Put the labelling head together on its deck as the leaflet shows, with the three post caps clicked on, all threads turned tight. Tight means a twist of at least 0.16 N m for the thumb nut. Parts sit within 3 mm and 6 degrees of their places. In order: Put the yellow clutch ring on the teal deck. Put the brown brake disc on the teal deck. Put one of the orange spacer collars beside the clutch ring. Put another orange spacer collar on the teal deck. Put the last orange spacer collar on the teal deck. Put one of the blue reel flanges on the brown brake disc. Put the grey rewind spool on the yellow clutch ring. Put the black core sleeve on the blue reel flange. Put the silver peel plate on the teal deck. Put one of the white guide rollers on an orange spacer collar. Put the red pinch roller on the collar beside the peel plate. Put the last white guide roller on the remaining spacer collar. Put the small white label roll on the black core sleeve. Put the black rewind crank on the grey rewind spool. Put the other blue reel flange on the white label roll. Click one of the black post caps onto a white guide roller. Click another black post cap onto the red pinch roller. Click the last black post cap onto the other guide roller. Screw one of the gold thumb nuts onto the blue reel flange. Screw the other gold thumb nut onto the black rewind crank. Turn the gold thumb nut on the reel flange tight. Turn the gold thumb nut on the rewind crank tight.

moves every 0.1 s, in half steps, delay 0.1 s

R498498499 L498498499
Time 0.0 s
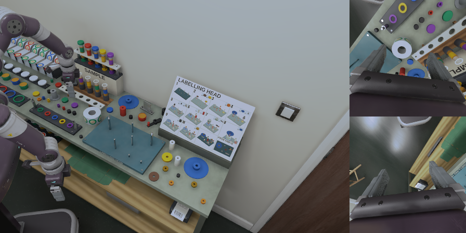C546 R418732372501600500482500598094e386615357 L392729509500600500481500598094e363621470

B501500503
B504499510
R499500497 L499498497 B508497521
B512496532
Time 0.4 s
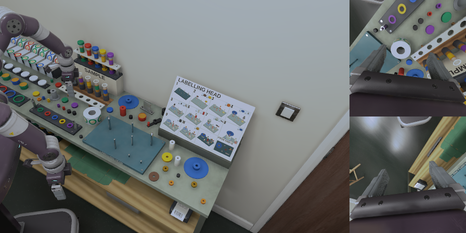C546 R419732374501600500480500598094e387615358 L390729510500600500480500598094e363621470

B516495542
B519494551
B522493559
B525492566
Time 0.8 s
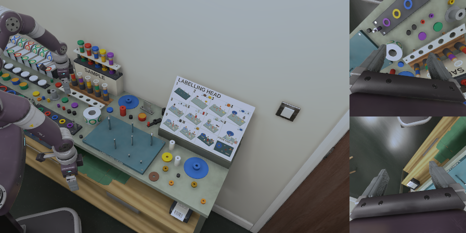C546 R428732384501600500467500595094e396615364 L382729515500600500467500594094e360621473

B528492572
B530492578
B530492581
B531491582
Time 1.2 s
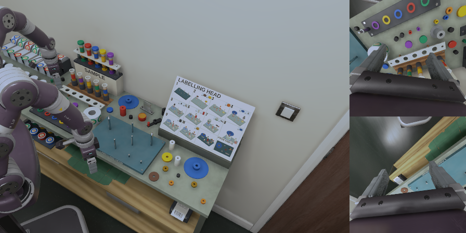C546 R439732404501600500448500585094e412615377 L365729522500600500447500585094e353621476

B531491582
R498498497 B531491581
B530492579
B528492575
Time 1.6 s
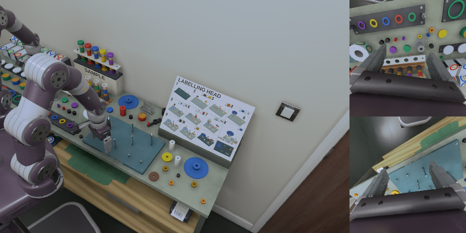C546 R446732431501600500427500568094e428615400 L343729526500600500427500568094e343621478

B526492569
B524493563
B521494556
B517495547
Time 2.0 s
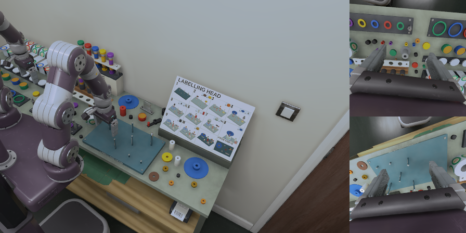C546 R446732449501600500416500555094e433615414 L329729525500600500416500555094e338621477

B513495537
B510496526
B506498516
hold
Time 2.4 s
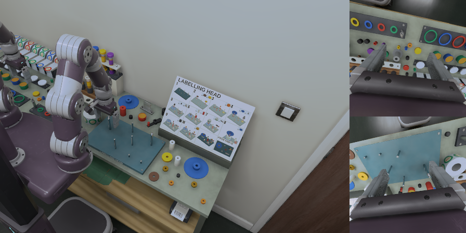C546 R445732459501600500411500546094e436615424 L321729523500600500411500546094e334621476

hold
hold
hold
L502498498
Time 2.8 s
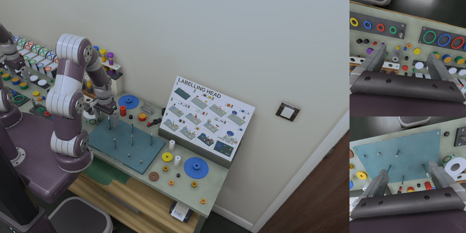C546 R444732460501600500411500546094e436615425 L320729523500600500411500545094e333621476

hold
hold
hold
R523504492496518502500 L500508500498482500496
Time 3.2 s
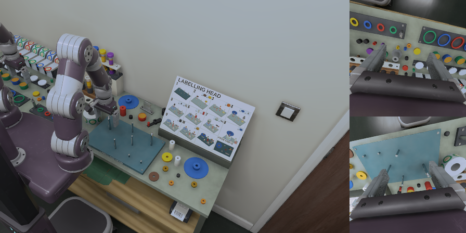C546 R444732460501600500411500546094e436615425 L320729523500600500411500546094e333621476

R547510487493538507491 L501520506494462503481
R571516485489556511500 L503532512492444503500
R587520483485568514491 L505538514490432503483
R593522481485574516500 L507540513490426501500
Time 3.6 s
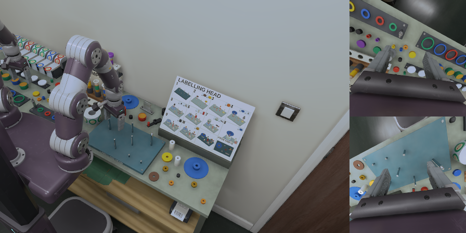C546 R455735458494600495429499571077e442617428 L320734525500600496401500516061e333624481

R593522481488576517493 L505540514490426501484
R593520481492576519500 L505542514492424499500
R593520483494576519500 L505542514492424497496
R593520485496576519500 L505540514491424495500
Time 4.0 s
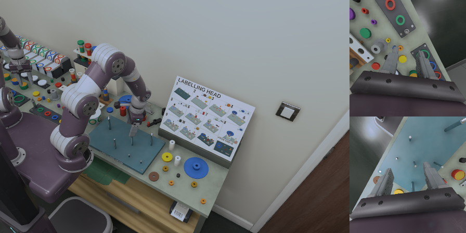C546 R474739454476597495476499597070e460624430 L321743529505599489407500462038e330633490

R593522487500576518500 L506542516491424495500
R593526489504576520500 L506544518493424495500
R594534491506574520500 L508546517495424492500
R590554491508570517500 L508550519497424490500
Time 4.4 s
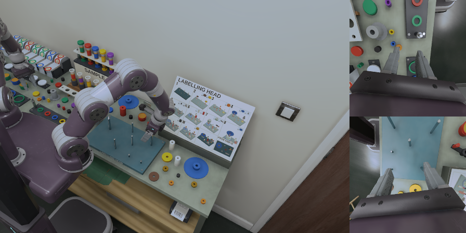C546 R493744452463592512531500595070e478634425 L323753532516598488441499419038e327642497

R584572492509564513500 L506554520497424490500
R580580494509560511500 L504556520499426490500
R576578494511558511500 L504554522501430490500
R564564494511548507500 L502544518501442492500
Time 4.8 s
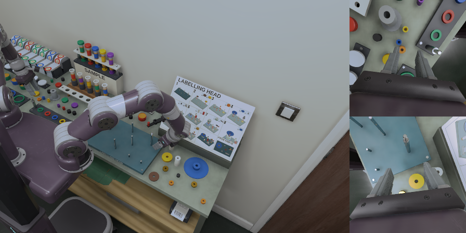C546 R511759451464587534570501572070e494650419 L324765537527596497492499400038e322651501

R548548493508536503500 L501532512502456496500
R526526497504520500500 L499516506504476498500
hold
L498500500
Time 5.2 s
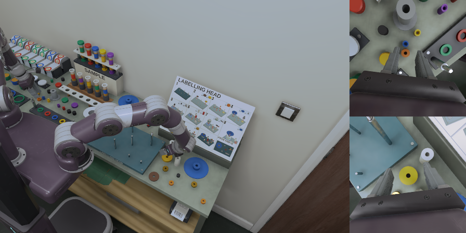C546 R519768450470584545584500555070e500662414 L325771539530595506519500402038e319657502

R498498498 L500500500500500500500
R498498498500500500500 L500498498
R500498498
hold
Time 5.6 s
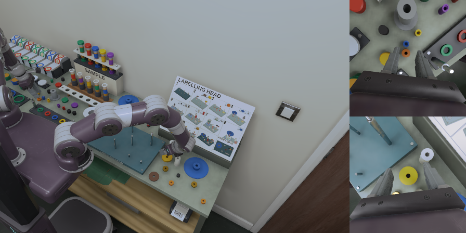C546 R519768450470584545584500555070e500662414 L325771540530595506519500402038e319657502

hold
hold
R498498498
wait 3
R497512490500504500500
R496528484500506500500
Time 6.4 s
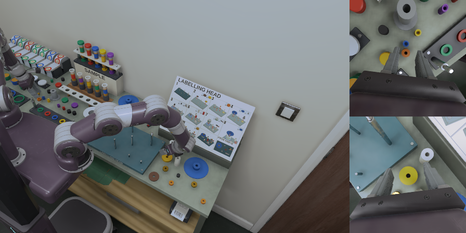C546 R519769450471584546584500554070e501662413 L325771540530595506519500402038e319657502

R497540486502506500500
R499544494
R500538498 L500498498
R500526498500500500460
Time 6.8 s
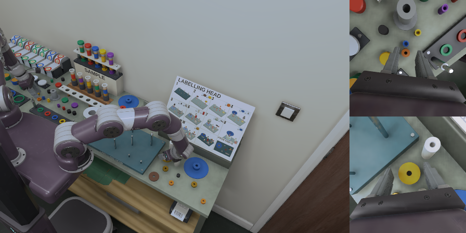C546 R518777448472584547585500552070e502669413 L325771539530595506519500402038e319657502

R500512498500500500460 L498498498
R500504498500500498460
hold
R498498498
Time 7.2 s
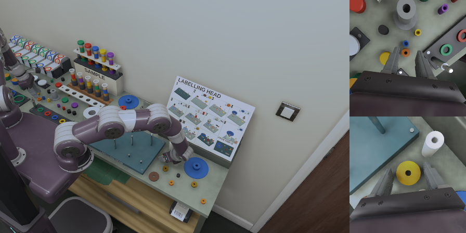C546 R519779448472584547585499552070e503671413 L324771539530595506519500402038e319657502

hold
R500498498500500502460
R500498498500500502490
R498494498500502500490
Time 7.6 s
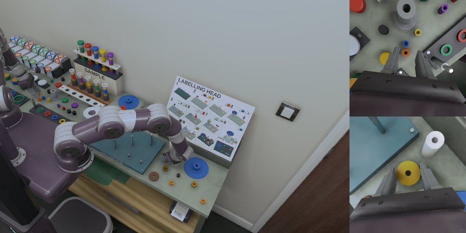C546 R519779448471584547585500552055e503671413 L324771539530595506519500402038e319657502

R494474501500504498490
R486450503500510500500
R475426509500520500500
R463412512500530500500
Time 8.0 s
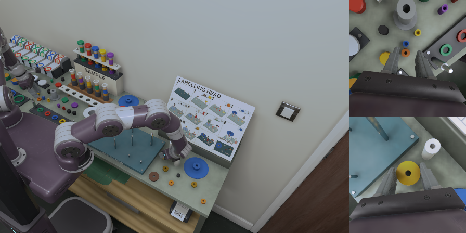C546 R516770449476584549589499545055e500660413 L325771539530595506519500402038e319657502

R453406517500538502500
R447410517502542502500
R443414518502546502500
R443422518502546502500
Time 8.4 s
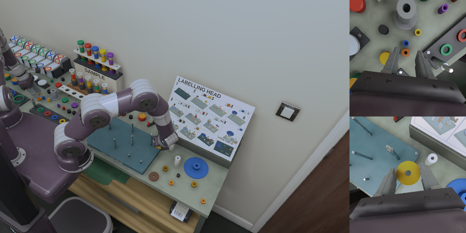C546 R507754452490584553598499520055e490644413 L324771539530595506519500402038e319657502

R449440515502540502500
R461462512500532502500
R479482506500520502500
R492494501
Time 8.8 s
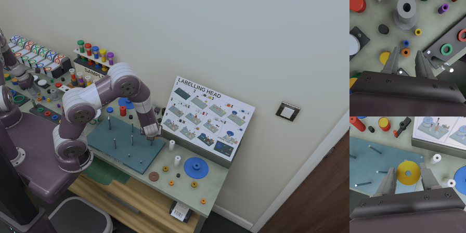C546 R497743455505584554600500492055e473630414 L324771540530595506519500402038e319657502

hold
hold
hold
hold
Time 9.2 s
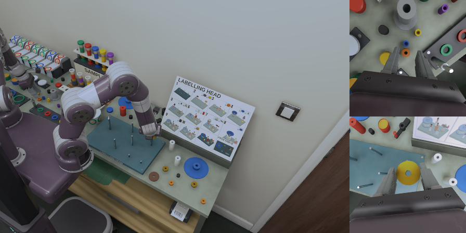C546 R497743455505584554600500491055e473630414 L324771539530595506519500402038e319657502

R501502506
R500506516
R500508520
R500506520
R500506520
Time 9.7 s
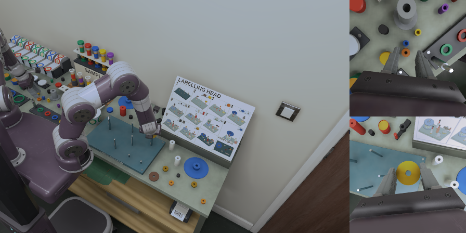C546 R497745459505584554600500491055e473632417 L324771540530595506519500402038e319657502

R500506520
R500506516
R501508510
R501514506
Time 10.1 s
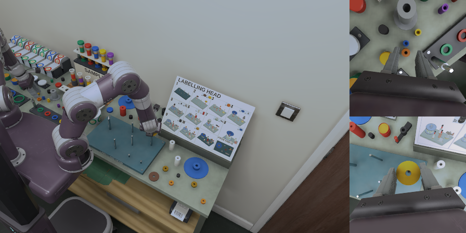C546 R497746463505584554600500491055e474633419 L324771539530595506519500402038e319657502

R500522500
R500526496
R502528496
R502532496
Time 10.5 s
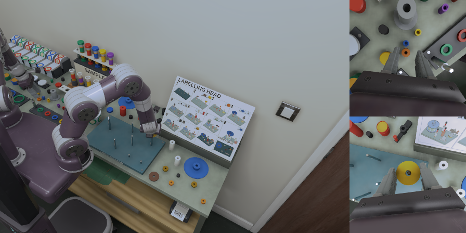C546 R497751463504584554600500491055e476637421 L324771540530595506519500402038e319657502

R502540498
R500554496e526546516
R499564494e530554519
R499568494500502498500e524560516 Le500502502
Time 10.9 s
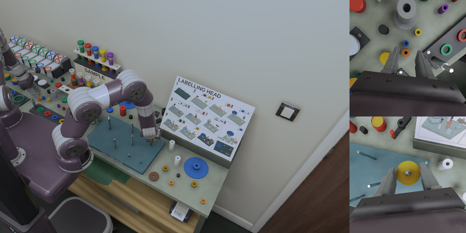C546 R497761464504584555600500492055e481648424 L324771540530595506519500402038e319657502

R499566494
R499550494
R497534492
R497516492
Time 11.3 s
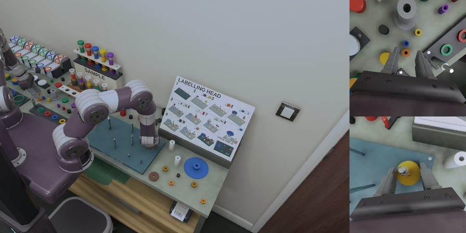C546 R497773464505583555600500491055e484657426 L324771540530595506519500402038e319657502

hold
hold
R500498498500500500500
hold
hold
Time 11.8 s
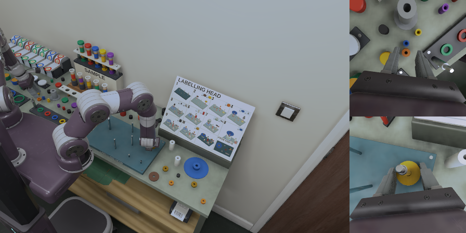C546 R497775464505583555600500491055e485658426 L324771540530595506519500402038e319657502

hold
hold
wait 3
R500498498500500500511
hold
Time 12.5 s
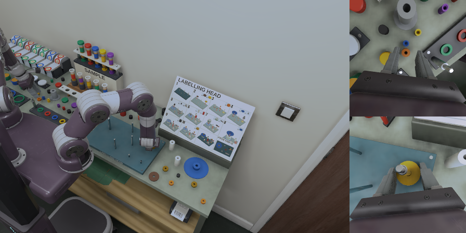C546 R497775464505583555600500491066e485658426 L324771539530595506519500402038e319657502

hold
hold
R499494494500498500500
R502476480498492500500
R504460459498484500500
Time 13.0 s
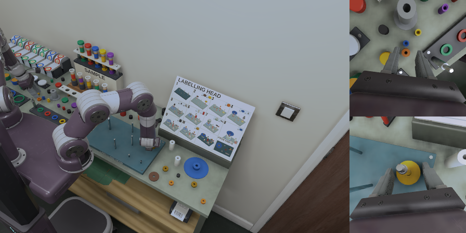C546 R497774463505583555600500492066e485658426 L324771540530595506519500402038e319657502

R509462427498470500500
R512474400500458500500
R515488386500452502500
R514498382498450500500
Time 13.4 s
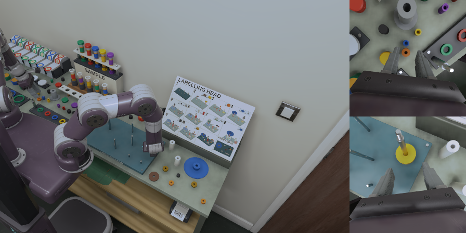C546 R499767447492584554599499516066e489651414 L324771539531595506519500402038e319657502

R513516384496452500500
R511530392498454500500
R509532411498462500500
R506524435498474500500
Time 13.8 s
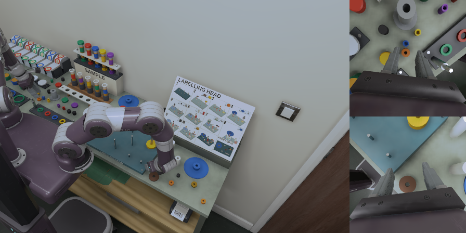C546 R502770425475583549588499547066e497655398 L324771539530595506519500402038e319657502

R503512466498486500500
R499504488
hold
hold
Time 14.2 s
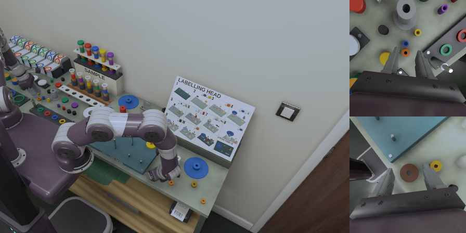C546 R503773419470584546584500555066e500658393 L325771539530595506519500402038e319657502

R498516500
R496532502
R496534502
R498526500
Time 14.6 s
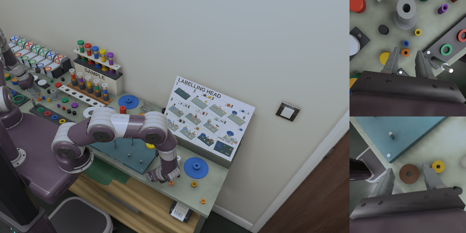C546 R502777420470584546584500555066e501661393 L324771539530595506519500402038e319657502

R498514498
hold
hold
R498498498500500500460
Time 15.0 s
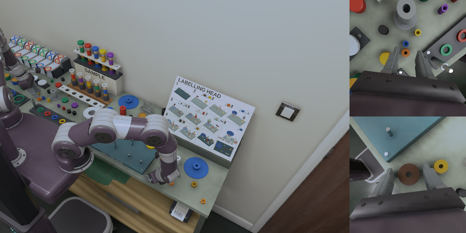C546 R502780420470584546584500555066e502665393 L324771539530595506519500402038e319657502

R500500498500500500460
R500500498500500500460
R500500498500500500490
R498496500500500500490
R492476505500500500490
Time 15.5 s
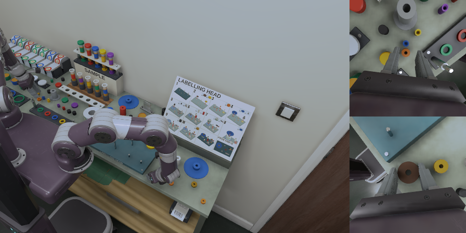C546 R502780420470584546584500555049e502665393 L324771539530595506519500402038e319657502

R483452514
R467436533
R449432551
R436438563
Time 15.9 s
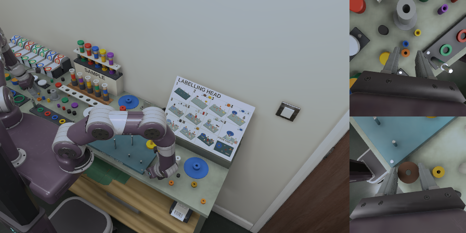C546 R499772423471584545584500555049e498656396 L325771539530595506519500402038e319657502

R431446569
R429452571
R429452571
R429452571
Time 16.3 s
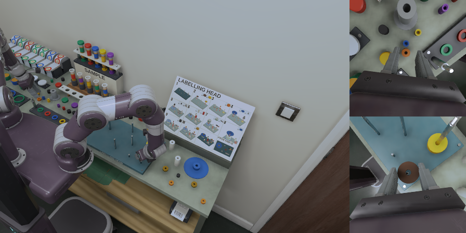C546 R485760437471585545584500555049e488644408 L324771540530595506519500402038e319657502

R427454572502502502500
R425458574
R423464576
R423472578
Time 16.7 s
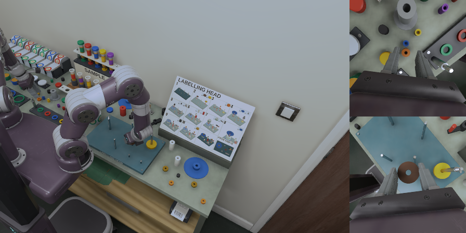C546 R470751452471585545584500554049e475635419 L324771539530595506519500402038e319657502

R423476578
R423478578504500502500e436486547
R421478576e436488545
R421482576
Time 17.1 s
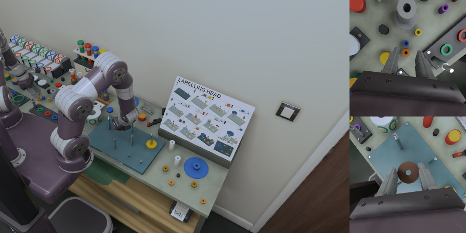C546 R452746471471585545584500554049e457630432 L324771540530595506519500402038e319657502

R427488574502500502500
R438494560
R454500543
R476500522
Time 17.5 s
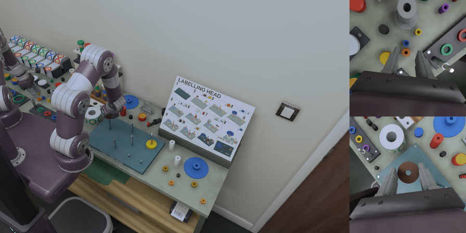C546 R440744484471584545584500554049e448630437 L324771540530595506519500402038e319657502

hold
hold
hold
hold
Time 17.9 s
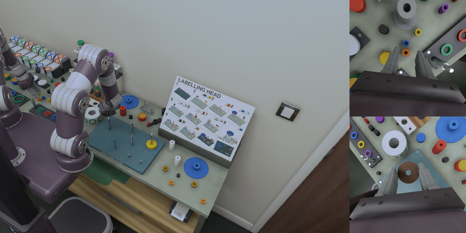C546 R437745487471584546584500554049e446631439 L324771539530595506519500402038e319657502

hold
R502500498
hold
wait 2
R505496493
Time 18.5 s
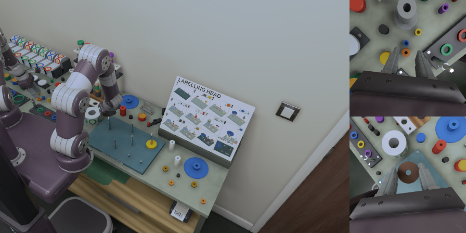C546 R437745487471584546584500554049e446631439 L324771540530595506519500402038e319657502

R507496491
R505498491
hold
R502498496
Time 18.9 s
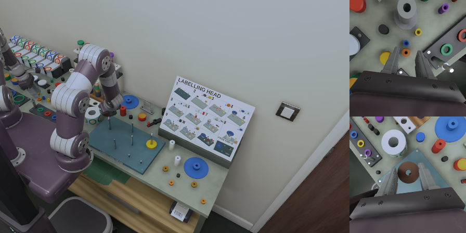C546 R438745486471584546584500554049e446631438 L324771540530595506519500402038e319657502

hold
hold
R504506496
R507512491
R509514491
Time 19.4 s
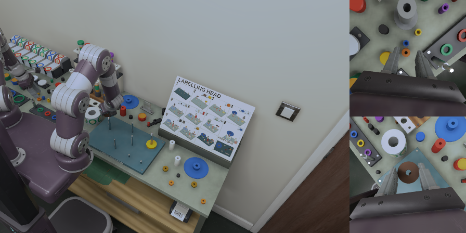C546 R438745486471584546584500554049e447631438 L324771540530595506519500402038e319657502

R509514493
R506520495
R504524496
R502526498
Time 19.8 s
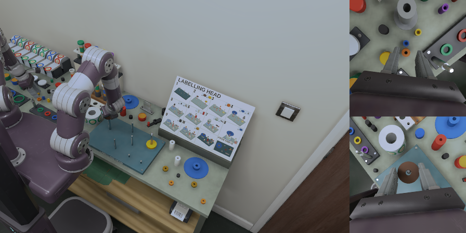C546 R439749485471584546584500554049e449634440 L324771540530595506519500402038e319657502

R502530496
R502534496
R502540496
R506560495
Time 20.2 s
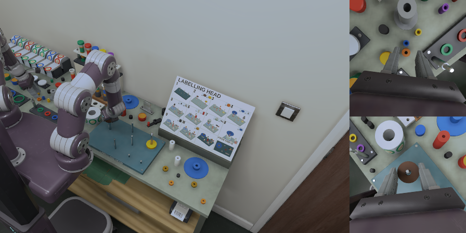C546 R439754485470583547584500554049e450639443 L324771540530595506519500402038e319657502

R505584493
R506586495
R506566495
R506550495
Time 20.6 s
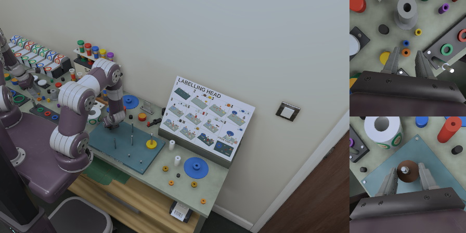C546 R439768485469583546584501554049e453652448 L324771540530595506519500402038e319657502

R506534495
R506518495
hold
hold
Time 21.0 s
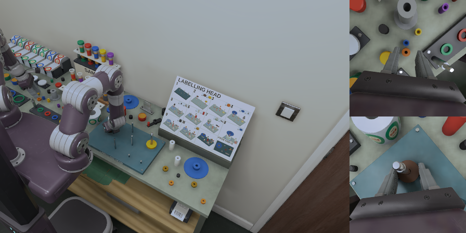C546 R439775485470583546584501554049e454659450 L324771540531595506519500402038e319657502

R502498498500500500500
hold
hold
hold
R500498498500500500500
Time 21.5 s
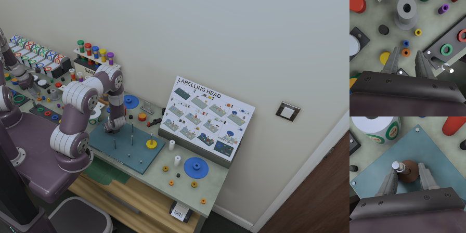C546 R439775485470583546584501554049e454659450 L324771540530595506519500402038e319657502

hold
hold
hold
R500498498500500500513
hold
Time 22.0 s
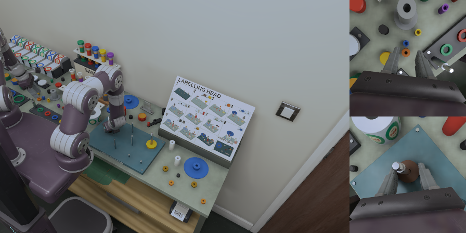C546 R439775485469584546584501554050e453659451 L324771540530595506519500402038e319657502

hold
hold
R505494493
R515476486500502498500
R530456475500502498496
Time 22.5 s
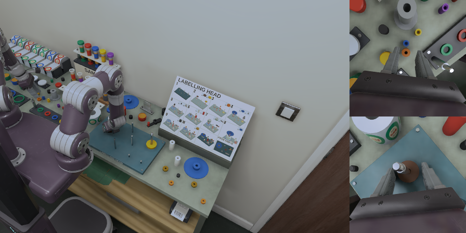C546 R439775485469584545584501554062e454658450 L324771540530595506519500402038e319657502

R550446455500504500500
R568442441500506500494
R578442434500512500500
R580444432500514500494
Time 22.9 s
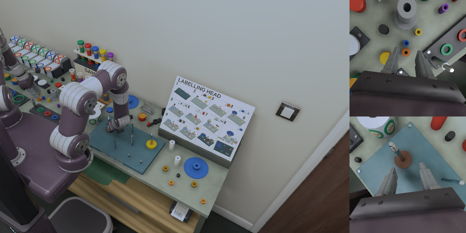C546 R451763475472584547586500551052e462645438 L324771540531595505519500402038e319657502

R580446432500518500500
R581452430498522500494
R585474427498526500500
R589498425500530500500
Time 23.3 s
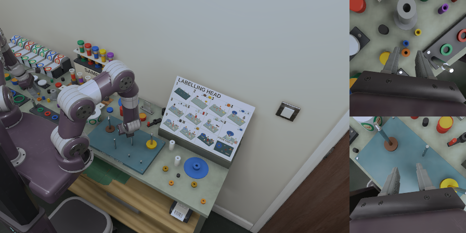C546 R465754463478584550592500540040e468637426 L324771540531595506519500402038e319657502

R591518425500534500500
R591528425498536500500
R591532425498540500500
R593530422498544498497
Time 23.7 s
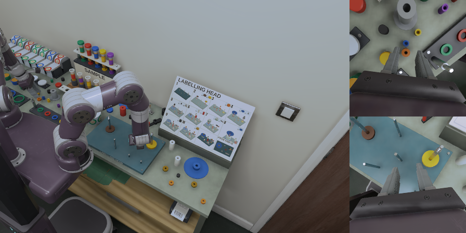C546 R482756448489583554598501518040e478639413 L324771539530595506519500402038e319657502

R593530422498548498500
R591532423500552498500
R591532423500554498500
R593532420498556498500e525534453
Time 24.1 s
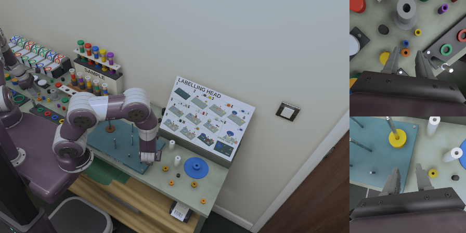C546 R501762433508584554599501485037e486646400 L324771539530595506519500402038e319657502

R591532421498558500500e524532457
R587530423500558500500e521530464
R570524435500550498500e512528475 Le500500500
R551516451498538498500e507518487
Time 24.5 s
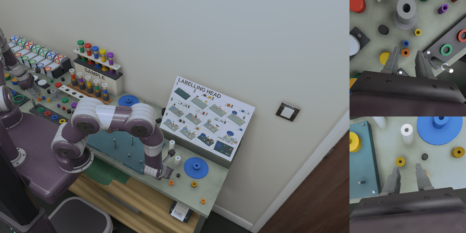C546 R519769418528584547585501448037e491653391 L324771539530595506519500402038e319657502

R527508473498522500500e502510496
hold
hold
R500500498500500498500
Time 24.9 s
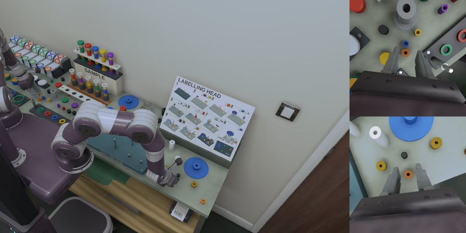C546 R526771411535584541575501434037e492655389 L324771539530595506519500402038e319657502

R500500498
hold
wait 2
R498498500
hold
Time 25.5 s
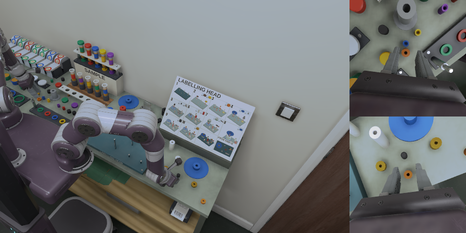C546 R526771411536584541575500434037e492655389 L324771539530595506519500402038e319657502

hold
R498502498
R496520498
R494536499
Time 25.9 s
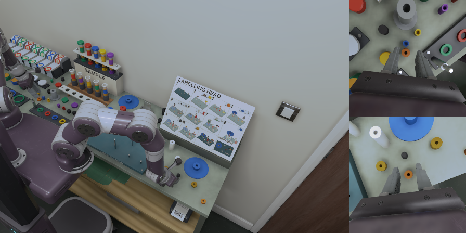C546 R525773412536584541575500434037e492657389 L324771539530595506519500402038e319657502

R496540498
R498532498
R498518498
hold
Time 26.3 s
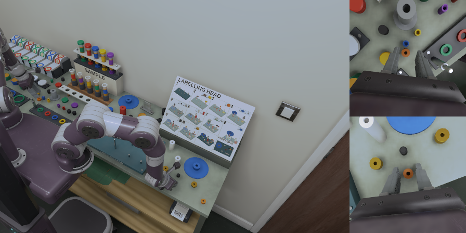C546 R525780412536584541575500434037e494663389 L325771539530595506519500402038e319657502

hold
R500498498500500500463
hold
hold
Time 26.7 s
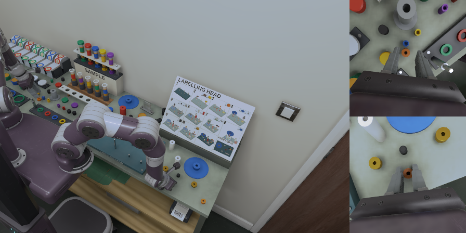C546 R525780412536584541575500434022e494663389 L324771539530595506519500402038e319657502

hold
R498496500
R489480509500498500500
R476462520500492500500
R456456541500484500500
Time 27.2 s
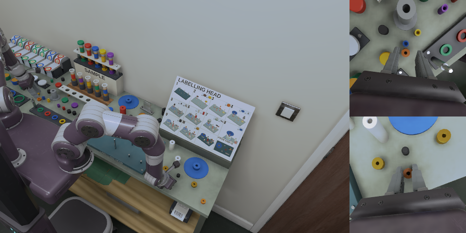C546 R524777413536584541576500434022e493662389 L325771539530595506519500402038e319657502

R439458556500478500500
R430460567500476500500
R425462570502474500500
R425462572502472502500
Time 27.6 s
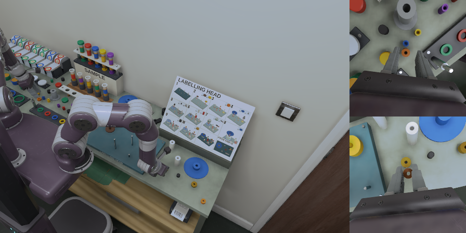C546 R511769425530584545584499447022e487653397 L324771539530595506519500402038e319657502

R425462570502472502500
R425464570502472502500
R425464570502472502500
R425464570502474502500
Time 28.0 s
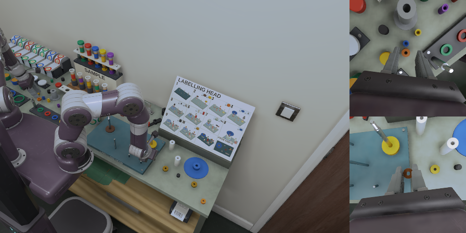C546 R496761440520584550593500464022e479645407 L324771540530595506519500402038e319657502

R425462570502474502500
R424464568502472502500
R428468563502474502500e458472542
R441476552502478502500e467480535
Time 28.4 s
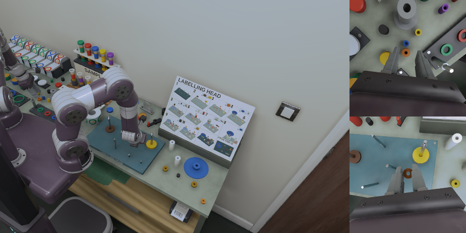C546 R481754454510584553598500482022e468638417 L324771540530595506519500402038e319657502

R456484539502484500500e474488525
R476494520
hold
R500498498500498502500
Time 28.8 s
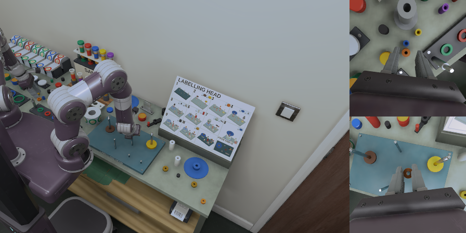C546 R473752461505584554600500491021e462635422 L324771540530595506519500402038e319657502

hold
hold
hold
R498502500
R494506501
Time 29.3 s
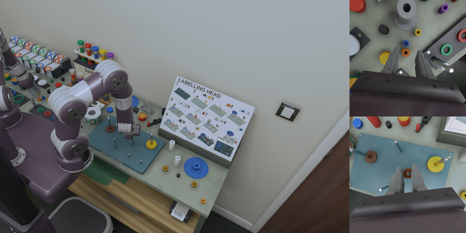C546 R473751461504584554600500492021e463635422 L324771540530595506519500402038e319657502

R492508501
R494510501
R498516498
R500528496
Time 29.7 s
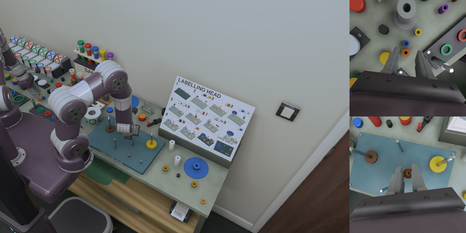C546 R472753461504584554600500492021e462636423 L324771540530595506519500402038e319657502

R500544496
R500558496
R499568494500502498500
R501570494
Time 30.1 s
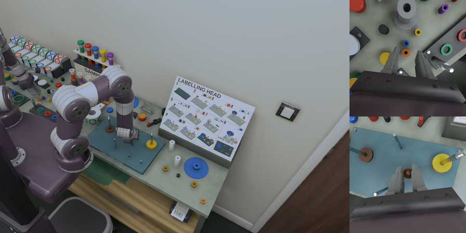C546 R472762461504584554600501492021e466645427 L324771540530595506519500402038e319657502

R499558494
R499540494
R499520494
hold
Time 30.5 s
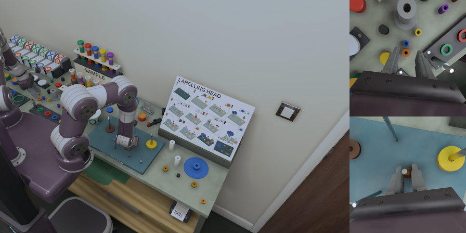C546 R472774461505584555600500491021e470657430 L324771540530595506519500402038e319657502

R499502494
hold
R502498498500500500500
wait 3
R502498498500500500513
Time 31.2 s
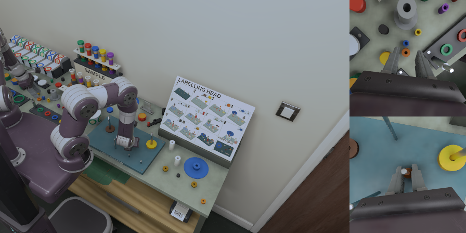C546 R472775461505584554600500491021e470657430 L324771540530595506519500402038e319657502

hold
hold
R499478494
R501450492
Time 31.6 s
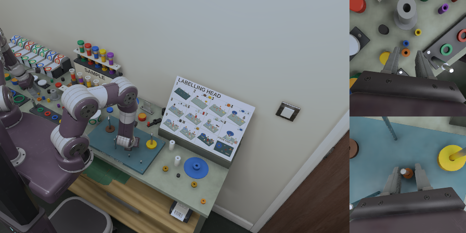C546 R472775461505584554600500491034e470657430 L324771540530595506519500402038e319657502

R505420489500502502500
R511400487
R533414473500508502500
R562444452500514500500
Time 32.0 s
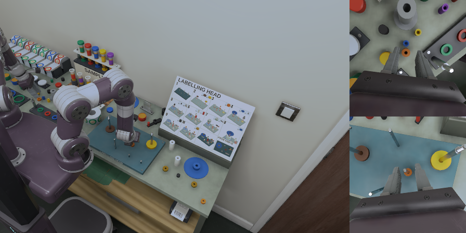C546 R473760460505584554600500490034e466643424 L324771540530595506519500402038e319657502

R584482437500518500500
R596506430500522500503
R597520426500524500500
R595522424498524500500
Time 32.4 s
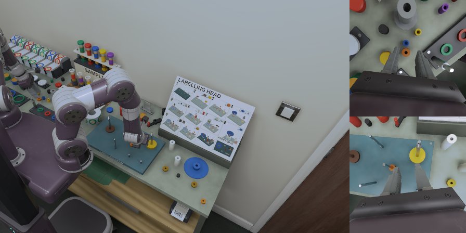C546 R488754449512584554598500478037e472637413 L324771540531595506519500402038e319657502

R593522424498522500500
R595520424500522500500
R595520426500524498500
R595520426498524498500
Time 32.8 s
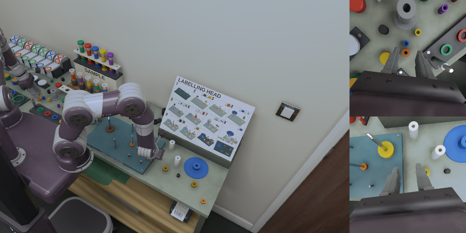C546 R507758434520584551593501463037e482643402 L324771539530595506519500402038e319657502

R593520426498522500500
R593522424500524500500
R593522424500524498500
R591520427500524498500
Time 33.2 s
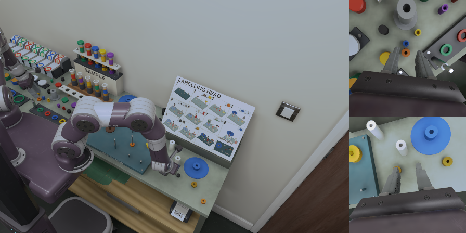C546 R529764417529584547584501446037e492651390 L324771539530595506519500402038e319657502

R591520427498524500500
R591520427498522500500
R591520427500522500500
R589520429500522498500
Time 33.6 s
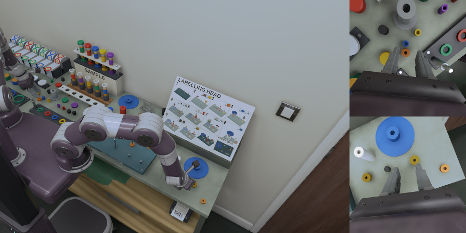C546 R546767405535584542576501435037e497656384 L324771539530595506519500402038e319657502

R574516438500520498500
R556512452500516498500
R533506471
R513502489498504500500
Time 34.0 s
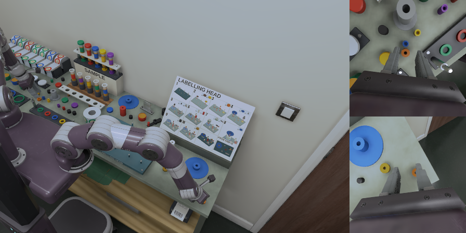C546 R562771392540584537567501425037e502665378 L325771539530595506519500402038e319657502

hold
hold
R499518494
R501536490
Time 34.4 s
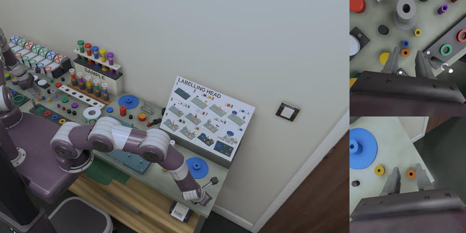C546 R563771391541584535565500424037e502666378 L325771539530595506519500402038e319657502

R501540492
R502532496
R500518498500500498500
hold
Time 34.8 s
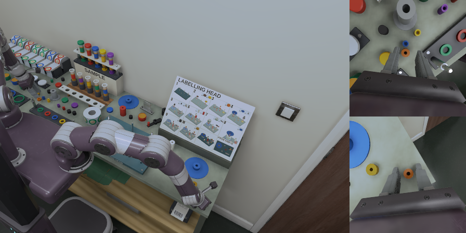C546 R564779390541584536565500424037e504673377 L325771539530595506519500402038e319657502

hold
R498496498500500500463
R498498500
R498500500
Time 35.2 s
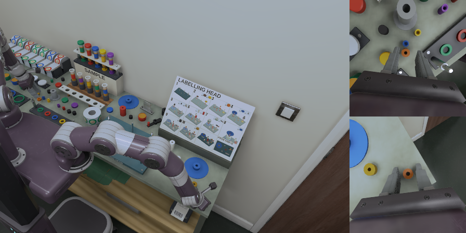C546 R564780390541584536565500424035e504674377 L325771539530595506519500402038e319657502

hold
R496498500
R483482508500496500500
R466464519500488500500
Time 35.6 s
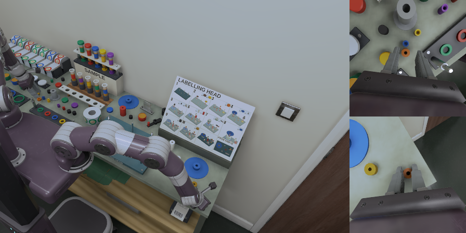C546 R563780390541584536566500425021e504673377 L325771539530595506519500402038e319657502

R437460536500478500500
R414468549500468500500
R401472556500464500500e483450516 Le500500498
R397474560502462500500
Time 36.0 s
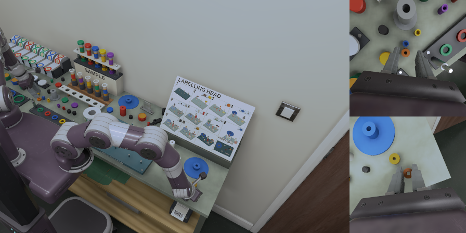C546 R547772400533584543580499439021e499661380 L324771539530595506519500402038e319657502

R399476558502464500500
R399476558500464502500
R397474558500462502500
R395474559502462502500
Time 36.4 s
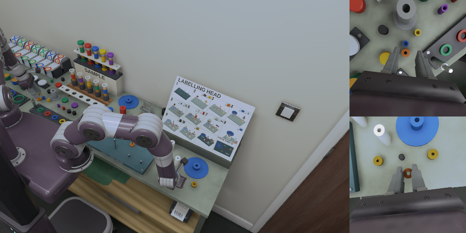C546 R529768410523584549591499459021e496654384 L325771539530595506519500402038e319657502

R395474559502462500500
R397476558500462500500
R397476556500462502500
R397474556500462502500
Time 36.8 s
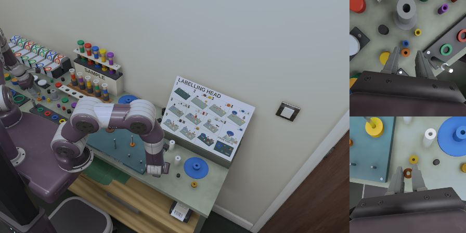C546 R505762424507584554599499488021e488646393 L324771539530595506519500402038e319657502

R397474556502462502500
R397474556502464502500
R397474556502464502500
R395474557502462500500
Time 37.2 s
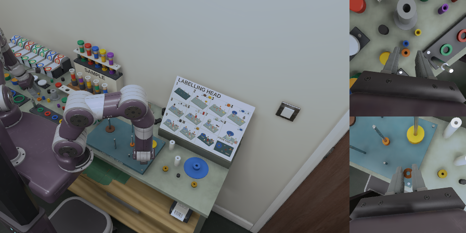C546 R486758434495584554599500510021e483641400 L324771539530595506519500402038e319657502

R395474557502462500500
R395474555502462502500
R397476555500464502500
R401478552502464502500
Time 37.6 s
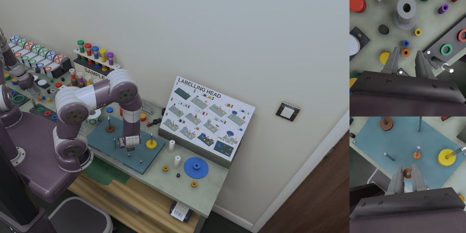C546 R465753446481584550593500536021e473636412 L324771540530595506519500402038e319657502

R416486543502470502500
R437492528502478502500
R465496514502488502500
R488498503
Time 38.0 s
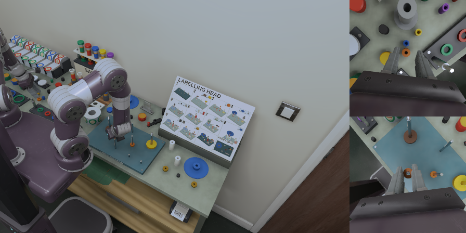C546 R450750454472584546585500553021e462633422 L324771540530595506519500402038e319657502

hold
hold
hold
hold
R504510496e513508511 Le500500498
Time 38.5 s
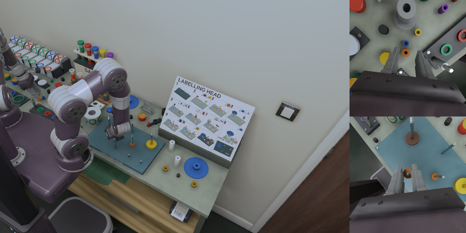C546 R450750454471584546584500554021e462633423 L324771540530595506519500402038e319657502

R505520493
R506528495
R504532496
R502544496
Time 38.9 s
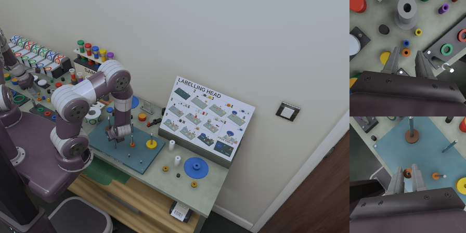C546 R450754454470584546584500554021e465637425 L324771540530595506519500402038e319657502

R502558496
R502568496
R502568496
R502556496
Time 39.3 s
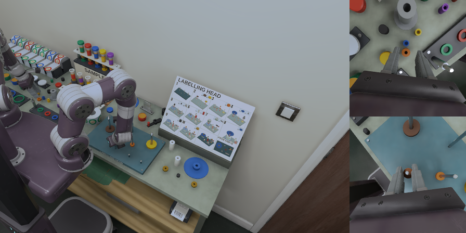C546 R450768454470583546584501554021e471653429 L324771540530595506519500402038e319657502

R502538496
R502518496
R502506496
R502502496498500498500
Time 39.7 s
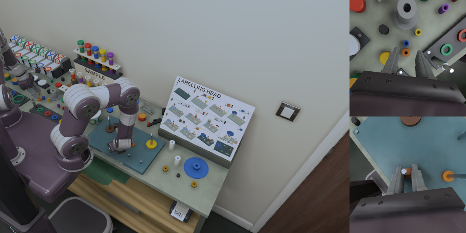C546 R450775454470583547584500554021e472658430 L324771540530595506519500402038e319657502

hold
hold
L502518498
L502538498
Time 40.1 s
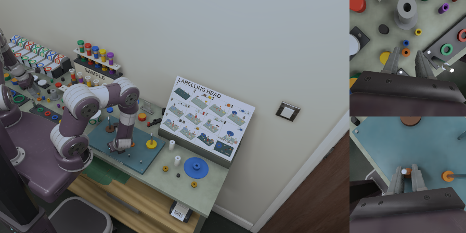C546 R450775454470583546584500554021e472658430 L324771540530595506519500402038e319657502

L502542500
L502532500
L502516498
L502504496
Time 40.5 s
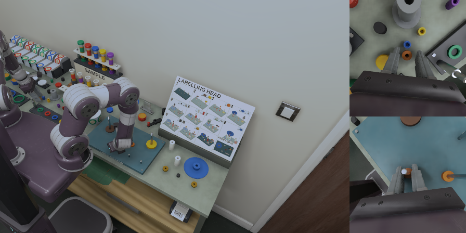C546 R450775454470584546584500554021e472658430 L324779540531595505519499402038e319664504

hold
R502502496500500498513 L500496498500500500462
L500498498
hold
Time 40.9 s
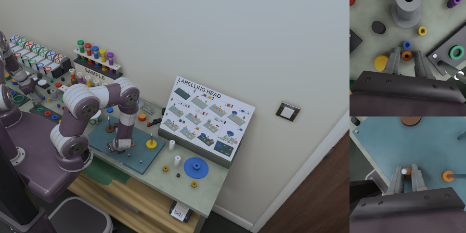C546 R450775453470583546584500554034e472658430 L324780540531595505519499402023e318665504

R502498498498500500500
R500494498 L502494498
R502472498 L506472497
R504446498500502500500 L513446493
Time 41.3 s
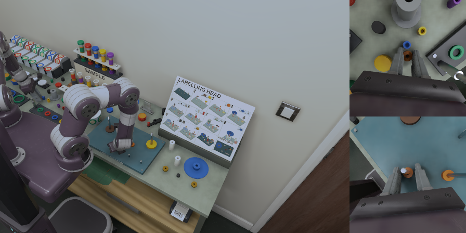C546 R450775453470584546584500554034e471657430 L324780540531595505519499402022e318664504

R508420495 L538432482500504500500
R516404494502504502500 L565430471500506500500
R541414492502512502500 L589442465500508500500
R571440487500522502506 L599458460500508500500
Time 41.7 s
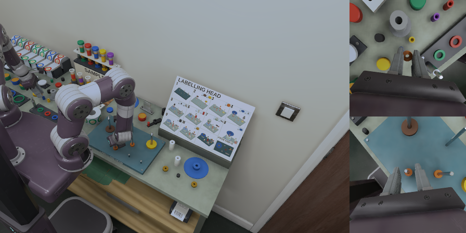C546 R453757453472584547586500551034e468638423 L334766536530595505516501401022e328649500

R595474484500528502500 L604472457498508498500
R607498481500532500505 L606476459498508498500
R613510481500534500500 L606478459500508498500
R615512481500536500505 L606478457500510498500
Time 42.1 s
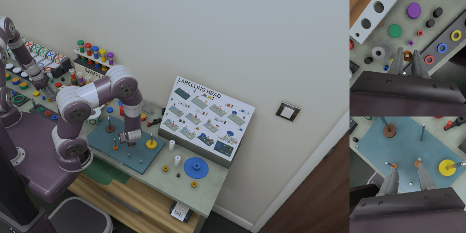C546 R470753451481584551594500535045e473636416 L353760529530595503511500401022e338643497

R612512479500536500500 L604480457500510498500
R612512479500536500500 L604480457500508498500
R613512481500536498500 L602480460500508498500
R615510481500536498500 L604478459500508498500
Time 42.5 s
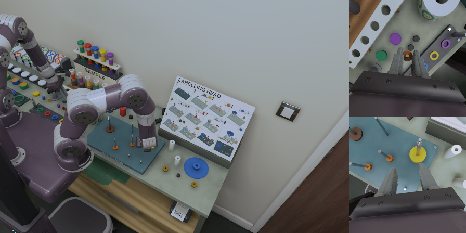C546 R496756446495584555600501507050e484641409 L378756520530595502504501400022e357637490

R612510479500536500500 L604480459500508498500
R610512479500536500500 L604480459500510498500
R612512479500536498500 L604478459498510498500
R612510479500536498500 L604478459498508498500
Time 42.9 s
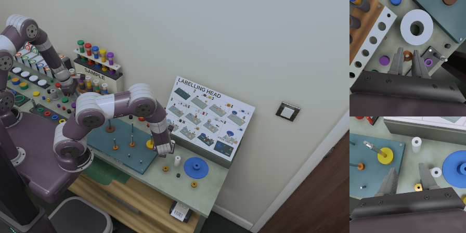C546 R516758443507584554599501485050e490645407 L398752513530595500499501400022e367635486

R610510479500536498500 L605480461500508498500
R608512479500536500500 L605480461500508498500
R604522480500534500500 L605478461500510498500
R597532480500532498500 L603480462500510498500
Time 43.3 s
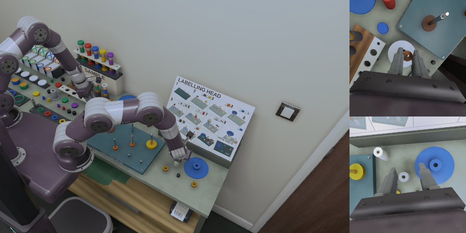C546 R543762439522584550591501458050e498654404 L422748503530595498492500400022e383632478

R575534484500526498500 L605482461500508498500
R551528489500518498500 L604486459500508498500
R527514493500510498500 L604496459500508498500
L605510461500508498500
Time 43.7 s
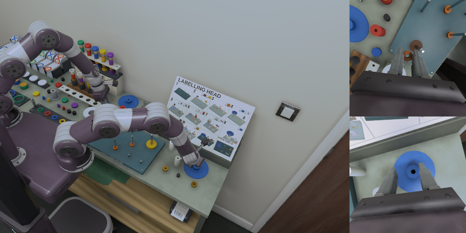C546 R556768436529584546584501445050e502662404 L442745496530595496487500401022e391634473

L603520462500508498500
L597522462500508498500
L581518468500506498500
L560512476500506498500
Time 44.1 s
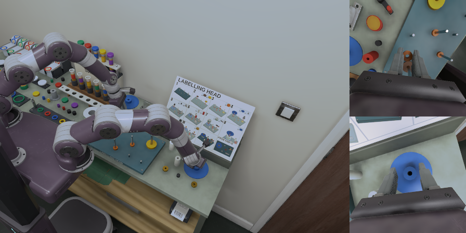C546 R558769436531584545583500444050e502663404 L465749487529595494480500402022e406645468

L531506487
hold
hold
L498498500
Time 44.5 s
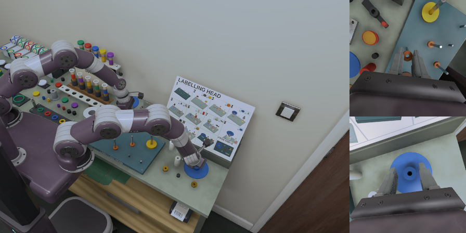C546 R558769436531584545583500444050e502663404 L471750485530595493478500402022e408648467

hold
hold
hold
R496496500
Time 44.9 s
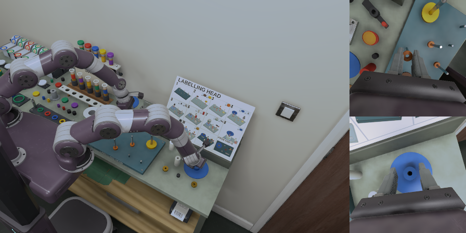C546 R558769436531584545583500444050e502663404 L472750485530595493478500402022e408648467

hold
hold
hold
L500504496
L502508496
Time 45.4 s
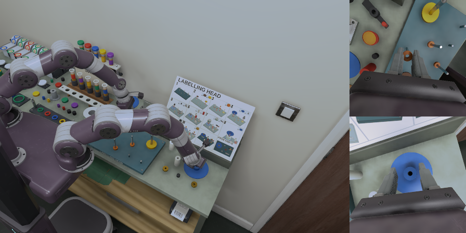C546 R558769436531584545583500444050e502662404 L472750485530595493478500402022e408648467

L502512496
L502512496
L500520496
L498528496
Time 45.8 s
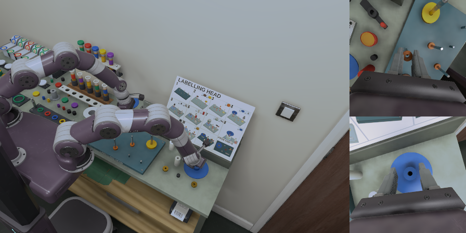C546 R558769436531584545583500444050e502662404 L473753484530595493478500402022e409650467

L496542498
L496556498
L498568498
L498570498
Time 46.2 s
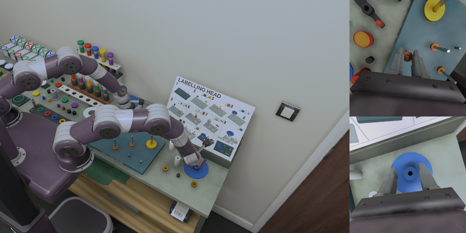C546 R558769436531584545583500444050e502663404 L473763484530595493478500402021e412659468

L498556498
L498538498
L498518498
hold
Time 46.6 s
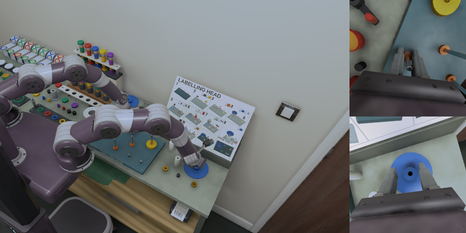C546 R558769436531584545583500444050e502662404 L473774484530595493478500402021e414666469

hold
L496498498500500500513
hold
hold
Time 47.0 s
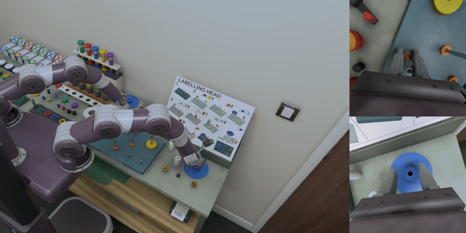C546 R558769436531584545583500444050e502663404 L473775484530595493478500402034e414666469

L498496500
L498492500
L498470502
L496442504500498498500
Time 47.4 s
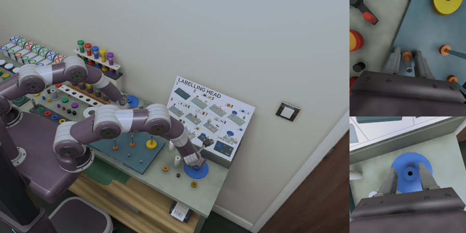C546 R558769436531584545583500444050e502662404 L473774484530595493478500402034e414666469

L495412511500496498500
L492398519500494498505
L487414548500490496500
L479444576497482492512
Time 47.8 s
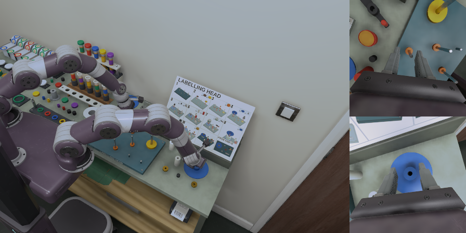C546 R558769436531584546583500444050e502662404 L472756487532595495482501402039e410654468

L476478601497476490500
L473502611499474488504
L471516613501474488500
L471516613501474486500
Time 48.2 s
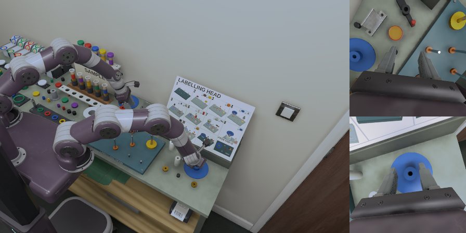C546 R558769436531584545583500444050e502663404 L467752509540592499498500400052e403652478

L471516613503474486500
L471516613503472488500
L471516613503472488500
L473514609505474487500
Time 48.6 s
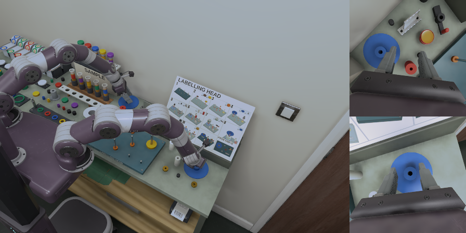C546 R558769436531584545583500444050e502662404 L462756533547588508518499402052e398659489

L477512591505478489500
L481508568503484492500
L487504535504492496500
L495500511
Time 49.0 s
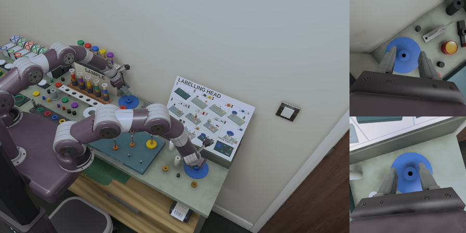C546 R558769436531584545583500444050e502663404 L458758550551584516531499405052e393668497

hold
hold
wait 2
L496498500
L494498501
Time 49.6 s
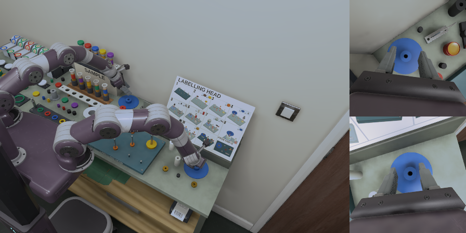C546 R558769436531584545583500444050e502663404 L458759551551584517531500405052e393669497

hold
hold
hold
L499516494
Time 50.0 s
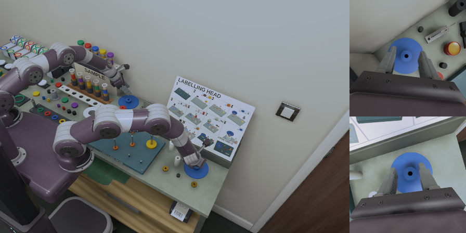C546 R558769436531584545583500444050e502663404 L457759551551584517531500405052e392669497

L499536492
L499550494
L498554498500498498500
L498556498
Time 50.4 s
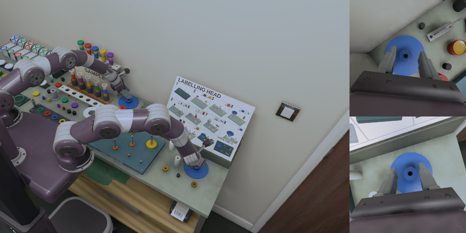C546 R558769436531584545583500444050e502663404 L458767550551584517531500405052e393674498

L496552498
L496542498
L496528500
L498512500
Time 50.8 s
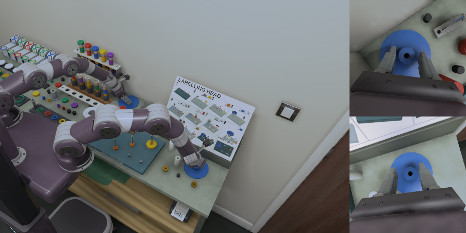C546 R558769436531584545583500444050e502663404 L458778550552584517532500405052e394685498

hold
hold
L496500498500500500460
L496500498500500500460
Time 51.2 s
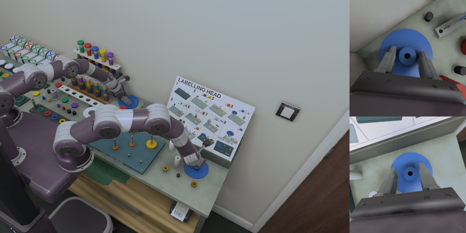C546 R558769436531584545583500444050e502663404 L458778550552584517532500405051e394686498

L498500498500500500462
hold
L498496496
L495474492500502500500
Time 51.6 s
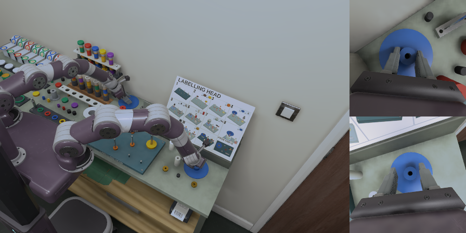C546 R558769436531584545583500444050e502663404 L458778550552584518532500405037e394686498

L493446487
L489418475500504500500
L486406457498508500500
L481412434498512500500
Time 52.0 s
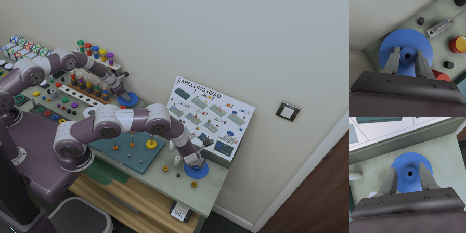C546 R558769436531584545583500444050e502663404 L457767547552584517530500405037e393675497

L476428416498516500500
L472442404498518500500
L470446400498520500500
L470450397498520500500
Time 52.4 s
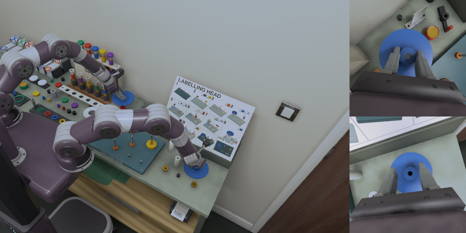C546 R558769436530584546583500444050e502663404 L452752530554584511520500402037e390655490

L470452397498520500500
L469458395498520500500
L469466393498520500500
L469478393498520500500
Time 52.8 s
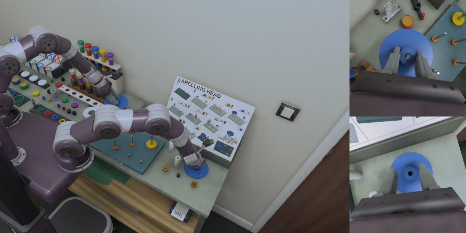C546 R558769436530584546583500444050e502663404 L447743509555584504506500400037e386641479

L469492395498520500500
L473500412500518500500
L480500436500512500500
L488500465498508500500
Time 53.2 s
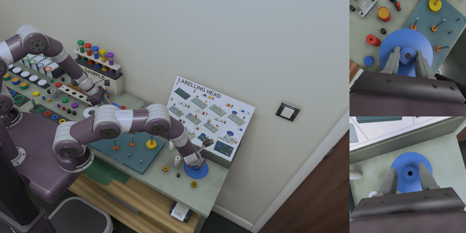C546 R558769436531584546583500444050e502663404 L441742489554584497494501400037e381635468

L495500486
hold
hold
L498508500
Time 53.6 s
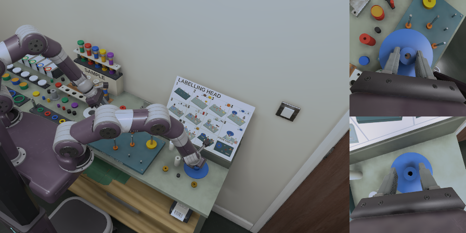C546 R558769436531584545583500444050e502663404 L441742487554584495491499400037e381635466

L498518500
L498524500
L498524500
L498524498
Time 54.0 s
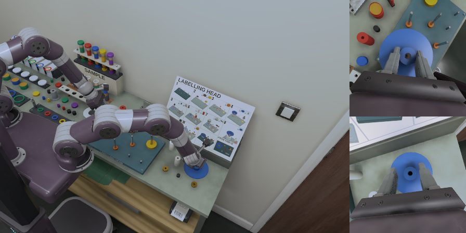C546 R558769436531584545583500444050e502663404 L441747487554584495491499400037e382638467

L496526498
L496530498
L498534500
L498548498
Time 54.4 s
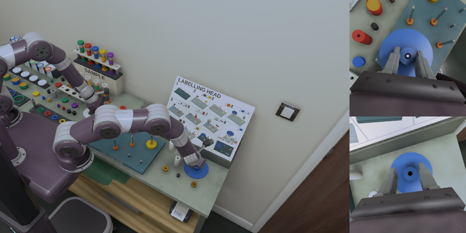C546 R558769436531584545583500444050e502663404 L441754487554584495491500400037e384645469

L498560498
L496564498
L496560498
L498546498
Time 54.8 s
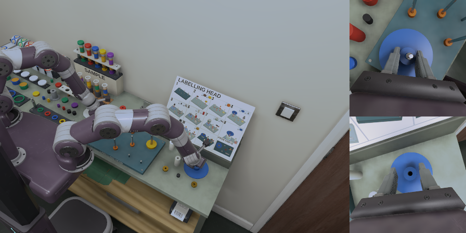C546 R558769436531584545583500444050e502663404 L441766487554584495491499400037e386653471

L498530498
L496514498
hold
hold
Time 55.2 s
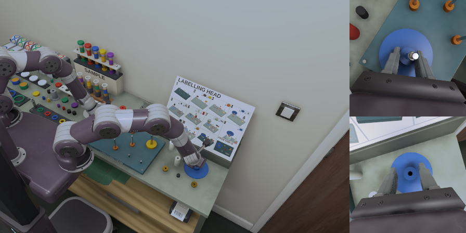C546 R558769436531584545583500444050e502663404 L441772487554584495491500400037e387660472

hold
L498498498500500500511
hold
hold
hold
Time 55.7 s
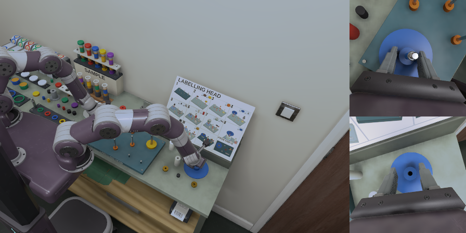C546 R558769436531584545583500444050e502663404 L441772487554584495491500400048e387660472

L496484500
L496458500
L490430505500496500500
L479408512500494500500
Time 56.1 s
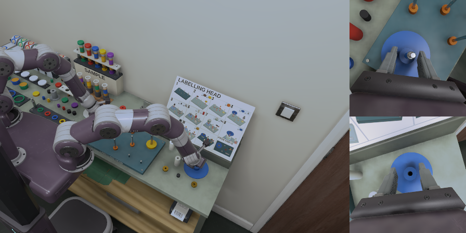C546 R558769436531584545583500444050e502663404 L440764487554584496493500400048e385653470

L466404519500490500500
L451414529500486500500
L434442541500480500500
L417478553500474500500
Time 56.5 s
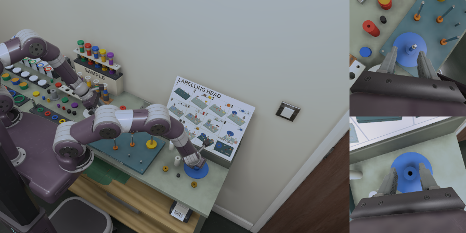C546 R558769436530584546583500444050e502663404 L431747493555584502503500400048e375638469

L405506560500470500500
L400514562500468500500
L399514560500468502500
L399516560500468502500
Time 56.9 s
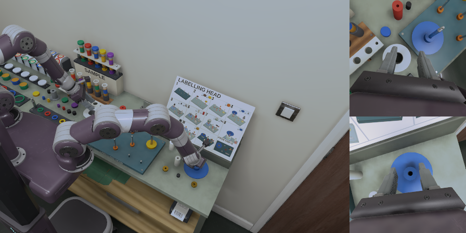C546 R557769436530584546583500444050e502663404 L414749505554583512522500402048e367638471

L400516562500468502500
L398516562500468500500
L398514562500468500500
L397516560500468502500
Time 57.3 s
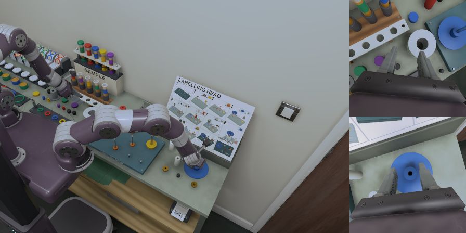C546 R558769436531584546583500444050e502663404 L393752517550583523543499410048e357640476

L397516560502468502500
L398516562502468502500
L398514562500468502500
L396514563500468502500
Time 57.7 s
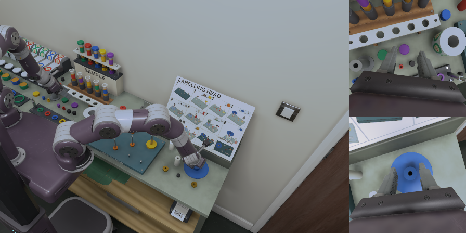C546 R557769436531584546583500444050e502663404 L372755530544584534562499421048e347644481

L396516561500468502500
L397514560502468502500
L411512553502472502500
R498498498 L428510541500478502500
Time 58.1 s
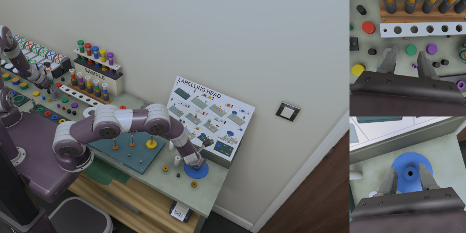C546 R557769436531584545583500444050e502663404 L352758543535584542577499437048e337648487

L450506527500484502500
hold
hold
L498498500
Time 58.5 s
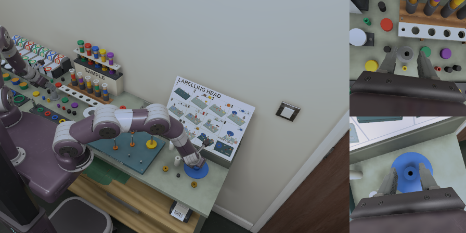C546 R557769436531584545583500444050e502663404 L344760548531584545583500444048e332650489

hold
hold
L500516500
L502534500
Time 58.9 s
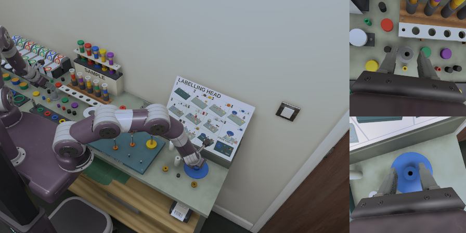C546 R557769436531584545583500444050e502663404 L344760548530584545583500444048e332650489

L502544500
L500544498
L498538498
L498528498
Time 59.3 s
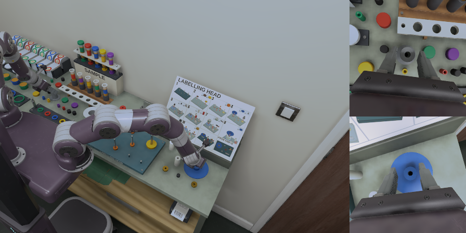C546 R557769436531584545583500444050e502663404 L344769548530584545583500444048e332658492

L498512498
L498502498
hold
L498500498500500500460
L498500498500500500460
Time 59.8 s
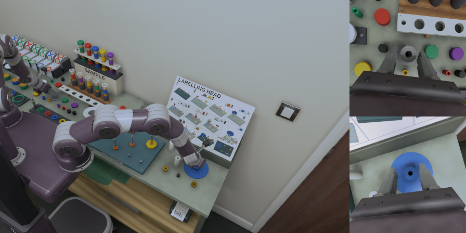C546 R557769436531584545583500444050e502663404 L344772548530584545583500444048e332661492

L498500500500500500460
L498500500500500500490
L500496498500500500490
L507476493500502500490
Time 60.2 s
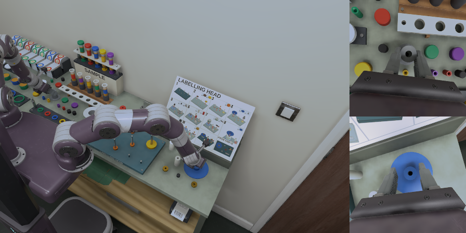C546 R557769436531584545583500444050e502663404 L344772548530584545583500444033e332661492

L519454486502506500500
L543440470502514498500
L566440455500522498500
L581444446498526500500
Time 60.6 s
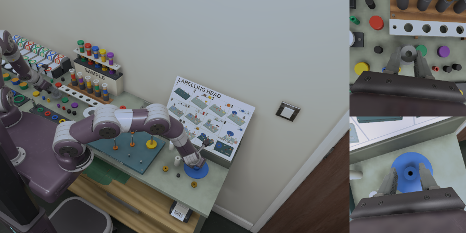C546 R557769436531584545583500444050e502663404 L351763544533584544579500439033e335654489

L587452443498528500500
L589456443500530498500
L589458441500530498500
L586458439500530498500
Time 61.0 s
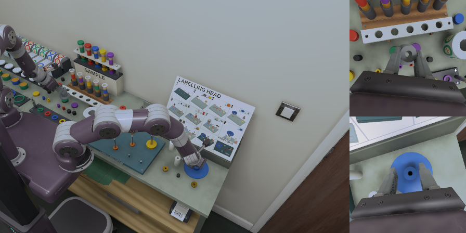C546 R558769436531584545583500444050e502663404 L369753532541584536565501424033e343643482

L586456439498530498500
L589456441498530498500
L587458441498530498500
L585458441500528498500
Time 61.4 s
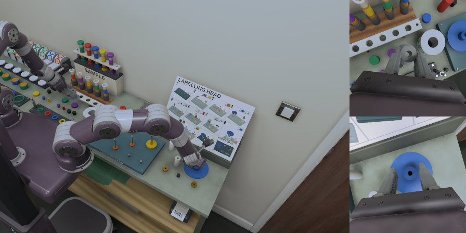C546 R557769436531584545583500444050e502663404 L388744520547584527549501413033e352635474

L581458446500526498500
L566466453500522498500
L549474465498518498500
L524486481
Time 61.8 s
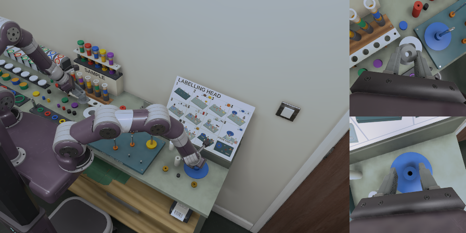C546 R558769436531584545583500444050e502663404 L403737510551584519533501406033e358629468

L507494493500504498500
hold
hold
hold
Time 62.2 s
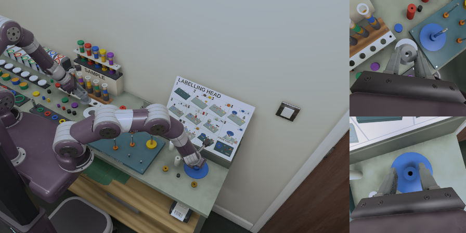C546 R557769436531584545583500444050e502663404 L406736508552584517530500405033e359628467

B500495500
B500487500
B500478500
B500469500
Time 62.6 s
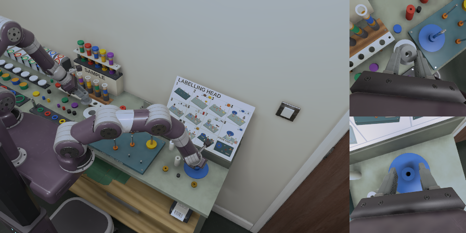C546 R560768435531584545583500444050e504663403 L408736507552584517530500405033e361628466

B501460500
B501452501
B500445501
B500440500
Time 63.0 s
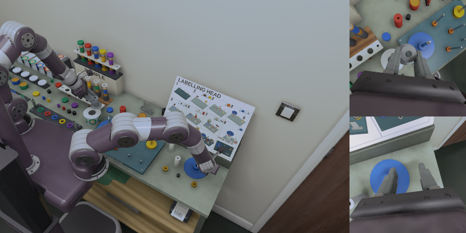C546 R579769426531584545583500444050e524663394 L427736498552584517531500405033e381628456

B500437500
B501435500
B501433500
B501433500
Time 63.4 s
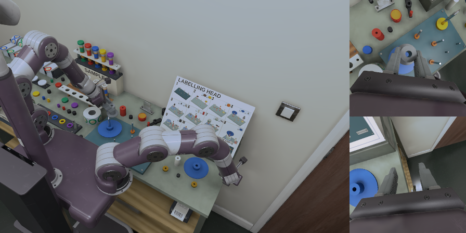C546 R600769415531584546583500444050e542663385 L448735487552584517531500405033e399628447

B500434501
B500437501
B500441500
B501446500
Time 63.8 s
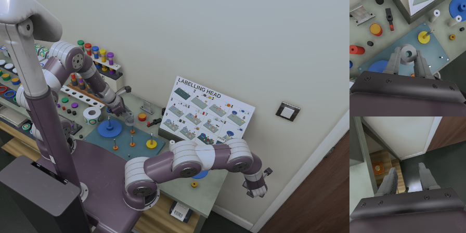C546 R625769403530584546583501444050e567663372 L473735474552584517531500405033e424628435

B501453500
B500460500
B500469500
B500478500
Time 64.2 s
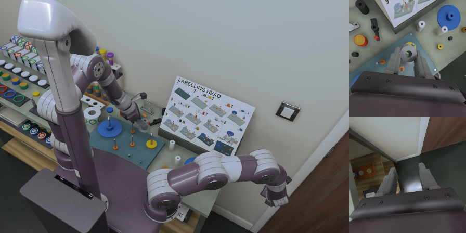C546 R642769394530584546583501444050e585663363 L490736466552584517531500405033e442628426

B500487500
hold
hold
hold
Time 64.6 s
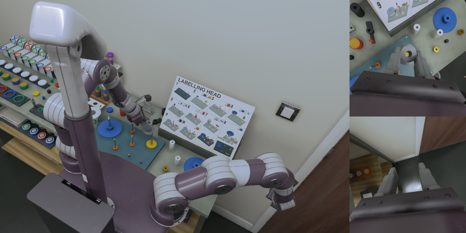C546 R646769392530584546583500444050e591662361 L494736464552584517531500405033e448628423

hold
hold
hold
hold
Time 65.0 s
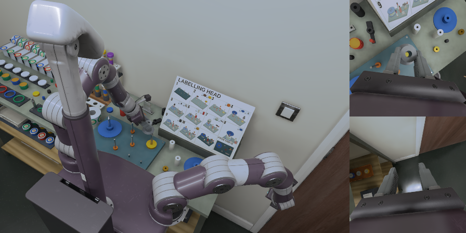C546 R646769392530584546583500444050e591663360 L494736464552584517531500405033e448628423

hold
L502502502
L510508503
L516510502
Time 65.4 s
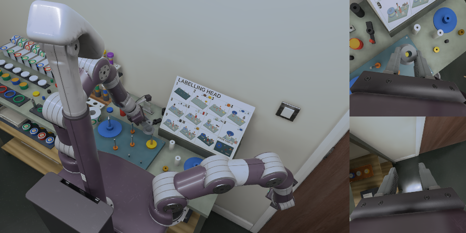C546 R646769392530584546583500444050e591663360 L495736465552584517531500405033e449629423

L514508503
L510508501
L506510501
L502516500
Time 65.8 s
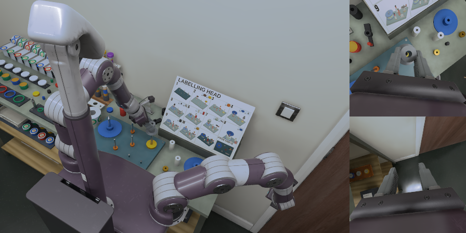C546 R646769392530584546583500444050e591663360 L498738465552584517531500405033e450630424

L498520500
L498524498
L498526498
L498528498
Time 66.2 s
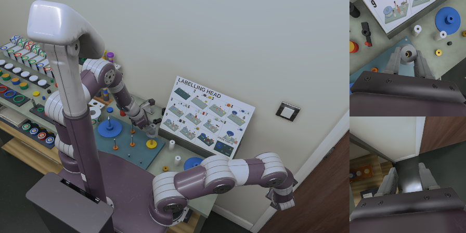C546 R646769392530584546583500444050e591663360 L499744465552584517531500405033e452635426

L496532500
L496544500
L496556500
L498560498
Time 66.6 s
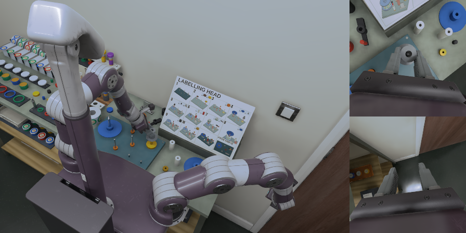C546 R646769392530584546583500444050e591663360 L499752465552584517531500405033e453640428

L498556498
L496542500
L496528498
L496512498
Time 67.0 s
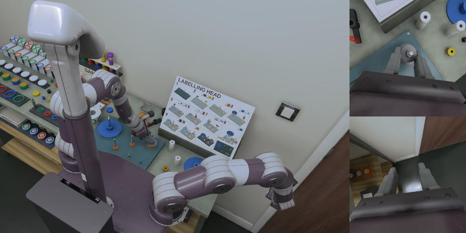C546 R646769392530584546583500444050e591663360 L499763465552584517531500405033e454651431

hold
L498500500
hold
L498500500500500500511
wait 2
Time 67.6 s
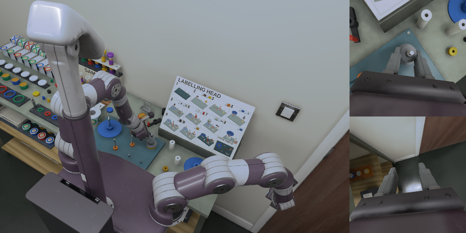C546 R646769392530584546583500444050e591663360 L499764465552584517531500405033e455652431

hold
L496494498
L496474496
L493450495
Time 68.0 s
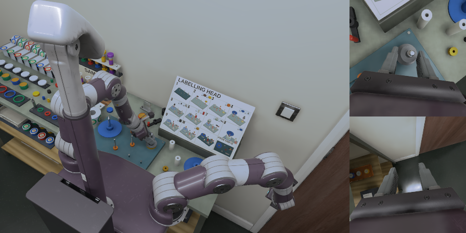C546 R646769392530584546583500444050e591663360 L498763465552584517531500405044e454651431

L478430482
L461424468500498500505
Re498500500 L437448454498494500500e460444460
Re496502500 L426480457498492498503e464466479
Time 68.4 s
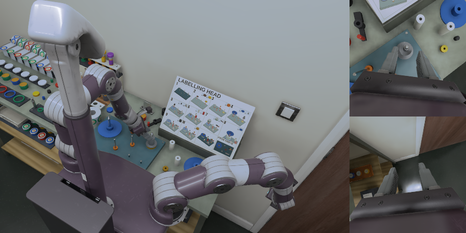C546 R646769392530584546583500444050e591663360 L494751462552584518531501405049e450640425

Re496502500 L446504505498492498500e482492522
Re496502500 L480516562500492500500e501514556
L509522594500492502500
L528522600500494502500
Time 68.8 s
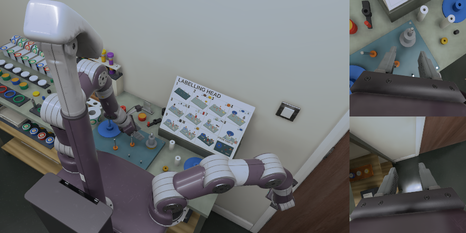C546 R646769392531584546583500444050e590663360 L484750463551583520537500407052e446637428

L538520599500496500500
L539518597
L539516597502496500500
L541516596
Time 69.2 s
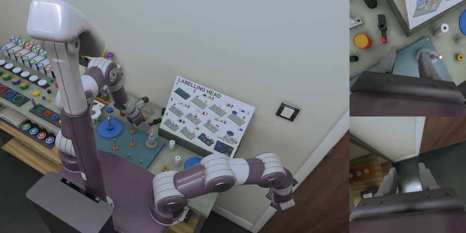C546 R646769392531584546583500444050e590663360 L492755483550584521539499408052e451644442

L543518596502496500500
L544518598
L543518596502496500500
L543516596
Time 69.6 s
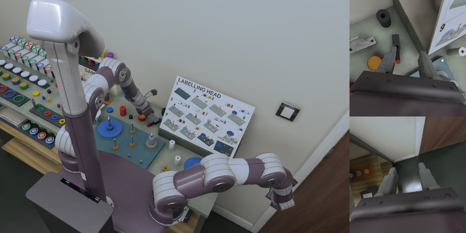C546 R646769392531584546583500444050e590663360 L501759503550584522541499409052e457653454

L545516594
L543516590502498498500
L533512575502496498500
L523508554
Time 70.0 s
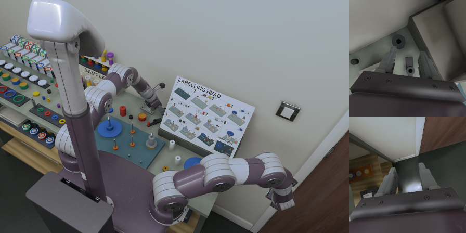C546 R646769392531584546583500444050e590663360 L511763523549584522542499409052e462667463

L513502529
L503500510
hold
hold
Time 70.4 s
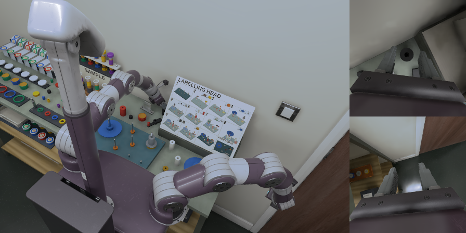C546 R646769392530584546583500444050e590663360 L514764530549584523543499410052e463675465

L498514498
L500532498
L500544498
L498542498502500502500
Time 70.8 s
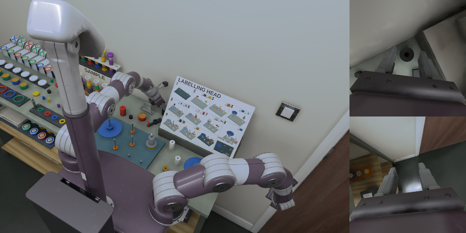C546 R646769392530584546583500444050e590663360 L514767530550584523543499410052e463678465

L498536498
L498524498
L498512498
hold
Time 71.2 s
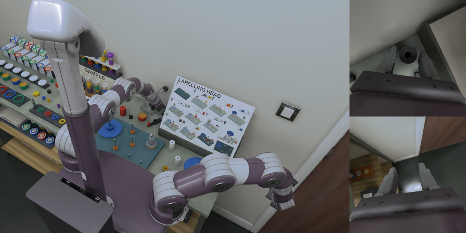C546 R646769392530584546583500444050e590663360 L515775530549584524543500410052e464685465

hold
L496498498500500498460
L496498498500500498460
L498500498500500500460
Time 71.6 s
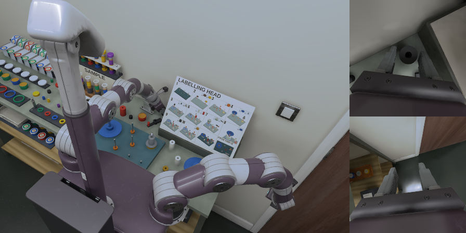C546 R646769392530584546583500444050e590663360 L515776530549584524543500410052e464686465

L498498498500500500490
L496496496500500500490
L487476491500498500490
L475450486500496500500
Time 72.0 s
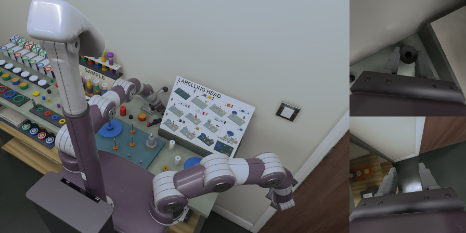C546 R646769392530584546583500444050e590663360 L515776530549584524543500410037e464686465

L451432475500492500500
L430432459498486500500
L413440448498484500500
L406452445498482500500
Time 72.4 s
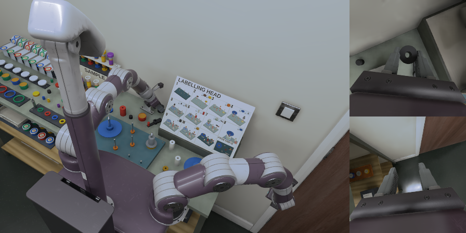C546 R646769392530584546583500444050e590663360 L506764525548584527549500413037e460667463

L404460445498482500500
L404462445498482502500
L402462443498482502500
L402462443500482500500
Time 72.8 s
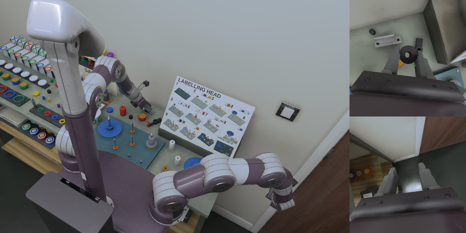C546 R646769392530584546583500444050e590663360 L487755515544584533560500420037e450651456

L404462443500482500500
L404462445498482500500
L404462445498482500500
L404462445498482500500
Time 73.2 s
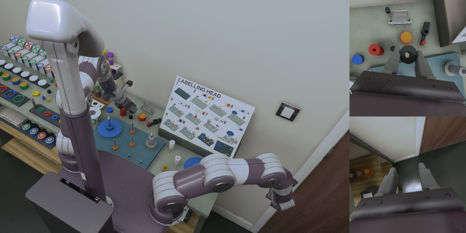C546 R646769392530584546583500444050e590663360 L467747503539583539570500429037e439640444

L404466445498482500500
L407472449498482500500
L423484455500484502500
L443494467500488502500
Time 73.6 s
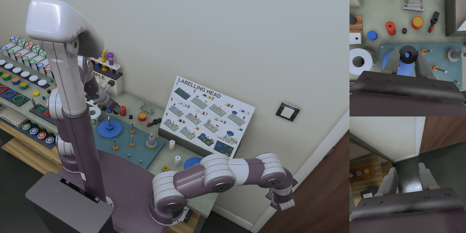C546 R646769392530584546583500444050e590663360 L446740491534583544579500439037e428631431

L466500481
hold
hold
hold
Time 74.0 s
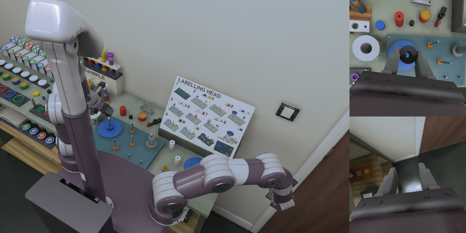C546 R646769392530584546583500444050e590663360 L440740488531584545582500442037e427631429

L494510501500498500500
L492522503
L492528503
L496528500
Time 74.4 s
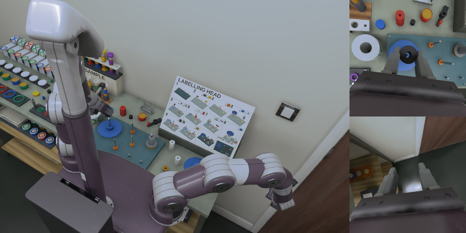C546 R646769392530584546583500444050e590663360 L440742488531584545582500443037e426633430

L498528498
L498528498
L498534498
L498540498
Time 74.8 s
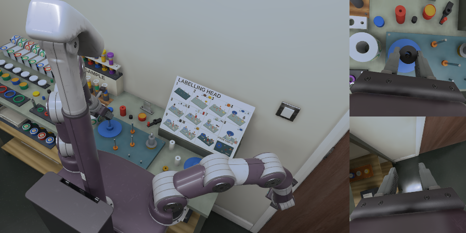C546 R646769392530584546583500444050e590663360 L439749488531584545582500443037e426638433

L498552500
L498560500
L498550500
L496532500500500500500
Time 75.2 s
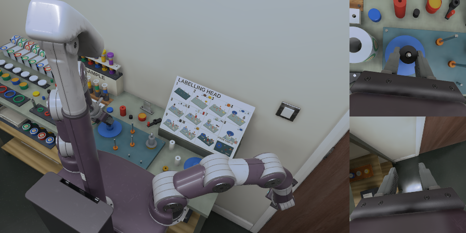C546 R646769392530584546583500444050e590663360 L439760488531584545582500443037e425648436

L498514498
hold
L498500500
hold
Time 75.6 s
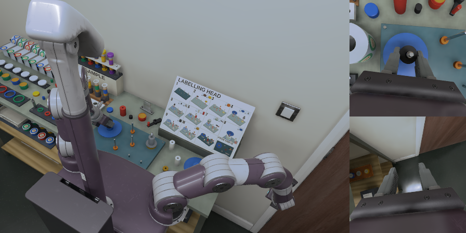C546 R646769392530584546583500444050e590663360 L439764488531584545582500443037e425651437

L498500500500500500511
hold
hold
L498500498
L498496498
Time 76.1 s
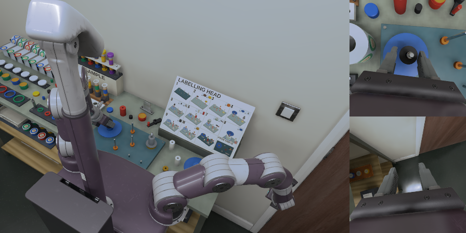C546 R646769392530584546583500444050e590663360 L439764489531584545582500443048e425652437

L498476500
L503454506498500500505
L522448522496500502500
L544454544494498505510
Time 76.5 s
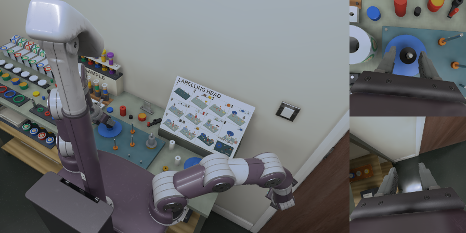C546 R646769392531584546583500444050e590663360 L440758490530584544582500443053e427645436

L560474561492498505500
L567494566490498505510
L569504570490500505500
L567504570490500505500
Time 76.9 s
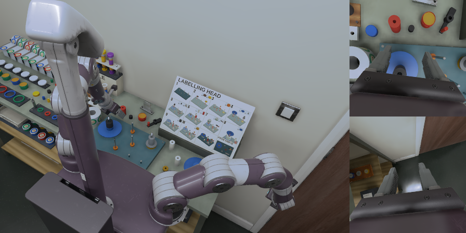C546 R646769392531584546583500444050e590663360 L451754500527587540583500444073e434643444

L565502566492498505500
L562502564492498505500
L560502561494498505500
L558504559494500505500
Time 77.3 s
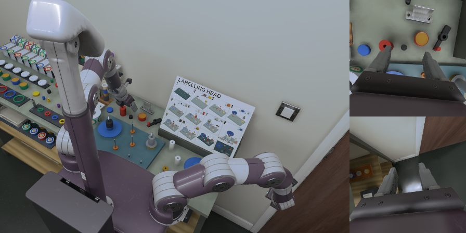C546 R646769392531584545583500444050e590663360 L466755514523591534583499445073e445643458

L558502559494498505500
L558502561492498505500
L556502561492498505500
L545504550494498505500
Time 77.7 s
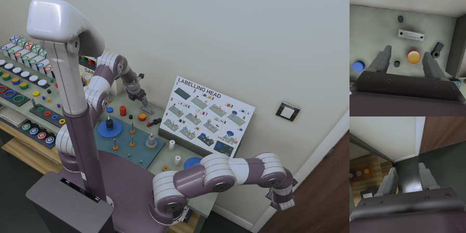C546 R646769392531584546583500444050e590663360 L479756527520594529584500445073e453653463

L530502535496498504500
L514500517
hold
hold
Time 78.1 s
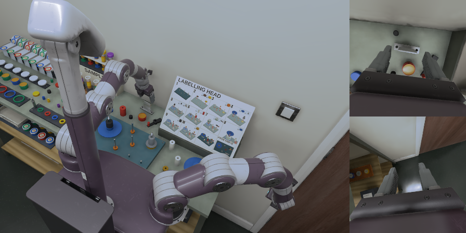C546 R646769392530584546583500444050e590663360 L487756535516595526584500446073e458663465

hold
L498518498
L498540496
L498554496
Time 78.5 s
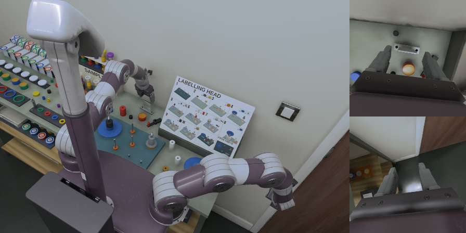C546 R646769392530584546583500444050e590663360 L487758535516595526584500446073e458664465

L498554498
L498546498
L498532496500500498460
L498516496500500498460
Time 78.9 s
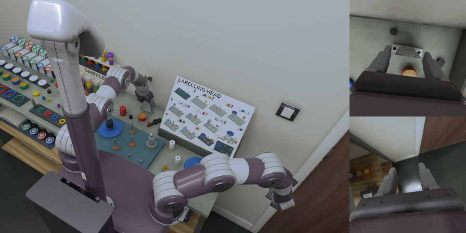C546 R646769392530584546583500444050e590663360 L487770534516595526584500446073e459673467

L496506498500500500460
L498504498500500500490
L498500496500502500490
L497480488500510500490
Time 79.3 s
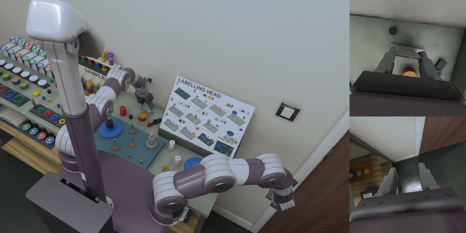C546 R646769392530584546583500444050e590663360 L487770534517595526584500446054e459674467

L498454474500522500500
L497430452500544500500
L495426428498564500500
L496438416498576500500
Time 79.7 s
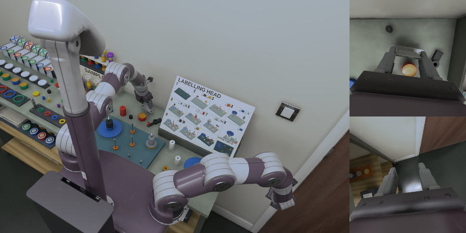C546 R646769392530584545583500444050e590663360 L487764529521595523574500433054e457663465

L496454414500578498500
L496462414498578498500
L494464414498580500500
L494462414498580500500
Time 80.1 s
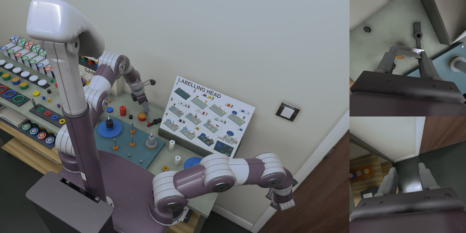C546 R646769392530584546583500444050e590663360 L486753509530595507521500402054e454646459

L494462412498578498500
L494462412498578498500
L492462412500580498500
L490462413500580498500
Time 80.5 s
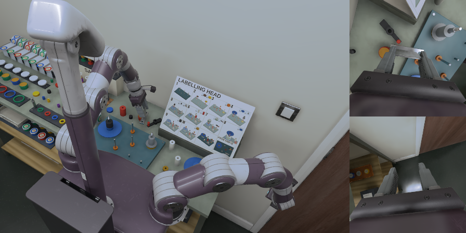C546 R646769392530584546583500444050e590663360 L485747494530595492472500404054e453639455

L490462413498580500500
L488462415498580500500
L488464415498578500500
L488478415498578500500
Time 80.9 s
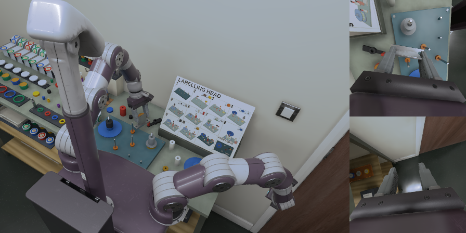C546 R646769392530584546583500444050e590663360 L484740476520595477425500434054e455631448

L486496415498580500500
L486528417498580500500
L484554419498578500500
L484568421498576498500
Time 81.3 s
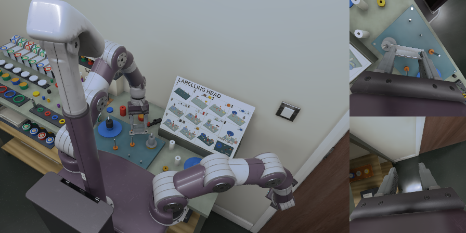C546 R646769392530584546583500444050e590663360 L482740459504595470401500486054e460628442

L487566425498574498500
L488554439500562500500
L492538455500544500500
L494520475500524500500
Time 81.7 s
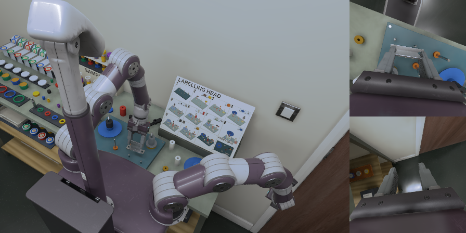C546 R646769392530584546583500444050e590663360 L479755443487595472409499541054e473636441

hold
hold
hold
L498496498
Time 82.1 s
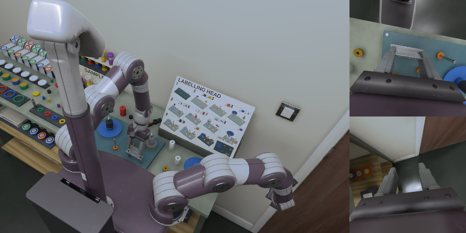C546 R646769392530584546583500444050e590663360 L479757441485595473412499547054e474636440

hold
L498500498e495506494
L500504496
L500508496498498498500
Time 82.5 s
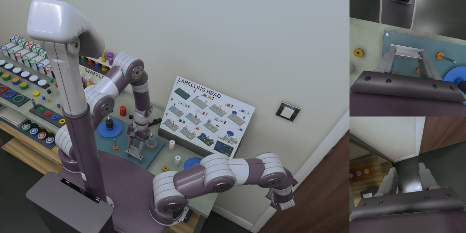C546 R646769392531584546583500444050e590663360 L479757440485595473411499546054e473636440

L502508496
L500512496
L498514498
L498520498
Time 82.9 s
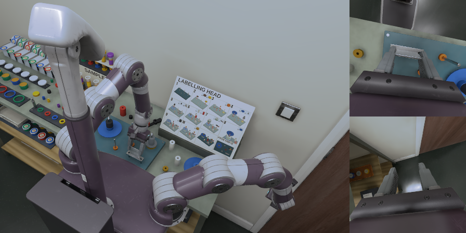C546 R646769392531584546583500444050e589663360 L480760440486595472411500546054e474639440

L498522500
L498520500
L498518500
L496512498
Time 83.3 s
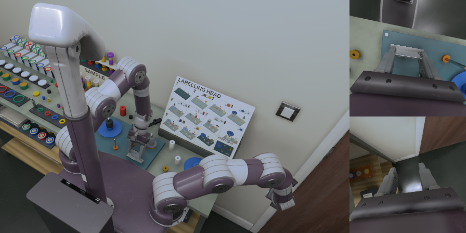C546 R646769392530584546583500444050e589663360 L480765440486595472411500546054e476644443

L496504498
L498502498500500500500
hold
hold
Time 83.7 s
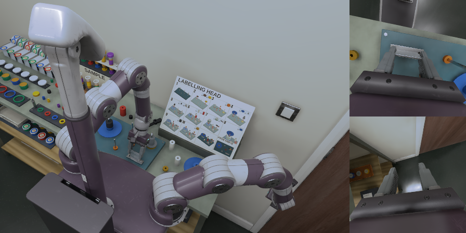C546 R646769392531584546583500444050e589663360 L480766440486595472411500546054e476644443

L498498500
hold
hold
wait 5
L498498498500500500516
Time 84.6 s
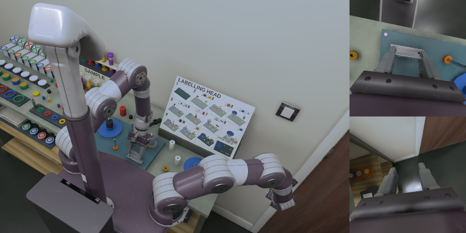C546 R646769392530584546583500444050e589663360 L480766440486595472411500546054e476644443

hold
hold
hold
L496494500
L496474500
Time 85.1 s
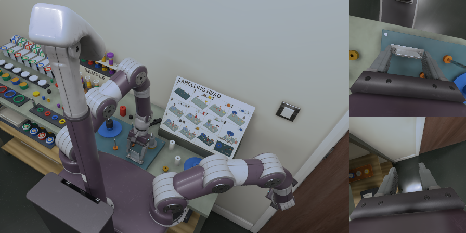C546 R646769392530584546583500444050e589663360 L480766440486595472411500546070e476644443

L504452498500494500496
L522440496498472500500
L544442494494450503491
L558462494492436503500
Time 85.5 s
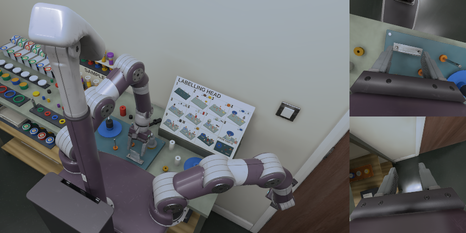C546 R646769392530584546583500444050e589663360 L482758440488595471408500539066e474637440

L566486496490428501491
L570500495490424499500
L570504497490424497494
L570508497490424497500
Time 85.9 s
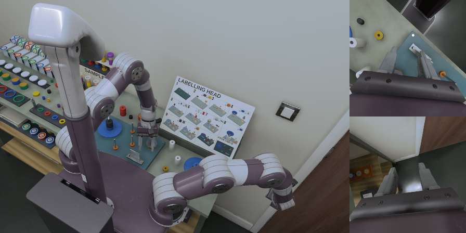C546 R646769392530584546583500444050e589663360 L495753439503593463400500490048e474637439

L570510499489424495500
L570510499491424493500
L570512501493424493500
L569512503495424492500
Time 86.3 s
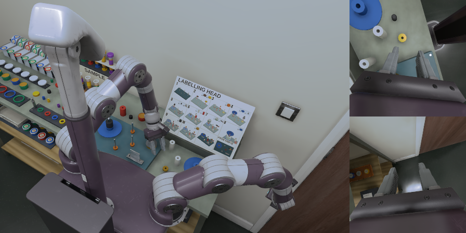C546 R646769392531584546583500444050e589663360 L513755438529589465424500435042e477640439

L567512504495424490500
L565510506497426490500
L561510508499430490500
L549510507499442492500
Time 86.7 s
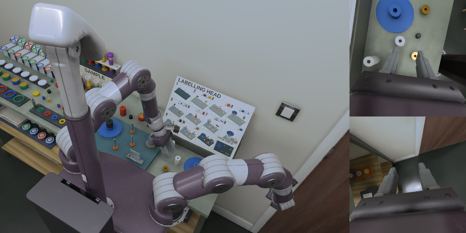C546 R646769392531584546583500444050e589663360 L527758439549586483468500405042e482643434

L533506505499458494500
L514502503500478496500
L502500502502492498500
hold
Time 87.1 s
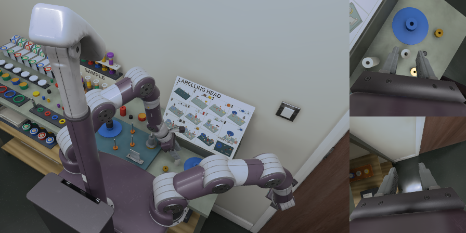C546 R646769392530584546583500444050e589663360 L534759440554584495492500400042e484645430

hold
L500516498500500500500
L500534498
Re498502500 L500544498e524540516
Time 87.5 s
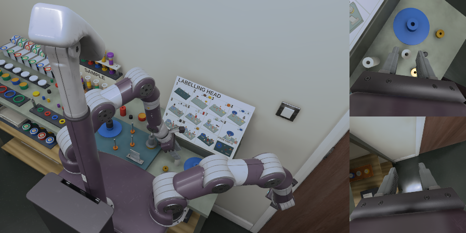C546 R646769392531584546583500444050e589663360 L534762440554584496493500400042e486648431

L498546498
L496538500
L496528498
hold
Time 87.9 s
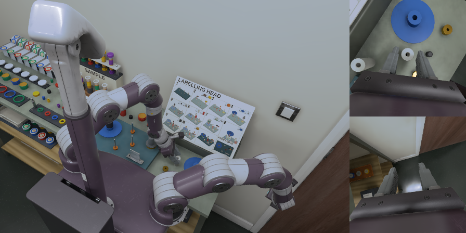C546 R646769392530584546583500444050e589664360 L534771440554584496493500400042e489655433

L496502498
hold
L498500500500500500460
L498500498500500500460
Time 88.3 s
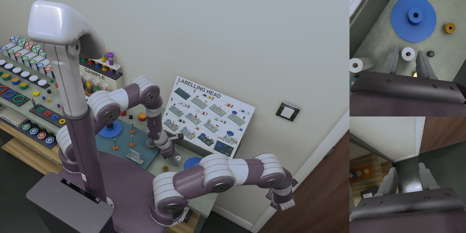C546 R646769392530584546583500444050e589664360 L534771440554584496493500400042e489656434

L498500498500500500475
hold
L496496500
L490476505500498500500
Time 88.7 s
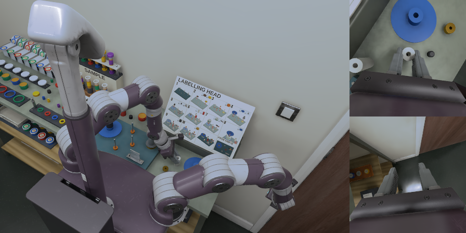C546 R646769392531584546583500444050e589664360 L534772440554584496493500400025e489656434

L479454512500494500500
L460436526500488500500
L443428538500484500500
L434424545500482500500
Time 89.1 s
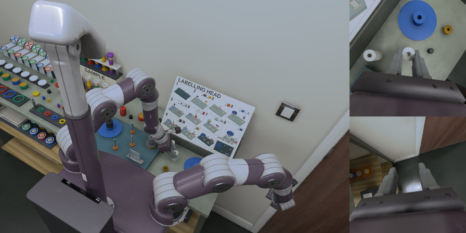C546 R646769392530584546583500444050e589664360 L528762444555584500499500400025e484648434

L432426547500482500500
L432426547500480500500
L432426549500480500500
L430430549500480500500
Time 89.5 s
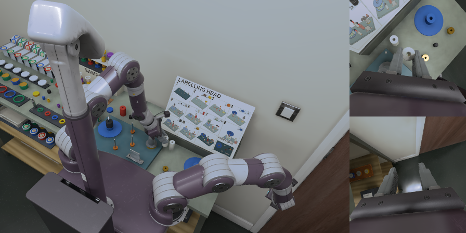C546 R646769392530584546583500444050e589664360 L514746454554584507513500401025e470634434

L427438551500478502500
L417460558500476502500
L412486563500474500500
L408508565500472500500
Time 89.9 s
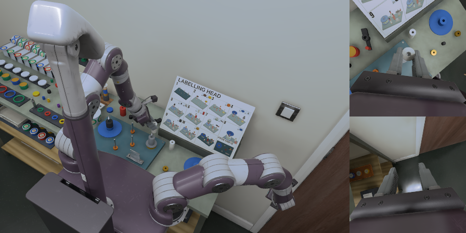C546 R646769392530584546583500444050e589664360 L499736465552584515528500404025e457623433

L408520565500472500500
L412524563500474502500
L415524558500476502500
L428520547502480502500
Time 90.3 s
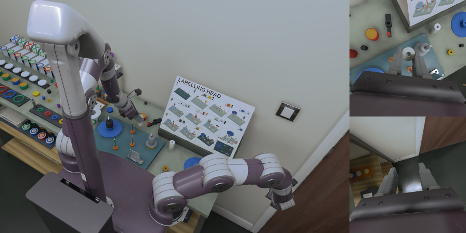C546 R646769392530584546583500444050e589664360 L480740479549584524545499411025e446626440

L445516535502484500500
L468508519500490500500
L487502507
hold
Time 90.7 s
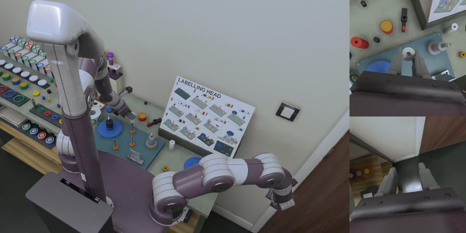C546 R646769392531584546583500444050e589664360 L471743485546584529554499416025e440629445

hold
hold
hold
L496506500502500500500
L496514502
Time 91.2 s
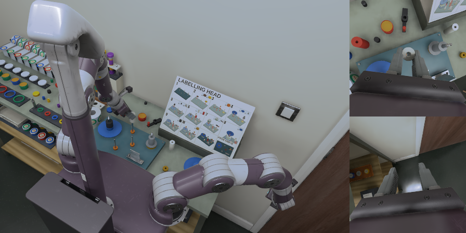C546 R646769392531584546583500444050e589664360 L471743485546584529554500416025e440629445

L496522502
L498528500
L498538500
L498548500
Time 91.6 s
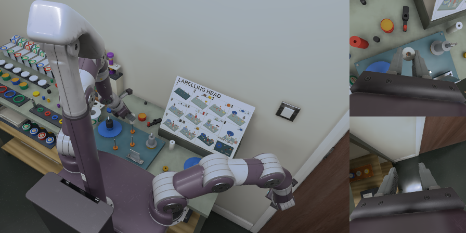C546 R646769392531584546583500444050e589664360 L471747486546584529554500416025e441633448

L496558500
L498560500
L498550498
L498534498
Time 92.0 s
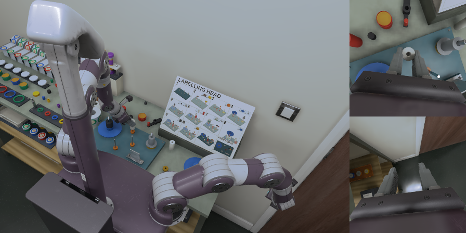C546 R646769392531584546583500444050e589664360 L471761486546584530554500416025e441646455

L498516498
hold
hold
hold
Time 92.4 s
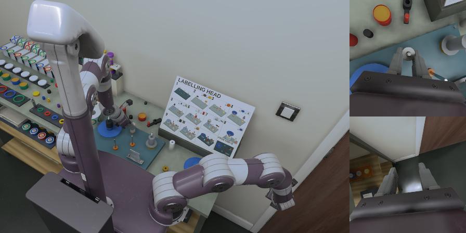C546 R646769392531584546583500444050e589664360 L471764486546584530554500416025e442648456

hold
hold
L496498500500500500513
hold
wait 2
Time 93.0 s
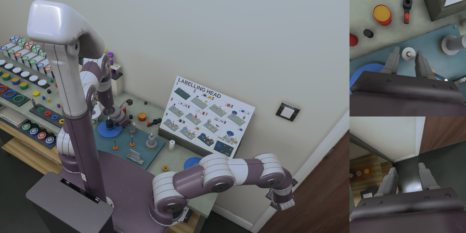C546 R646769392531584546583500444050e589664360 L471764486546584530554500416038e442648456

L498486498
L498464500
L493442511500498500503
L483430530
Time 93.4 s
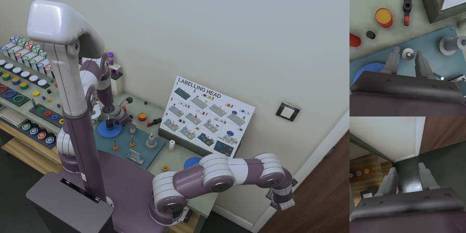C546 R646769392531584546583500444050e589664360 L470757487546584530554501416041e441642453

L471446553500494500507
L461480574500492500500
L456510589500490500500
L453524593500490500500
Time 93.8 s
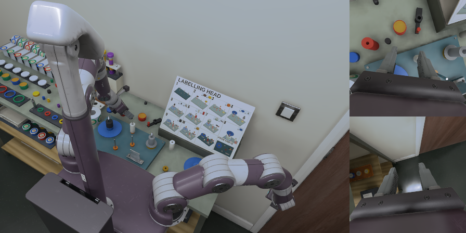C546 R646769392530584546583500444050e589664360 L465751498544584532558500418048e437638453

L452528589500490500500
L454528585502490500500
L461524574502490500503
L470518559
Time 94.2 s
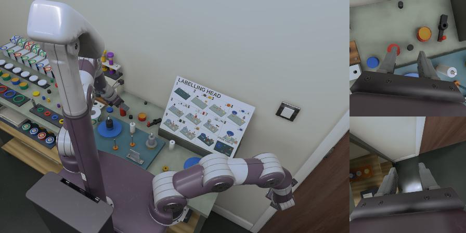C546 R646769392531584546583500444050e589664360 L455757517542584534563500422048e432647461

L480510538502496500500
L489504515
L496500502
hold
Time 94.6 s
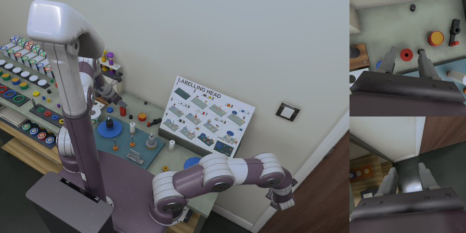C546 R646769392531584546583500444050e589664360 L452759524542584535565500424051e429653464

hold
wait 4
L500498498
L502498498
hold
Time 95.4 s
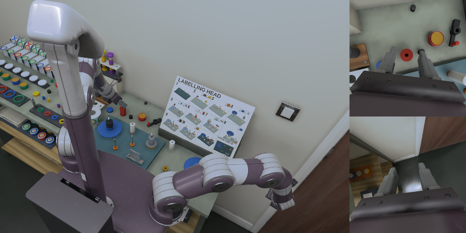C546 R646769392531584546583500444050e589664360 L452759524541584536565500424051e429653464

hold
hold
L498516498
L496534496
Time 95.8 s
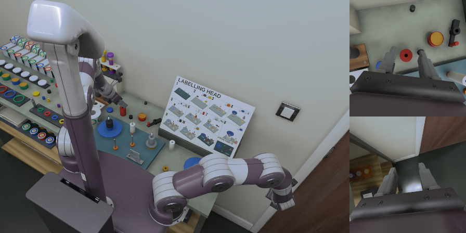C546 R646769392531584546583500444050e589664360 L452759524541584536565500424051e429653464

L496546496
L498548498
L498540498
L498526498
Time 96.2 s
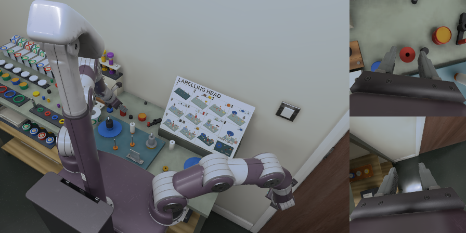C546 R646769392531584546583500444050e589664360 L452769523541584536565500424051e429660467

L498512498
hold
hold
L500500498498500500460
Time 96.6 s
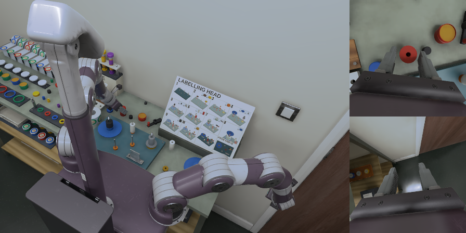C546 R646769392531584546583500444050e589664360 L452772523541584536565500424051e429664468

L498500498498500500460
L498500498500500500460
L498500498502500500490
L500496496500500500490
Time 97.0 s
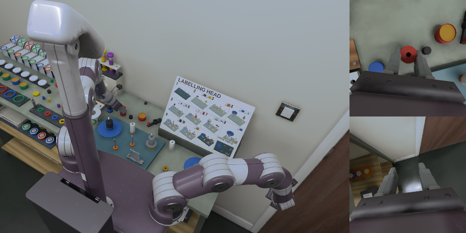C546 R646769392531584546583500444050e589664360 L452772523541584535565500424033e429664468

L503478490500500500490
L506458479
L514442456500502500500
L522436434500506500500
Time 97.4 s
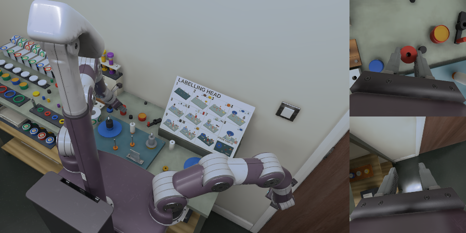C546 R646769392531584545583500444050e589664360 L453767521541584536565501424033e430659466

L527434423500506500500
L526436419498506498500
L526436419498506498500
L528438419498508498500
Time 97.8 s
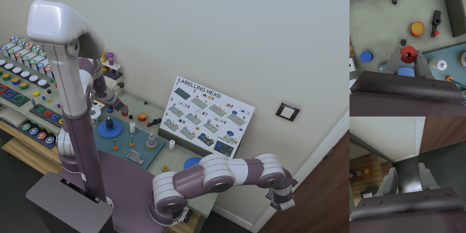C546 R646769392531584546583500444050e589664360 L458753505542584535563501422033e433644457

L528444417498508500500
L530454411498508500500
L531472405500508498500
L533488402500508498500
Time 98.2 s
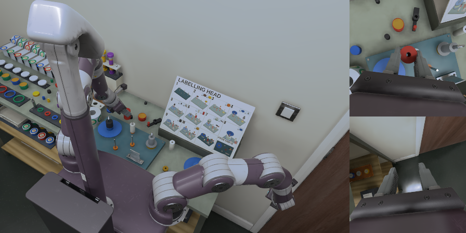C546 R646769392531584546583500444050e589664360 L466742485544584532558501419033e437629442

L533498404498508498500
L531502409498506500500
L523502423498506500500
L517502444
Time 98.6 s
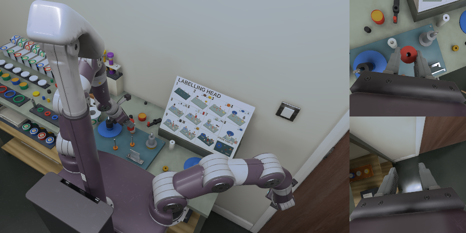C546 R646769392531584546583500444050e589664360 L472742469545584531555501417033e441627436

L507502469
hold
hold
L498498500
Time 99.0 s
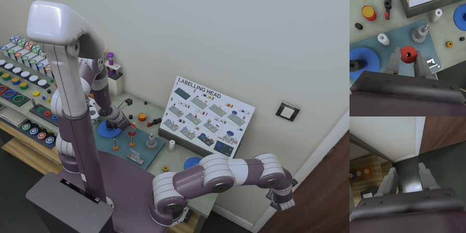C546 R646769392531584546583500444050e589664360 L473743463545584529554500416033e443626432

L498500498
L498508498
L498518500502502498500
L498524502
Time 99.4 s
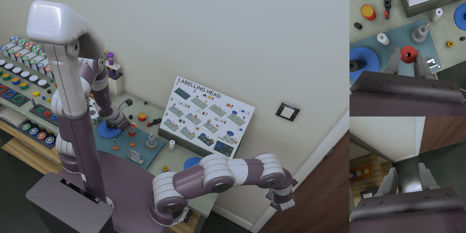C546 R646769392531584546583500444050e589664360 L474744463546584529554500416033e443627433

L498530500
L498538500
L498548498
L498558500
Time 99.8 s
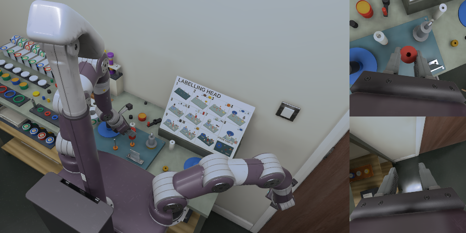C546 R646769392531584546583500444050e589664360 L474752463546584529553500415033e444633438

L498560500
L498550500
L498534500
L498516500
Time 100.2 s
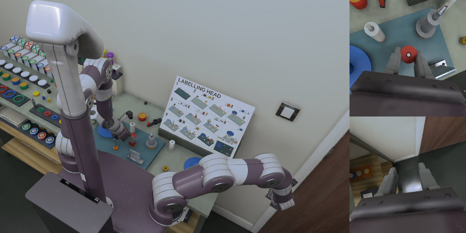C546 R646769392531584546583500444050e589664360 L474764463546584529553500415033e446647445

hold
hold
L498498498500500500513
hold
hold
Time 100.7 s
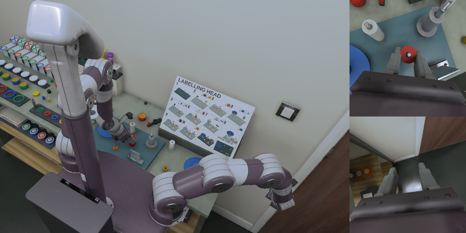C546 R646769392531584546583500444050e589664360 L474765464546584529553500415045e446647446

hold
L498496498
L500474500
L506450501498500502500
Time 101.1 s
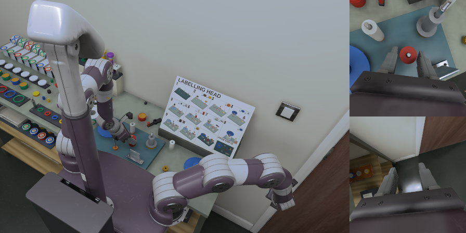C546 R646769392531584546583500444050e589664360 L474764463546584529553500415046e446647445

L532436501496504504500
L560434500495508509497
L580442500495512511500
L591452503495514511500
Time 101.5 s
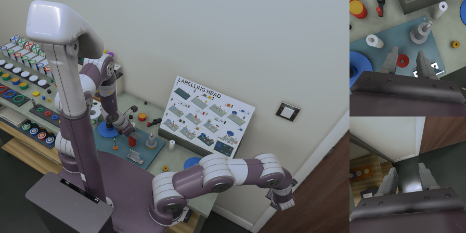C546 R646769392531584546583500444050e589664360 L481752464544586526551500414043e450635437

L597464505493514511500
L599476505493514513500
L597504503493514513500
L593532501495514511500
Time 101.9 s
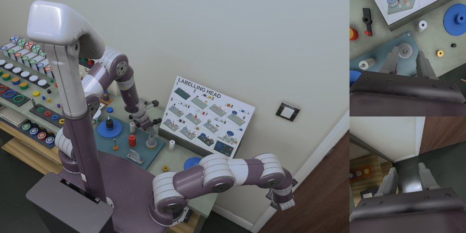C546 R646769392531584545583500444050e589664360 L504745464537591518541501409043e467629434

L587554504495512509500
L577560505497510508500
L560552502497508506500
L544536502498506504500
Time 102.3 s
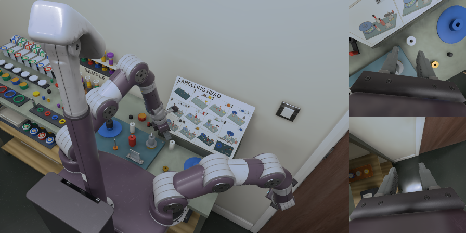C546 R646769392531584545583500444050e589664360 L520755465531594512534500406043e479638437

L522518502498504502500
hold
hold
hold
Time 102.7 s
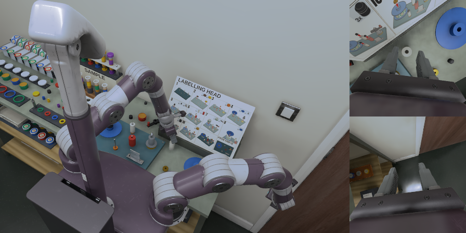C546 R646769392531584546583500444050e589664360 L526760465529595510531500405043e484644438

L498498498
hold
L496508498
L494526499
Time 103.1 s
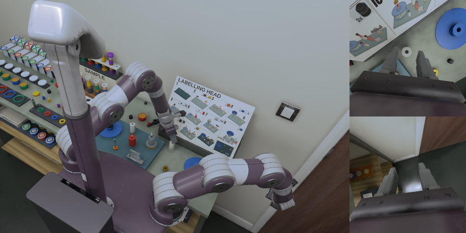C546 R646769392531584546583500444050e589664360 L527760465529595510531500405043e484643438

L494542497
L494548499
L496544498
L496534498
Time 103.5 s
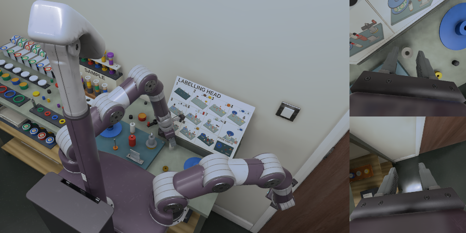C546 R646769392531584546583500444050e589664360 L526769465529595509531500405043e487652440

L498520498
L498508498
hold
hold
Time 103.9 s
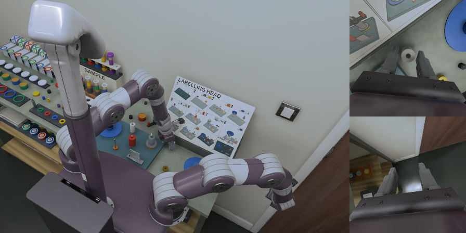C546 R646769392530584546583500444050e589664360 L526773465529595510531500405043e488654441

L496498498500500500460
L496500498500500500460
L496500498500500500473
hold
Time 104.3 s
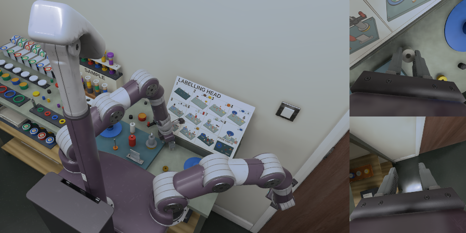C546 R646769392531584546583500444050e589664360 L526773465529595510531500405027e488654441

L494486499
L486462497
L471436495500498500500
L453418490500494500500
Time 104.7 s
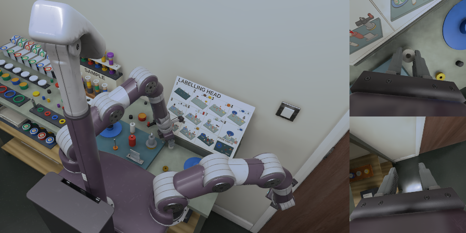C546 R646769392530584546583500444050e589664360 L525767465529595510531500405027e487651440

L439410488500494500500
L433408488500494500500
L429410489500494500500
L426414487498494500500
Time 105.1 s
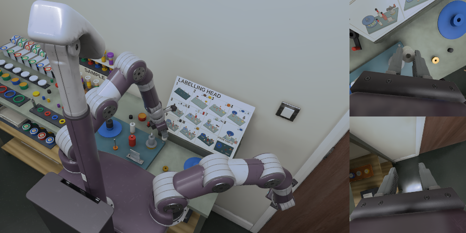C546 R646769392530584546583500444050e589664360 L513748464530595512536500407027e476633436

L416432486498492502500
L400462486498490502500
L390490485500490502500
L386510483500490500500
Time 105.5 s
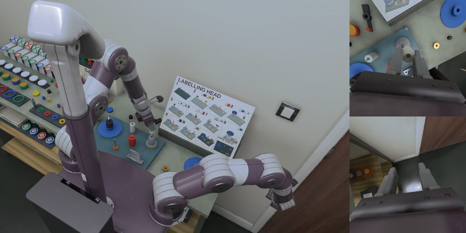C546 R646769392530584546583500444050e589664360 L493736461529595513542500409027e459619429

L384520481500488502500
L384522481498488502500
L388520481498490502500
L390520483500490502500
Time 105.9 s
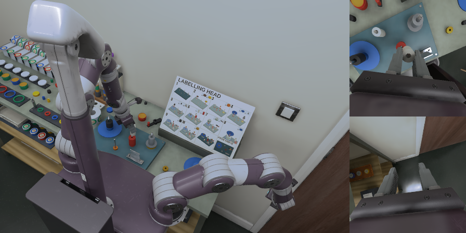C546 R646769392530584546583500444050e589664360 L472740458528595515548500412026e449619429

L402518485500490502500
L422514487500492502500
L449508493500494502500
L476504496
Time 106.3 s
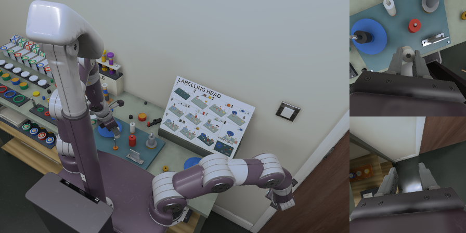C546 R646769392530584546583500444050e589664360 L454743456527595517553500415026e437621428

L492500499
hold
hold
hold
L496498498500500498500
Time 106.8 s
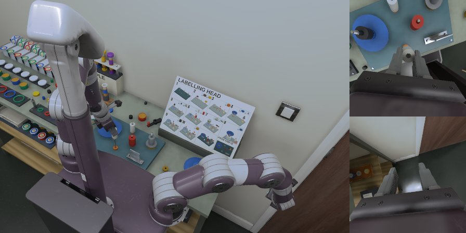C546 R646769392530584546583500444050e589664360 L453743456526595517554501416026e436622428

L494500501
hold
hold
L498498498
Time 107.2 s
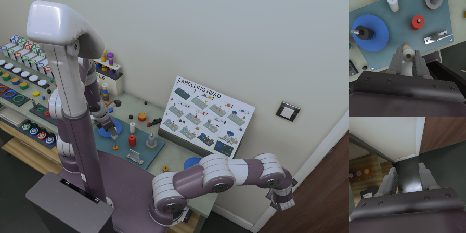C546 R646769392531584546583500444050e589664360 L452744456526595517554500416026e435622429

hold
L498500498
L496508498
L494518499
L494524499
L496528498
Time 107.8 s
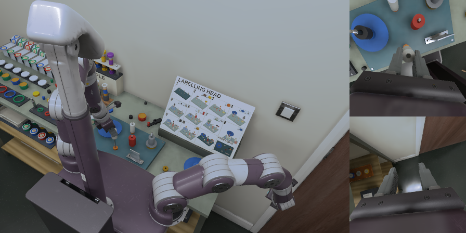C546 R646769392531584546583500444050e589664360 L452746456526595517554500416026e435625430

L498538498
L498548498
L498558500
L498560500
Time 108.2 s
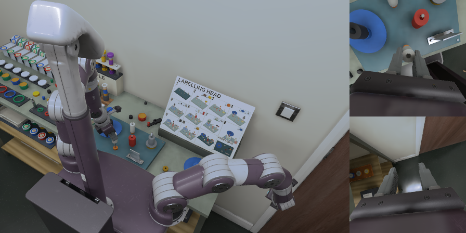C546 R646769392531584546583500444050e589664360 L452754456526595517554500416026e435631432

L498550498
L498532498
L496514498
hold
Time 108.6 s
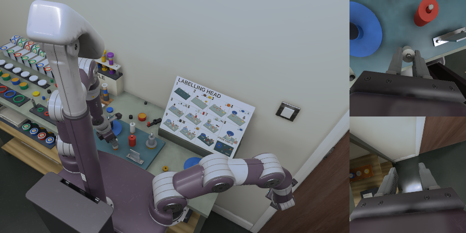C546 R646769392531584546583500444050e589664360 L452765456526595517554500416026e435642435

hold
L498500498500500500512
hold
hold
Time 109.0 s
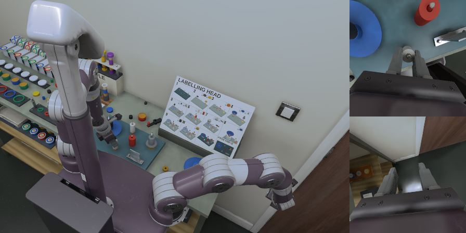C546 R646769392531584546583500444050e589664360 L452765456526595517554500416038e435642435

L498498500
L498494500
L496476500
L494452503
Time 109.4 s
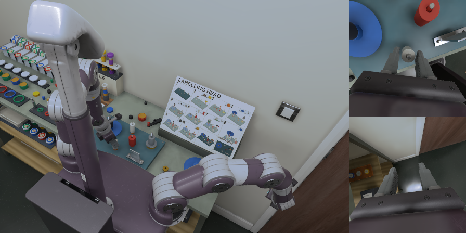C546 R646769392531584546583500444050e589664360 L452765456526595517554500416038e435642435

L486434517502494496500
L475428537505488491500
L462444562509482487500
L449464579512476483500
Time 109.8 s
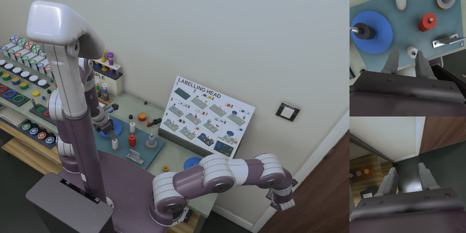C546 R646769392530584546583500444050e589664360 L447750463529593523560500420038e430629433

L442478590516474480500
L439480592516472482500
L438482590519472484500
L440488588519472484500
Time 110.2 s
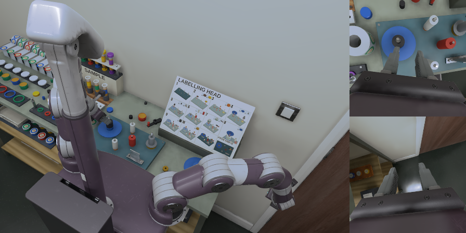C546 R646769392531584546583500444050e589664360 L437746480535586536573499431038e422631437

L444510586519474486500
L445534580519476488500
L449550573517478490500
L454556565515480492500
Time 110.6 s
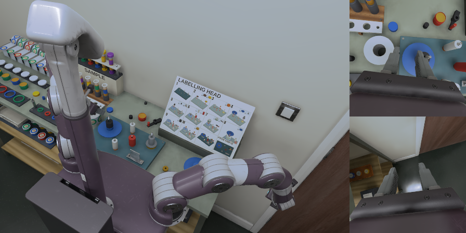C546 R646769392530584546583500444050e589664360 L424752499535576554585499447038e412643444

L463548550514482495500
L471534535512486497500
L484518518
hold
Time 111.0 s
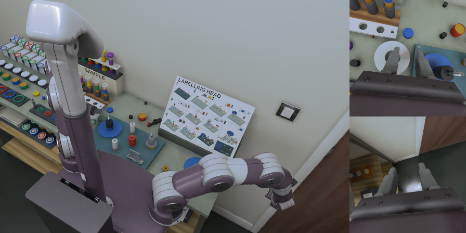C546 R646769392531584546583500444050e589664360 L418760507532571563589500454038e408654448

hold
hold
hold
hold
L502498500
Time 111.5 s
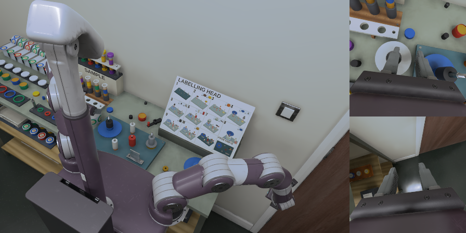C546 R646769392531584546583500444050e589664360 L418760507532571563589501455038e409654448

hold
hold
hold
L498520498500500498500
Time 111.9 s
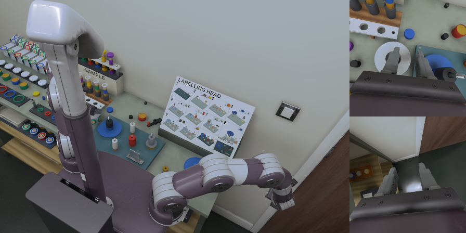C546 R646769392531584546583500444050e589664360 L419760507532571563589501455038e409654449

L498538500
L498540500e494536517
L498532500e493528515
L498518498
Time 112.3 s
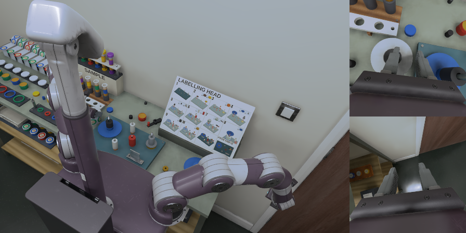C546 R646769392531584546583500444050e589664360 L419767508532571563589500455038e407661452

hold
hold
L498498498500498500462
hold
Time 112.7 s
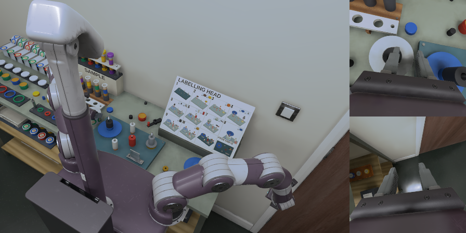C546 R646769392531584546583500444050e589664360 L419768508532571563589500455029e407661452

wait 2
L500496498
L505474493502502500500
L511448489
L518430482500504500500
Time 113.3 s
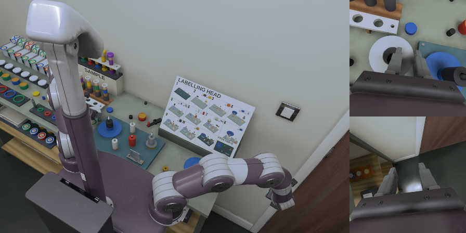C546 R646769392531584545583500444050e589664360 L419767507532571563589500455029e408660451

L528422475500504500500
L532422473500506500500
L534424473502506500500
L534426473502506500500
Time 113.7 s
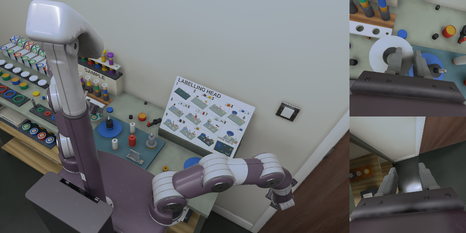C546 R646769392531584546583500444050e589664360 L424752503533571562588500453029e412645445

L537428470500506500500
L541434466500508498500
L545442462502508498500
L552460457502508500500
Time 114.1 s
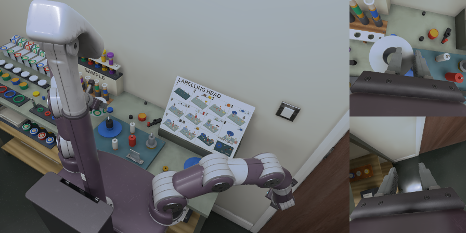C546 R646769392531584546583500444050e589664360 L434736495536571561586500449029e420630434

L559482450500510500500
L556508454500510500500
L543530464500508498500
L522546478
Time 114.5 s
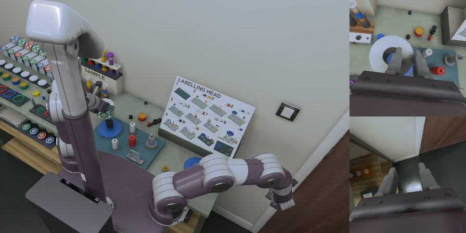C546 R646769392531584546583500444050e589664360 L444733487539571559583500444029e425628430

L505548491
L498532496
hold
hold
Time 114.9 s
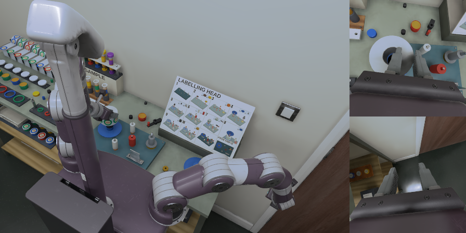C546 R646769392531584545583500444050e589664360 L447743485541571558582499443029e426635434

hold
L498498498502500502500
hold
L498502500
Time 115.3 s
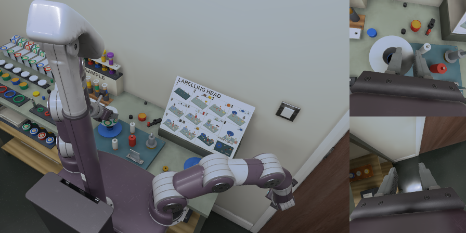C546 R646769392531584546583500444050e589664360 L447743484540571558582500443029e426635434

L498508500
L498518500502500502500
L496524500
L496532500
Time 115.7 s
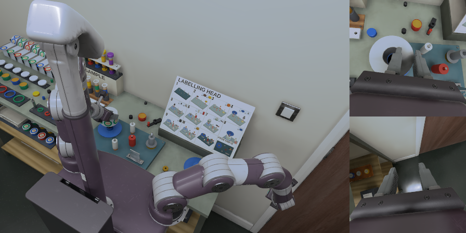C546 R646769392531584546583500444050e589664360 L447745485540571559582501443029e426637436

L498542498
L498546498
L498538498
L496524496
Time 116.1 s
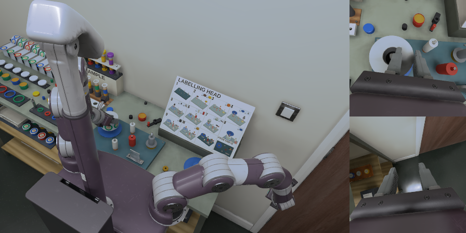C546 R646769392531584546583500444050e589664360 L447754485540570559582501443029e425645440

L498508496
hold
hold
hold
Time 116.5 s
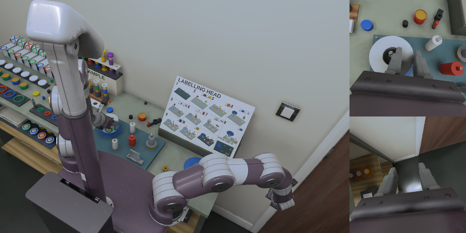C546 R646769392531584546583500444050e589664360 L447757485540570559582501443029e425648442

L498498500500500498510
L498498498500500498504
L496500500
L498498498
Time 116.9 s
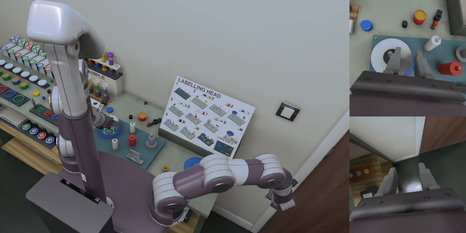C546 R646769392530584546583500444050e589664360 L447757485540570559582501443033e425648442

L498476498
L502452500498502500500
L521442506496508502500
L542450516491516507505
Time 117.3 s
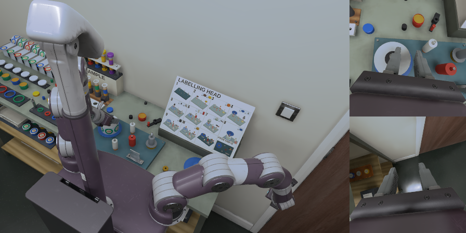C546 R646769392531584546583500444050e589664360 L448751485541571558582500442033e425644439

L565478530487524511500
L580506540485530513507
L588522542485532513500
L586524542485532515500
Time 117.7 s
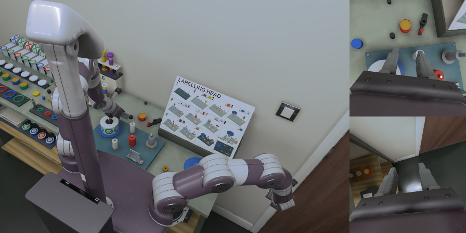C546 R646769392531584546583500444050e589664360 L463748492543579543570501428041e434637441

L584530538486532517500
L582536536488530517500
L582540538489530515500
L582542540491532515500
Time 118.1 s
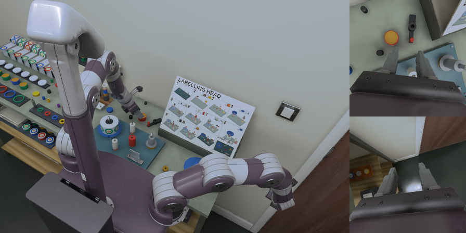C546 R646769392531584546583500444050e589664360 L482755500540588525552500415041e447642453

L580542540492530517500
L574540537494528517500
L559532530495522515500
L540522520497516510500
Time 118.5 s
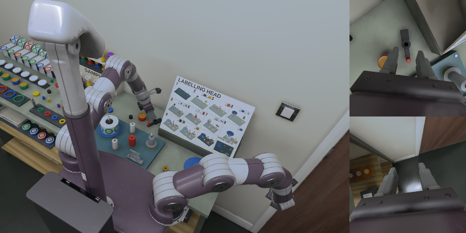C546 R646769392531584545583500444050e589664360 L499763508533594512533500406041e460654460

L519512510499510506500
hold
hold
hold
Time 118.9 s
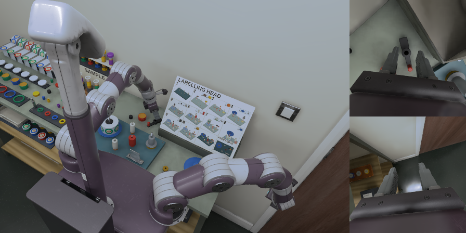C546 R646769392531584546583500444050e589664360 L503766511530595509527500404041e465661462

hold
hold
hold
L496498498
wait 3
L496514498
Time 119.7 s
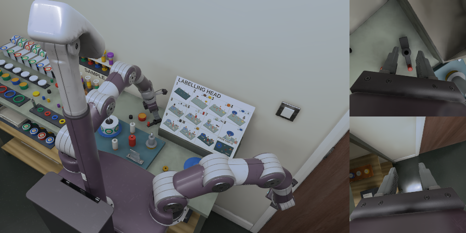C546 R646769392531584546583500444050e589664360 L502766510530595509527500404041e465661462

L496530498
L496542500
L498542500
L498536498
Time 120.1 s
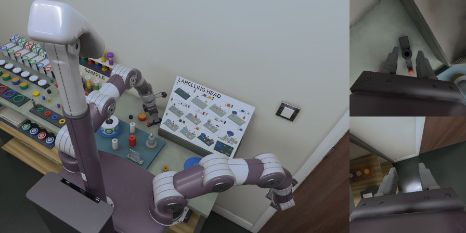C546 R646769392531584546583500444050e589664360 L502773511530595508527500404041e465666463

L498524496500500500460
L496512498500500500460
L496504498500500500464
hold
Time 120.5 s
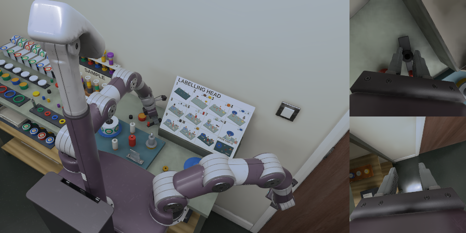C546 R646769392530584546583500444050e589664360 L502777510530595508527500404026e465670464

L498496498
L495474494500504500500
L491446487500510500500
L483418468500522500500
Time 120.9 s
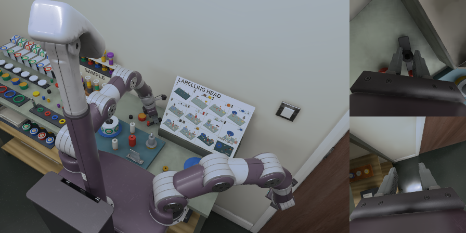C546 R646769392530584545583500444050e589664360 L502774510530595508525500403026e465669463

L475406448500534498500
L465416427498550498500
L457432410498564500500
L452442400498574500500
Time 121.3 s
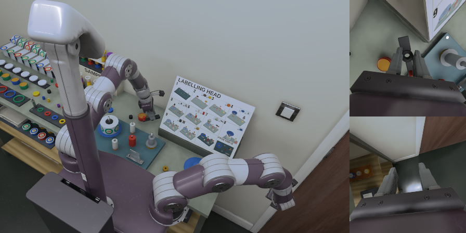C546 R646769392530584546583500444050e589664360 L497757498531595500497501400026e461651458

L452446400496576500500
L452460400496578500500
L452474402498580500500
L453486406498580500500
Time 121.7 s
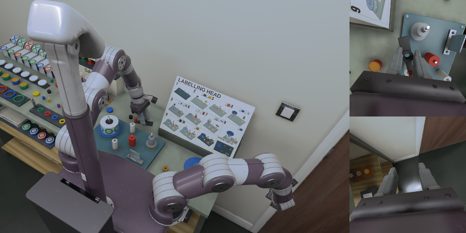C546 R646769392530584546583500444050e589664360 L487748478527595484445501416026e457637451

L456490414498580502500
L460492419498580502500
L465492427498580500500
L468492435498580500500
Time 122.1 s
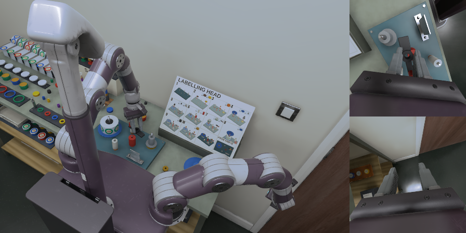C546 R646769392531584546583500444050e589664360 L479746461513595473409501459026e457631446

L473492444498580500500
L477492454498580500500
L482494460498580502500
L489494471500580500500
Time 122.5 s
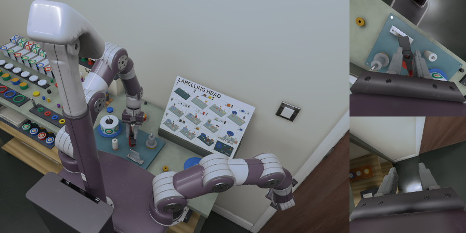C546 R646769392531584546583500444050e589664360 L474745450496595470401500516026e460629441

L494494478500578500500
L499494488498578500500
L506494495498578500500
L511496505500578500500
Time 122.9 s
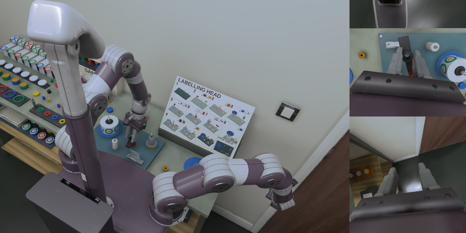C546 R646769392531584546583500444050e589664360 L474744446479595477426500567026e466627435

L515496511500578500500
L522494518500578500500
L526494524500576498500
L531494531500578498500
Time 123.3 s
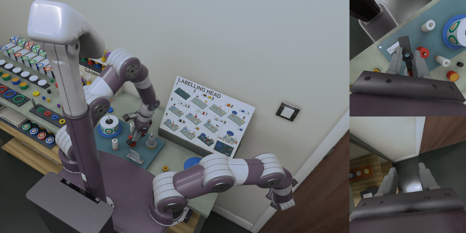C546 R646769392531584546583500444050e589664360 L479743449469595494481500598026e472628430

L534494537500578498500
L538494541502576500500
L542494542502576500500
L545496546500578498500
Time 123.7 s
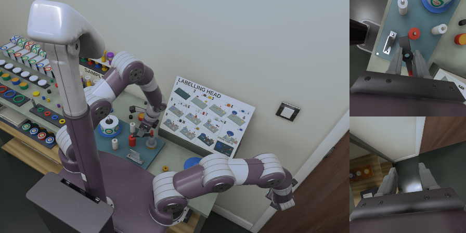C546 R646769392531584546583500444050e589664360 L488742458471595512538500593026e476629427

L544496544500574498500
L538498539500560498500
L527500528502544498500
L513500515502524498500
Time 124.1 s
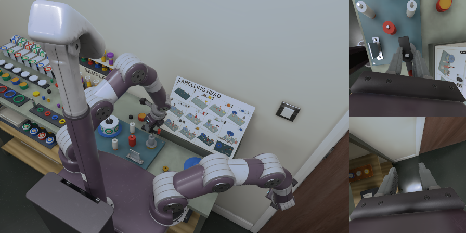C546 R646769392531584546583500444050e589664360 L496742465478595522572501569026e477630428

hold
L498498500500502500500
L496498498
hold
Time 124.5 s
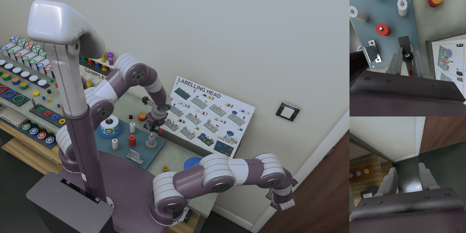C546 R646769392531584546583500444050e589664360 L497742467480595524577500564026e477630428

hold
L500504498
L502510496
L499512494500498500500
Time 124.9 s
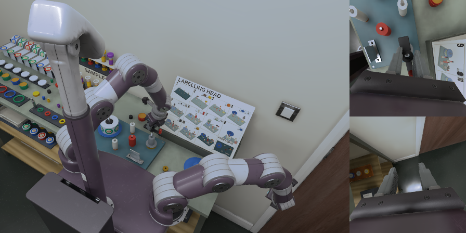C546 R646769392531584546583500444050e589664360 L497742466480595524577500564026e478630428

L499512494
L498516496
L498522498
L498524500500500498500
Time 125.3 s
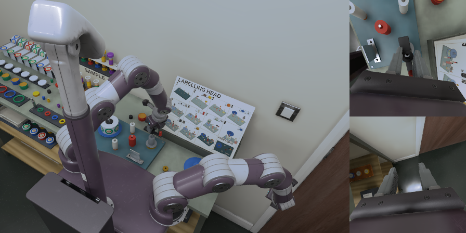C546 R646769392531584546583500444050e589664360 L498747466479595524576500565026e480633429

L498526500
L498526498
L498526498
L498524498
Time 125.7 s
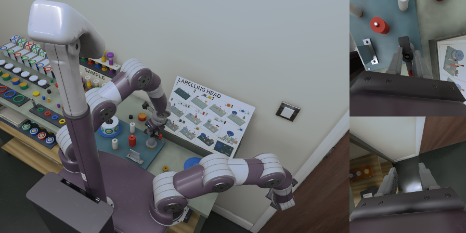C546 R646769392531584546583500444050e589664360 L498752466480595523576500565026e482636430

L498522498
hold
L496504498
hold
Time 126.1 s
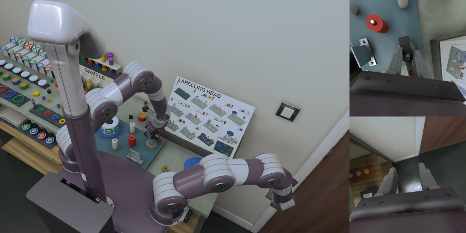C546 R646769392531584546583500444050e589664360 L498755466480595524576500565026e483639432

hold
L498498500
hold
hold
hold
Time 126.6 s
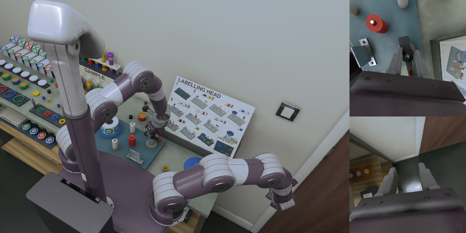C546 R646769392531584546583500444050e589664360 L498755466480595524576500565026e483639432

L498498498500500500512
hold
hold
L498484498500502500500
L502462496500504500503
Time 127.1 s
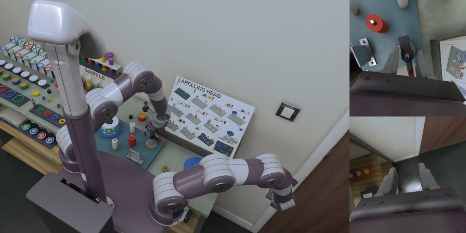C546 R646769392530584546583500444050e589664360 L498755466480595523576500565038e483639432

L525452486504518502500
L556454475506538503506
L579470464509552505500
L588492459511556505504
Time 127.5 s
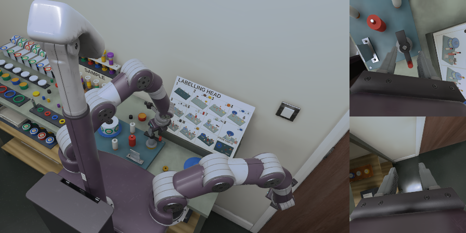C546 R646769392531584546583500444050e589664360 L506746462483594530587500549047e485634423

L590514457510558503500
L588530459510556501500
L587540459510556501500
L585546460510554499500
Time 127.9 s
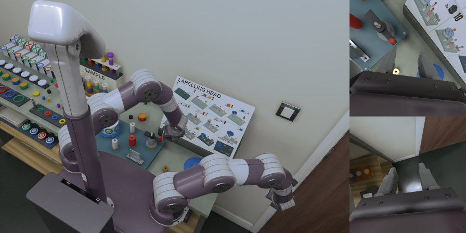C546 R646769392531584546583500444050e589664360 L523749454493591541599501515051e492638416

L585548460510554497500
L586548458510554495500
L584548458510554495500
L582546458509552493500
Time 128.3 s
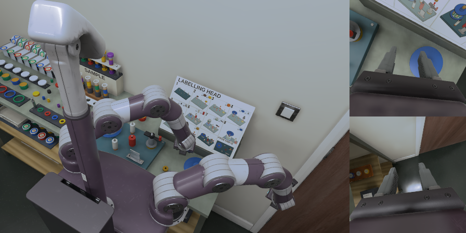C546 R646769392531584546583500444050e589663360 L542759446511588547597501476051e500649409

L569540463507544493500
L552528473506534495500
L531518483502520496500
hold
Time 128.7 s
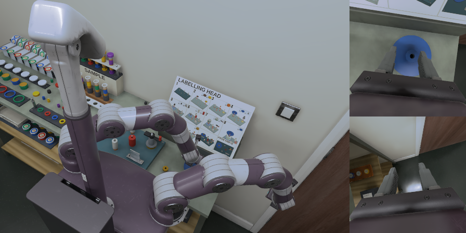C546 R646769392531584546583500444050e589663360 L557767438528584546585501447051e505659405

L500500500500502498500
hold
hold
L500514498
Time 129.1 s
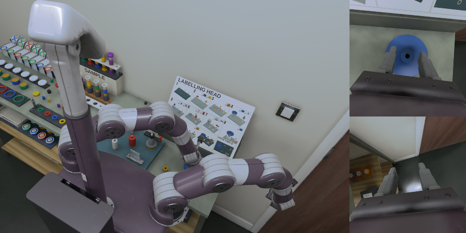C546 R646769392531584546583500444050e589663360 L559768438530584545583500444051e505660405

L502536496
L502546496
L500542498
L498526500
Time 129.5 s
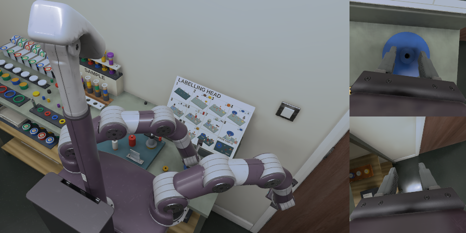C546 R646769392531584546583500444050e589663360 L559774437530584545583500444051e507666405

hold
L496498498
L496498498500500498460
L498498498500500500460
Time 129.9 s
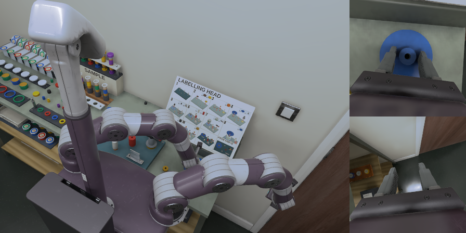C546 R646769392530584546583500444050e589663360 L560778437530584545583500444051e507669405

L498498500500500500460
L498498500500500500490
L496498500500500498490
L490482501500498500490
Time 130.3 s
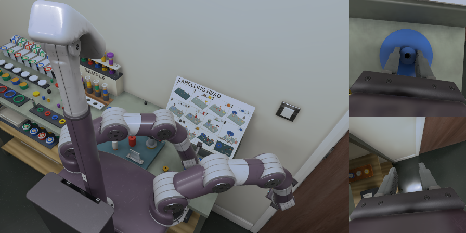C546 R646769392530584546583500444050e589663360 L560778437530584545583500444037e507669405

L478458506500496500500
L459436516500492500500
L438424526500486500500
L423420532500480500500
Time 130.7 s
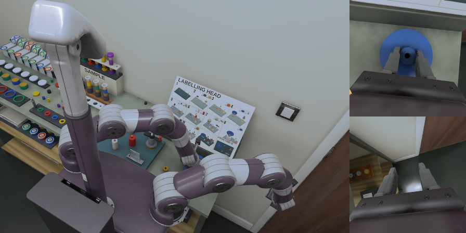C546 R646769392530584546583500444050e589663360 L554769440529584546585499447037e502657407

L419420534502480502500
L419422534502480502500
L419422534500480502500
L413430535500478502500
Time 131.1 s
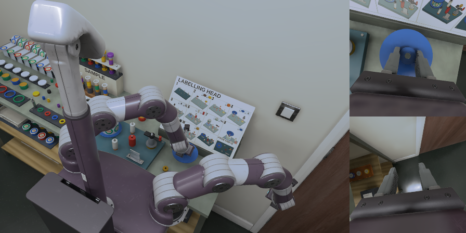C546 R646769392530584546583500444050e589664360 L538752447523584550591499459037e492641409

L405442537500476502500
L398462542500474502500
L394480544500474502500e458472526
L390492545502472500500e462480528
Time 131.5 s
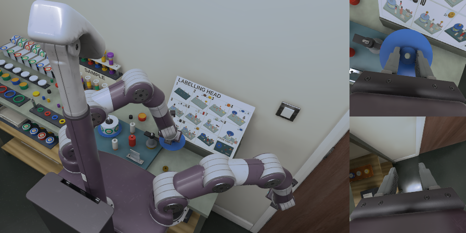C546 R646769392530584546583500444050e589664360 L522742454515584552596500473037e483632412

L390496545502472500500
L388498545500472502500
L388498545500472502500
L388500543502472500500
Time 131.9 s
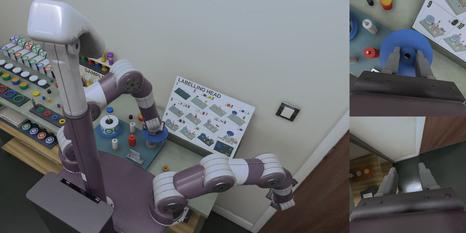C546 R646769392530584546583500444050e589664360 L500742463505584554600500492037e474629418

L388500543502472500500
L390498543500472502500
L390498543500472502500
L390500543500472502500
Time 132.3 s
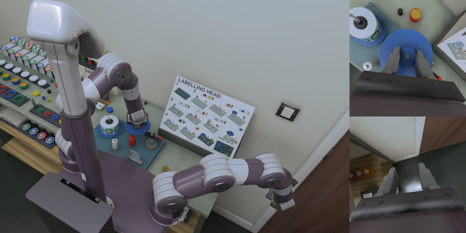C546 R646769392530584546583500444050e589664360 L477742473495584554599499511037e464628424

L390498543500472502500
L389500541500472502500
L391500541502474500500
L409502535502478500500
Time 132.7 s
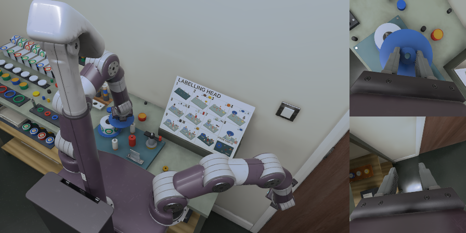C546 R646769392530584546583500444050e589664360 L452742483483584551595500532037e450629432

L428504527500482502500
L455502516500488502500
hold
hold
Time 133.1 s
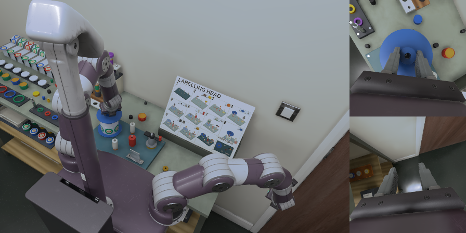C546 R646769392531584546583500444050e589664360 L439743488477584549591500542037e445630435

hold
L496508500
L492516501
L494522501e502520516
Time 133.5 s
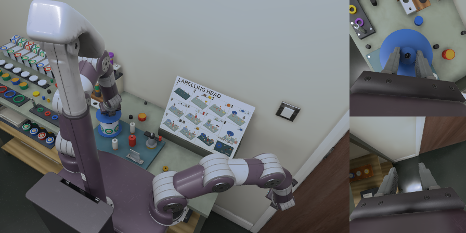C546 R646769392530584546583500444050e589664360 L439743488477584549591500542037e446630436

L496524500e504518518
L498524500e506520518
L498526498
L498528498
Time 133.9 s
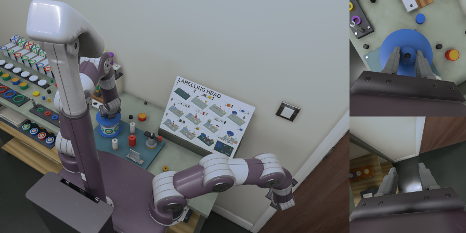C546 R646769392531584546583500444050e589664360 L439748489477584549591500543037e446634439

L498528498
L498526498
L498524498
L498514498
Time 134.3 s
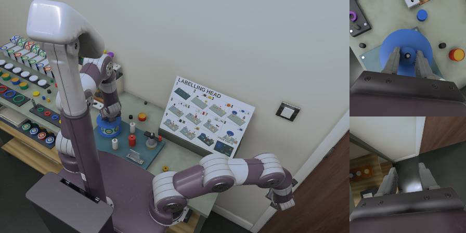C546 R646769392531584546583500444050e589664360 L439755489477584549591500542037e447641443

hold
hold
L496500498500500500511
hold
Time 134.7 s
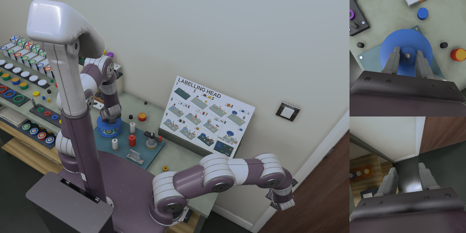C546 R646769392531584546583500444050e589664360 L439756489477584549591500542037e447641443

hold
hold
L498494498
L496472498
L489448495498498498493
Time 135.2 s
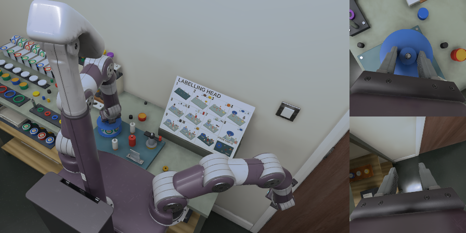C546 R646769392531584546583500444050e589664360 L439756489477584549591500543048e447641443

L462438486487488493500
L435448474475480486490
L417488468468474481500
L410530466468472477500
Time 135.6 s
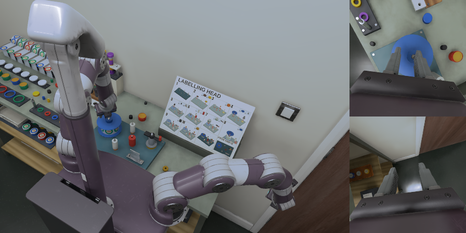C546 R646769392530584546583500444050e589664360 L430744485479590537586500551033e437628440

L421552471472476479500
L437552476478480484500
L448548477481482488500
L458542480485486489500
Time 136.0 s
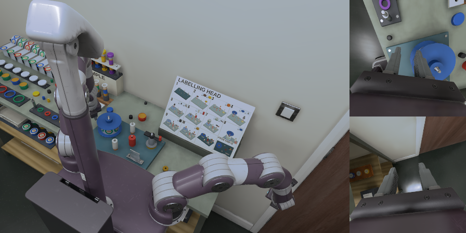C546 R646769392531584546583500444050e589664360 L415755479488598516577499564033e423633451

L467536487489490491500
L471532491491492493500e468530517
L471530493493492493500e469530507
L473532489491490491500e466532503
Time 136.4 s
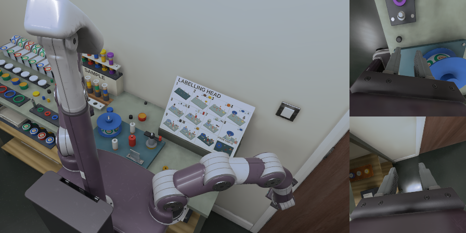C546 R646769392530584546583500444050e589664360 L408764476493599507572500570033e415640456

L469532489491490489500
L471538489491492489500
L481524494
L492506499500498498500
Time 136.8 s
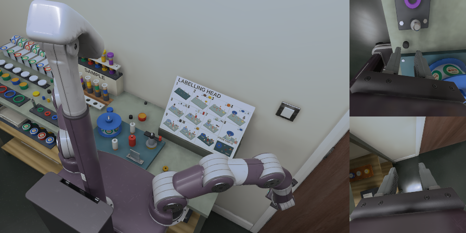C546 R646769392531584546583500444050e589664360 L403770474499600501567500574033e409645457

L500498498
hold
hold
hold
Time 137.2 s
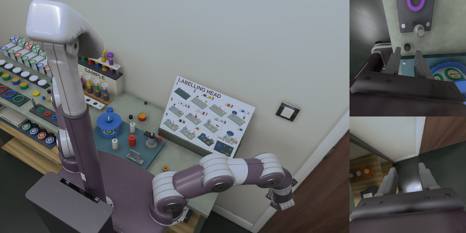C546 R646769392531584546583500444050e589664360 L402771474500600501567499575033e408646458

L498504498
L498522498
L500540496498500500500
L500544496
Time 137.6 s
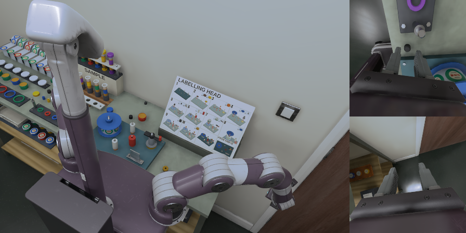C546 R646769392531584546583500444050e589664360 L402773474500600500567500575033e407648458

L500536498
L498520498
hold
hold
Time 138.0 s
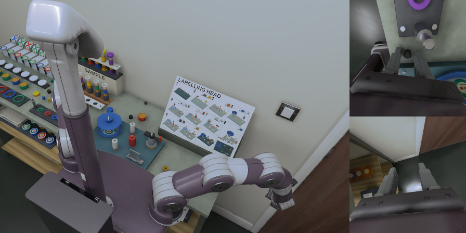C546 R646769392531584546583500444050e589664360 L402781474500600499567500575033e407655461

L500498498502500500467
hold
hold
L498500500
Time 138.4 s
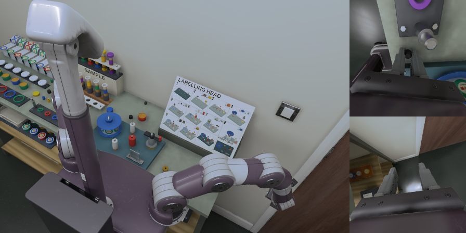C546 R646769392531584546583500444050e589664360 L402781474500600500567500575017e406655461

L500496498
L504476496
L513454493500502500500
L535438485500506500500
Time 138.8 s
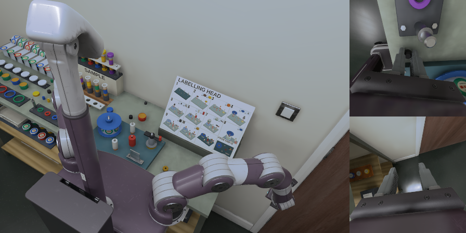C546 R646769392531584546583500444050e589664360 L403779474500600500567500575017e407653461

L558432476498510500500
L572432471498512500500
L577436468498512498500
L579440466500512498500
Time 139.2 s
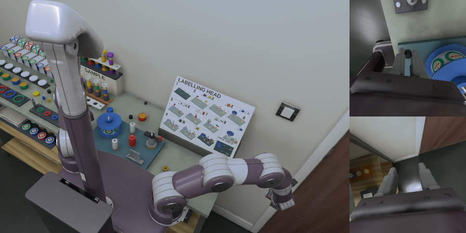C546 R646769392531584546583500444050e589664360 L413765470499600500571500570017e417640456

L581444464500512498500
L587456463498514500500
L593470463498514500500
L593480463498514498500
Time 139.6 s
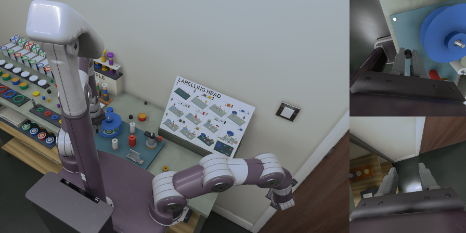C546 R646769392531584546583500444050e589664360 L433753462499600500578500562017e435627447

L589488463500514498500
L571494469500512498500
L552498479500510500500
L527500487
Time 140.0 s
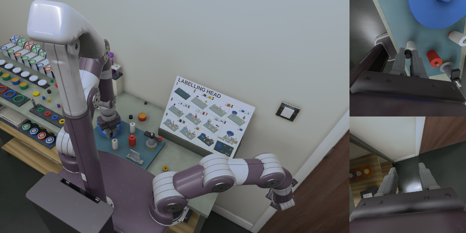C546 R646769392531584546583500444050e589664360 L451751455500600500583500555017e448625443

hold
hold
hold
L496504502
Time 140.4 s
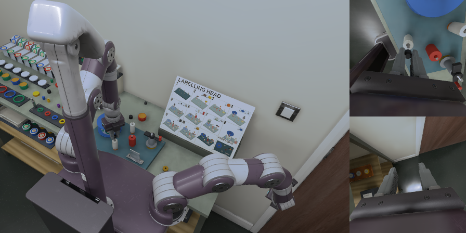C546 R646769392531584546583500444050e589664360 L453751454500600500584500554017e449625443

L494510505
L494512505
L494514505
L494516503
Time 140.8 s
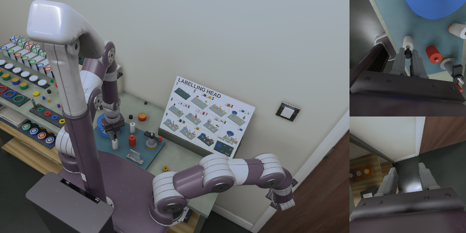C546 R646769392531584546583500444050e589664360 L453753455500600500584500554017e449627445

L496520500
L498518500
L498518500
L498520500
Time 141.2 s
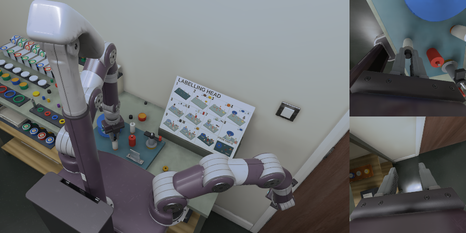C546 R646769392531584546583500444050e589664360 L452758455500600500584500554017e450632449

L498520500500500500500
L498518500
hold
hold
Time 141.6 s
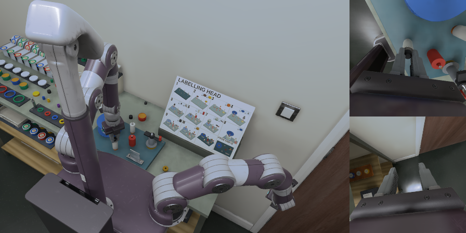C546 R646769392531584546583500444050e589664360 L452759455500600500584500554017e450632449

L498500502
hold
hold
hold
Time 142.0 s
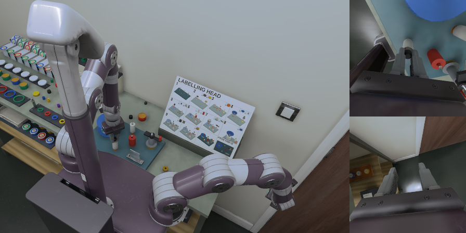C546 R646769392531584546583500444050e589664360 L452759455500600499584501554017e450632449

L498498498500500500500
hold
hold
hold
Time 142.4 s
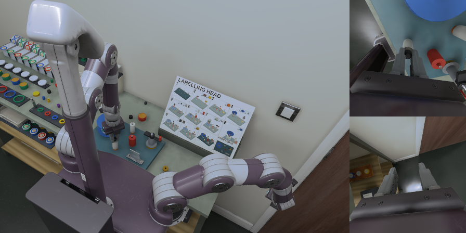C546 R646769392531584546583500444050e589664360 L452759455500600500584500554017e450632449

L498498498500500500511
hold
hold
hold
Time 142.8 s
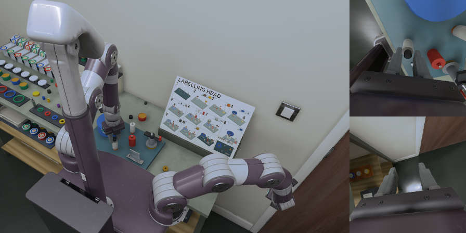C546 R646769392531584546583500444050e589664360 L452759455500600500584500554028e450632449

L498496500
L502480498500502500500
L515466492500506500500
L550466479500516500500
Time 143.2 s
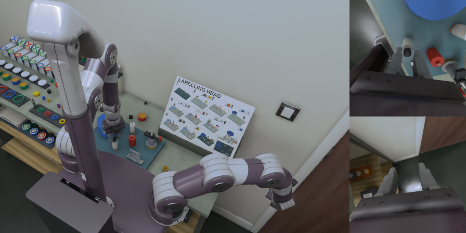C546 R646769392531584546583500444050e589664360 L454755455500600500585500552028e451628446

L583476466500526500503
L601492460500532500500
L605502460500534500500
L604508458500534498500
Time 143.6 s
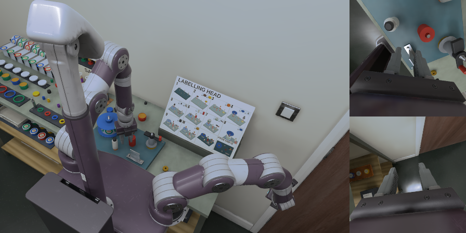C546 R646769392531584546583500444050e589664360 L471752448499600500593501536031e461626438

L606510456500534498500
L604516456500534498500
L604522458500534498500
L602532458498534498500
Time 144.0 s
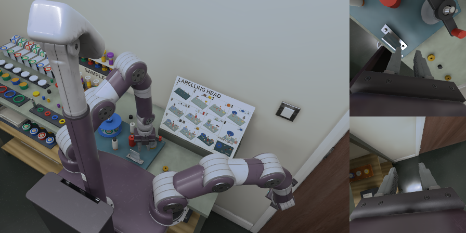C546 R646769392531584546583500444050e589664360 L493755439499600501599501512031e477630429

L602538458498532498500
L600542458500532498500
L600542458500532496500
L598540458500532496500
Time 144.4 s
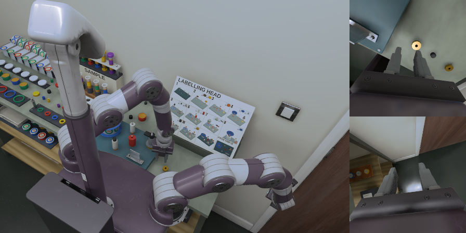C546 R646769392531584545583500444050e589664360 L518764430499600500599501486031e495642419

L593538463500530498500
L575532469498524498500
L554524477498518498500
L529512487
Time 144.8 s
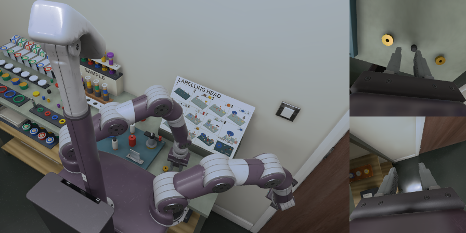C546 R646769392531584546583500444050e589663360 L534771423499600500595501468031e503652414

hold
hold
L498502498500500498500
L498520498
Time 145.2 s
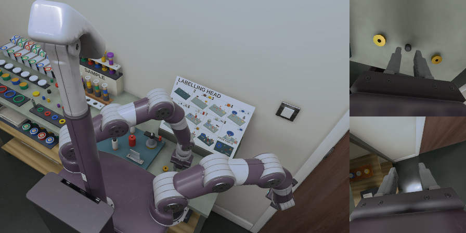C546 R646769392531584546583500444050e589663360 L535771423499600500594500467031e503653413

L498540496
L498544496
L498534498502500498500
L498516498
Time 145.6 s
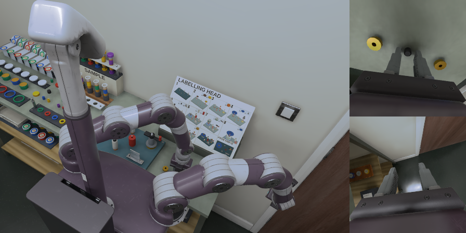C546 R646769392530584546583500444050e589663360 L536779422500600500594500467031e505658414

L496504498
hold
L498498500500500500469
hold
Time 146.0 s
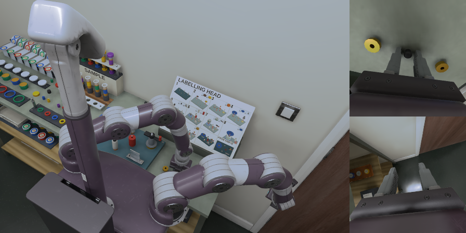C546 R646769392531584546583500444050e589663360 L535781422500600500594500467031e506660413

L498500500
hold
L494496501
L484480506
L473460515500498500500
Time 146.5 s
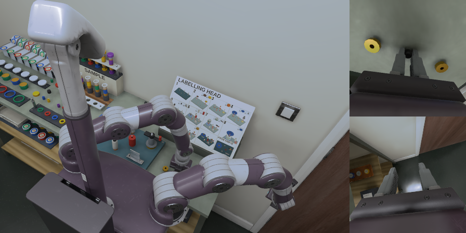C546 R646769392530584546583500444050e589664360 L535780422500600500594500467017e505659414

L449450529500494500500
L426452543500490500500
L412456551500490500500
L409460553500490502500
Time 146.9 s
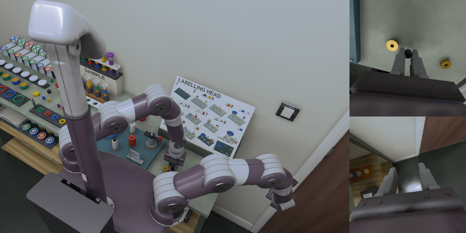C546 R646769392530584546583500444050e589663360 L526772428501600500596499471017e500650418

L411460555500490502500
L409460555500490502500
L411460553500490500500
L409462553500490502500
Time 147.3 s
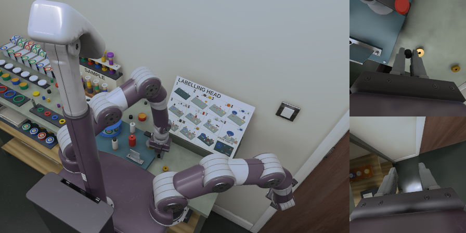C546 R646769392530584546583500444050e589664360 L508763440501600500597499478017e488640428

L409462553500490502500
L411462555500490502500
L411466555500490502500
L413472553500490502500
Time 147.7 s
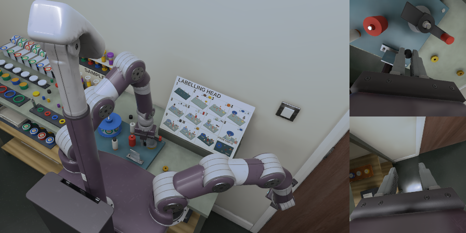C546 R646769392530584546583500444050e589664360 L487755452501600500599499486017e470630437

L426480543500492502500
L445490531500494502500
L469496517
L489498507502498500500
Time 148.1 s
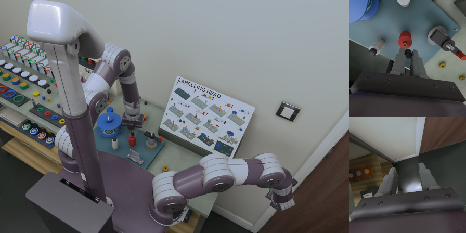C546 R646769392530584546583500444050e589664360 L474751460500600500600500491017e462628440

hold
hold
L498504502
L497508506
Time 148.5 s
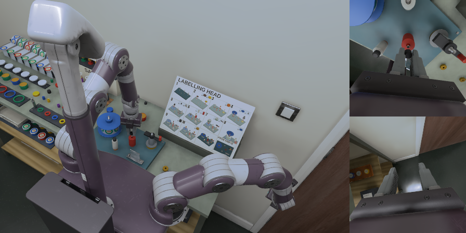C546 R646769392530584546583500444050e589664360 L473751461500600500600500491017e461628440

L497510508
L499512508500500500500
L498516504
L498518500
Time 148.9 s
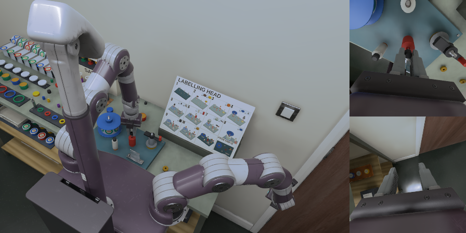C546 R646769392531584546583500444050e589664360 L473754463500600500600500491017e461630442

L498518498
L498518498
L496520500
L496522502
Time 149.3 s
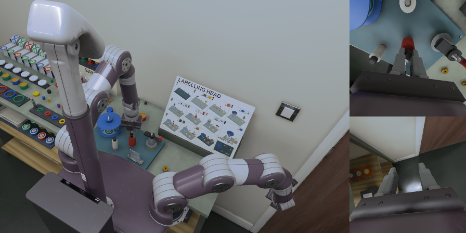C546 R646769392531584546583500444050e589664360 L473757462500600500600500491017e463634445

L496516502
hold
hold
L498502504500500500500
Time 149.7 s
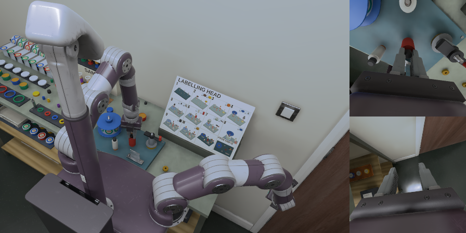C546 R646769392531584546583500444050e589664360 L473758462500600501600500492017e463635446

hold
hold
hold
L498500500500500500500
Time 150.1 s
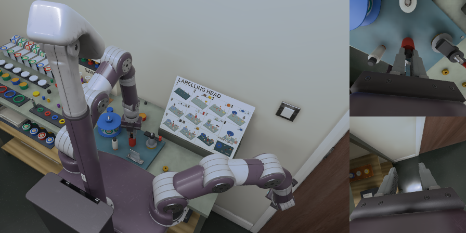C546 R646769392531584546583500444050e589664360 L473758462500600500600500492017e463634445

hold
hold
hold
L498498498
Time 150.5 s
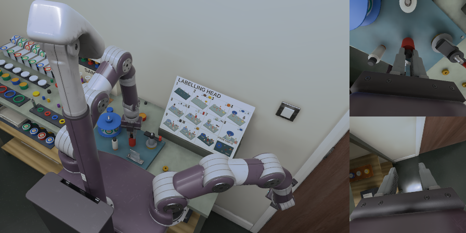C546 R646769392531584546583500444050e589664360 L473758462500600500600500492017e463634445

hold
hold
hold
hold
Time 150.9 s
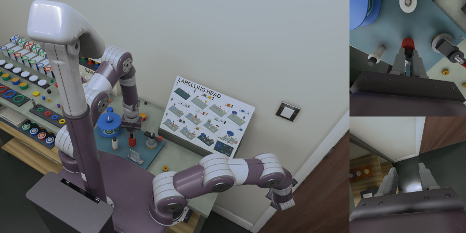C546 R646769392530584546583500444050e589664360 L473758462500600500600500492017e463634445

L498498498500500500511
hold
hold
hold
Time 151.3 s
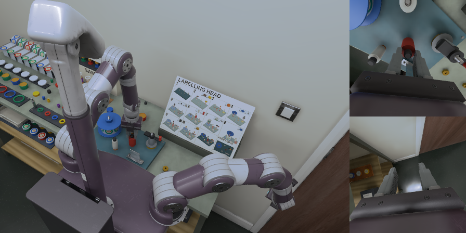C546 R646769392530584546583500444050e589664360 L473758462499600500600501492028e463634445

L498492502500500498500
L499476508502500498500
L501466532508500497500
L505464568520500498500
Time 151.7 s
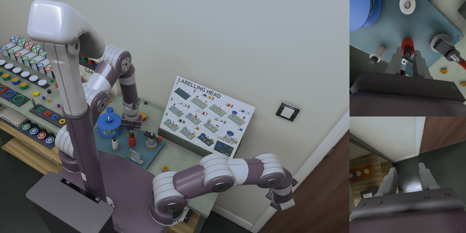C546 R646769392530584546583500444050e589664360 L474754465501600503600500492028e461631443

L507474598530500497500
L511486613536500497500
L512500619536500497500
L512510619536500497500
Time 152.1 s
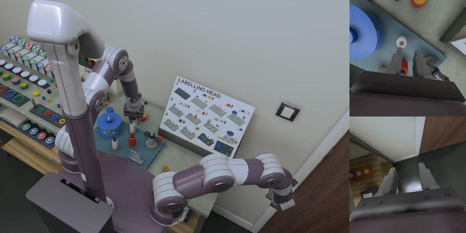C546 R646769392531584546583500444050e589664360 L476751484502597522600500492028e460632444

L511518615538500496500
L513526613538500496500
L511530611538500496500
L511532611538500496500
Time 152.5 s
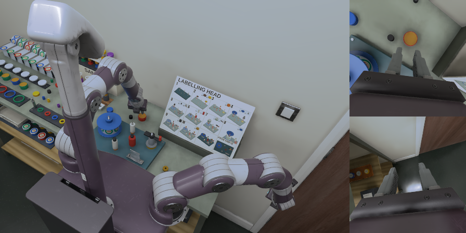C546 R646769392531584546583500444050e589664360 L478756509504589546600500492028e458646445

L511532611538500496500
L511532609536500497500
L511530609536500497500
L510528607538500496500
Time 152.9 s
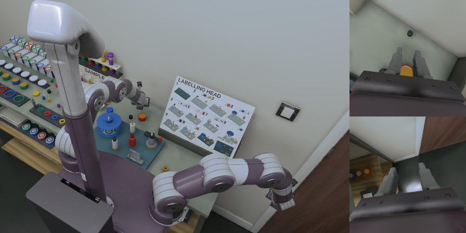C546 R646769392531584546583500444050e589664360 L481763532505575566600500492028e457669446

L509526594534500497500
L507520572528500497500
L505512548520500498500e503562514
L500504522e503526510
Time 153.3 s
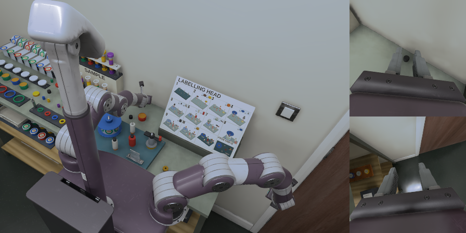C546 R646769392531584546583500444050e589664360 L483768550506560580600500492028e457693450

L498500504
hold
hold
L500522496
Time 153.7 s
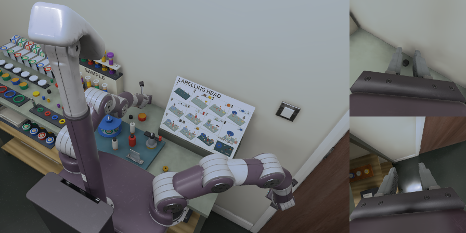C546 R646769392531584546583500444050e589664360 L483768552506557582600500492028e457697451

L502542496
L500546496
Re502502502 L498534498e505522508
Re504500502 L498518496e505508508
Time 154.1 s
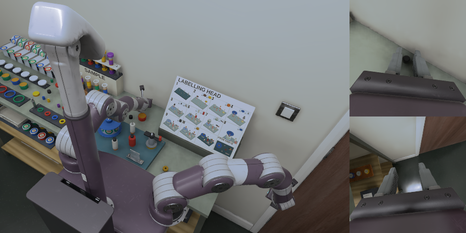C546 R646769392531584546583500444050e589664360 L483777552506558582600500492028e458704452

Le502500504
hold
L496500498500500500472
hold
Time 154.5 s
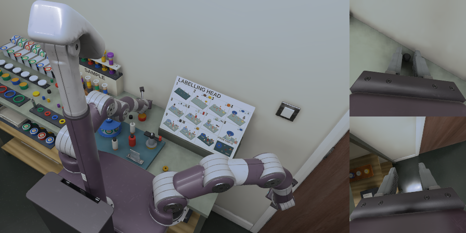C546 R646769392530584546583500444050e590663360 L483777551506557582600500492028e458703452

hold
L498500498
L498496496
Re498502502 L497480486e502470498
L493460471500498498500
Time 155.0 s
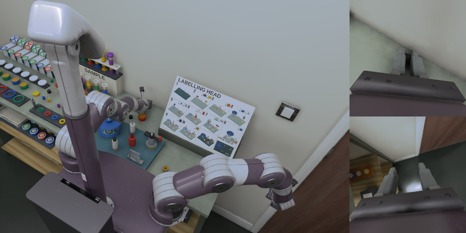C546 R646769392530584546583500444050e589664360 L483777551506557582600500492017e458701451

L487448445500496498500
L482450419500496500500
L481448409500496502500
L479450406500494500500
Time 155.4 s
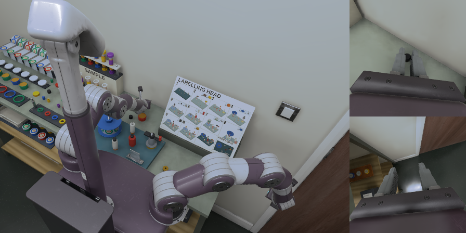C546 R646769392530584546583500444050e589664360 L482768541505557582600499494017e456691444

L479452406498494500500
L479454408498494500500
L481456405500494500500
L478460402500494500500
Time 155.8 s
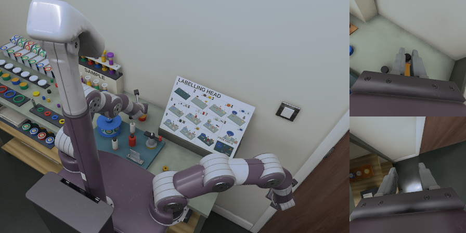C546 R646769392530584546583500444050e589664360 L478758521503557582600499497017e454674432

L478462402500494502500
L478466402498494502500
L478474400498494500500
L479482406500494500500
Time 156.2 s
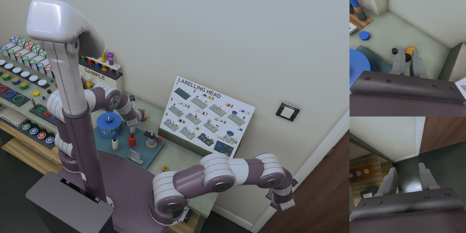C546 R646769392530584546583500444050e589664360 L475750500499557582600500501017e455658423

L480492422
L484498443500496500500
L491500469
Le539484530
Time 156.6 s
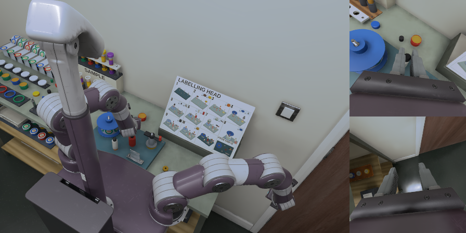C546 R646769392530584546583500444050e589664360 L471748483497557582600500504017e456651417

hold
hold
L496500480
L497498464
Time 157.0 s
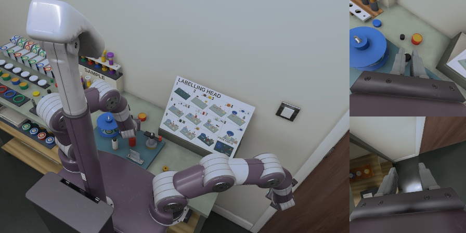C546 R646769392531584546583500444050e589664360 L471748482497557582600500504017e456651416

L497498472
hold
hold
hold
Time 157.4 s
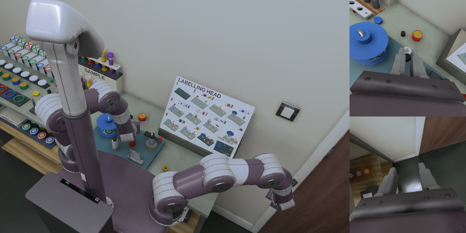C546 R646769392531584546583500444050e589664360 L471748477497557582600500504017e457650414

hold
L497500508
L498502518
L496504522
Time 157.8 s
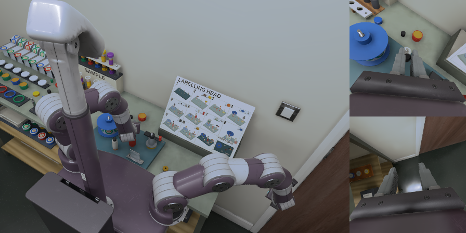C546 R646769392531584546583500444050e589664360 L471749478497557582600500504017e457650415

L496504522
L496504522500500502500
L496504522
L498504518
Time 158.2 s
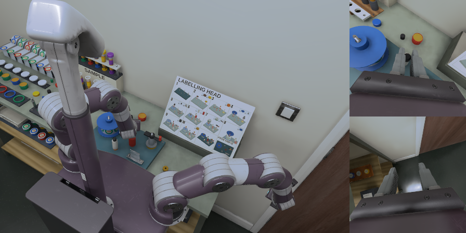C546 R646769392531584546583500444050e589664360 L471750483496557582600500504017e457652418

L497506512500500498500
L499510506
L498518502
L498520500
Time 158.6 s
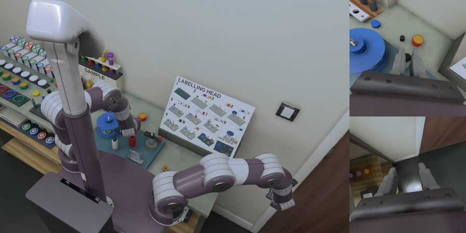C546 R646769392531584546583500444050e589664360 L471752486496557582600500504017e457654420

L496516498
L498510496
L498504498
hold
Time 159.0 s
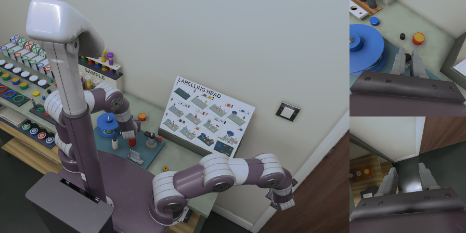C546 R646769392531584546583500444050e589664360 L471755487496557582600500505017e458657421

hold
L498500498500500500510
L498500498500500500508
L498498498
hold
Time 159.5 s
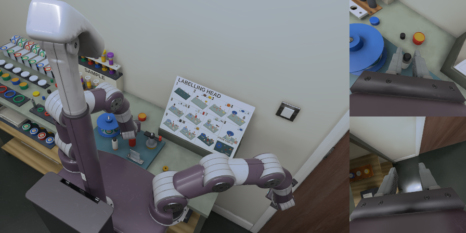C546 R646769392531584546583500444050e589664360 L471755486496557582600500504025e458657421

Re498500500 L498490500e504490504
L498478500
L498472500
L498480498
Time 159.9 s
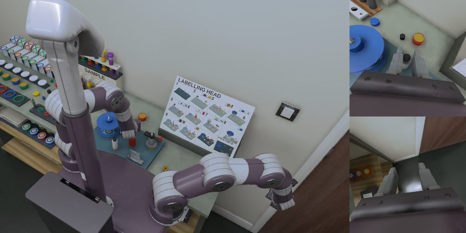C546 R646769392531584546583500444050e589664360 L471753487496557582600500504025e458655421

L496490500488500499475
L496498502468500499500
L496500504454498498500
L496500504447498497500
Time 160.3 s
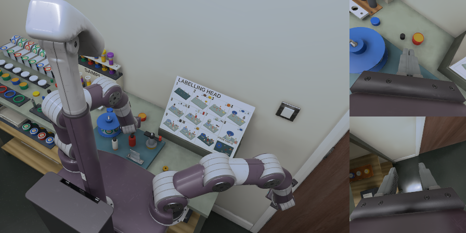C546 R646769392531584546583500444050e589664360 L471751487496569573600500504000e456647423

L498502502447500497500
L498502500451500497500
L500502496458500498500
L500500498468500499500
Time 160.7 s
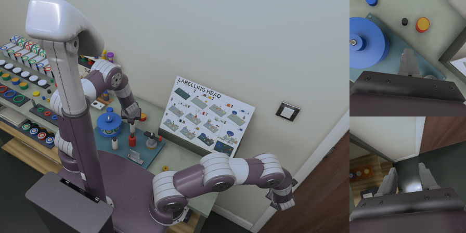C546 R646769392531584546583500444050e589664360 L471752487498590543600500505000e457636437

L500498500478500498500
L498496502482500498500
L496496500484500500500
L496498500484500500500
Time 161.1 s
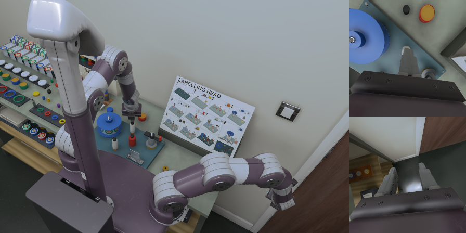C546 R646769392531584546583500444050e589664360 L471752487498596528600501505000e459633446

L496500500480500500500
L500502496474500499500
L501504492468500497500
L503504492471500495500
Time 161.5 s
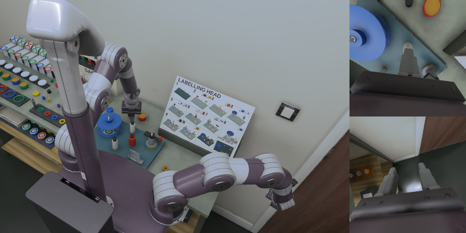C546 R646769392531584546583500444050e589664360 L470753486498599510600501505000e458635451

L502506496
L500512498496502498500
L498518500
L498518500500500500500
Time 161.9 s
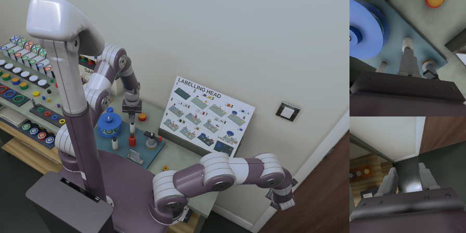C546 R646769392531584546583500444050e589664360 L471755485500600500600500504000e458638453

L496518500
L498520500
hold
hold
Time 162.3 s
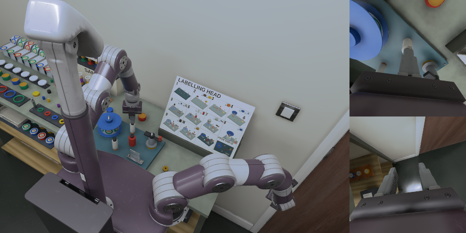C546 R646769392531583546583500444050e589664360 L471756485500600500600500504000e458638454

L501498494
L509476487500502500511
L529460465500504500500
L548458437500508500527
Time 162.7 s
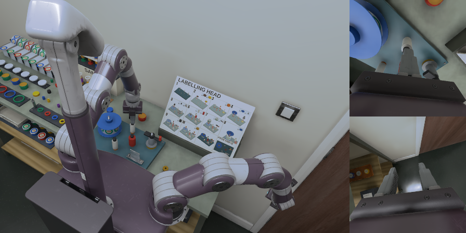C546 R646769393531584545583500444050e589664360 L473753484500600500600500504000e459634450

L559464422500510500500
L563470422500510498540
L565478423500510498540
L565488423498510500529
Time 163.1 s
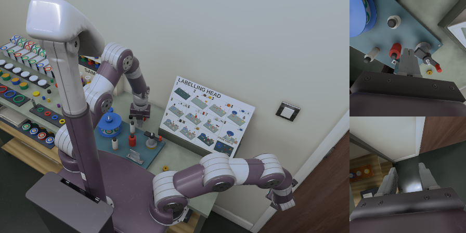C546 R646769392531584546583500444050e589664360 L484747470500600501600500498015e465629441

L565500421498510500500
L565514421498510498500
L559534426500510498500
L556552432500508498500
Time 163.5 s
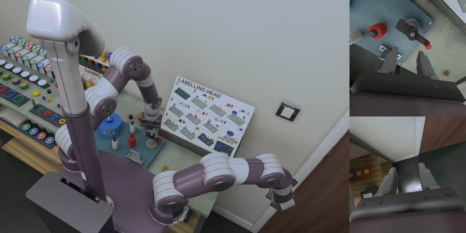C546 R646769392531584546583500444050e589664360 L500747452499600500599501489044e478629430

L552564439500508498500
L550568439498508498500
L549568441498508498500
L545564443500506498500
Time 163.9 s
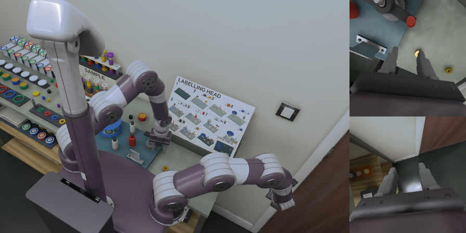C546 R646769392531584545583500444050e589664360 L511761439499600500599501483044e491640426

L536550454500506498500
L527536465
L512520481500502498500
hold
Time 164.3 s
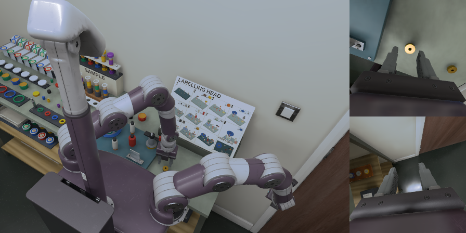C546 R646769392531584546583500444050e589664360 L518770431499600500598501480044e498647422

hold
hold
hold
L500520500
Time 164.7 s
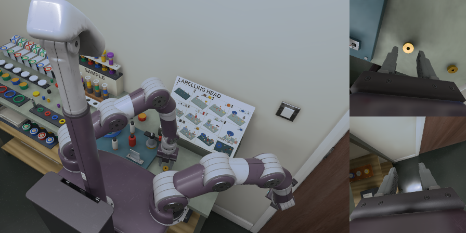C546 R646769392531584546583500444050e589664360 L519771430500600500598500480044e498648421

L500538500
L498542498
L498532498
L498518498
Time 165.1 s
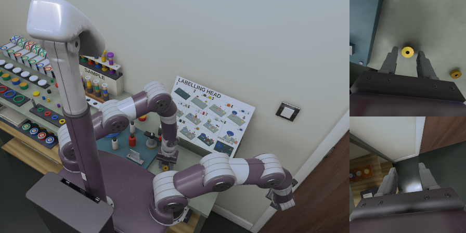C546 R646769392531584546583500444050e589664360 L519778430499600500598501480044e501653422

hold
hold
L498498500500500498460
L498498500500500498460
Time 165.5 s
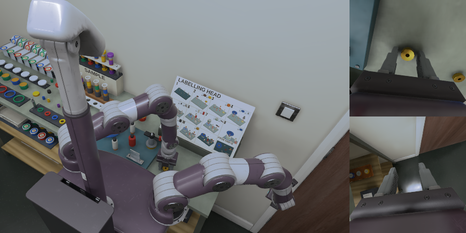C546 R646769392531584546583500444050e589664360 L519780430500600500598500480044e501656423

L498498500500500500467
hold
L496496500
L486478505500498500500
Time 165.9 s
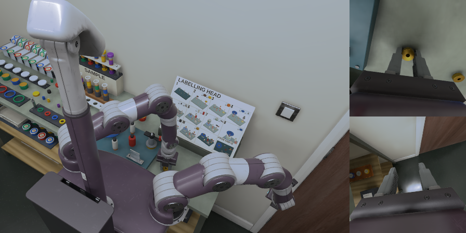C546 R646769392530584546583500444050e589664360 L519780430500600500598500480028e501656423

L473458517500494500500
L451446531500490500500
L430442545500486500500
L421442552500482500500
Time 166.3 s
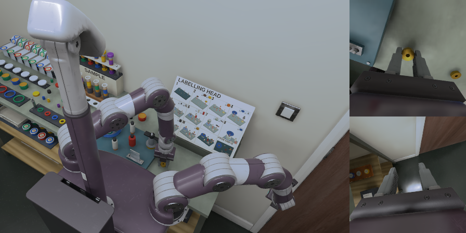C546 R646769392530584546583500444050e589664360 L514773434500600500599500484028e497649426

L419444554500480502500e429450533
L419444554500480502500
L417444554500482502500
L417444554500482502500
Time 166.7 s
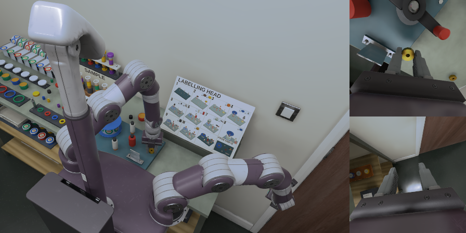C546 R646769392530584546583500444050e589664360 L498761445501600500600499497028e482637433

L417448554500480502500
L415458558500480502500
L411468561500480502500
L410478563502478502500
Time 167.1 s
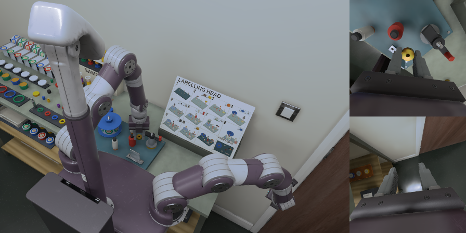C546 R646769392530584546583500444050e589664360 L481751457501600500599500511028e466628438

L408482563502478502500
L406484565500478500500
L406486563500478500500
L408486563500478502500
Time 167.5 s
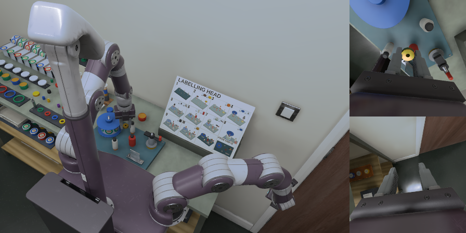C546 R646769392530584546583500444050e589664360 L460747472501600499596499528028e448627444

L413486561502480502500
L426488549502484502500
L445492535500488502500
L470496519
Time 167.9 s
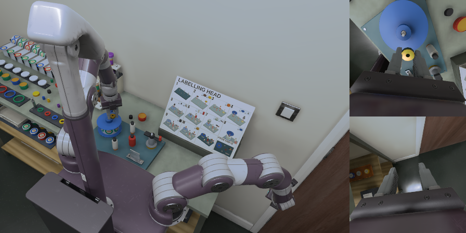C546 R646769392531584546583500444050e589664360 L445744482501600500592499539028e439627447

L489498507
hold
hold
hold
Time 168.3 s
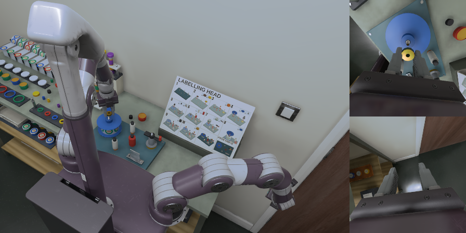C546 R646769392531584546583500444050e589664360 L441744485500600500591500542028e437628448

hold
L494504505
L491510509502498500500
L489514511
L491514509
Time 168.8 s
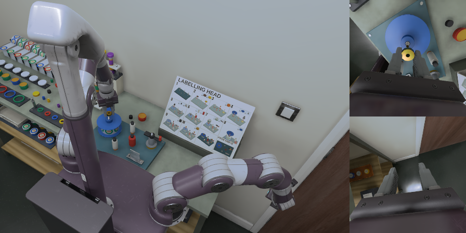C546 R646769392531584546583500444050e589664360 L441745486500600500591500542028e437629449

L494516503
L496520498
L498520498
L498518500
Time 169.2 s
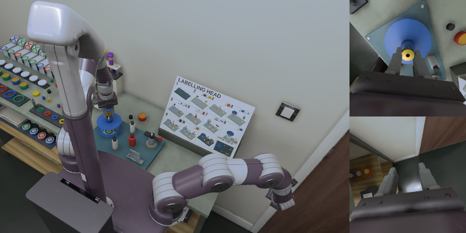C546 R646769392531584546583500444050e589664360 L439750487500600500590500543028e437633452

L498512498
hold
hold
R483500512490484505500
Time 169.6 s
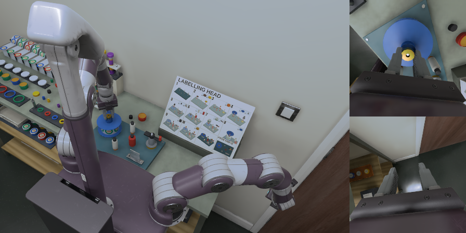C546 R646769392531584546583500444050e589664360 L439751487500600500590500543028e437634453

R464502528481468510500
R444502546471452513500
R431502555465442513497
R419502558461440510500
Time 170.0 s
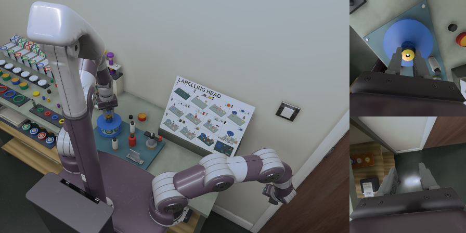C546 R640769398517590540593500462050e590662366 L439751487500600500590500543028e437634453

R411502559460440506500
R405500557466446501500
R401498552470454501497
R395498540476464498500
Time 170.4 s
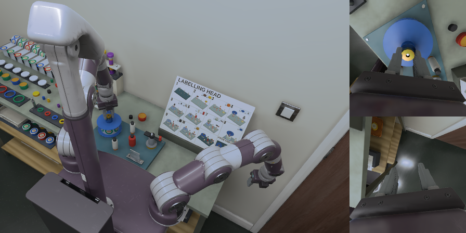C546 R620770412500599516600499508044e581658385 L439751487500600500590500543028e437634453

R392498529482472498500
R389498517488480497500
R388498507490486499500
R387500497494490501500
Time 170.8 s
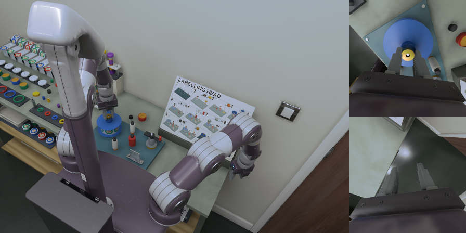C546 R601770417500600504597499525044e573653394 L439751487500600500590500543028e437634453

R388500487496494500500
R387502479498496500500
R389506475498498500500
R393508472
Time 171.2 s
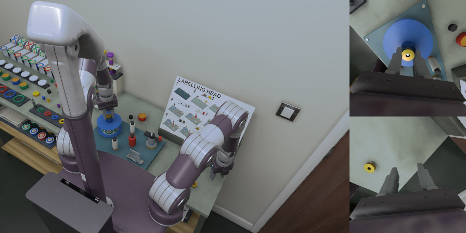C546 R577770416501600501595499531044e562647399 L439751487500600500590500543028e437634453

R397508472
R415506474e462498528 Le500502500
R438504480e470500523
R469502489e483500512
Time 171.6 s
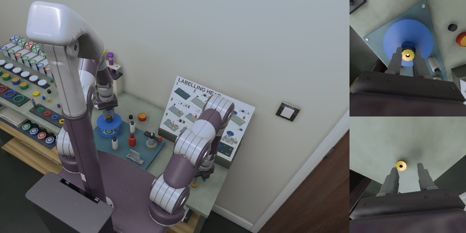C546 R555772410501600500595499531044e550645406 L439751487500600500590500543028e437634453

Re496500500
R500498498
hold
hold
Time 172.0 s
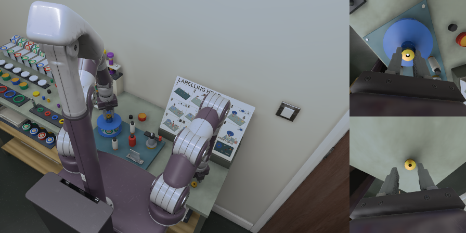C546 R552772409500600501595500531044e550645406 L439751487500600500590500543028e437634453

hold
hold
R500500498
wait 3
R504518502
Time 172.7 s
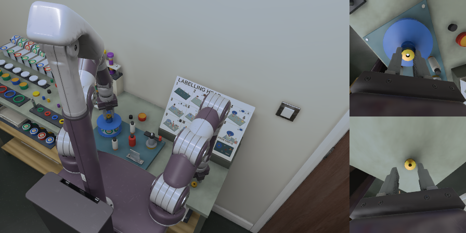C546 R552772409500600501595500531044e550645406 L439751487500600500590500543028e437634453

R508536501
R506538501
R502530500500498498500
R500516498
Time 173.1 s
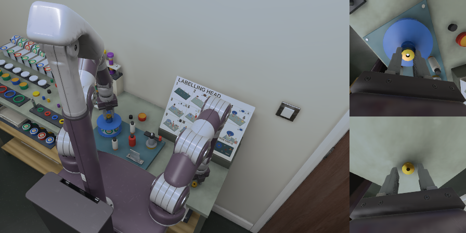C546 R554778410500600500595500531044e552651408 L439751487500600500590500543028e437634453

R498504498500500500500
hold
R500498498500500500460
R500500498500500500460
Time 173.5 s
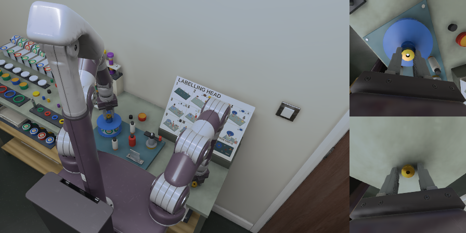C546 R554780410500600500595500531044e552653409 L439751487500600500590500543028e437634453

R500500498500500500460
R498500500500500500490
R496496500500500500490
R489478509500498500490
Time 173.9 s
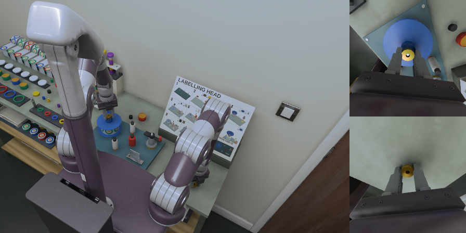C546 R554780410500600500595500531029e552653409 L439751487500600500590500543028e437634453

R476456522500494500500
R456444540500490500500
R437444556500488500500
R430444565500486500500
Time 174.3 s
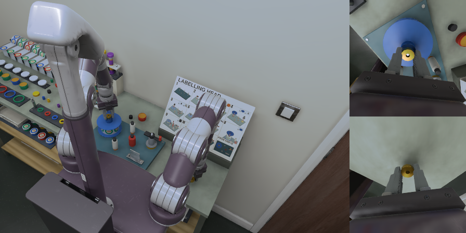C546 R549773414500600500594500535029e545646409 L439751487500600500590500543028e437634453

R428442567500486500500
R426442567500486500500
R426444567500484502500
R426444567500484502500
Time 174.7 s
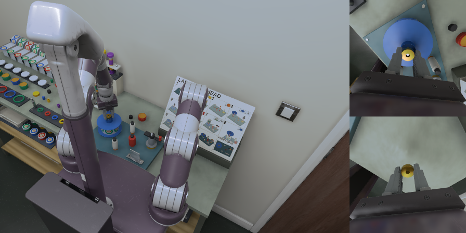C546 R533760430501600500589499546029e526636409 L439751487500600500590500543028e437634453

R426446567500486502500
R426446567500486502500
R424450570500484502500
R423464572500484502500
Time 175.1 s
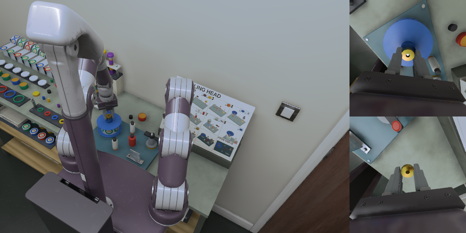C546 R519750443501600500584500554029e518633408 L439751487500600500590500543028e437634453

R424482570500484500500
R437492558502488500500
R454496543502490502500
R474498523
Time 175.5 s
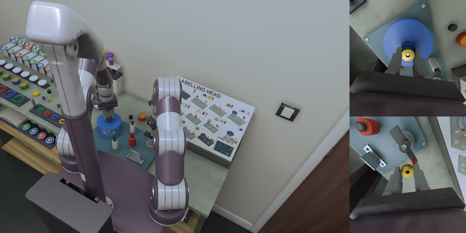C546 R505745457501600500578500563029e509637411 L439751487500600500590500543028e437634453

hold
hold
hold
hold
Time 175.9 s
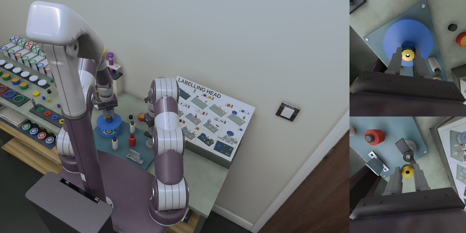C546 R501745460500600500576500564029e508638412 L439751487500600500590500543028e437634453

R496502504
R493504511
R491504513
R491504511
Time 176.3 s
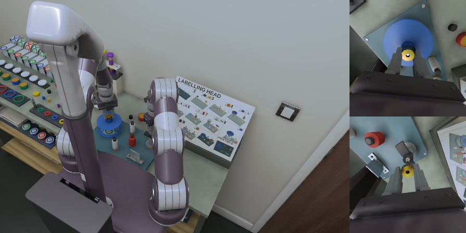C546 R500746462500600500576500564029e507640414 L439751487500600500590500543028e437634453

R493504509
R495506507
R498512504
R500518500
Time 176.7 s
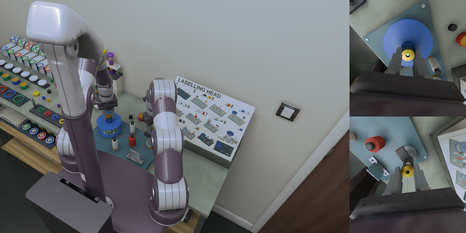C546 R499748464500600500576500564029e506642415 L439751487500600500590500543028e437634453

R502520498
R500518498
R500512498
hold
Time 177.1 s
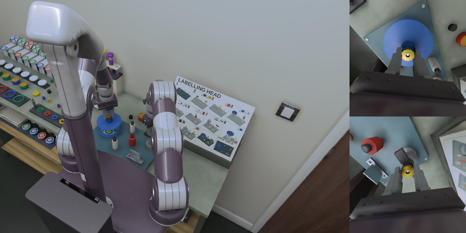C546 R499752464500600500576500564029e506645416 L439751487500600500590500543028e437634453

hold
L500498498
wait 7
R498498500500496500510 L500500498500496500510
R498498500500486500507 L500500500500486500508
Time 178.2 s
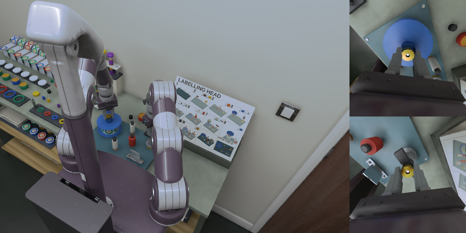C546 R499752464500600500576500565029e506645416 L439751487500600500590500543028e437633453

R500500498500446500500 L500500500500448500500
R502500496502406502500 L500498498502406500500
R502498496502386502500 L502498496502386502500
R502496496500382502500 L502498496500382502500
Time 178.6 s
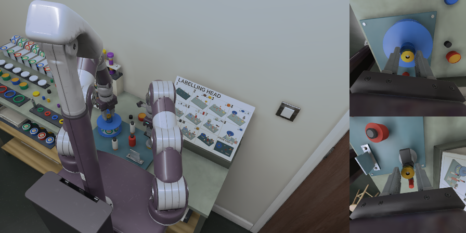C546 R499752464500600501529500596036e506645416 L439752487500600500552500585036e437634453

R502498498500380500500 L502498498500380500500
R502500498500380500500 L500498498500380500500
R500498498500380500500 L500498498500380502500
R500498498500382502500 L502498498500382502500
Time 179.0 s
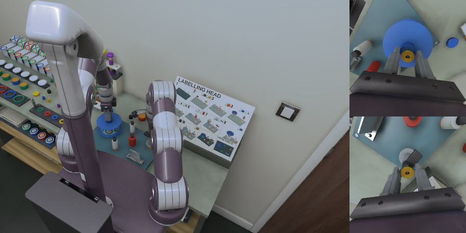C546 R499752464500600500454500589036e506645416 L439752488500600500479500598036e437634453

R500498498500382502500 L502496496500382500500
R502498496500380502500 L502496496500380500500
R502498496502380502500 L500498498500380502500
R502498498502380502500 L500498498500380502500
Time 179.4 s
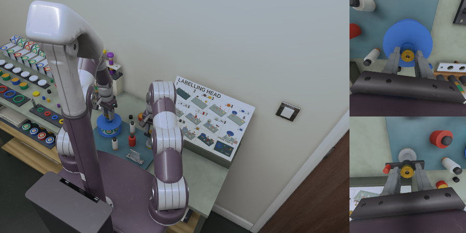C546 R499752464499600500401499512036e506645416 L439752488500600500407500537036e437634453

R502498498500382500500 L502498496500382500500
R500498496500382500500 L502498496500382500500
R500500496500380500500 L500498498500380502500
R502498498502380500500 L500498498500380502500
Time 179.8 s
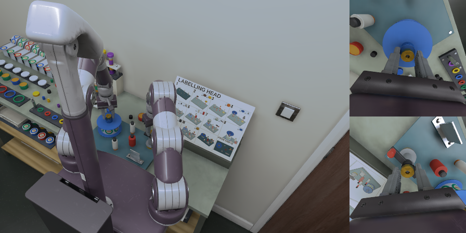C546 R499752464500600500419499441036e506645416 L439752487500600499407500464036e437634453

R502498498502380502500 L502498498502380502500
R502498498500382502500 L502498498502382500500
R502498498500382500500 L502498496500382500500
R500498496502380500500 L500498498500380500500
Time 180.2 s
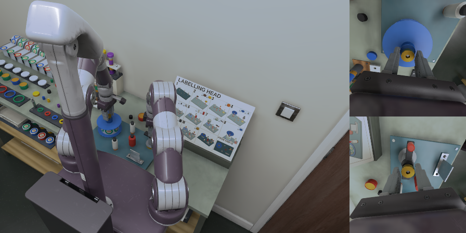C546 R499752464500600499493499400036e506645416 L439752488500600500467500406036e437634452

R500498496502380502500 L500498498500380502500
R502498496500380502500 L502496498500380502500
R502498498500382500500 L502496496500382502500
R502498498502388500500 L502498496502388502500
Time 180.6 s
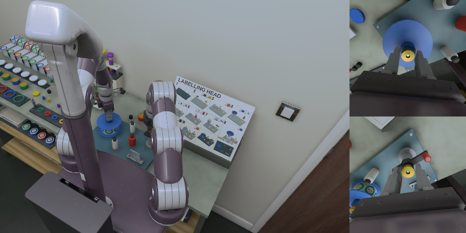C546 R499752464500600499572500431036e506645416 L439752488500600499551499414036e437634452

R500498498500430502500 L500498498502430500500
R500498498500472500464 L502498498500472500464
hold
hold
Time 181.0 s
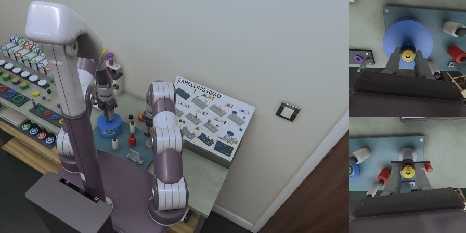C546 R499752464501600499594499467029e506646416 L439752488500600500583500444028e437634452

R500498498
R500498498500510502500 L500498496500510500500
R500498498500548502500 L500498496500548500500
R500498498502590500500 L500498496500590500500
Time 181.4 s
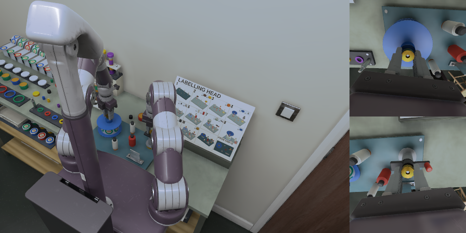C546 R499752464500600499592499461028e506646416 L439752488500600500579500438028e437634452

R500498498502612498500 L500498496500612498500
R500498498500618498500 L500498496500616498500
R500498498500618500500 L500498498500616498500
R500498498500616500500 L500500498500616500500
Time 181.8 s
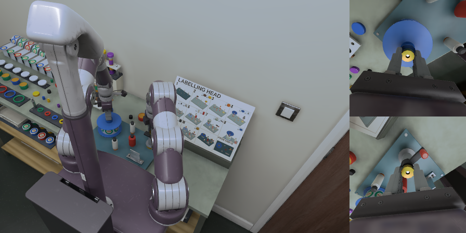C546 R499752464500600500536500407028e506646416 L439752488500600500511500401028e437634452

R500498498500616500500 L500500498500616500500
R500498498500616500500 L500500498500614500500
R500498498498618500500 L500500498500616500500
R500498498498618500500e502506502 L500500498498616500500e501498508
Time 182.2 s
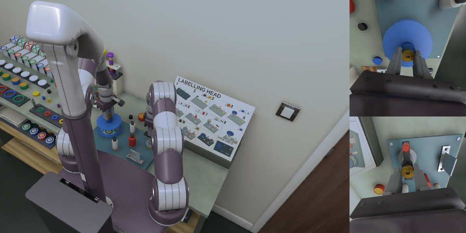C546 R499752464500600500445500417028e506646416 L439752488500600500426500433028e437634452

R500498498498618500500 L500500498498616498500
R500498498500616500500 L500500498500616498500
R500498498500616500500 L500500498500616500500
R500498498500616500500 L500500498500616500500
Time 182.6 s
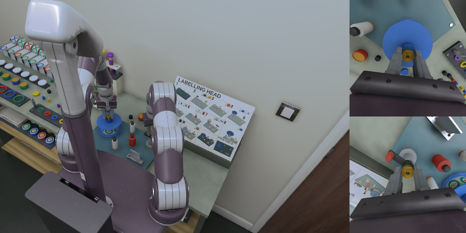C546 R499752464500600500403500476028e506646416 L439752487500600500400500500028e437634453

R500498498500618500500 L500500498500618500500
R500498498498618500500 L500500498500616500500
R500498498498618498500 L500500498500616498500
R500498498500616498500 L500500498500616498500
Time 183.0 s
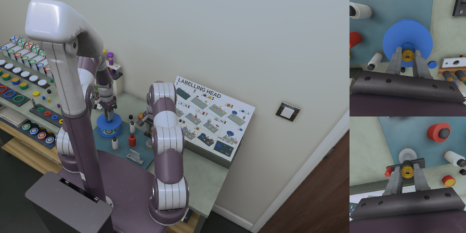C546 R499752464499600500419499558028e506646416 L439752488499600500434500575028e437634453

R500498498500616498500 L500500498500616498500
R500498498500616500500 L500500498500616500500
R500498498500616500500 L500500498500616500500
R500498498500618500500 L500500498500616500500
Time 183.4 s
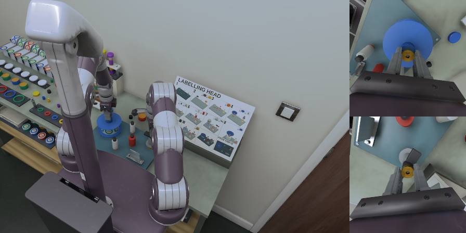C546 R499752464500600500489500599028e506646416 L439752488500600500512500599028e437634453

R500498498500616500500 L500500498500616500500
R500498498498618500500 L500500498500618498500
R500498498498616500500 L500500498500616498500
R500498498498608500500 L500500498500608500500
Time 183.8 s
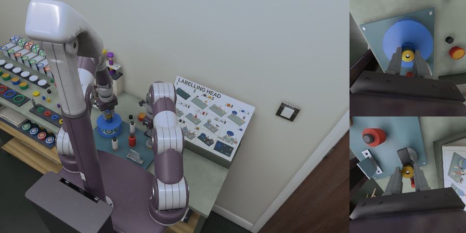C546 R499752464500600500568500574028e506646416 L439752488500600500583499557028e437634452

R500498498500570500500 L500500498500568500500
R500498498500528500500 L500500498500526500500
hold
hold
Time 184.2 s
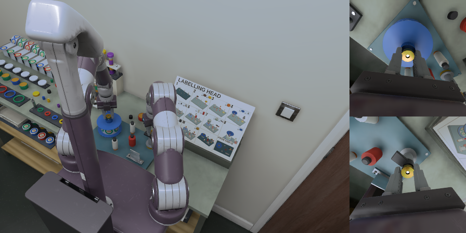C546 R499752464500600500592500540028e506646416 L439752488500600500598500519028e437634453

R500498498500496500510 L500498498500496500510
R500498498500486500508 L500498498500486500508
R500498498500450500500 L502498498500450500500
R502500496500412500500 L502498496500412502500
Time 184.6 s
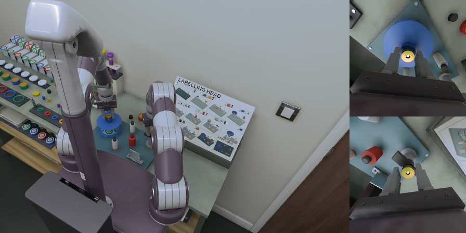C546 R499752464500600500588500547036e506646416 L439752488500600500596500527036e437634452

R502500496500392502500 L502498496500392502500
R502498496500388502500 L502498496500386502500
R502498498502386502500 L502498498500386500500
R500498498502388502500 L500498498500388500500
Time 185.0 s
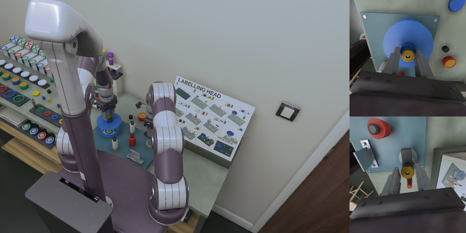C546 R499753464500600500520500598036e506646416 L439752487500600500541500591036e437634452

R500498496500388500500 L500498498500388502500
R502498496500388500500 L500498498500388502500
R502498498500386502500 L502498496500388502500
R502498498500388502500 L502498496500388502500
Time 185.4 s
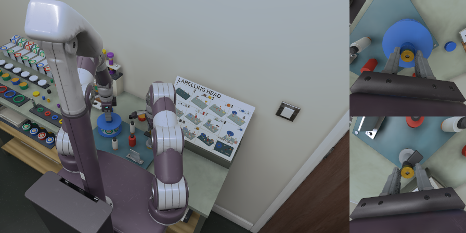C546 R499752464500600500442500582036e506646416 L439752488500600500462500592036e437635452

R502498496500388500500 L502498498500388500500
R500498496500388500500 L500496498502388500500
R500498498500388502500 L500496498500386502500
R500498498502386502500 L502498496500386502500
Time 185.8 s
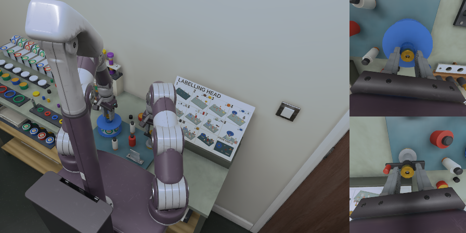C546 R499752464500600500401500514036e506646416 L439752488500600500406500535036e437635452

R502498498502386500500 L502498496500388500500
R502498496500388500500 L502498498502388500500
R502498496500388500500 L500498498500388500500
R500498498500388502500 L500498498500388500500
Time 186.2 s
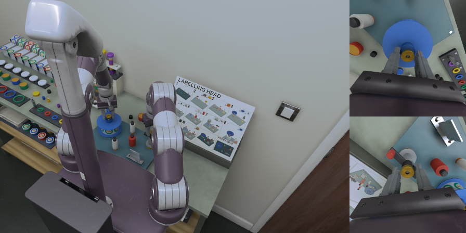C546 R499752464500600499417500445036e506646415 L439752488500600500407500465036e437635452

R500498498502388502500 L500498498500388502500
R502498498502388502500 L502498498500386502500
R502498498502388500500 L502498496500388500500
R502498498500388500500 L502496496502388500500
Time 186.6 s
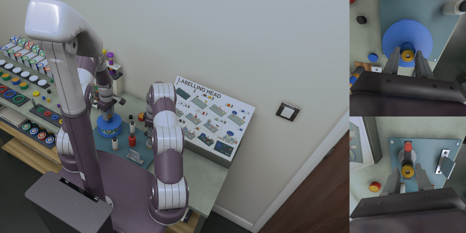C546 R499752464500600500493500400036e506646415 L439752488500600499471499404036e437635452

R500500496500388500500 L500498498502388502500
R502498498500388502500 L502498498500388502500
R502498498502386502500 L502498498500388500500
R502498498502386502500 L502498498500388500500
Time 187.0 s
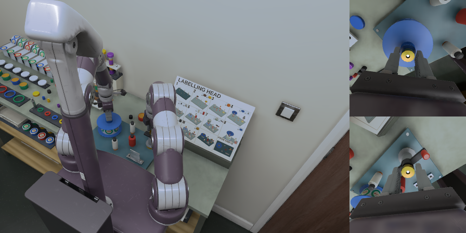C546 R499752464500600499560499420036e506647416 L439752488500600500541500409036e437635452

R500498496502388500500 L500498496500388502500
R500498496500396500500 L500498496500396502500
R500498496500434500500 L502498498502432500500
R502500498500474500464 L502496498502474500464
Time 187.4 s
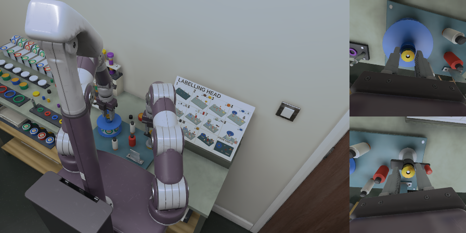C546 R499752464501600500599499487036e506647415 L439752488500600500594500466036e437635452

L502496498500496500500
hold
R500498498 L500498498
hold
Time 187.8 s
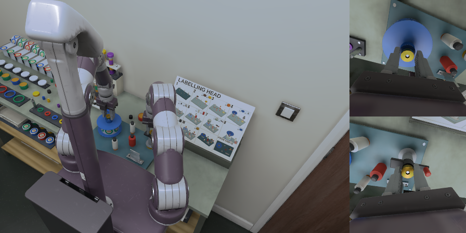C546 R499753464501600500599499489028e506647415 L439752488500600500595500467036e437635452

hold
hold
hold
R500498498500508502500 L500498496500508500500
R500498498500546500500 L500498496500546500500
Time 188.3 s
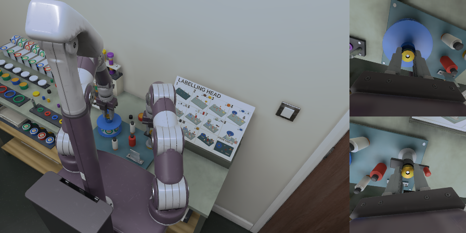C546 R499753464501600499599499489028e506647415 L439752488500600500595499467028e437635452

R500498498500588500500 L500498496500586500500
R500498498502608500500 L500498496500608500500
R500498498500612498500 L500498496500614500500
R500498498500614498500e500506502 L500498496500614498500e501498508
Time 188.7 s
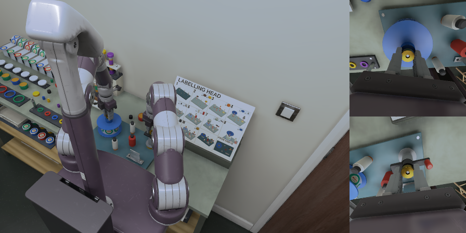C546 R499753464500600500581500441028e506647415 L439752488500600500566500425028e437635452

R500498498500614500500 L500498498500612498500
R500498498500614500500 L500498498500614498500
R500498498500612498500 L500498498500614500500
R500498498500612498500 L500498498500612500500
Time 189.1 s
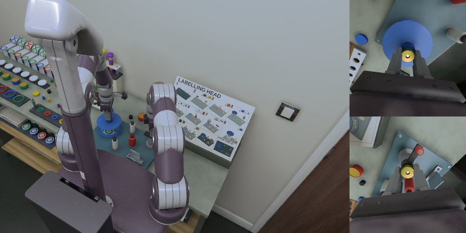C546 R499753464500600500501500400028e506647415 L439752488500600500479500402028e437634452

R500498498500614500500 L500498498500612500500
R500498498500614500500 L500498498500614500500
R500498498500612500500 L500498498500614500500
R500498498500612500500 L500498498498614500500
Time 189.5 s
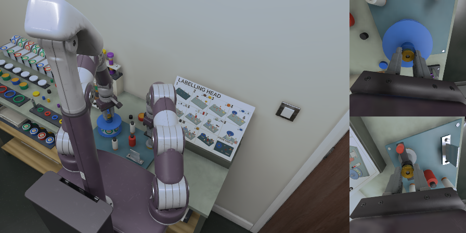C546 R499753464500600500435500424028e506647415 L439752488500600500420500440028e437634452

R500498498500612500500 L500498498498612500500
R500498498500614500500 L500498498500612498500
R500498498500614500500 L500498498500614498500
R500498498500614500500 L500498498500614500500
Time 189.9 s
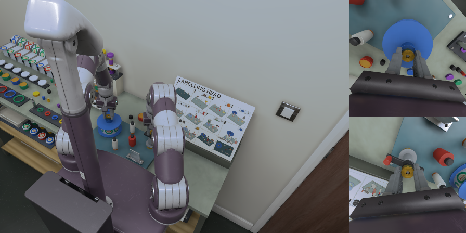C546 R499753464500600500400500496028e506647415 L439752487500600500402500518028e437635452

R500498498500612498500 L500498498500612500500
R500498498498612498500 L500498498500612498500
R500498498500612500500 L502498498500614498500
R500498498500614500500 L502498498500614500500
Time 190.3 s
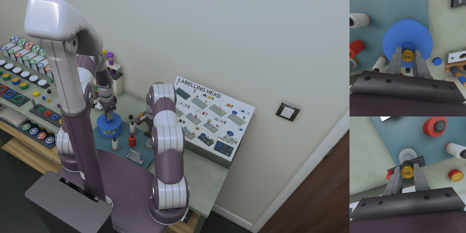C546 R499753464500600500436500577028e506647415 L439752488500600500455500589028e437635452

R500498498500614500500 L502498498500614500500
R500498498500614500500 L502498498500612500500
R500498498500614500500 L502498498500612500500
R500498498500614498500 L502498498498614498500
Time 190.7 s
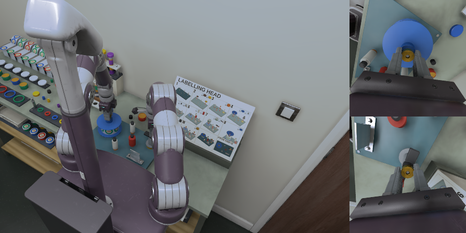C546 R499753464500600500503500600028e506647415 L439752488500600501525499597028e437635452

R500498498498604500500 L502498498498606498500
R500498498500566500500 L500498498500568500500
R500498498500526500500
L500498498500504500500
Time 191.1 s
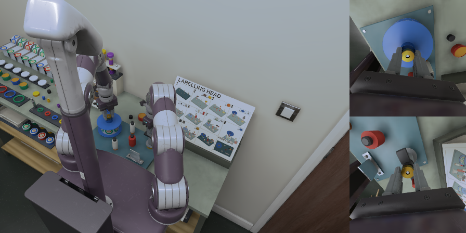C546 R499753464501600500567500574028e506647415 L439752488500600500582500557028e437635452

hold
hold
R500498498500496500510 L502498496500496500510
R500498498500486500508 L502498496500486500508
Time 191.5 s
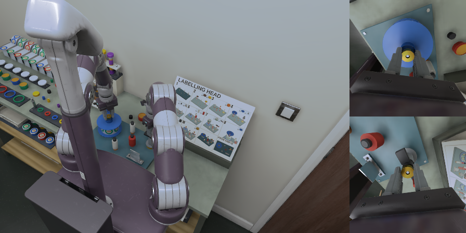C546 R499753464500600500568500573028e506647415 L439752488500600500582500557028e437635452

R500498498500448502500 L502498496500448500500
R502498496500406502500 L500498498500406502500
R502498496502384502500 L500498498500384502500
R502498496502382500500 L502498496500382502500
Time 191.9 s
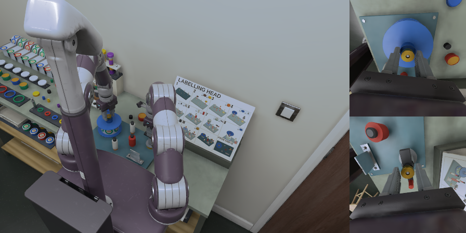C546 R499753464500600500537500593036e506647415 L439752488500600500557500582036e437635452

R502498498500382500500 L502498496500382502500
R500498498500380500500 L502498498500380502500
R500500498500380502500 L500498498500380500500
R502500496500380502500 L500498498502382500500
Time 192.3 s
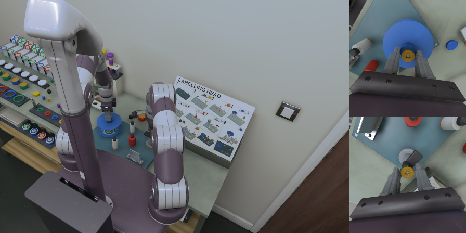C546 R499753464500600500454500589036e506647415 L439752487500600500474500597036e437635452

R502498496500382500500 L500498496500382502500
R502496498500382500500 L502498496500380502500
R500498498500380502500 L502498498500380500500
R502498498500380502500 L502498498500380500500
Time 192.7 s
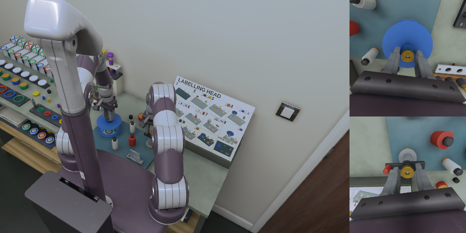C546 R499753464500600500401500511036e506647415 L439753487499600500405500533036e437635452

R502498496502382500500 L500498498500382500500
R500498496502382500500 L500498498500382502500
R500498496500380502500 L502496498500380502500
R502498498500380502500 L502498496502380502500
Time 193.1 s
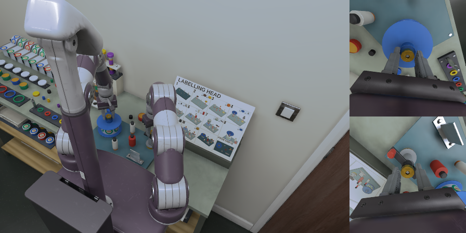C546 R499753464500600500420500440036e506647415 L439753488500600499409500459036e437635452

R502498498502382500500 L502498496502382500500
R502498498502382500500 L502498498500382500500
R500498498500380500500 L500496498500380500500
R500498498500380502500 L500498498500380502500
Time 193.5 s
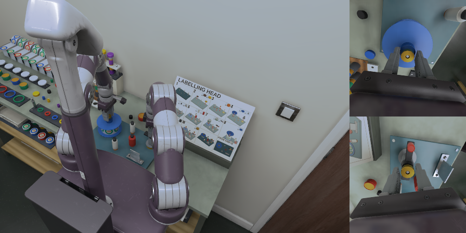C546 R499753464500600500505500400036e506647415 L439753488500600499483499401036e437635452

R502498496500380502500 L502498496500382502500
R502498496502382502500 L502498496500382502500
R502498498502382500500 L502498498502380502500
R500498498502388500500 L500498498502388500500
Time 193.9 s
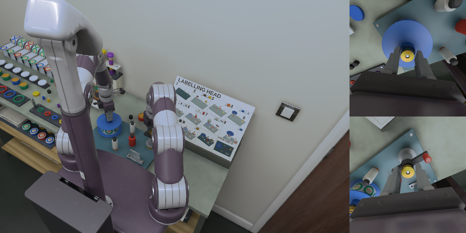C546 R499753464500600500573500431036e506647415 L439753487500600499556499417036e437635452

R500498498500428500500 L500496498502430500500
R502498496500472500464 L500496498500472500464
hold
R502500498
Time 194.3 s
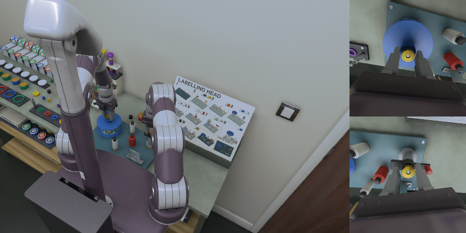C546 R499753464501600500598499478031e506647415 L439752488500600500590500457034e437635451

hold
R500500498500510502500 L502498498500510500500
R500500498500550502500 L502498498500550500500
R500500498500592500500 L502498498500592500500
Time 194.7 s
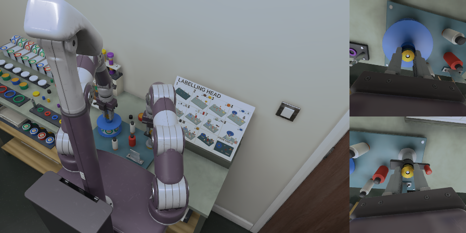C546 R499753464500600500597499476028e506647415 L439752487500600500589500455028e437635451

R500500498500614500500 L502498498500614500500
R500500498500620500500 L502498498500618498500
R500500498500622498500 L502498498500620498500
R500500498500620498500 L502498498500620498500
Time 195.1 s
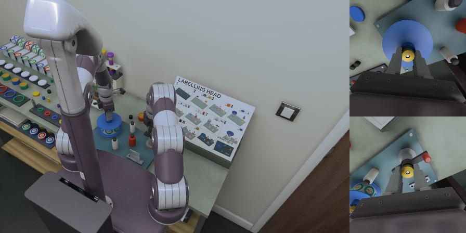C546 R499753464500600500555500417028e506647415 L439752488500600500535500406028e437635451

R500500498500620498500 L502498496500620498500
R500500498498620500500 L502498496500618498500
R500500498498620500500 L502498496498620500500
R500500498500622500500 L502498496498620500500
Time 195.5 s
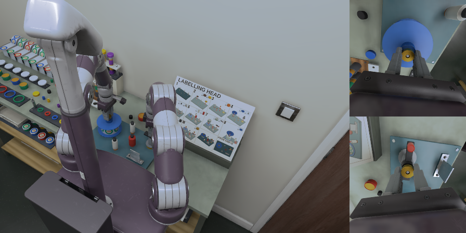C546 R499753464500600500462500408028e506647415 L439752488500600500442500418028e437635451

R500500498500622500500e500504502 L502498496498620498500e501498508
R500500498500620500500 L502498496498618498500
R500500498500620500500 L502498496500618500500
R500500498500620500500 L502498496500620500500
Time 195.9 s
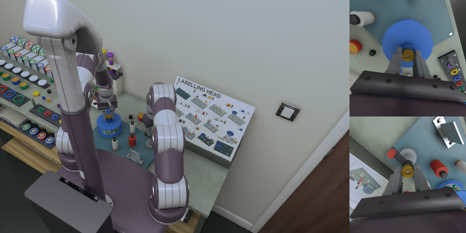C546 R499753464500600500405500470028e506647415 L439753488500600500400500491028e437635452

R500500498498620500500 L502498496498620498500
R500500498498620500500 L500498496498620498500
R500500498500620498500 L500498496500620500500
R500500498500618498500 L500498496500620498500
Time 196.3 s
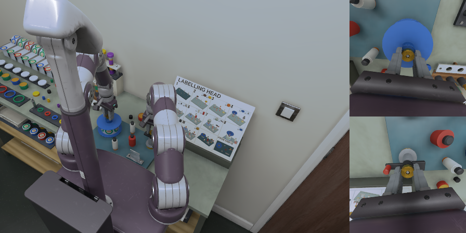C546 R499753464500600500410500544028e506647415 L439753488500600500422500563028e437635452

R500500498500620498500 L500498496500620498500
R500500498500620500500 L500498496500620500500
R500500498500620500500 L500498496500620500500
R500500498500620500500 L500498498500618500500
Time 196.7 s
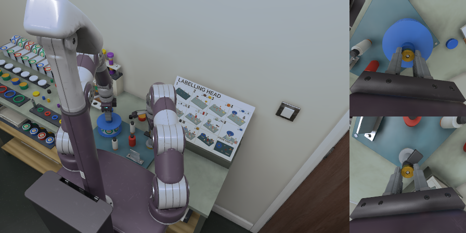C546 R499753464500600500486500599028e506647415 L439753488500600501509499600028e437635452

R500500498500620500500 L500500498500618500500
R500500498498620500500 L500500498500620500500
R500500498498620500500 L500500498500620500500
R500500498498612498500 L500500498498612500500
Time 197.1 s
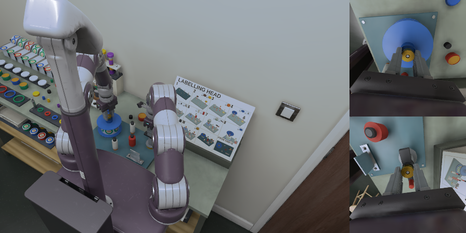C546 R499753464500600501558500581028e506647415 L439753488500600501575500567028e437635452

R500500498500572500500 L500498498498572500500
R500500498500528500500
L500498498500504500500
hold
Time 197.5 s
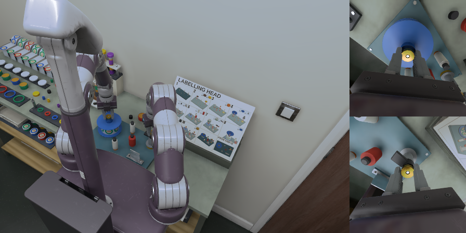C546 R499753464500600500592500540028e506647415 L439753487500600500598500519028e437635452

hold
R500500498500496500510 L502498498500496500510
R500500498500486500508 L502498498500486500508
R500498498500446500500 L500498498500448500500
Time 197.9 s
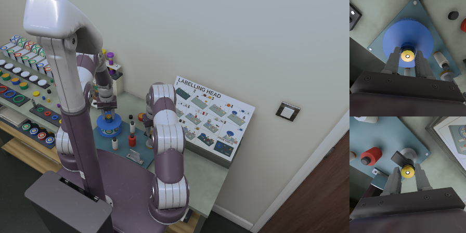C546 R499753464500600500591500542038e506647415 L439753488500600500598500521038e437635452

R502498498500406502500 L500498496500406500500
R502498496502384502500 L502498496500384502500
R502498496502380502500 L502498496500380502500
R500498498500380500500 L502498498500382502500
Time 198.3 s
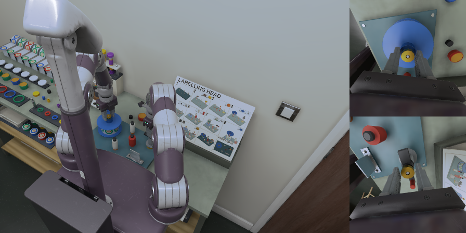C546 R499753464500600500545499589036e506647415 L439753488500600500564500577036e437635452

R500498498500382500500 L500498498500382502500
R500498498500382502500 L500498498500380500500
R502498496500380502500 L502498498502380500500
R502498496500380502500 L502498496500382502500
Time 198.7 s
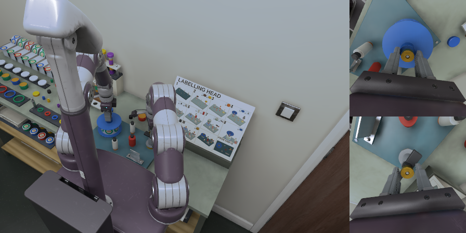C546 R499753464500600500461500592036e506647415 L439753488500600500482500598036e437635452

R502498496500380500500 L502498496500380502500
R502498498502382500500 L500498496500380500500
R500498498502382502500 L500498498500380500500
R500498498500380502500 L500498498500380500500
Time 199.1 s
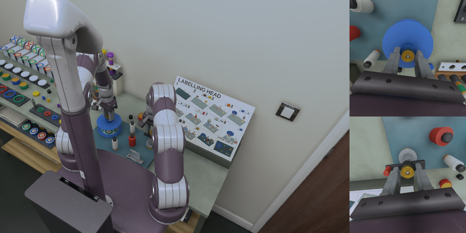C546 R499753464500600500405500530036e506647415 L439753487500600500413500550036e437635452

R502498498500380500500 L502498498500382502500
R502500496500380500500 L502498498500382502500
R502498496500380500500 L502498498500380500500
R502498498500380500500 L502498496502380500500
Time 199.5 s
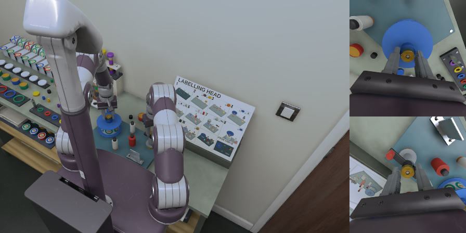C546 R499753464500600500415500447036e506647415 L439753488500600499406499467036e437636452

R500498498502382502500 L500496496500382502500
R500498496502382502500 L500496498500382502500
R502498496500382502500 L502498498502380500500
R502498498500380500500 L502498498502380500500
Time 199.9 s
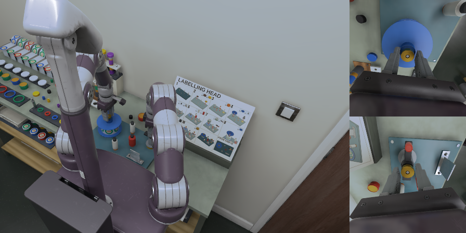C546 R499753464500600499496499400036e506647415 L439753487500600500475500403036e437636451

R502498498502380500500 L500498498500380500500
R500498498502380502500 L500498498500382502500
R500500496500390502500 L502498496500390502500
R502498498500430500500 L502498498500428500500
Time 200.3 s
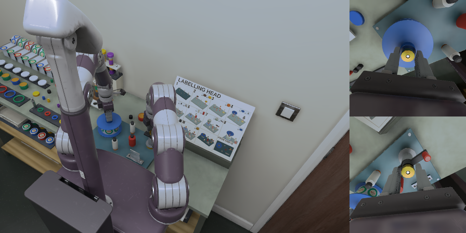C546 R499753464500600499573500431036e506648415 L439753487500600500556500417036e437636451

R502498498500472500464 L502498498500472500464
hold
hold
hold
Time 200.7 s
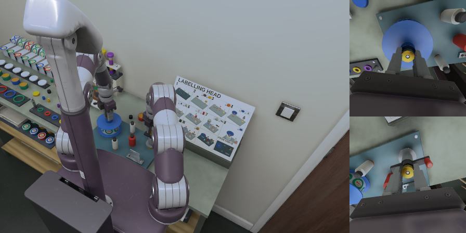C546 R499753464500600499581499441028e506648415 L439753488500600500566499425028e437636452

R500498498502508500500 L502498496502508500500
R500498498502548500500 L502498496500548500500
R500500498500594500500 L502498496500592500500
R500500498500616500500 L502498496500616498500
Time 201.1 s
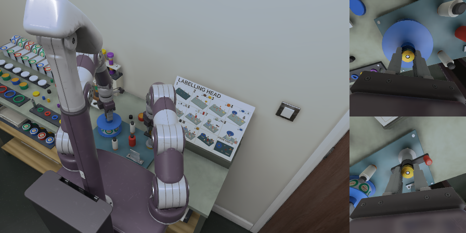C546 R499753464500600499557499418028e506647415 L439753488500600500538500407028e437636451

R500500498500622500500 L502498496500622498500
R500500498500622498500 L502498496500622498500
R500500498500622498500 L502498496500620498500
R500500498500622500500 L502498496500620498500
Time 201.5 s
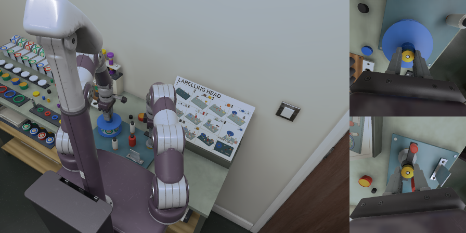C546 R499753464500600500474500404028e506647415 L439753488500600500453500412028e437636451

R500500498500622500500 L502498496500620500500
R500500498500622500500 L502498496500620500500
R500500498500620500500 L502498496498620498500
R500500498500620500500 L502498496498620498500
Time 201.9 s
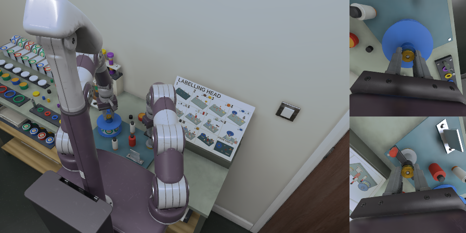C546 R499753464500600500414500449028e506647415 L439753488500600500405500469028e437636451

R500500498500622500500 L502498498500620500500
R500500498500622500500 L502498498500620500500
R500500498498620500500 L502498498500620498500
R500500498498620500500 L502498498500620498500
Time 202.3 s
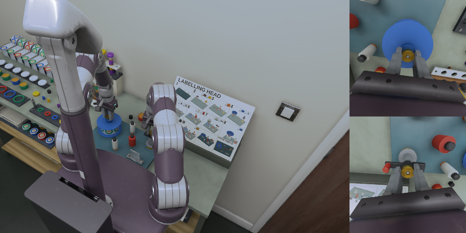C546 R499753464500600500409500542028e506647415 L439753488500600500421499562028e437636451

R500500498500622498500 L502498498500620498500
R500500498500622498500 L502498498498620498500
R500500498500622500500 L502498496498620500500
R500500498498622500500 L502498496500620500500
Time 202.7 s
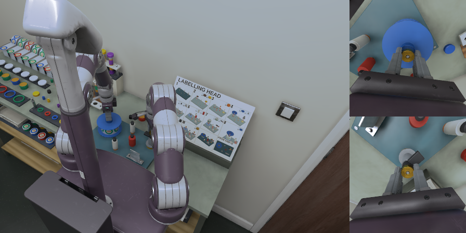C546 R499753464500600501464499593028e506647415 L439753488500600500486500599028e437636451

R500500498498622500500 L502498496500620498500
R500500498500622500500 L502498496498620498500
R500500498500622500500 L502498496498620500500
R500500498500622500500 L502498496500620500500
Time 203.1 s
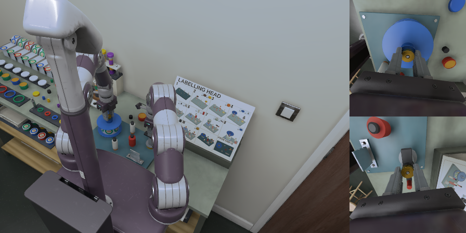C546 R499753464500600500548500588028e506647415 L439753488500600500567500574028e437636451

R500500498500614498500 L502498496500612498500
R500500498498572500500 L502498496500572500500
R500498498500528500500 L502498496500528500500
hold
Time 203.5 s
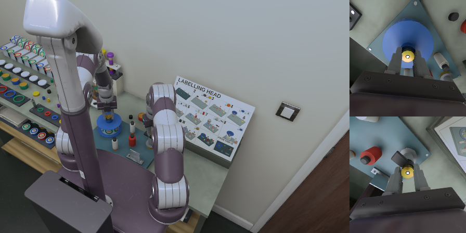C546 R499753464500600500591500541028e506647415 L439753488500600501598500519028e437636451

R500498498500502500500
hold
hold
R500498498500498500510 L502498496500496500510
R500498498500486500508 L500498498500486500508
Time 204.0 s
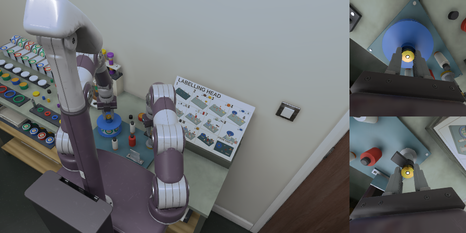C546 R499753464500600500591500540028e506647415 L439753488500600501598500519028e437636451

R502500496500446500500 L500498498500446500500
R502498496500406502500 L500498498500404500500
R502498498500386502500 L502498498500384500500
R502498498502382502500 L502496498500382500500
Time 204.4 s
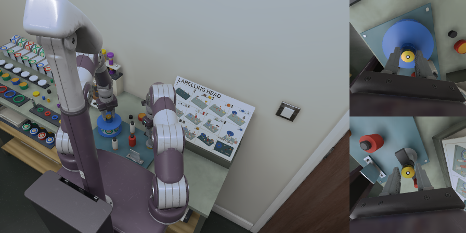C546 R499753464500600500555500584036e506648415 L439753488500600500572500570036e437636451

R502498498502380502500 L502498496500380500500
R500498496500380500500 L500498496500380502500
R500498496500380500500 L500498498500380502500
R500498498500382502500 L502498498500382500500
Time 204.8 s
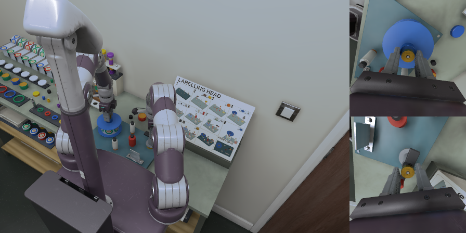C546 R499754464500600500482500598036e506647415 L439753487500600500504500600036e437636451

R502498498500382502500 L502498498500382500500
R502500498500380500500 L502498498500380502500
R502498496500380500500 L500498498500380502500
R502498496500382502500 L500498496500382500500
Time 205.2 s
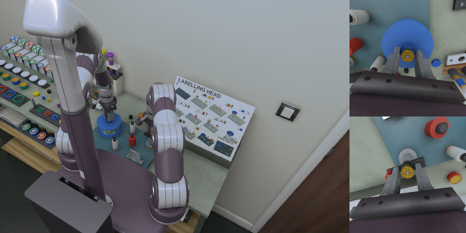C546 R499754464500600500413500550036e506648415 L439753488500600500426500567036e437636451

R500498498500382502500 L500496496500382500500
R500498498502380502500 L502496496500380502500
R500498498502380502500 L502498498500380502500
R502498496502382500500 L502498498500382500500
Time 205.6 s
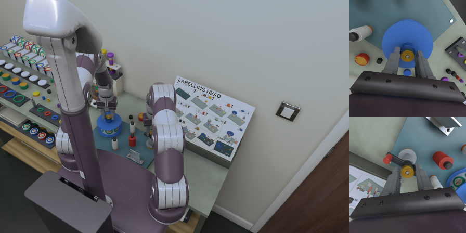C546 R499753464499600500406499466036e506648415 L439753487499600500401499487036e437636451

R502498496500382500500 L500498498502382500500
R502498498500380500500 L500498498502380502500
R502500498500380500500 L502498496500380502500
R502498498502380502500 L502498498500380500500
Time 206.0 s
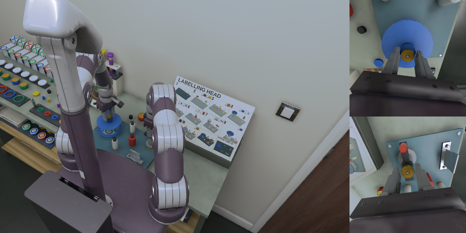C546 R499754464500600499476499403036e506648415 L439753488500600500455499411036e437636451

R500498498502382502500 L502498498500382500500
R500498496502382500500 L500498498500382500500
R502498496500380500500 L502498496500380502500
R502498498500388500500 L502498496502388502500
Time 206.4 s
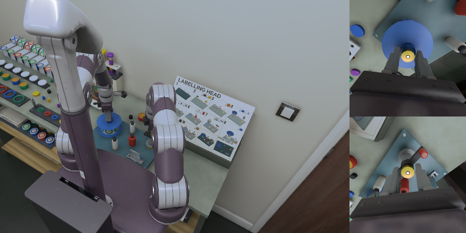C546 R499754464500600500549500413036e506648415 L439753488501600499529499404036e437636451

R502498498500430502500 L502496498502430502500
R500498498500472502464 L500496498500472500464
hold
hold
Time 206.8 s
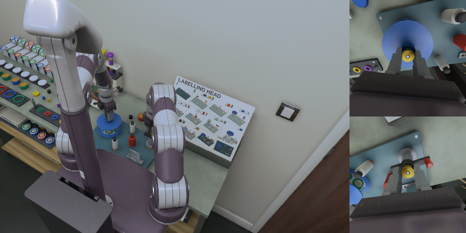C546 R499753464500600499581500441028e506648415 L439753488500600500566500425028e437636451

hold
R500498498502508500500 L502498498500508500500
R500498498500546500500 L502498498500546500500
R500498498500586498500 L502498498500588500500
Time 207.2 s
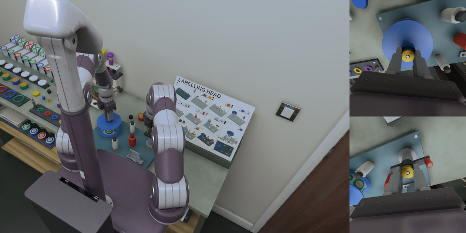C546 R499753464500600500577500437028e506648415 L439753488500600500562500421028e437636451

R500498498500606498500 L500498498500608498500
R500498498500610500500 L500498498500610498500
R500498498500612500500 L500498498500612498500
R500500496498610498500 L500498498500612500500
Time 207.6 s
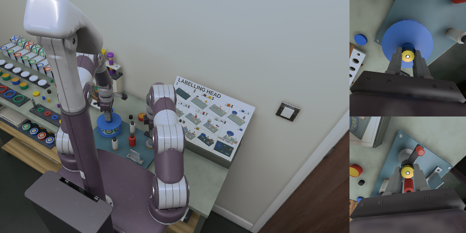C546 R499754464500600500503500400028e506648415 L439753488500600500479500402028e437636451

R500500498498610500500 L500498498500612500500
R500500498498610500500 L500498498500612498500
R500500498498610500500 L500498498500612498500
R500500498498610500500 L500498498500612500500
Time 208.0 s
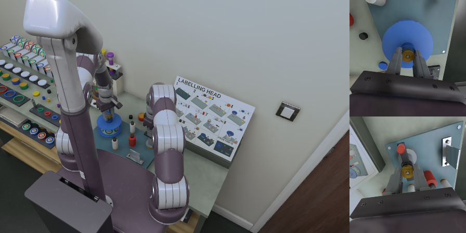C546 R499754464500600500430500428028e506648415 L439753488500600500415500448028e437637451

R500500498500610500500 L500498498500612500500
R500500498500608500500 L500498498500610500500
R500500498500592500500 L500498498500592500500
R500498498500574500500 L500498498500574500500
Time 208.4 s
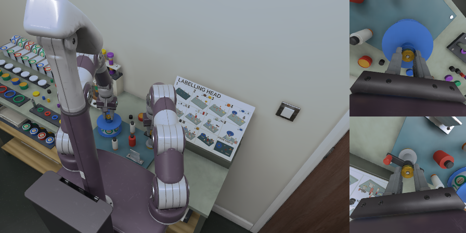C546 R499754464500600500400500495028e506648415 L439753488500600500402500521028e437637451

R500498498498564500500 L500498498500564500500
R500498498498562500500 L500498498500562500500
R500498498500560500500 L500498498500560498500
R500498498500560500500 L500498498500562498500
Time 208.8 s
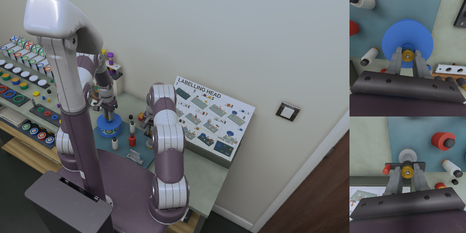C546 R499754464500600500408500539028e506648415 L439753488500600500421500562028e437636451

R500498498500562500500 L500498498500562500500
R500498498500560498500 L500498498500558500500
R500498498500546498500 L500498498500544500500
R500498498500482500500 L500498498500482500500
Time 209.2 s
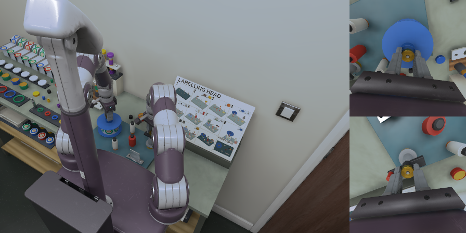C546 R499754464500600500428500569028e506648415 L439753488500600500449499586028e437636451

hold
hold
hold
hold
L502498496500524500500
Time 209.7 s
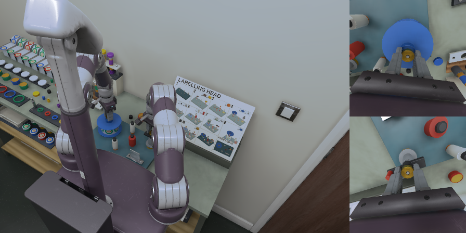C546 R499754464500600500421500561028e506648415 L439753488500600500439500580028e437636451

L502496496500548500500
L504496496500560500500
L504496496500558500500
R502498498500500500500 L500498496500478500500
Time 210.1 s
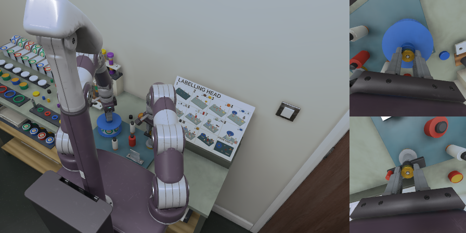C546 R499754464500600500421500561028e506648415 L439753488500600501462499593028e437636450

L500498496
hold
hold
hold
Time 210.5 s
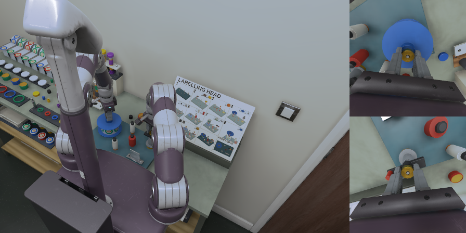C546 R499754464500600500421500561028e506648415 L439753488500600501454499589028e437636450

R502498498500500500518 L502498498500498500518
R502494498 L502494496
R500472496 L502472496
R501448492 L498446496
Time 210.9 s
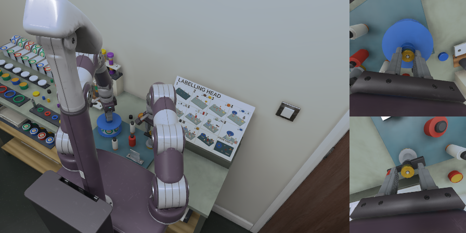C546 R499753464500600499421500561046e506647415 L439753488500600500454499589028e437636450

R509434469 L477422490500500500500
R501504492 L501494492
L501500490500500500486
hold
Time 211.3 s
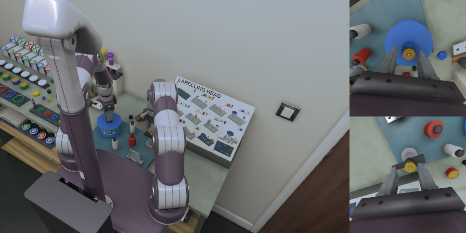C546 R499748463500600500421500561046e507642412 L439751486500600500454499589046e437634449

hold
hold
L503496492500500500506
hold
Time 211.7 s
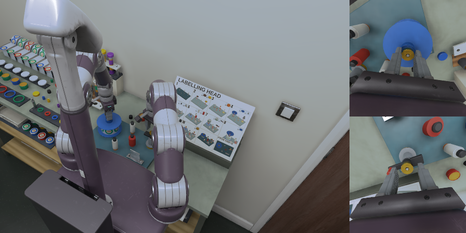C546 R499749464500600500421500561046e507645414 L439751487500600501454499589030e437635449

hold
hold
hold
L500500498
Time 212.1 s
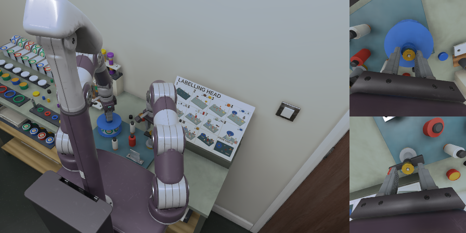C546 R499749464500600500421500561046e507645414 L439751487500600500454500589035e437635449

L500504498500500500465
hold
hold
hold
hold
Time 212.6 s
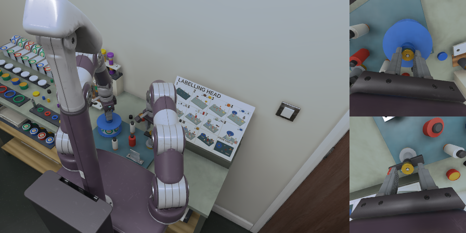C546 R499749464500600500421500561046e507645414 L439752487500600501454499589028e437635450

L503504492498506500500
L503504492498512500500
L503504492500514500500
L502498498500496500500
hold
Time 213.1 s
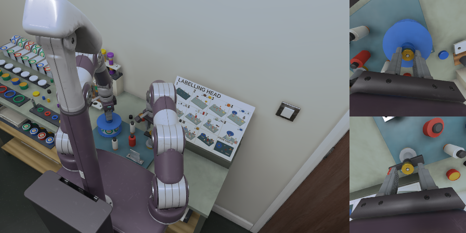C546 R499749464500600500421500561046e507645414 L439752487499600501458499591028e437635450

hold
hold
hold
L502498498500498500518
hold
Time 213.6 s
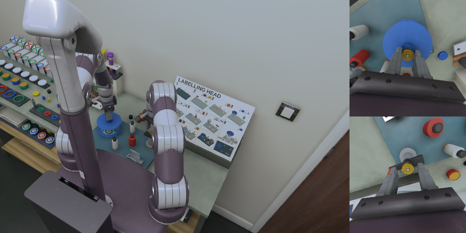C546 R499749464500600500421500561046e507645414 L439752487499600501455499590028e437635450

hold
hold
hold
hold
R502490496 L500488496
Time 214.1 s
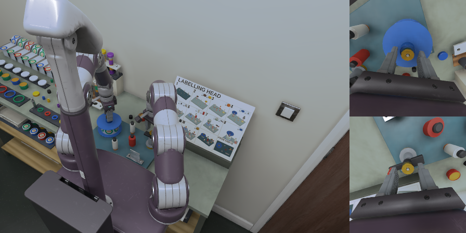C546 R499749464500600500421500561046e507645414 L439752488499600500455499589046e437635450

R502468496 L500464496
R505448485 L491442495
R512442459 L471434487
R522450434 L446440479
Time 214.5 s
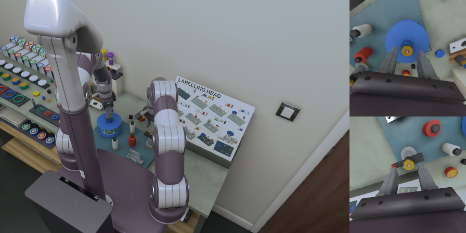C546 R500742462500600500421500561046e507641411 L438744487499600501455499589046e436631446

R526460419 L427454473
R528468413 L415464470
R528470413 L411470470
R527474421 L419472472
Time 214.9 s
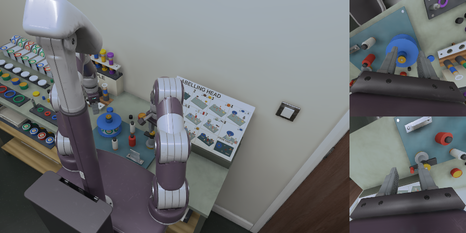C546 R505734446500600501421499561046e510628400 L422734482500600501455499589046e428624439

R522478434 L433478474
R517484452 L452484483
R510492475 L477490490
L494496497
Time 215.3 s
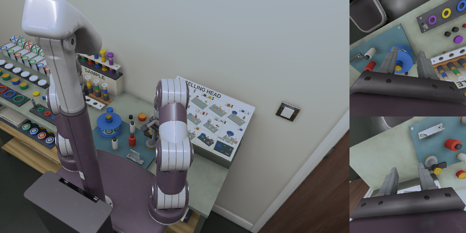C546 R509730434500600500421500561046e513621389 L409730478500600501455499589046e422621434

hold
L502500500500500500500
L502498498
hold
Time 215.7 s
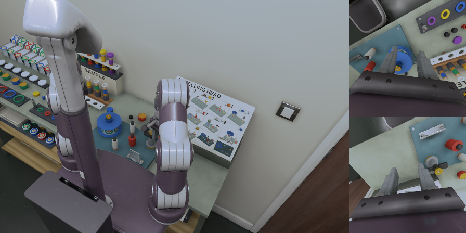C546 R509731434500600500421500561046e513620389 L409731478500600500455499589046e421621434

hold
hold
R504498496 L504498496
hold
L504496496
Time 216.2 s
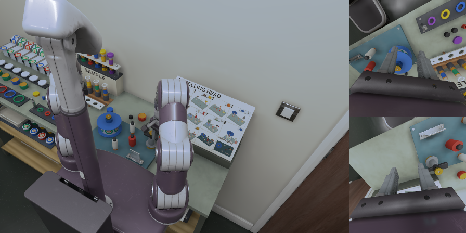C546 R509730433500600500421500561046e513620389 L409731478500600500455499589046e421620433

hold
hold
hold
hold
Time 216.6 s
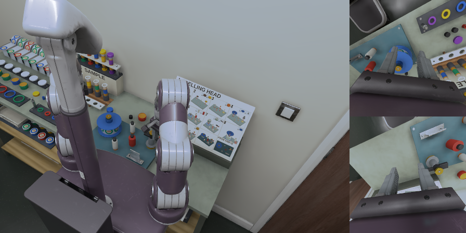C546 R509730433500600500421500561046e513620389 L409730478500600500455499589046e422620433

hold
hold
hold
hold
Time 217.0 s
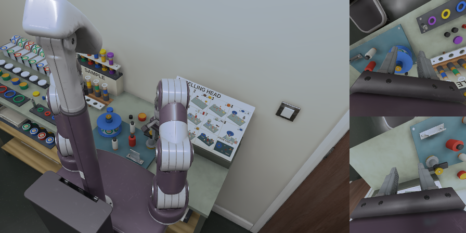C546 R509730433500600500421500561046e513620389 L409730478500600500455499589046e422620433

hold
hold
hold
hold
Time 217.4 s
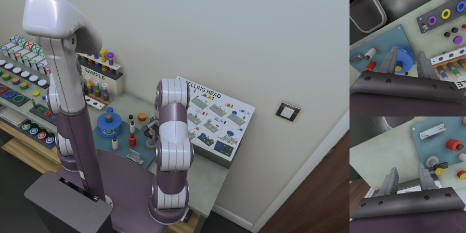C546 R509730433500600500421500561046e513620389 L409730478500600500455499589046e422620433

done
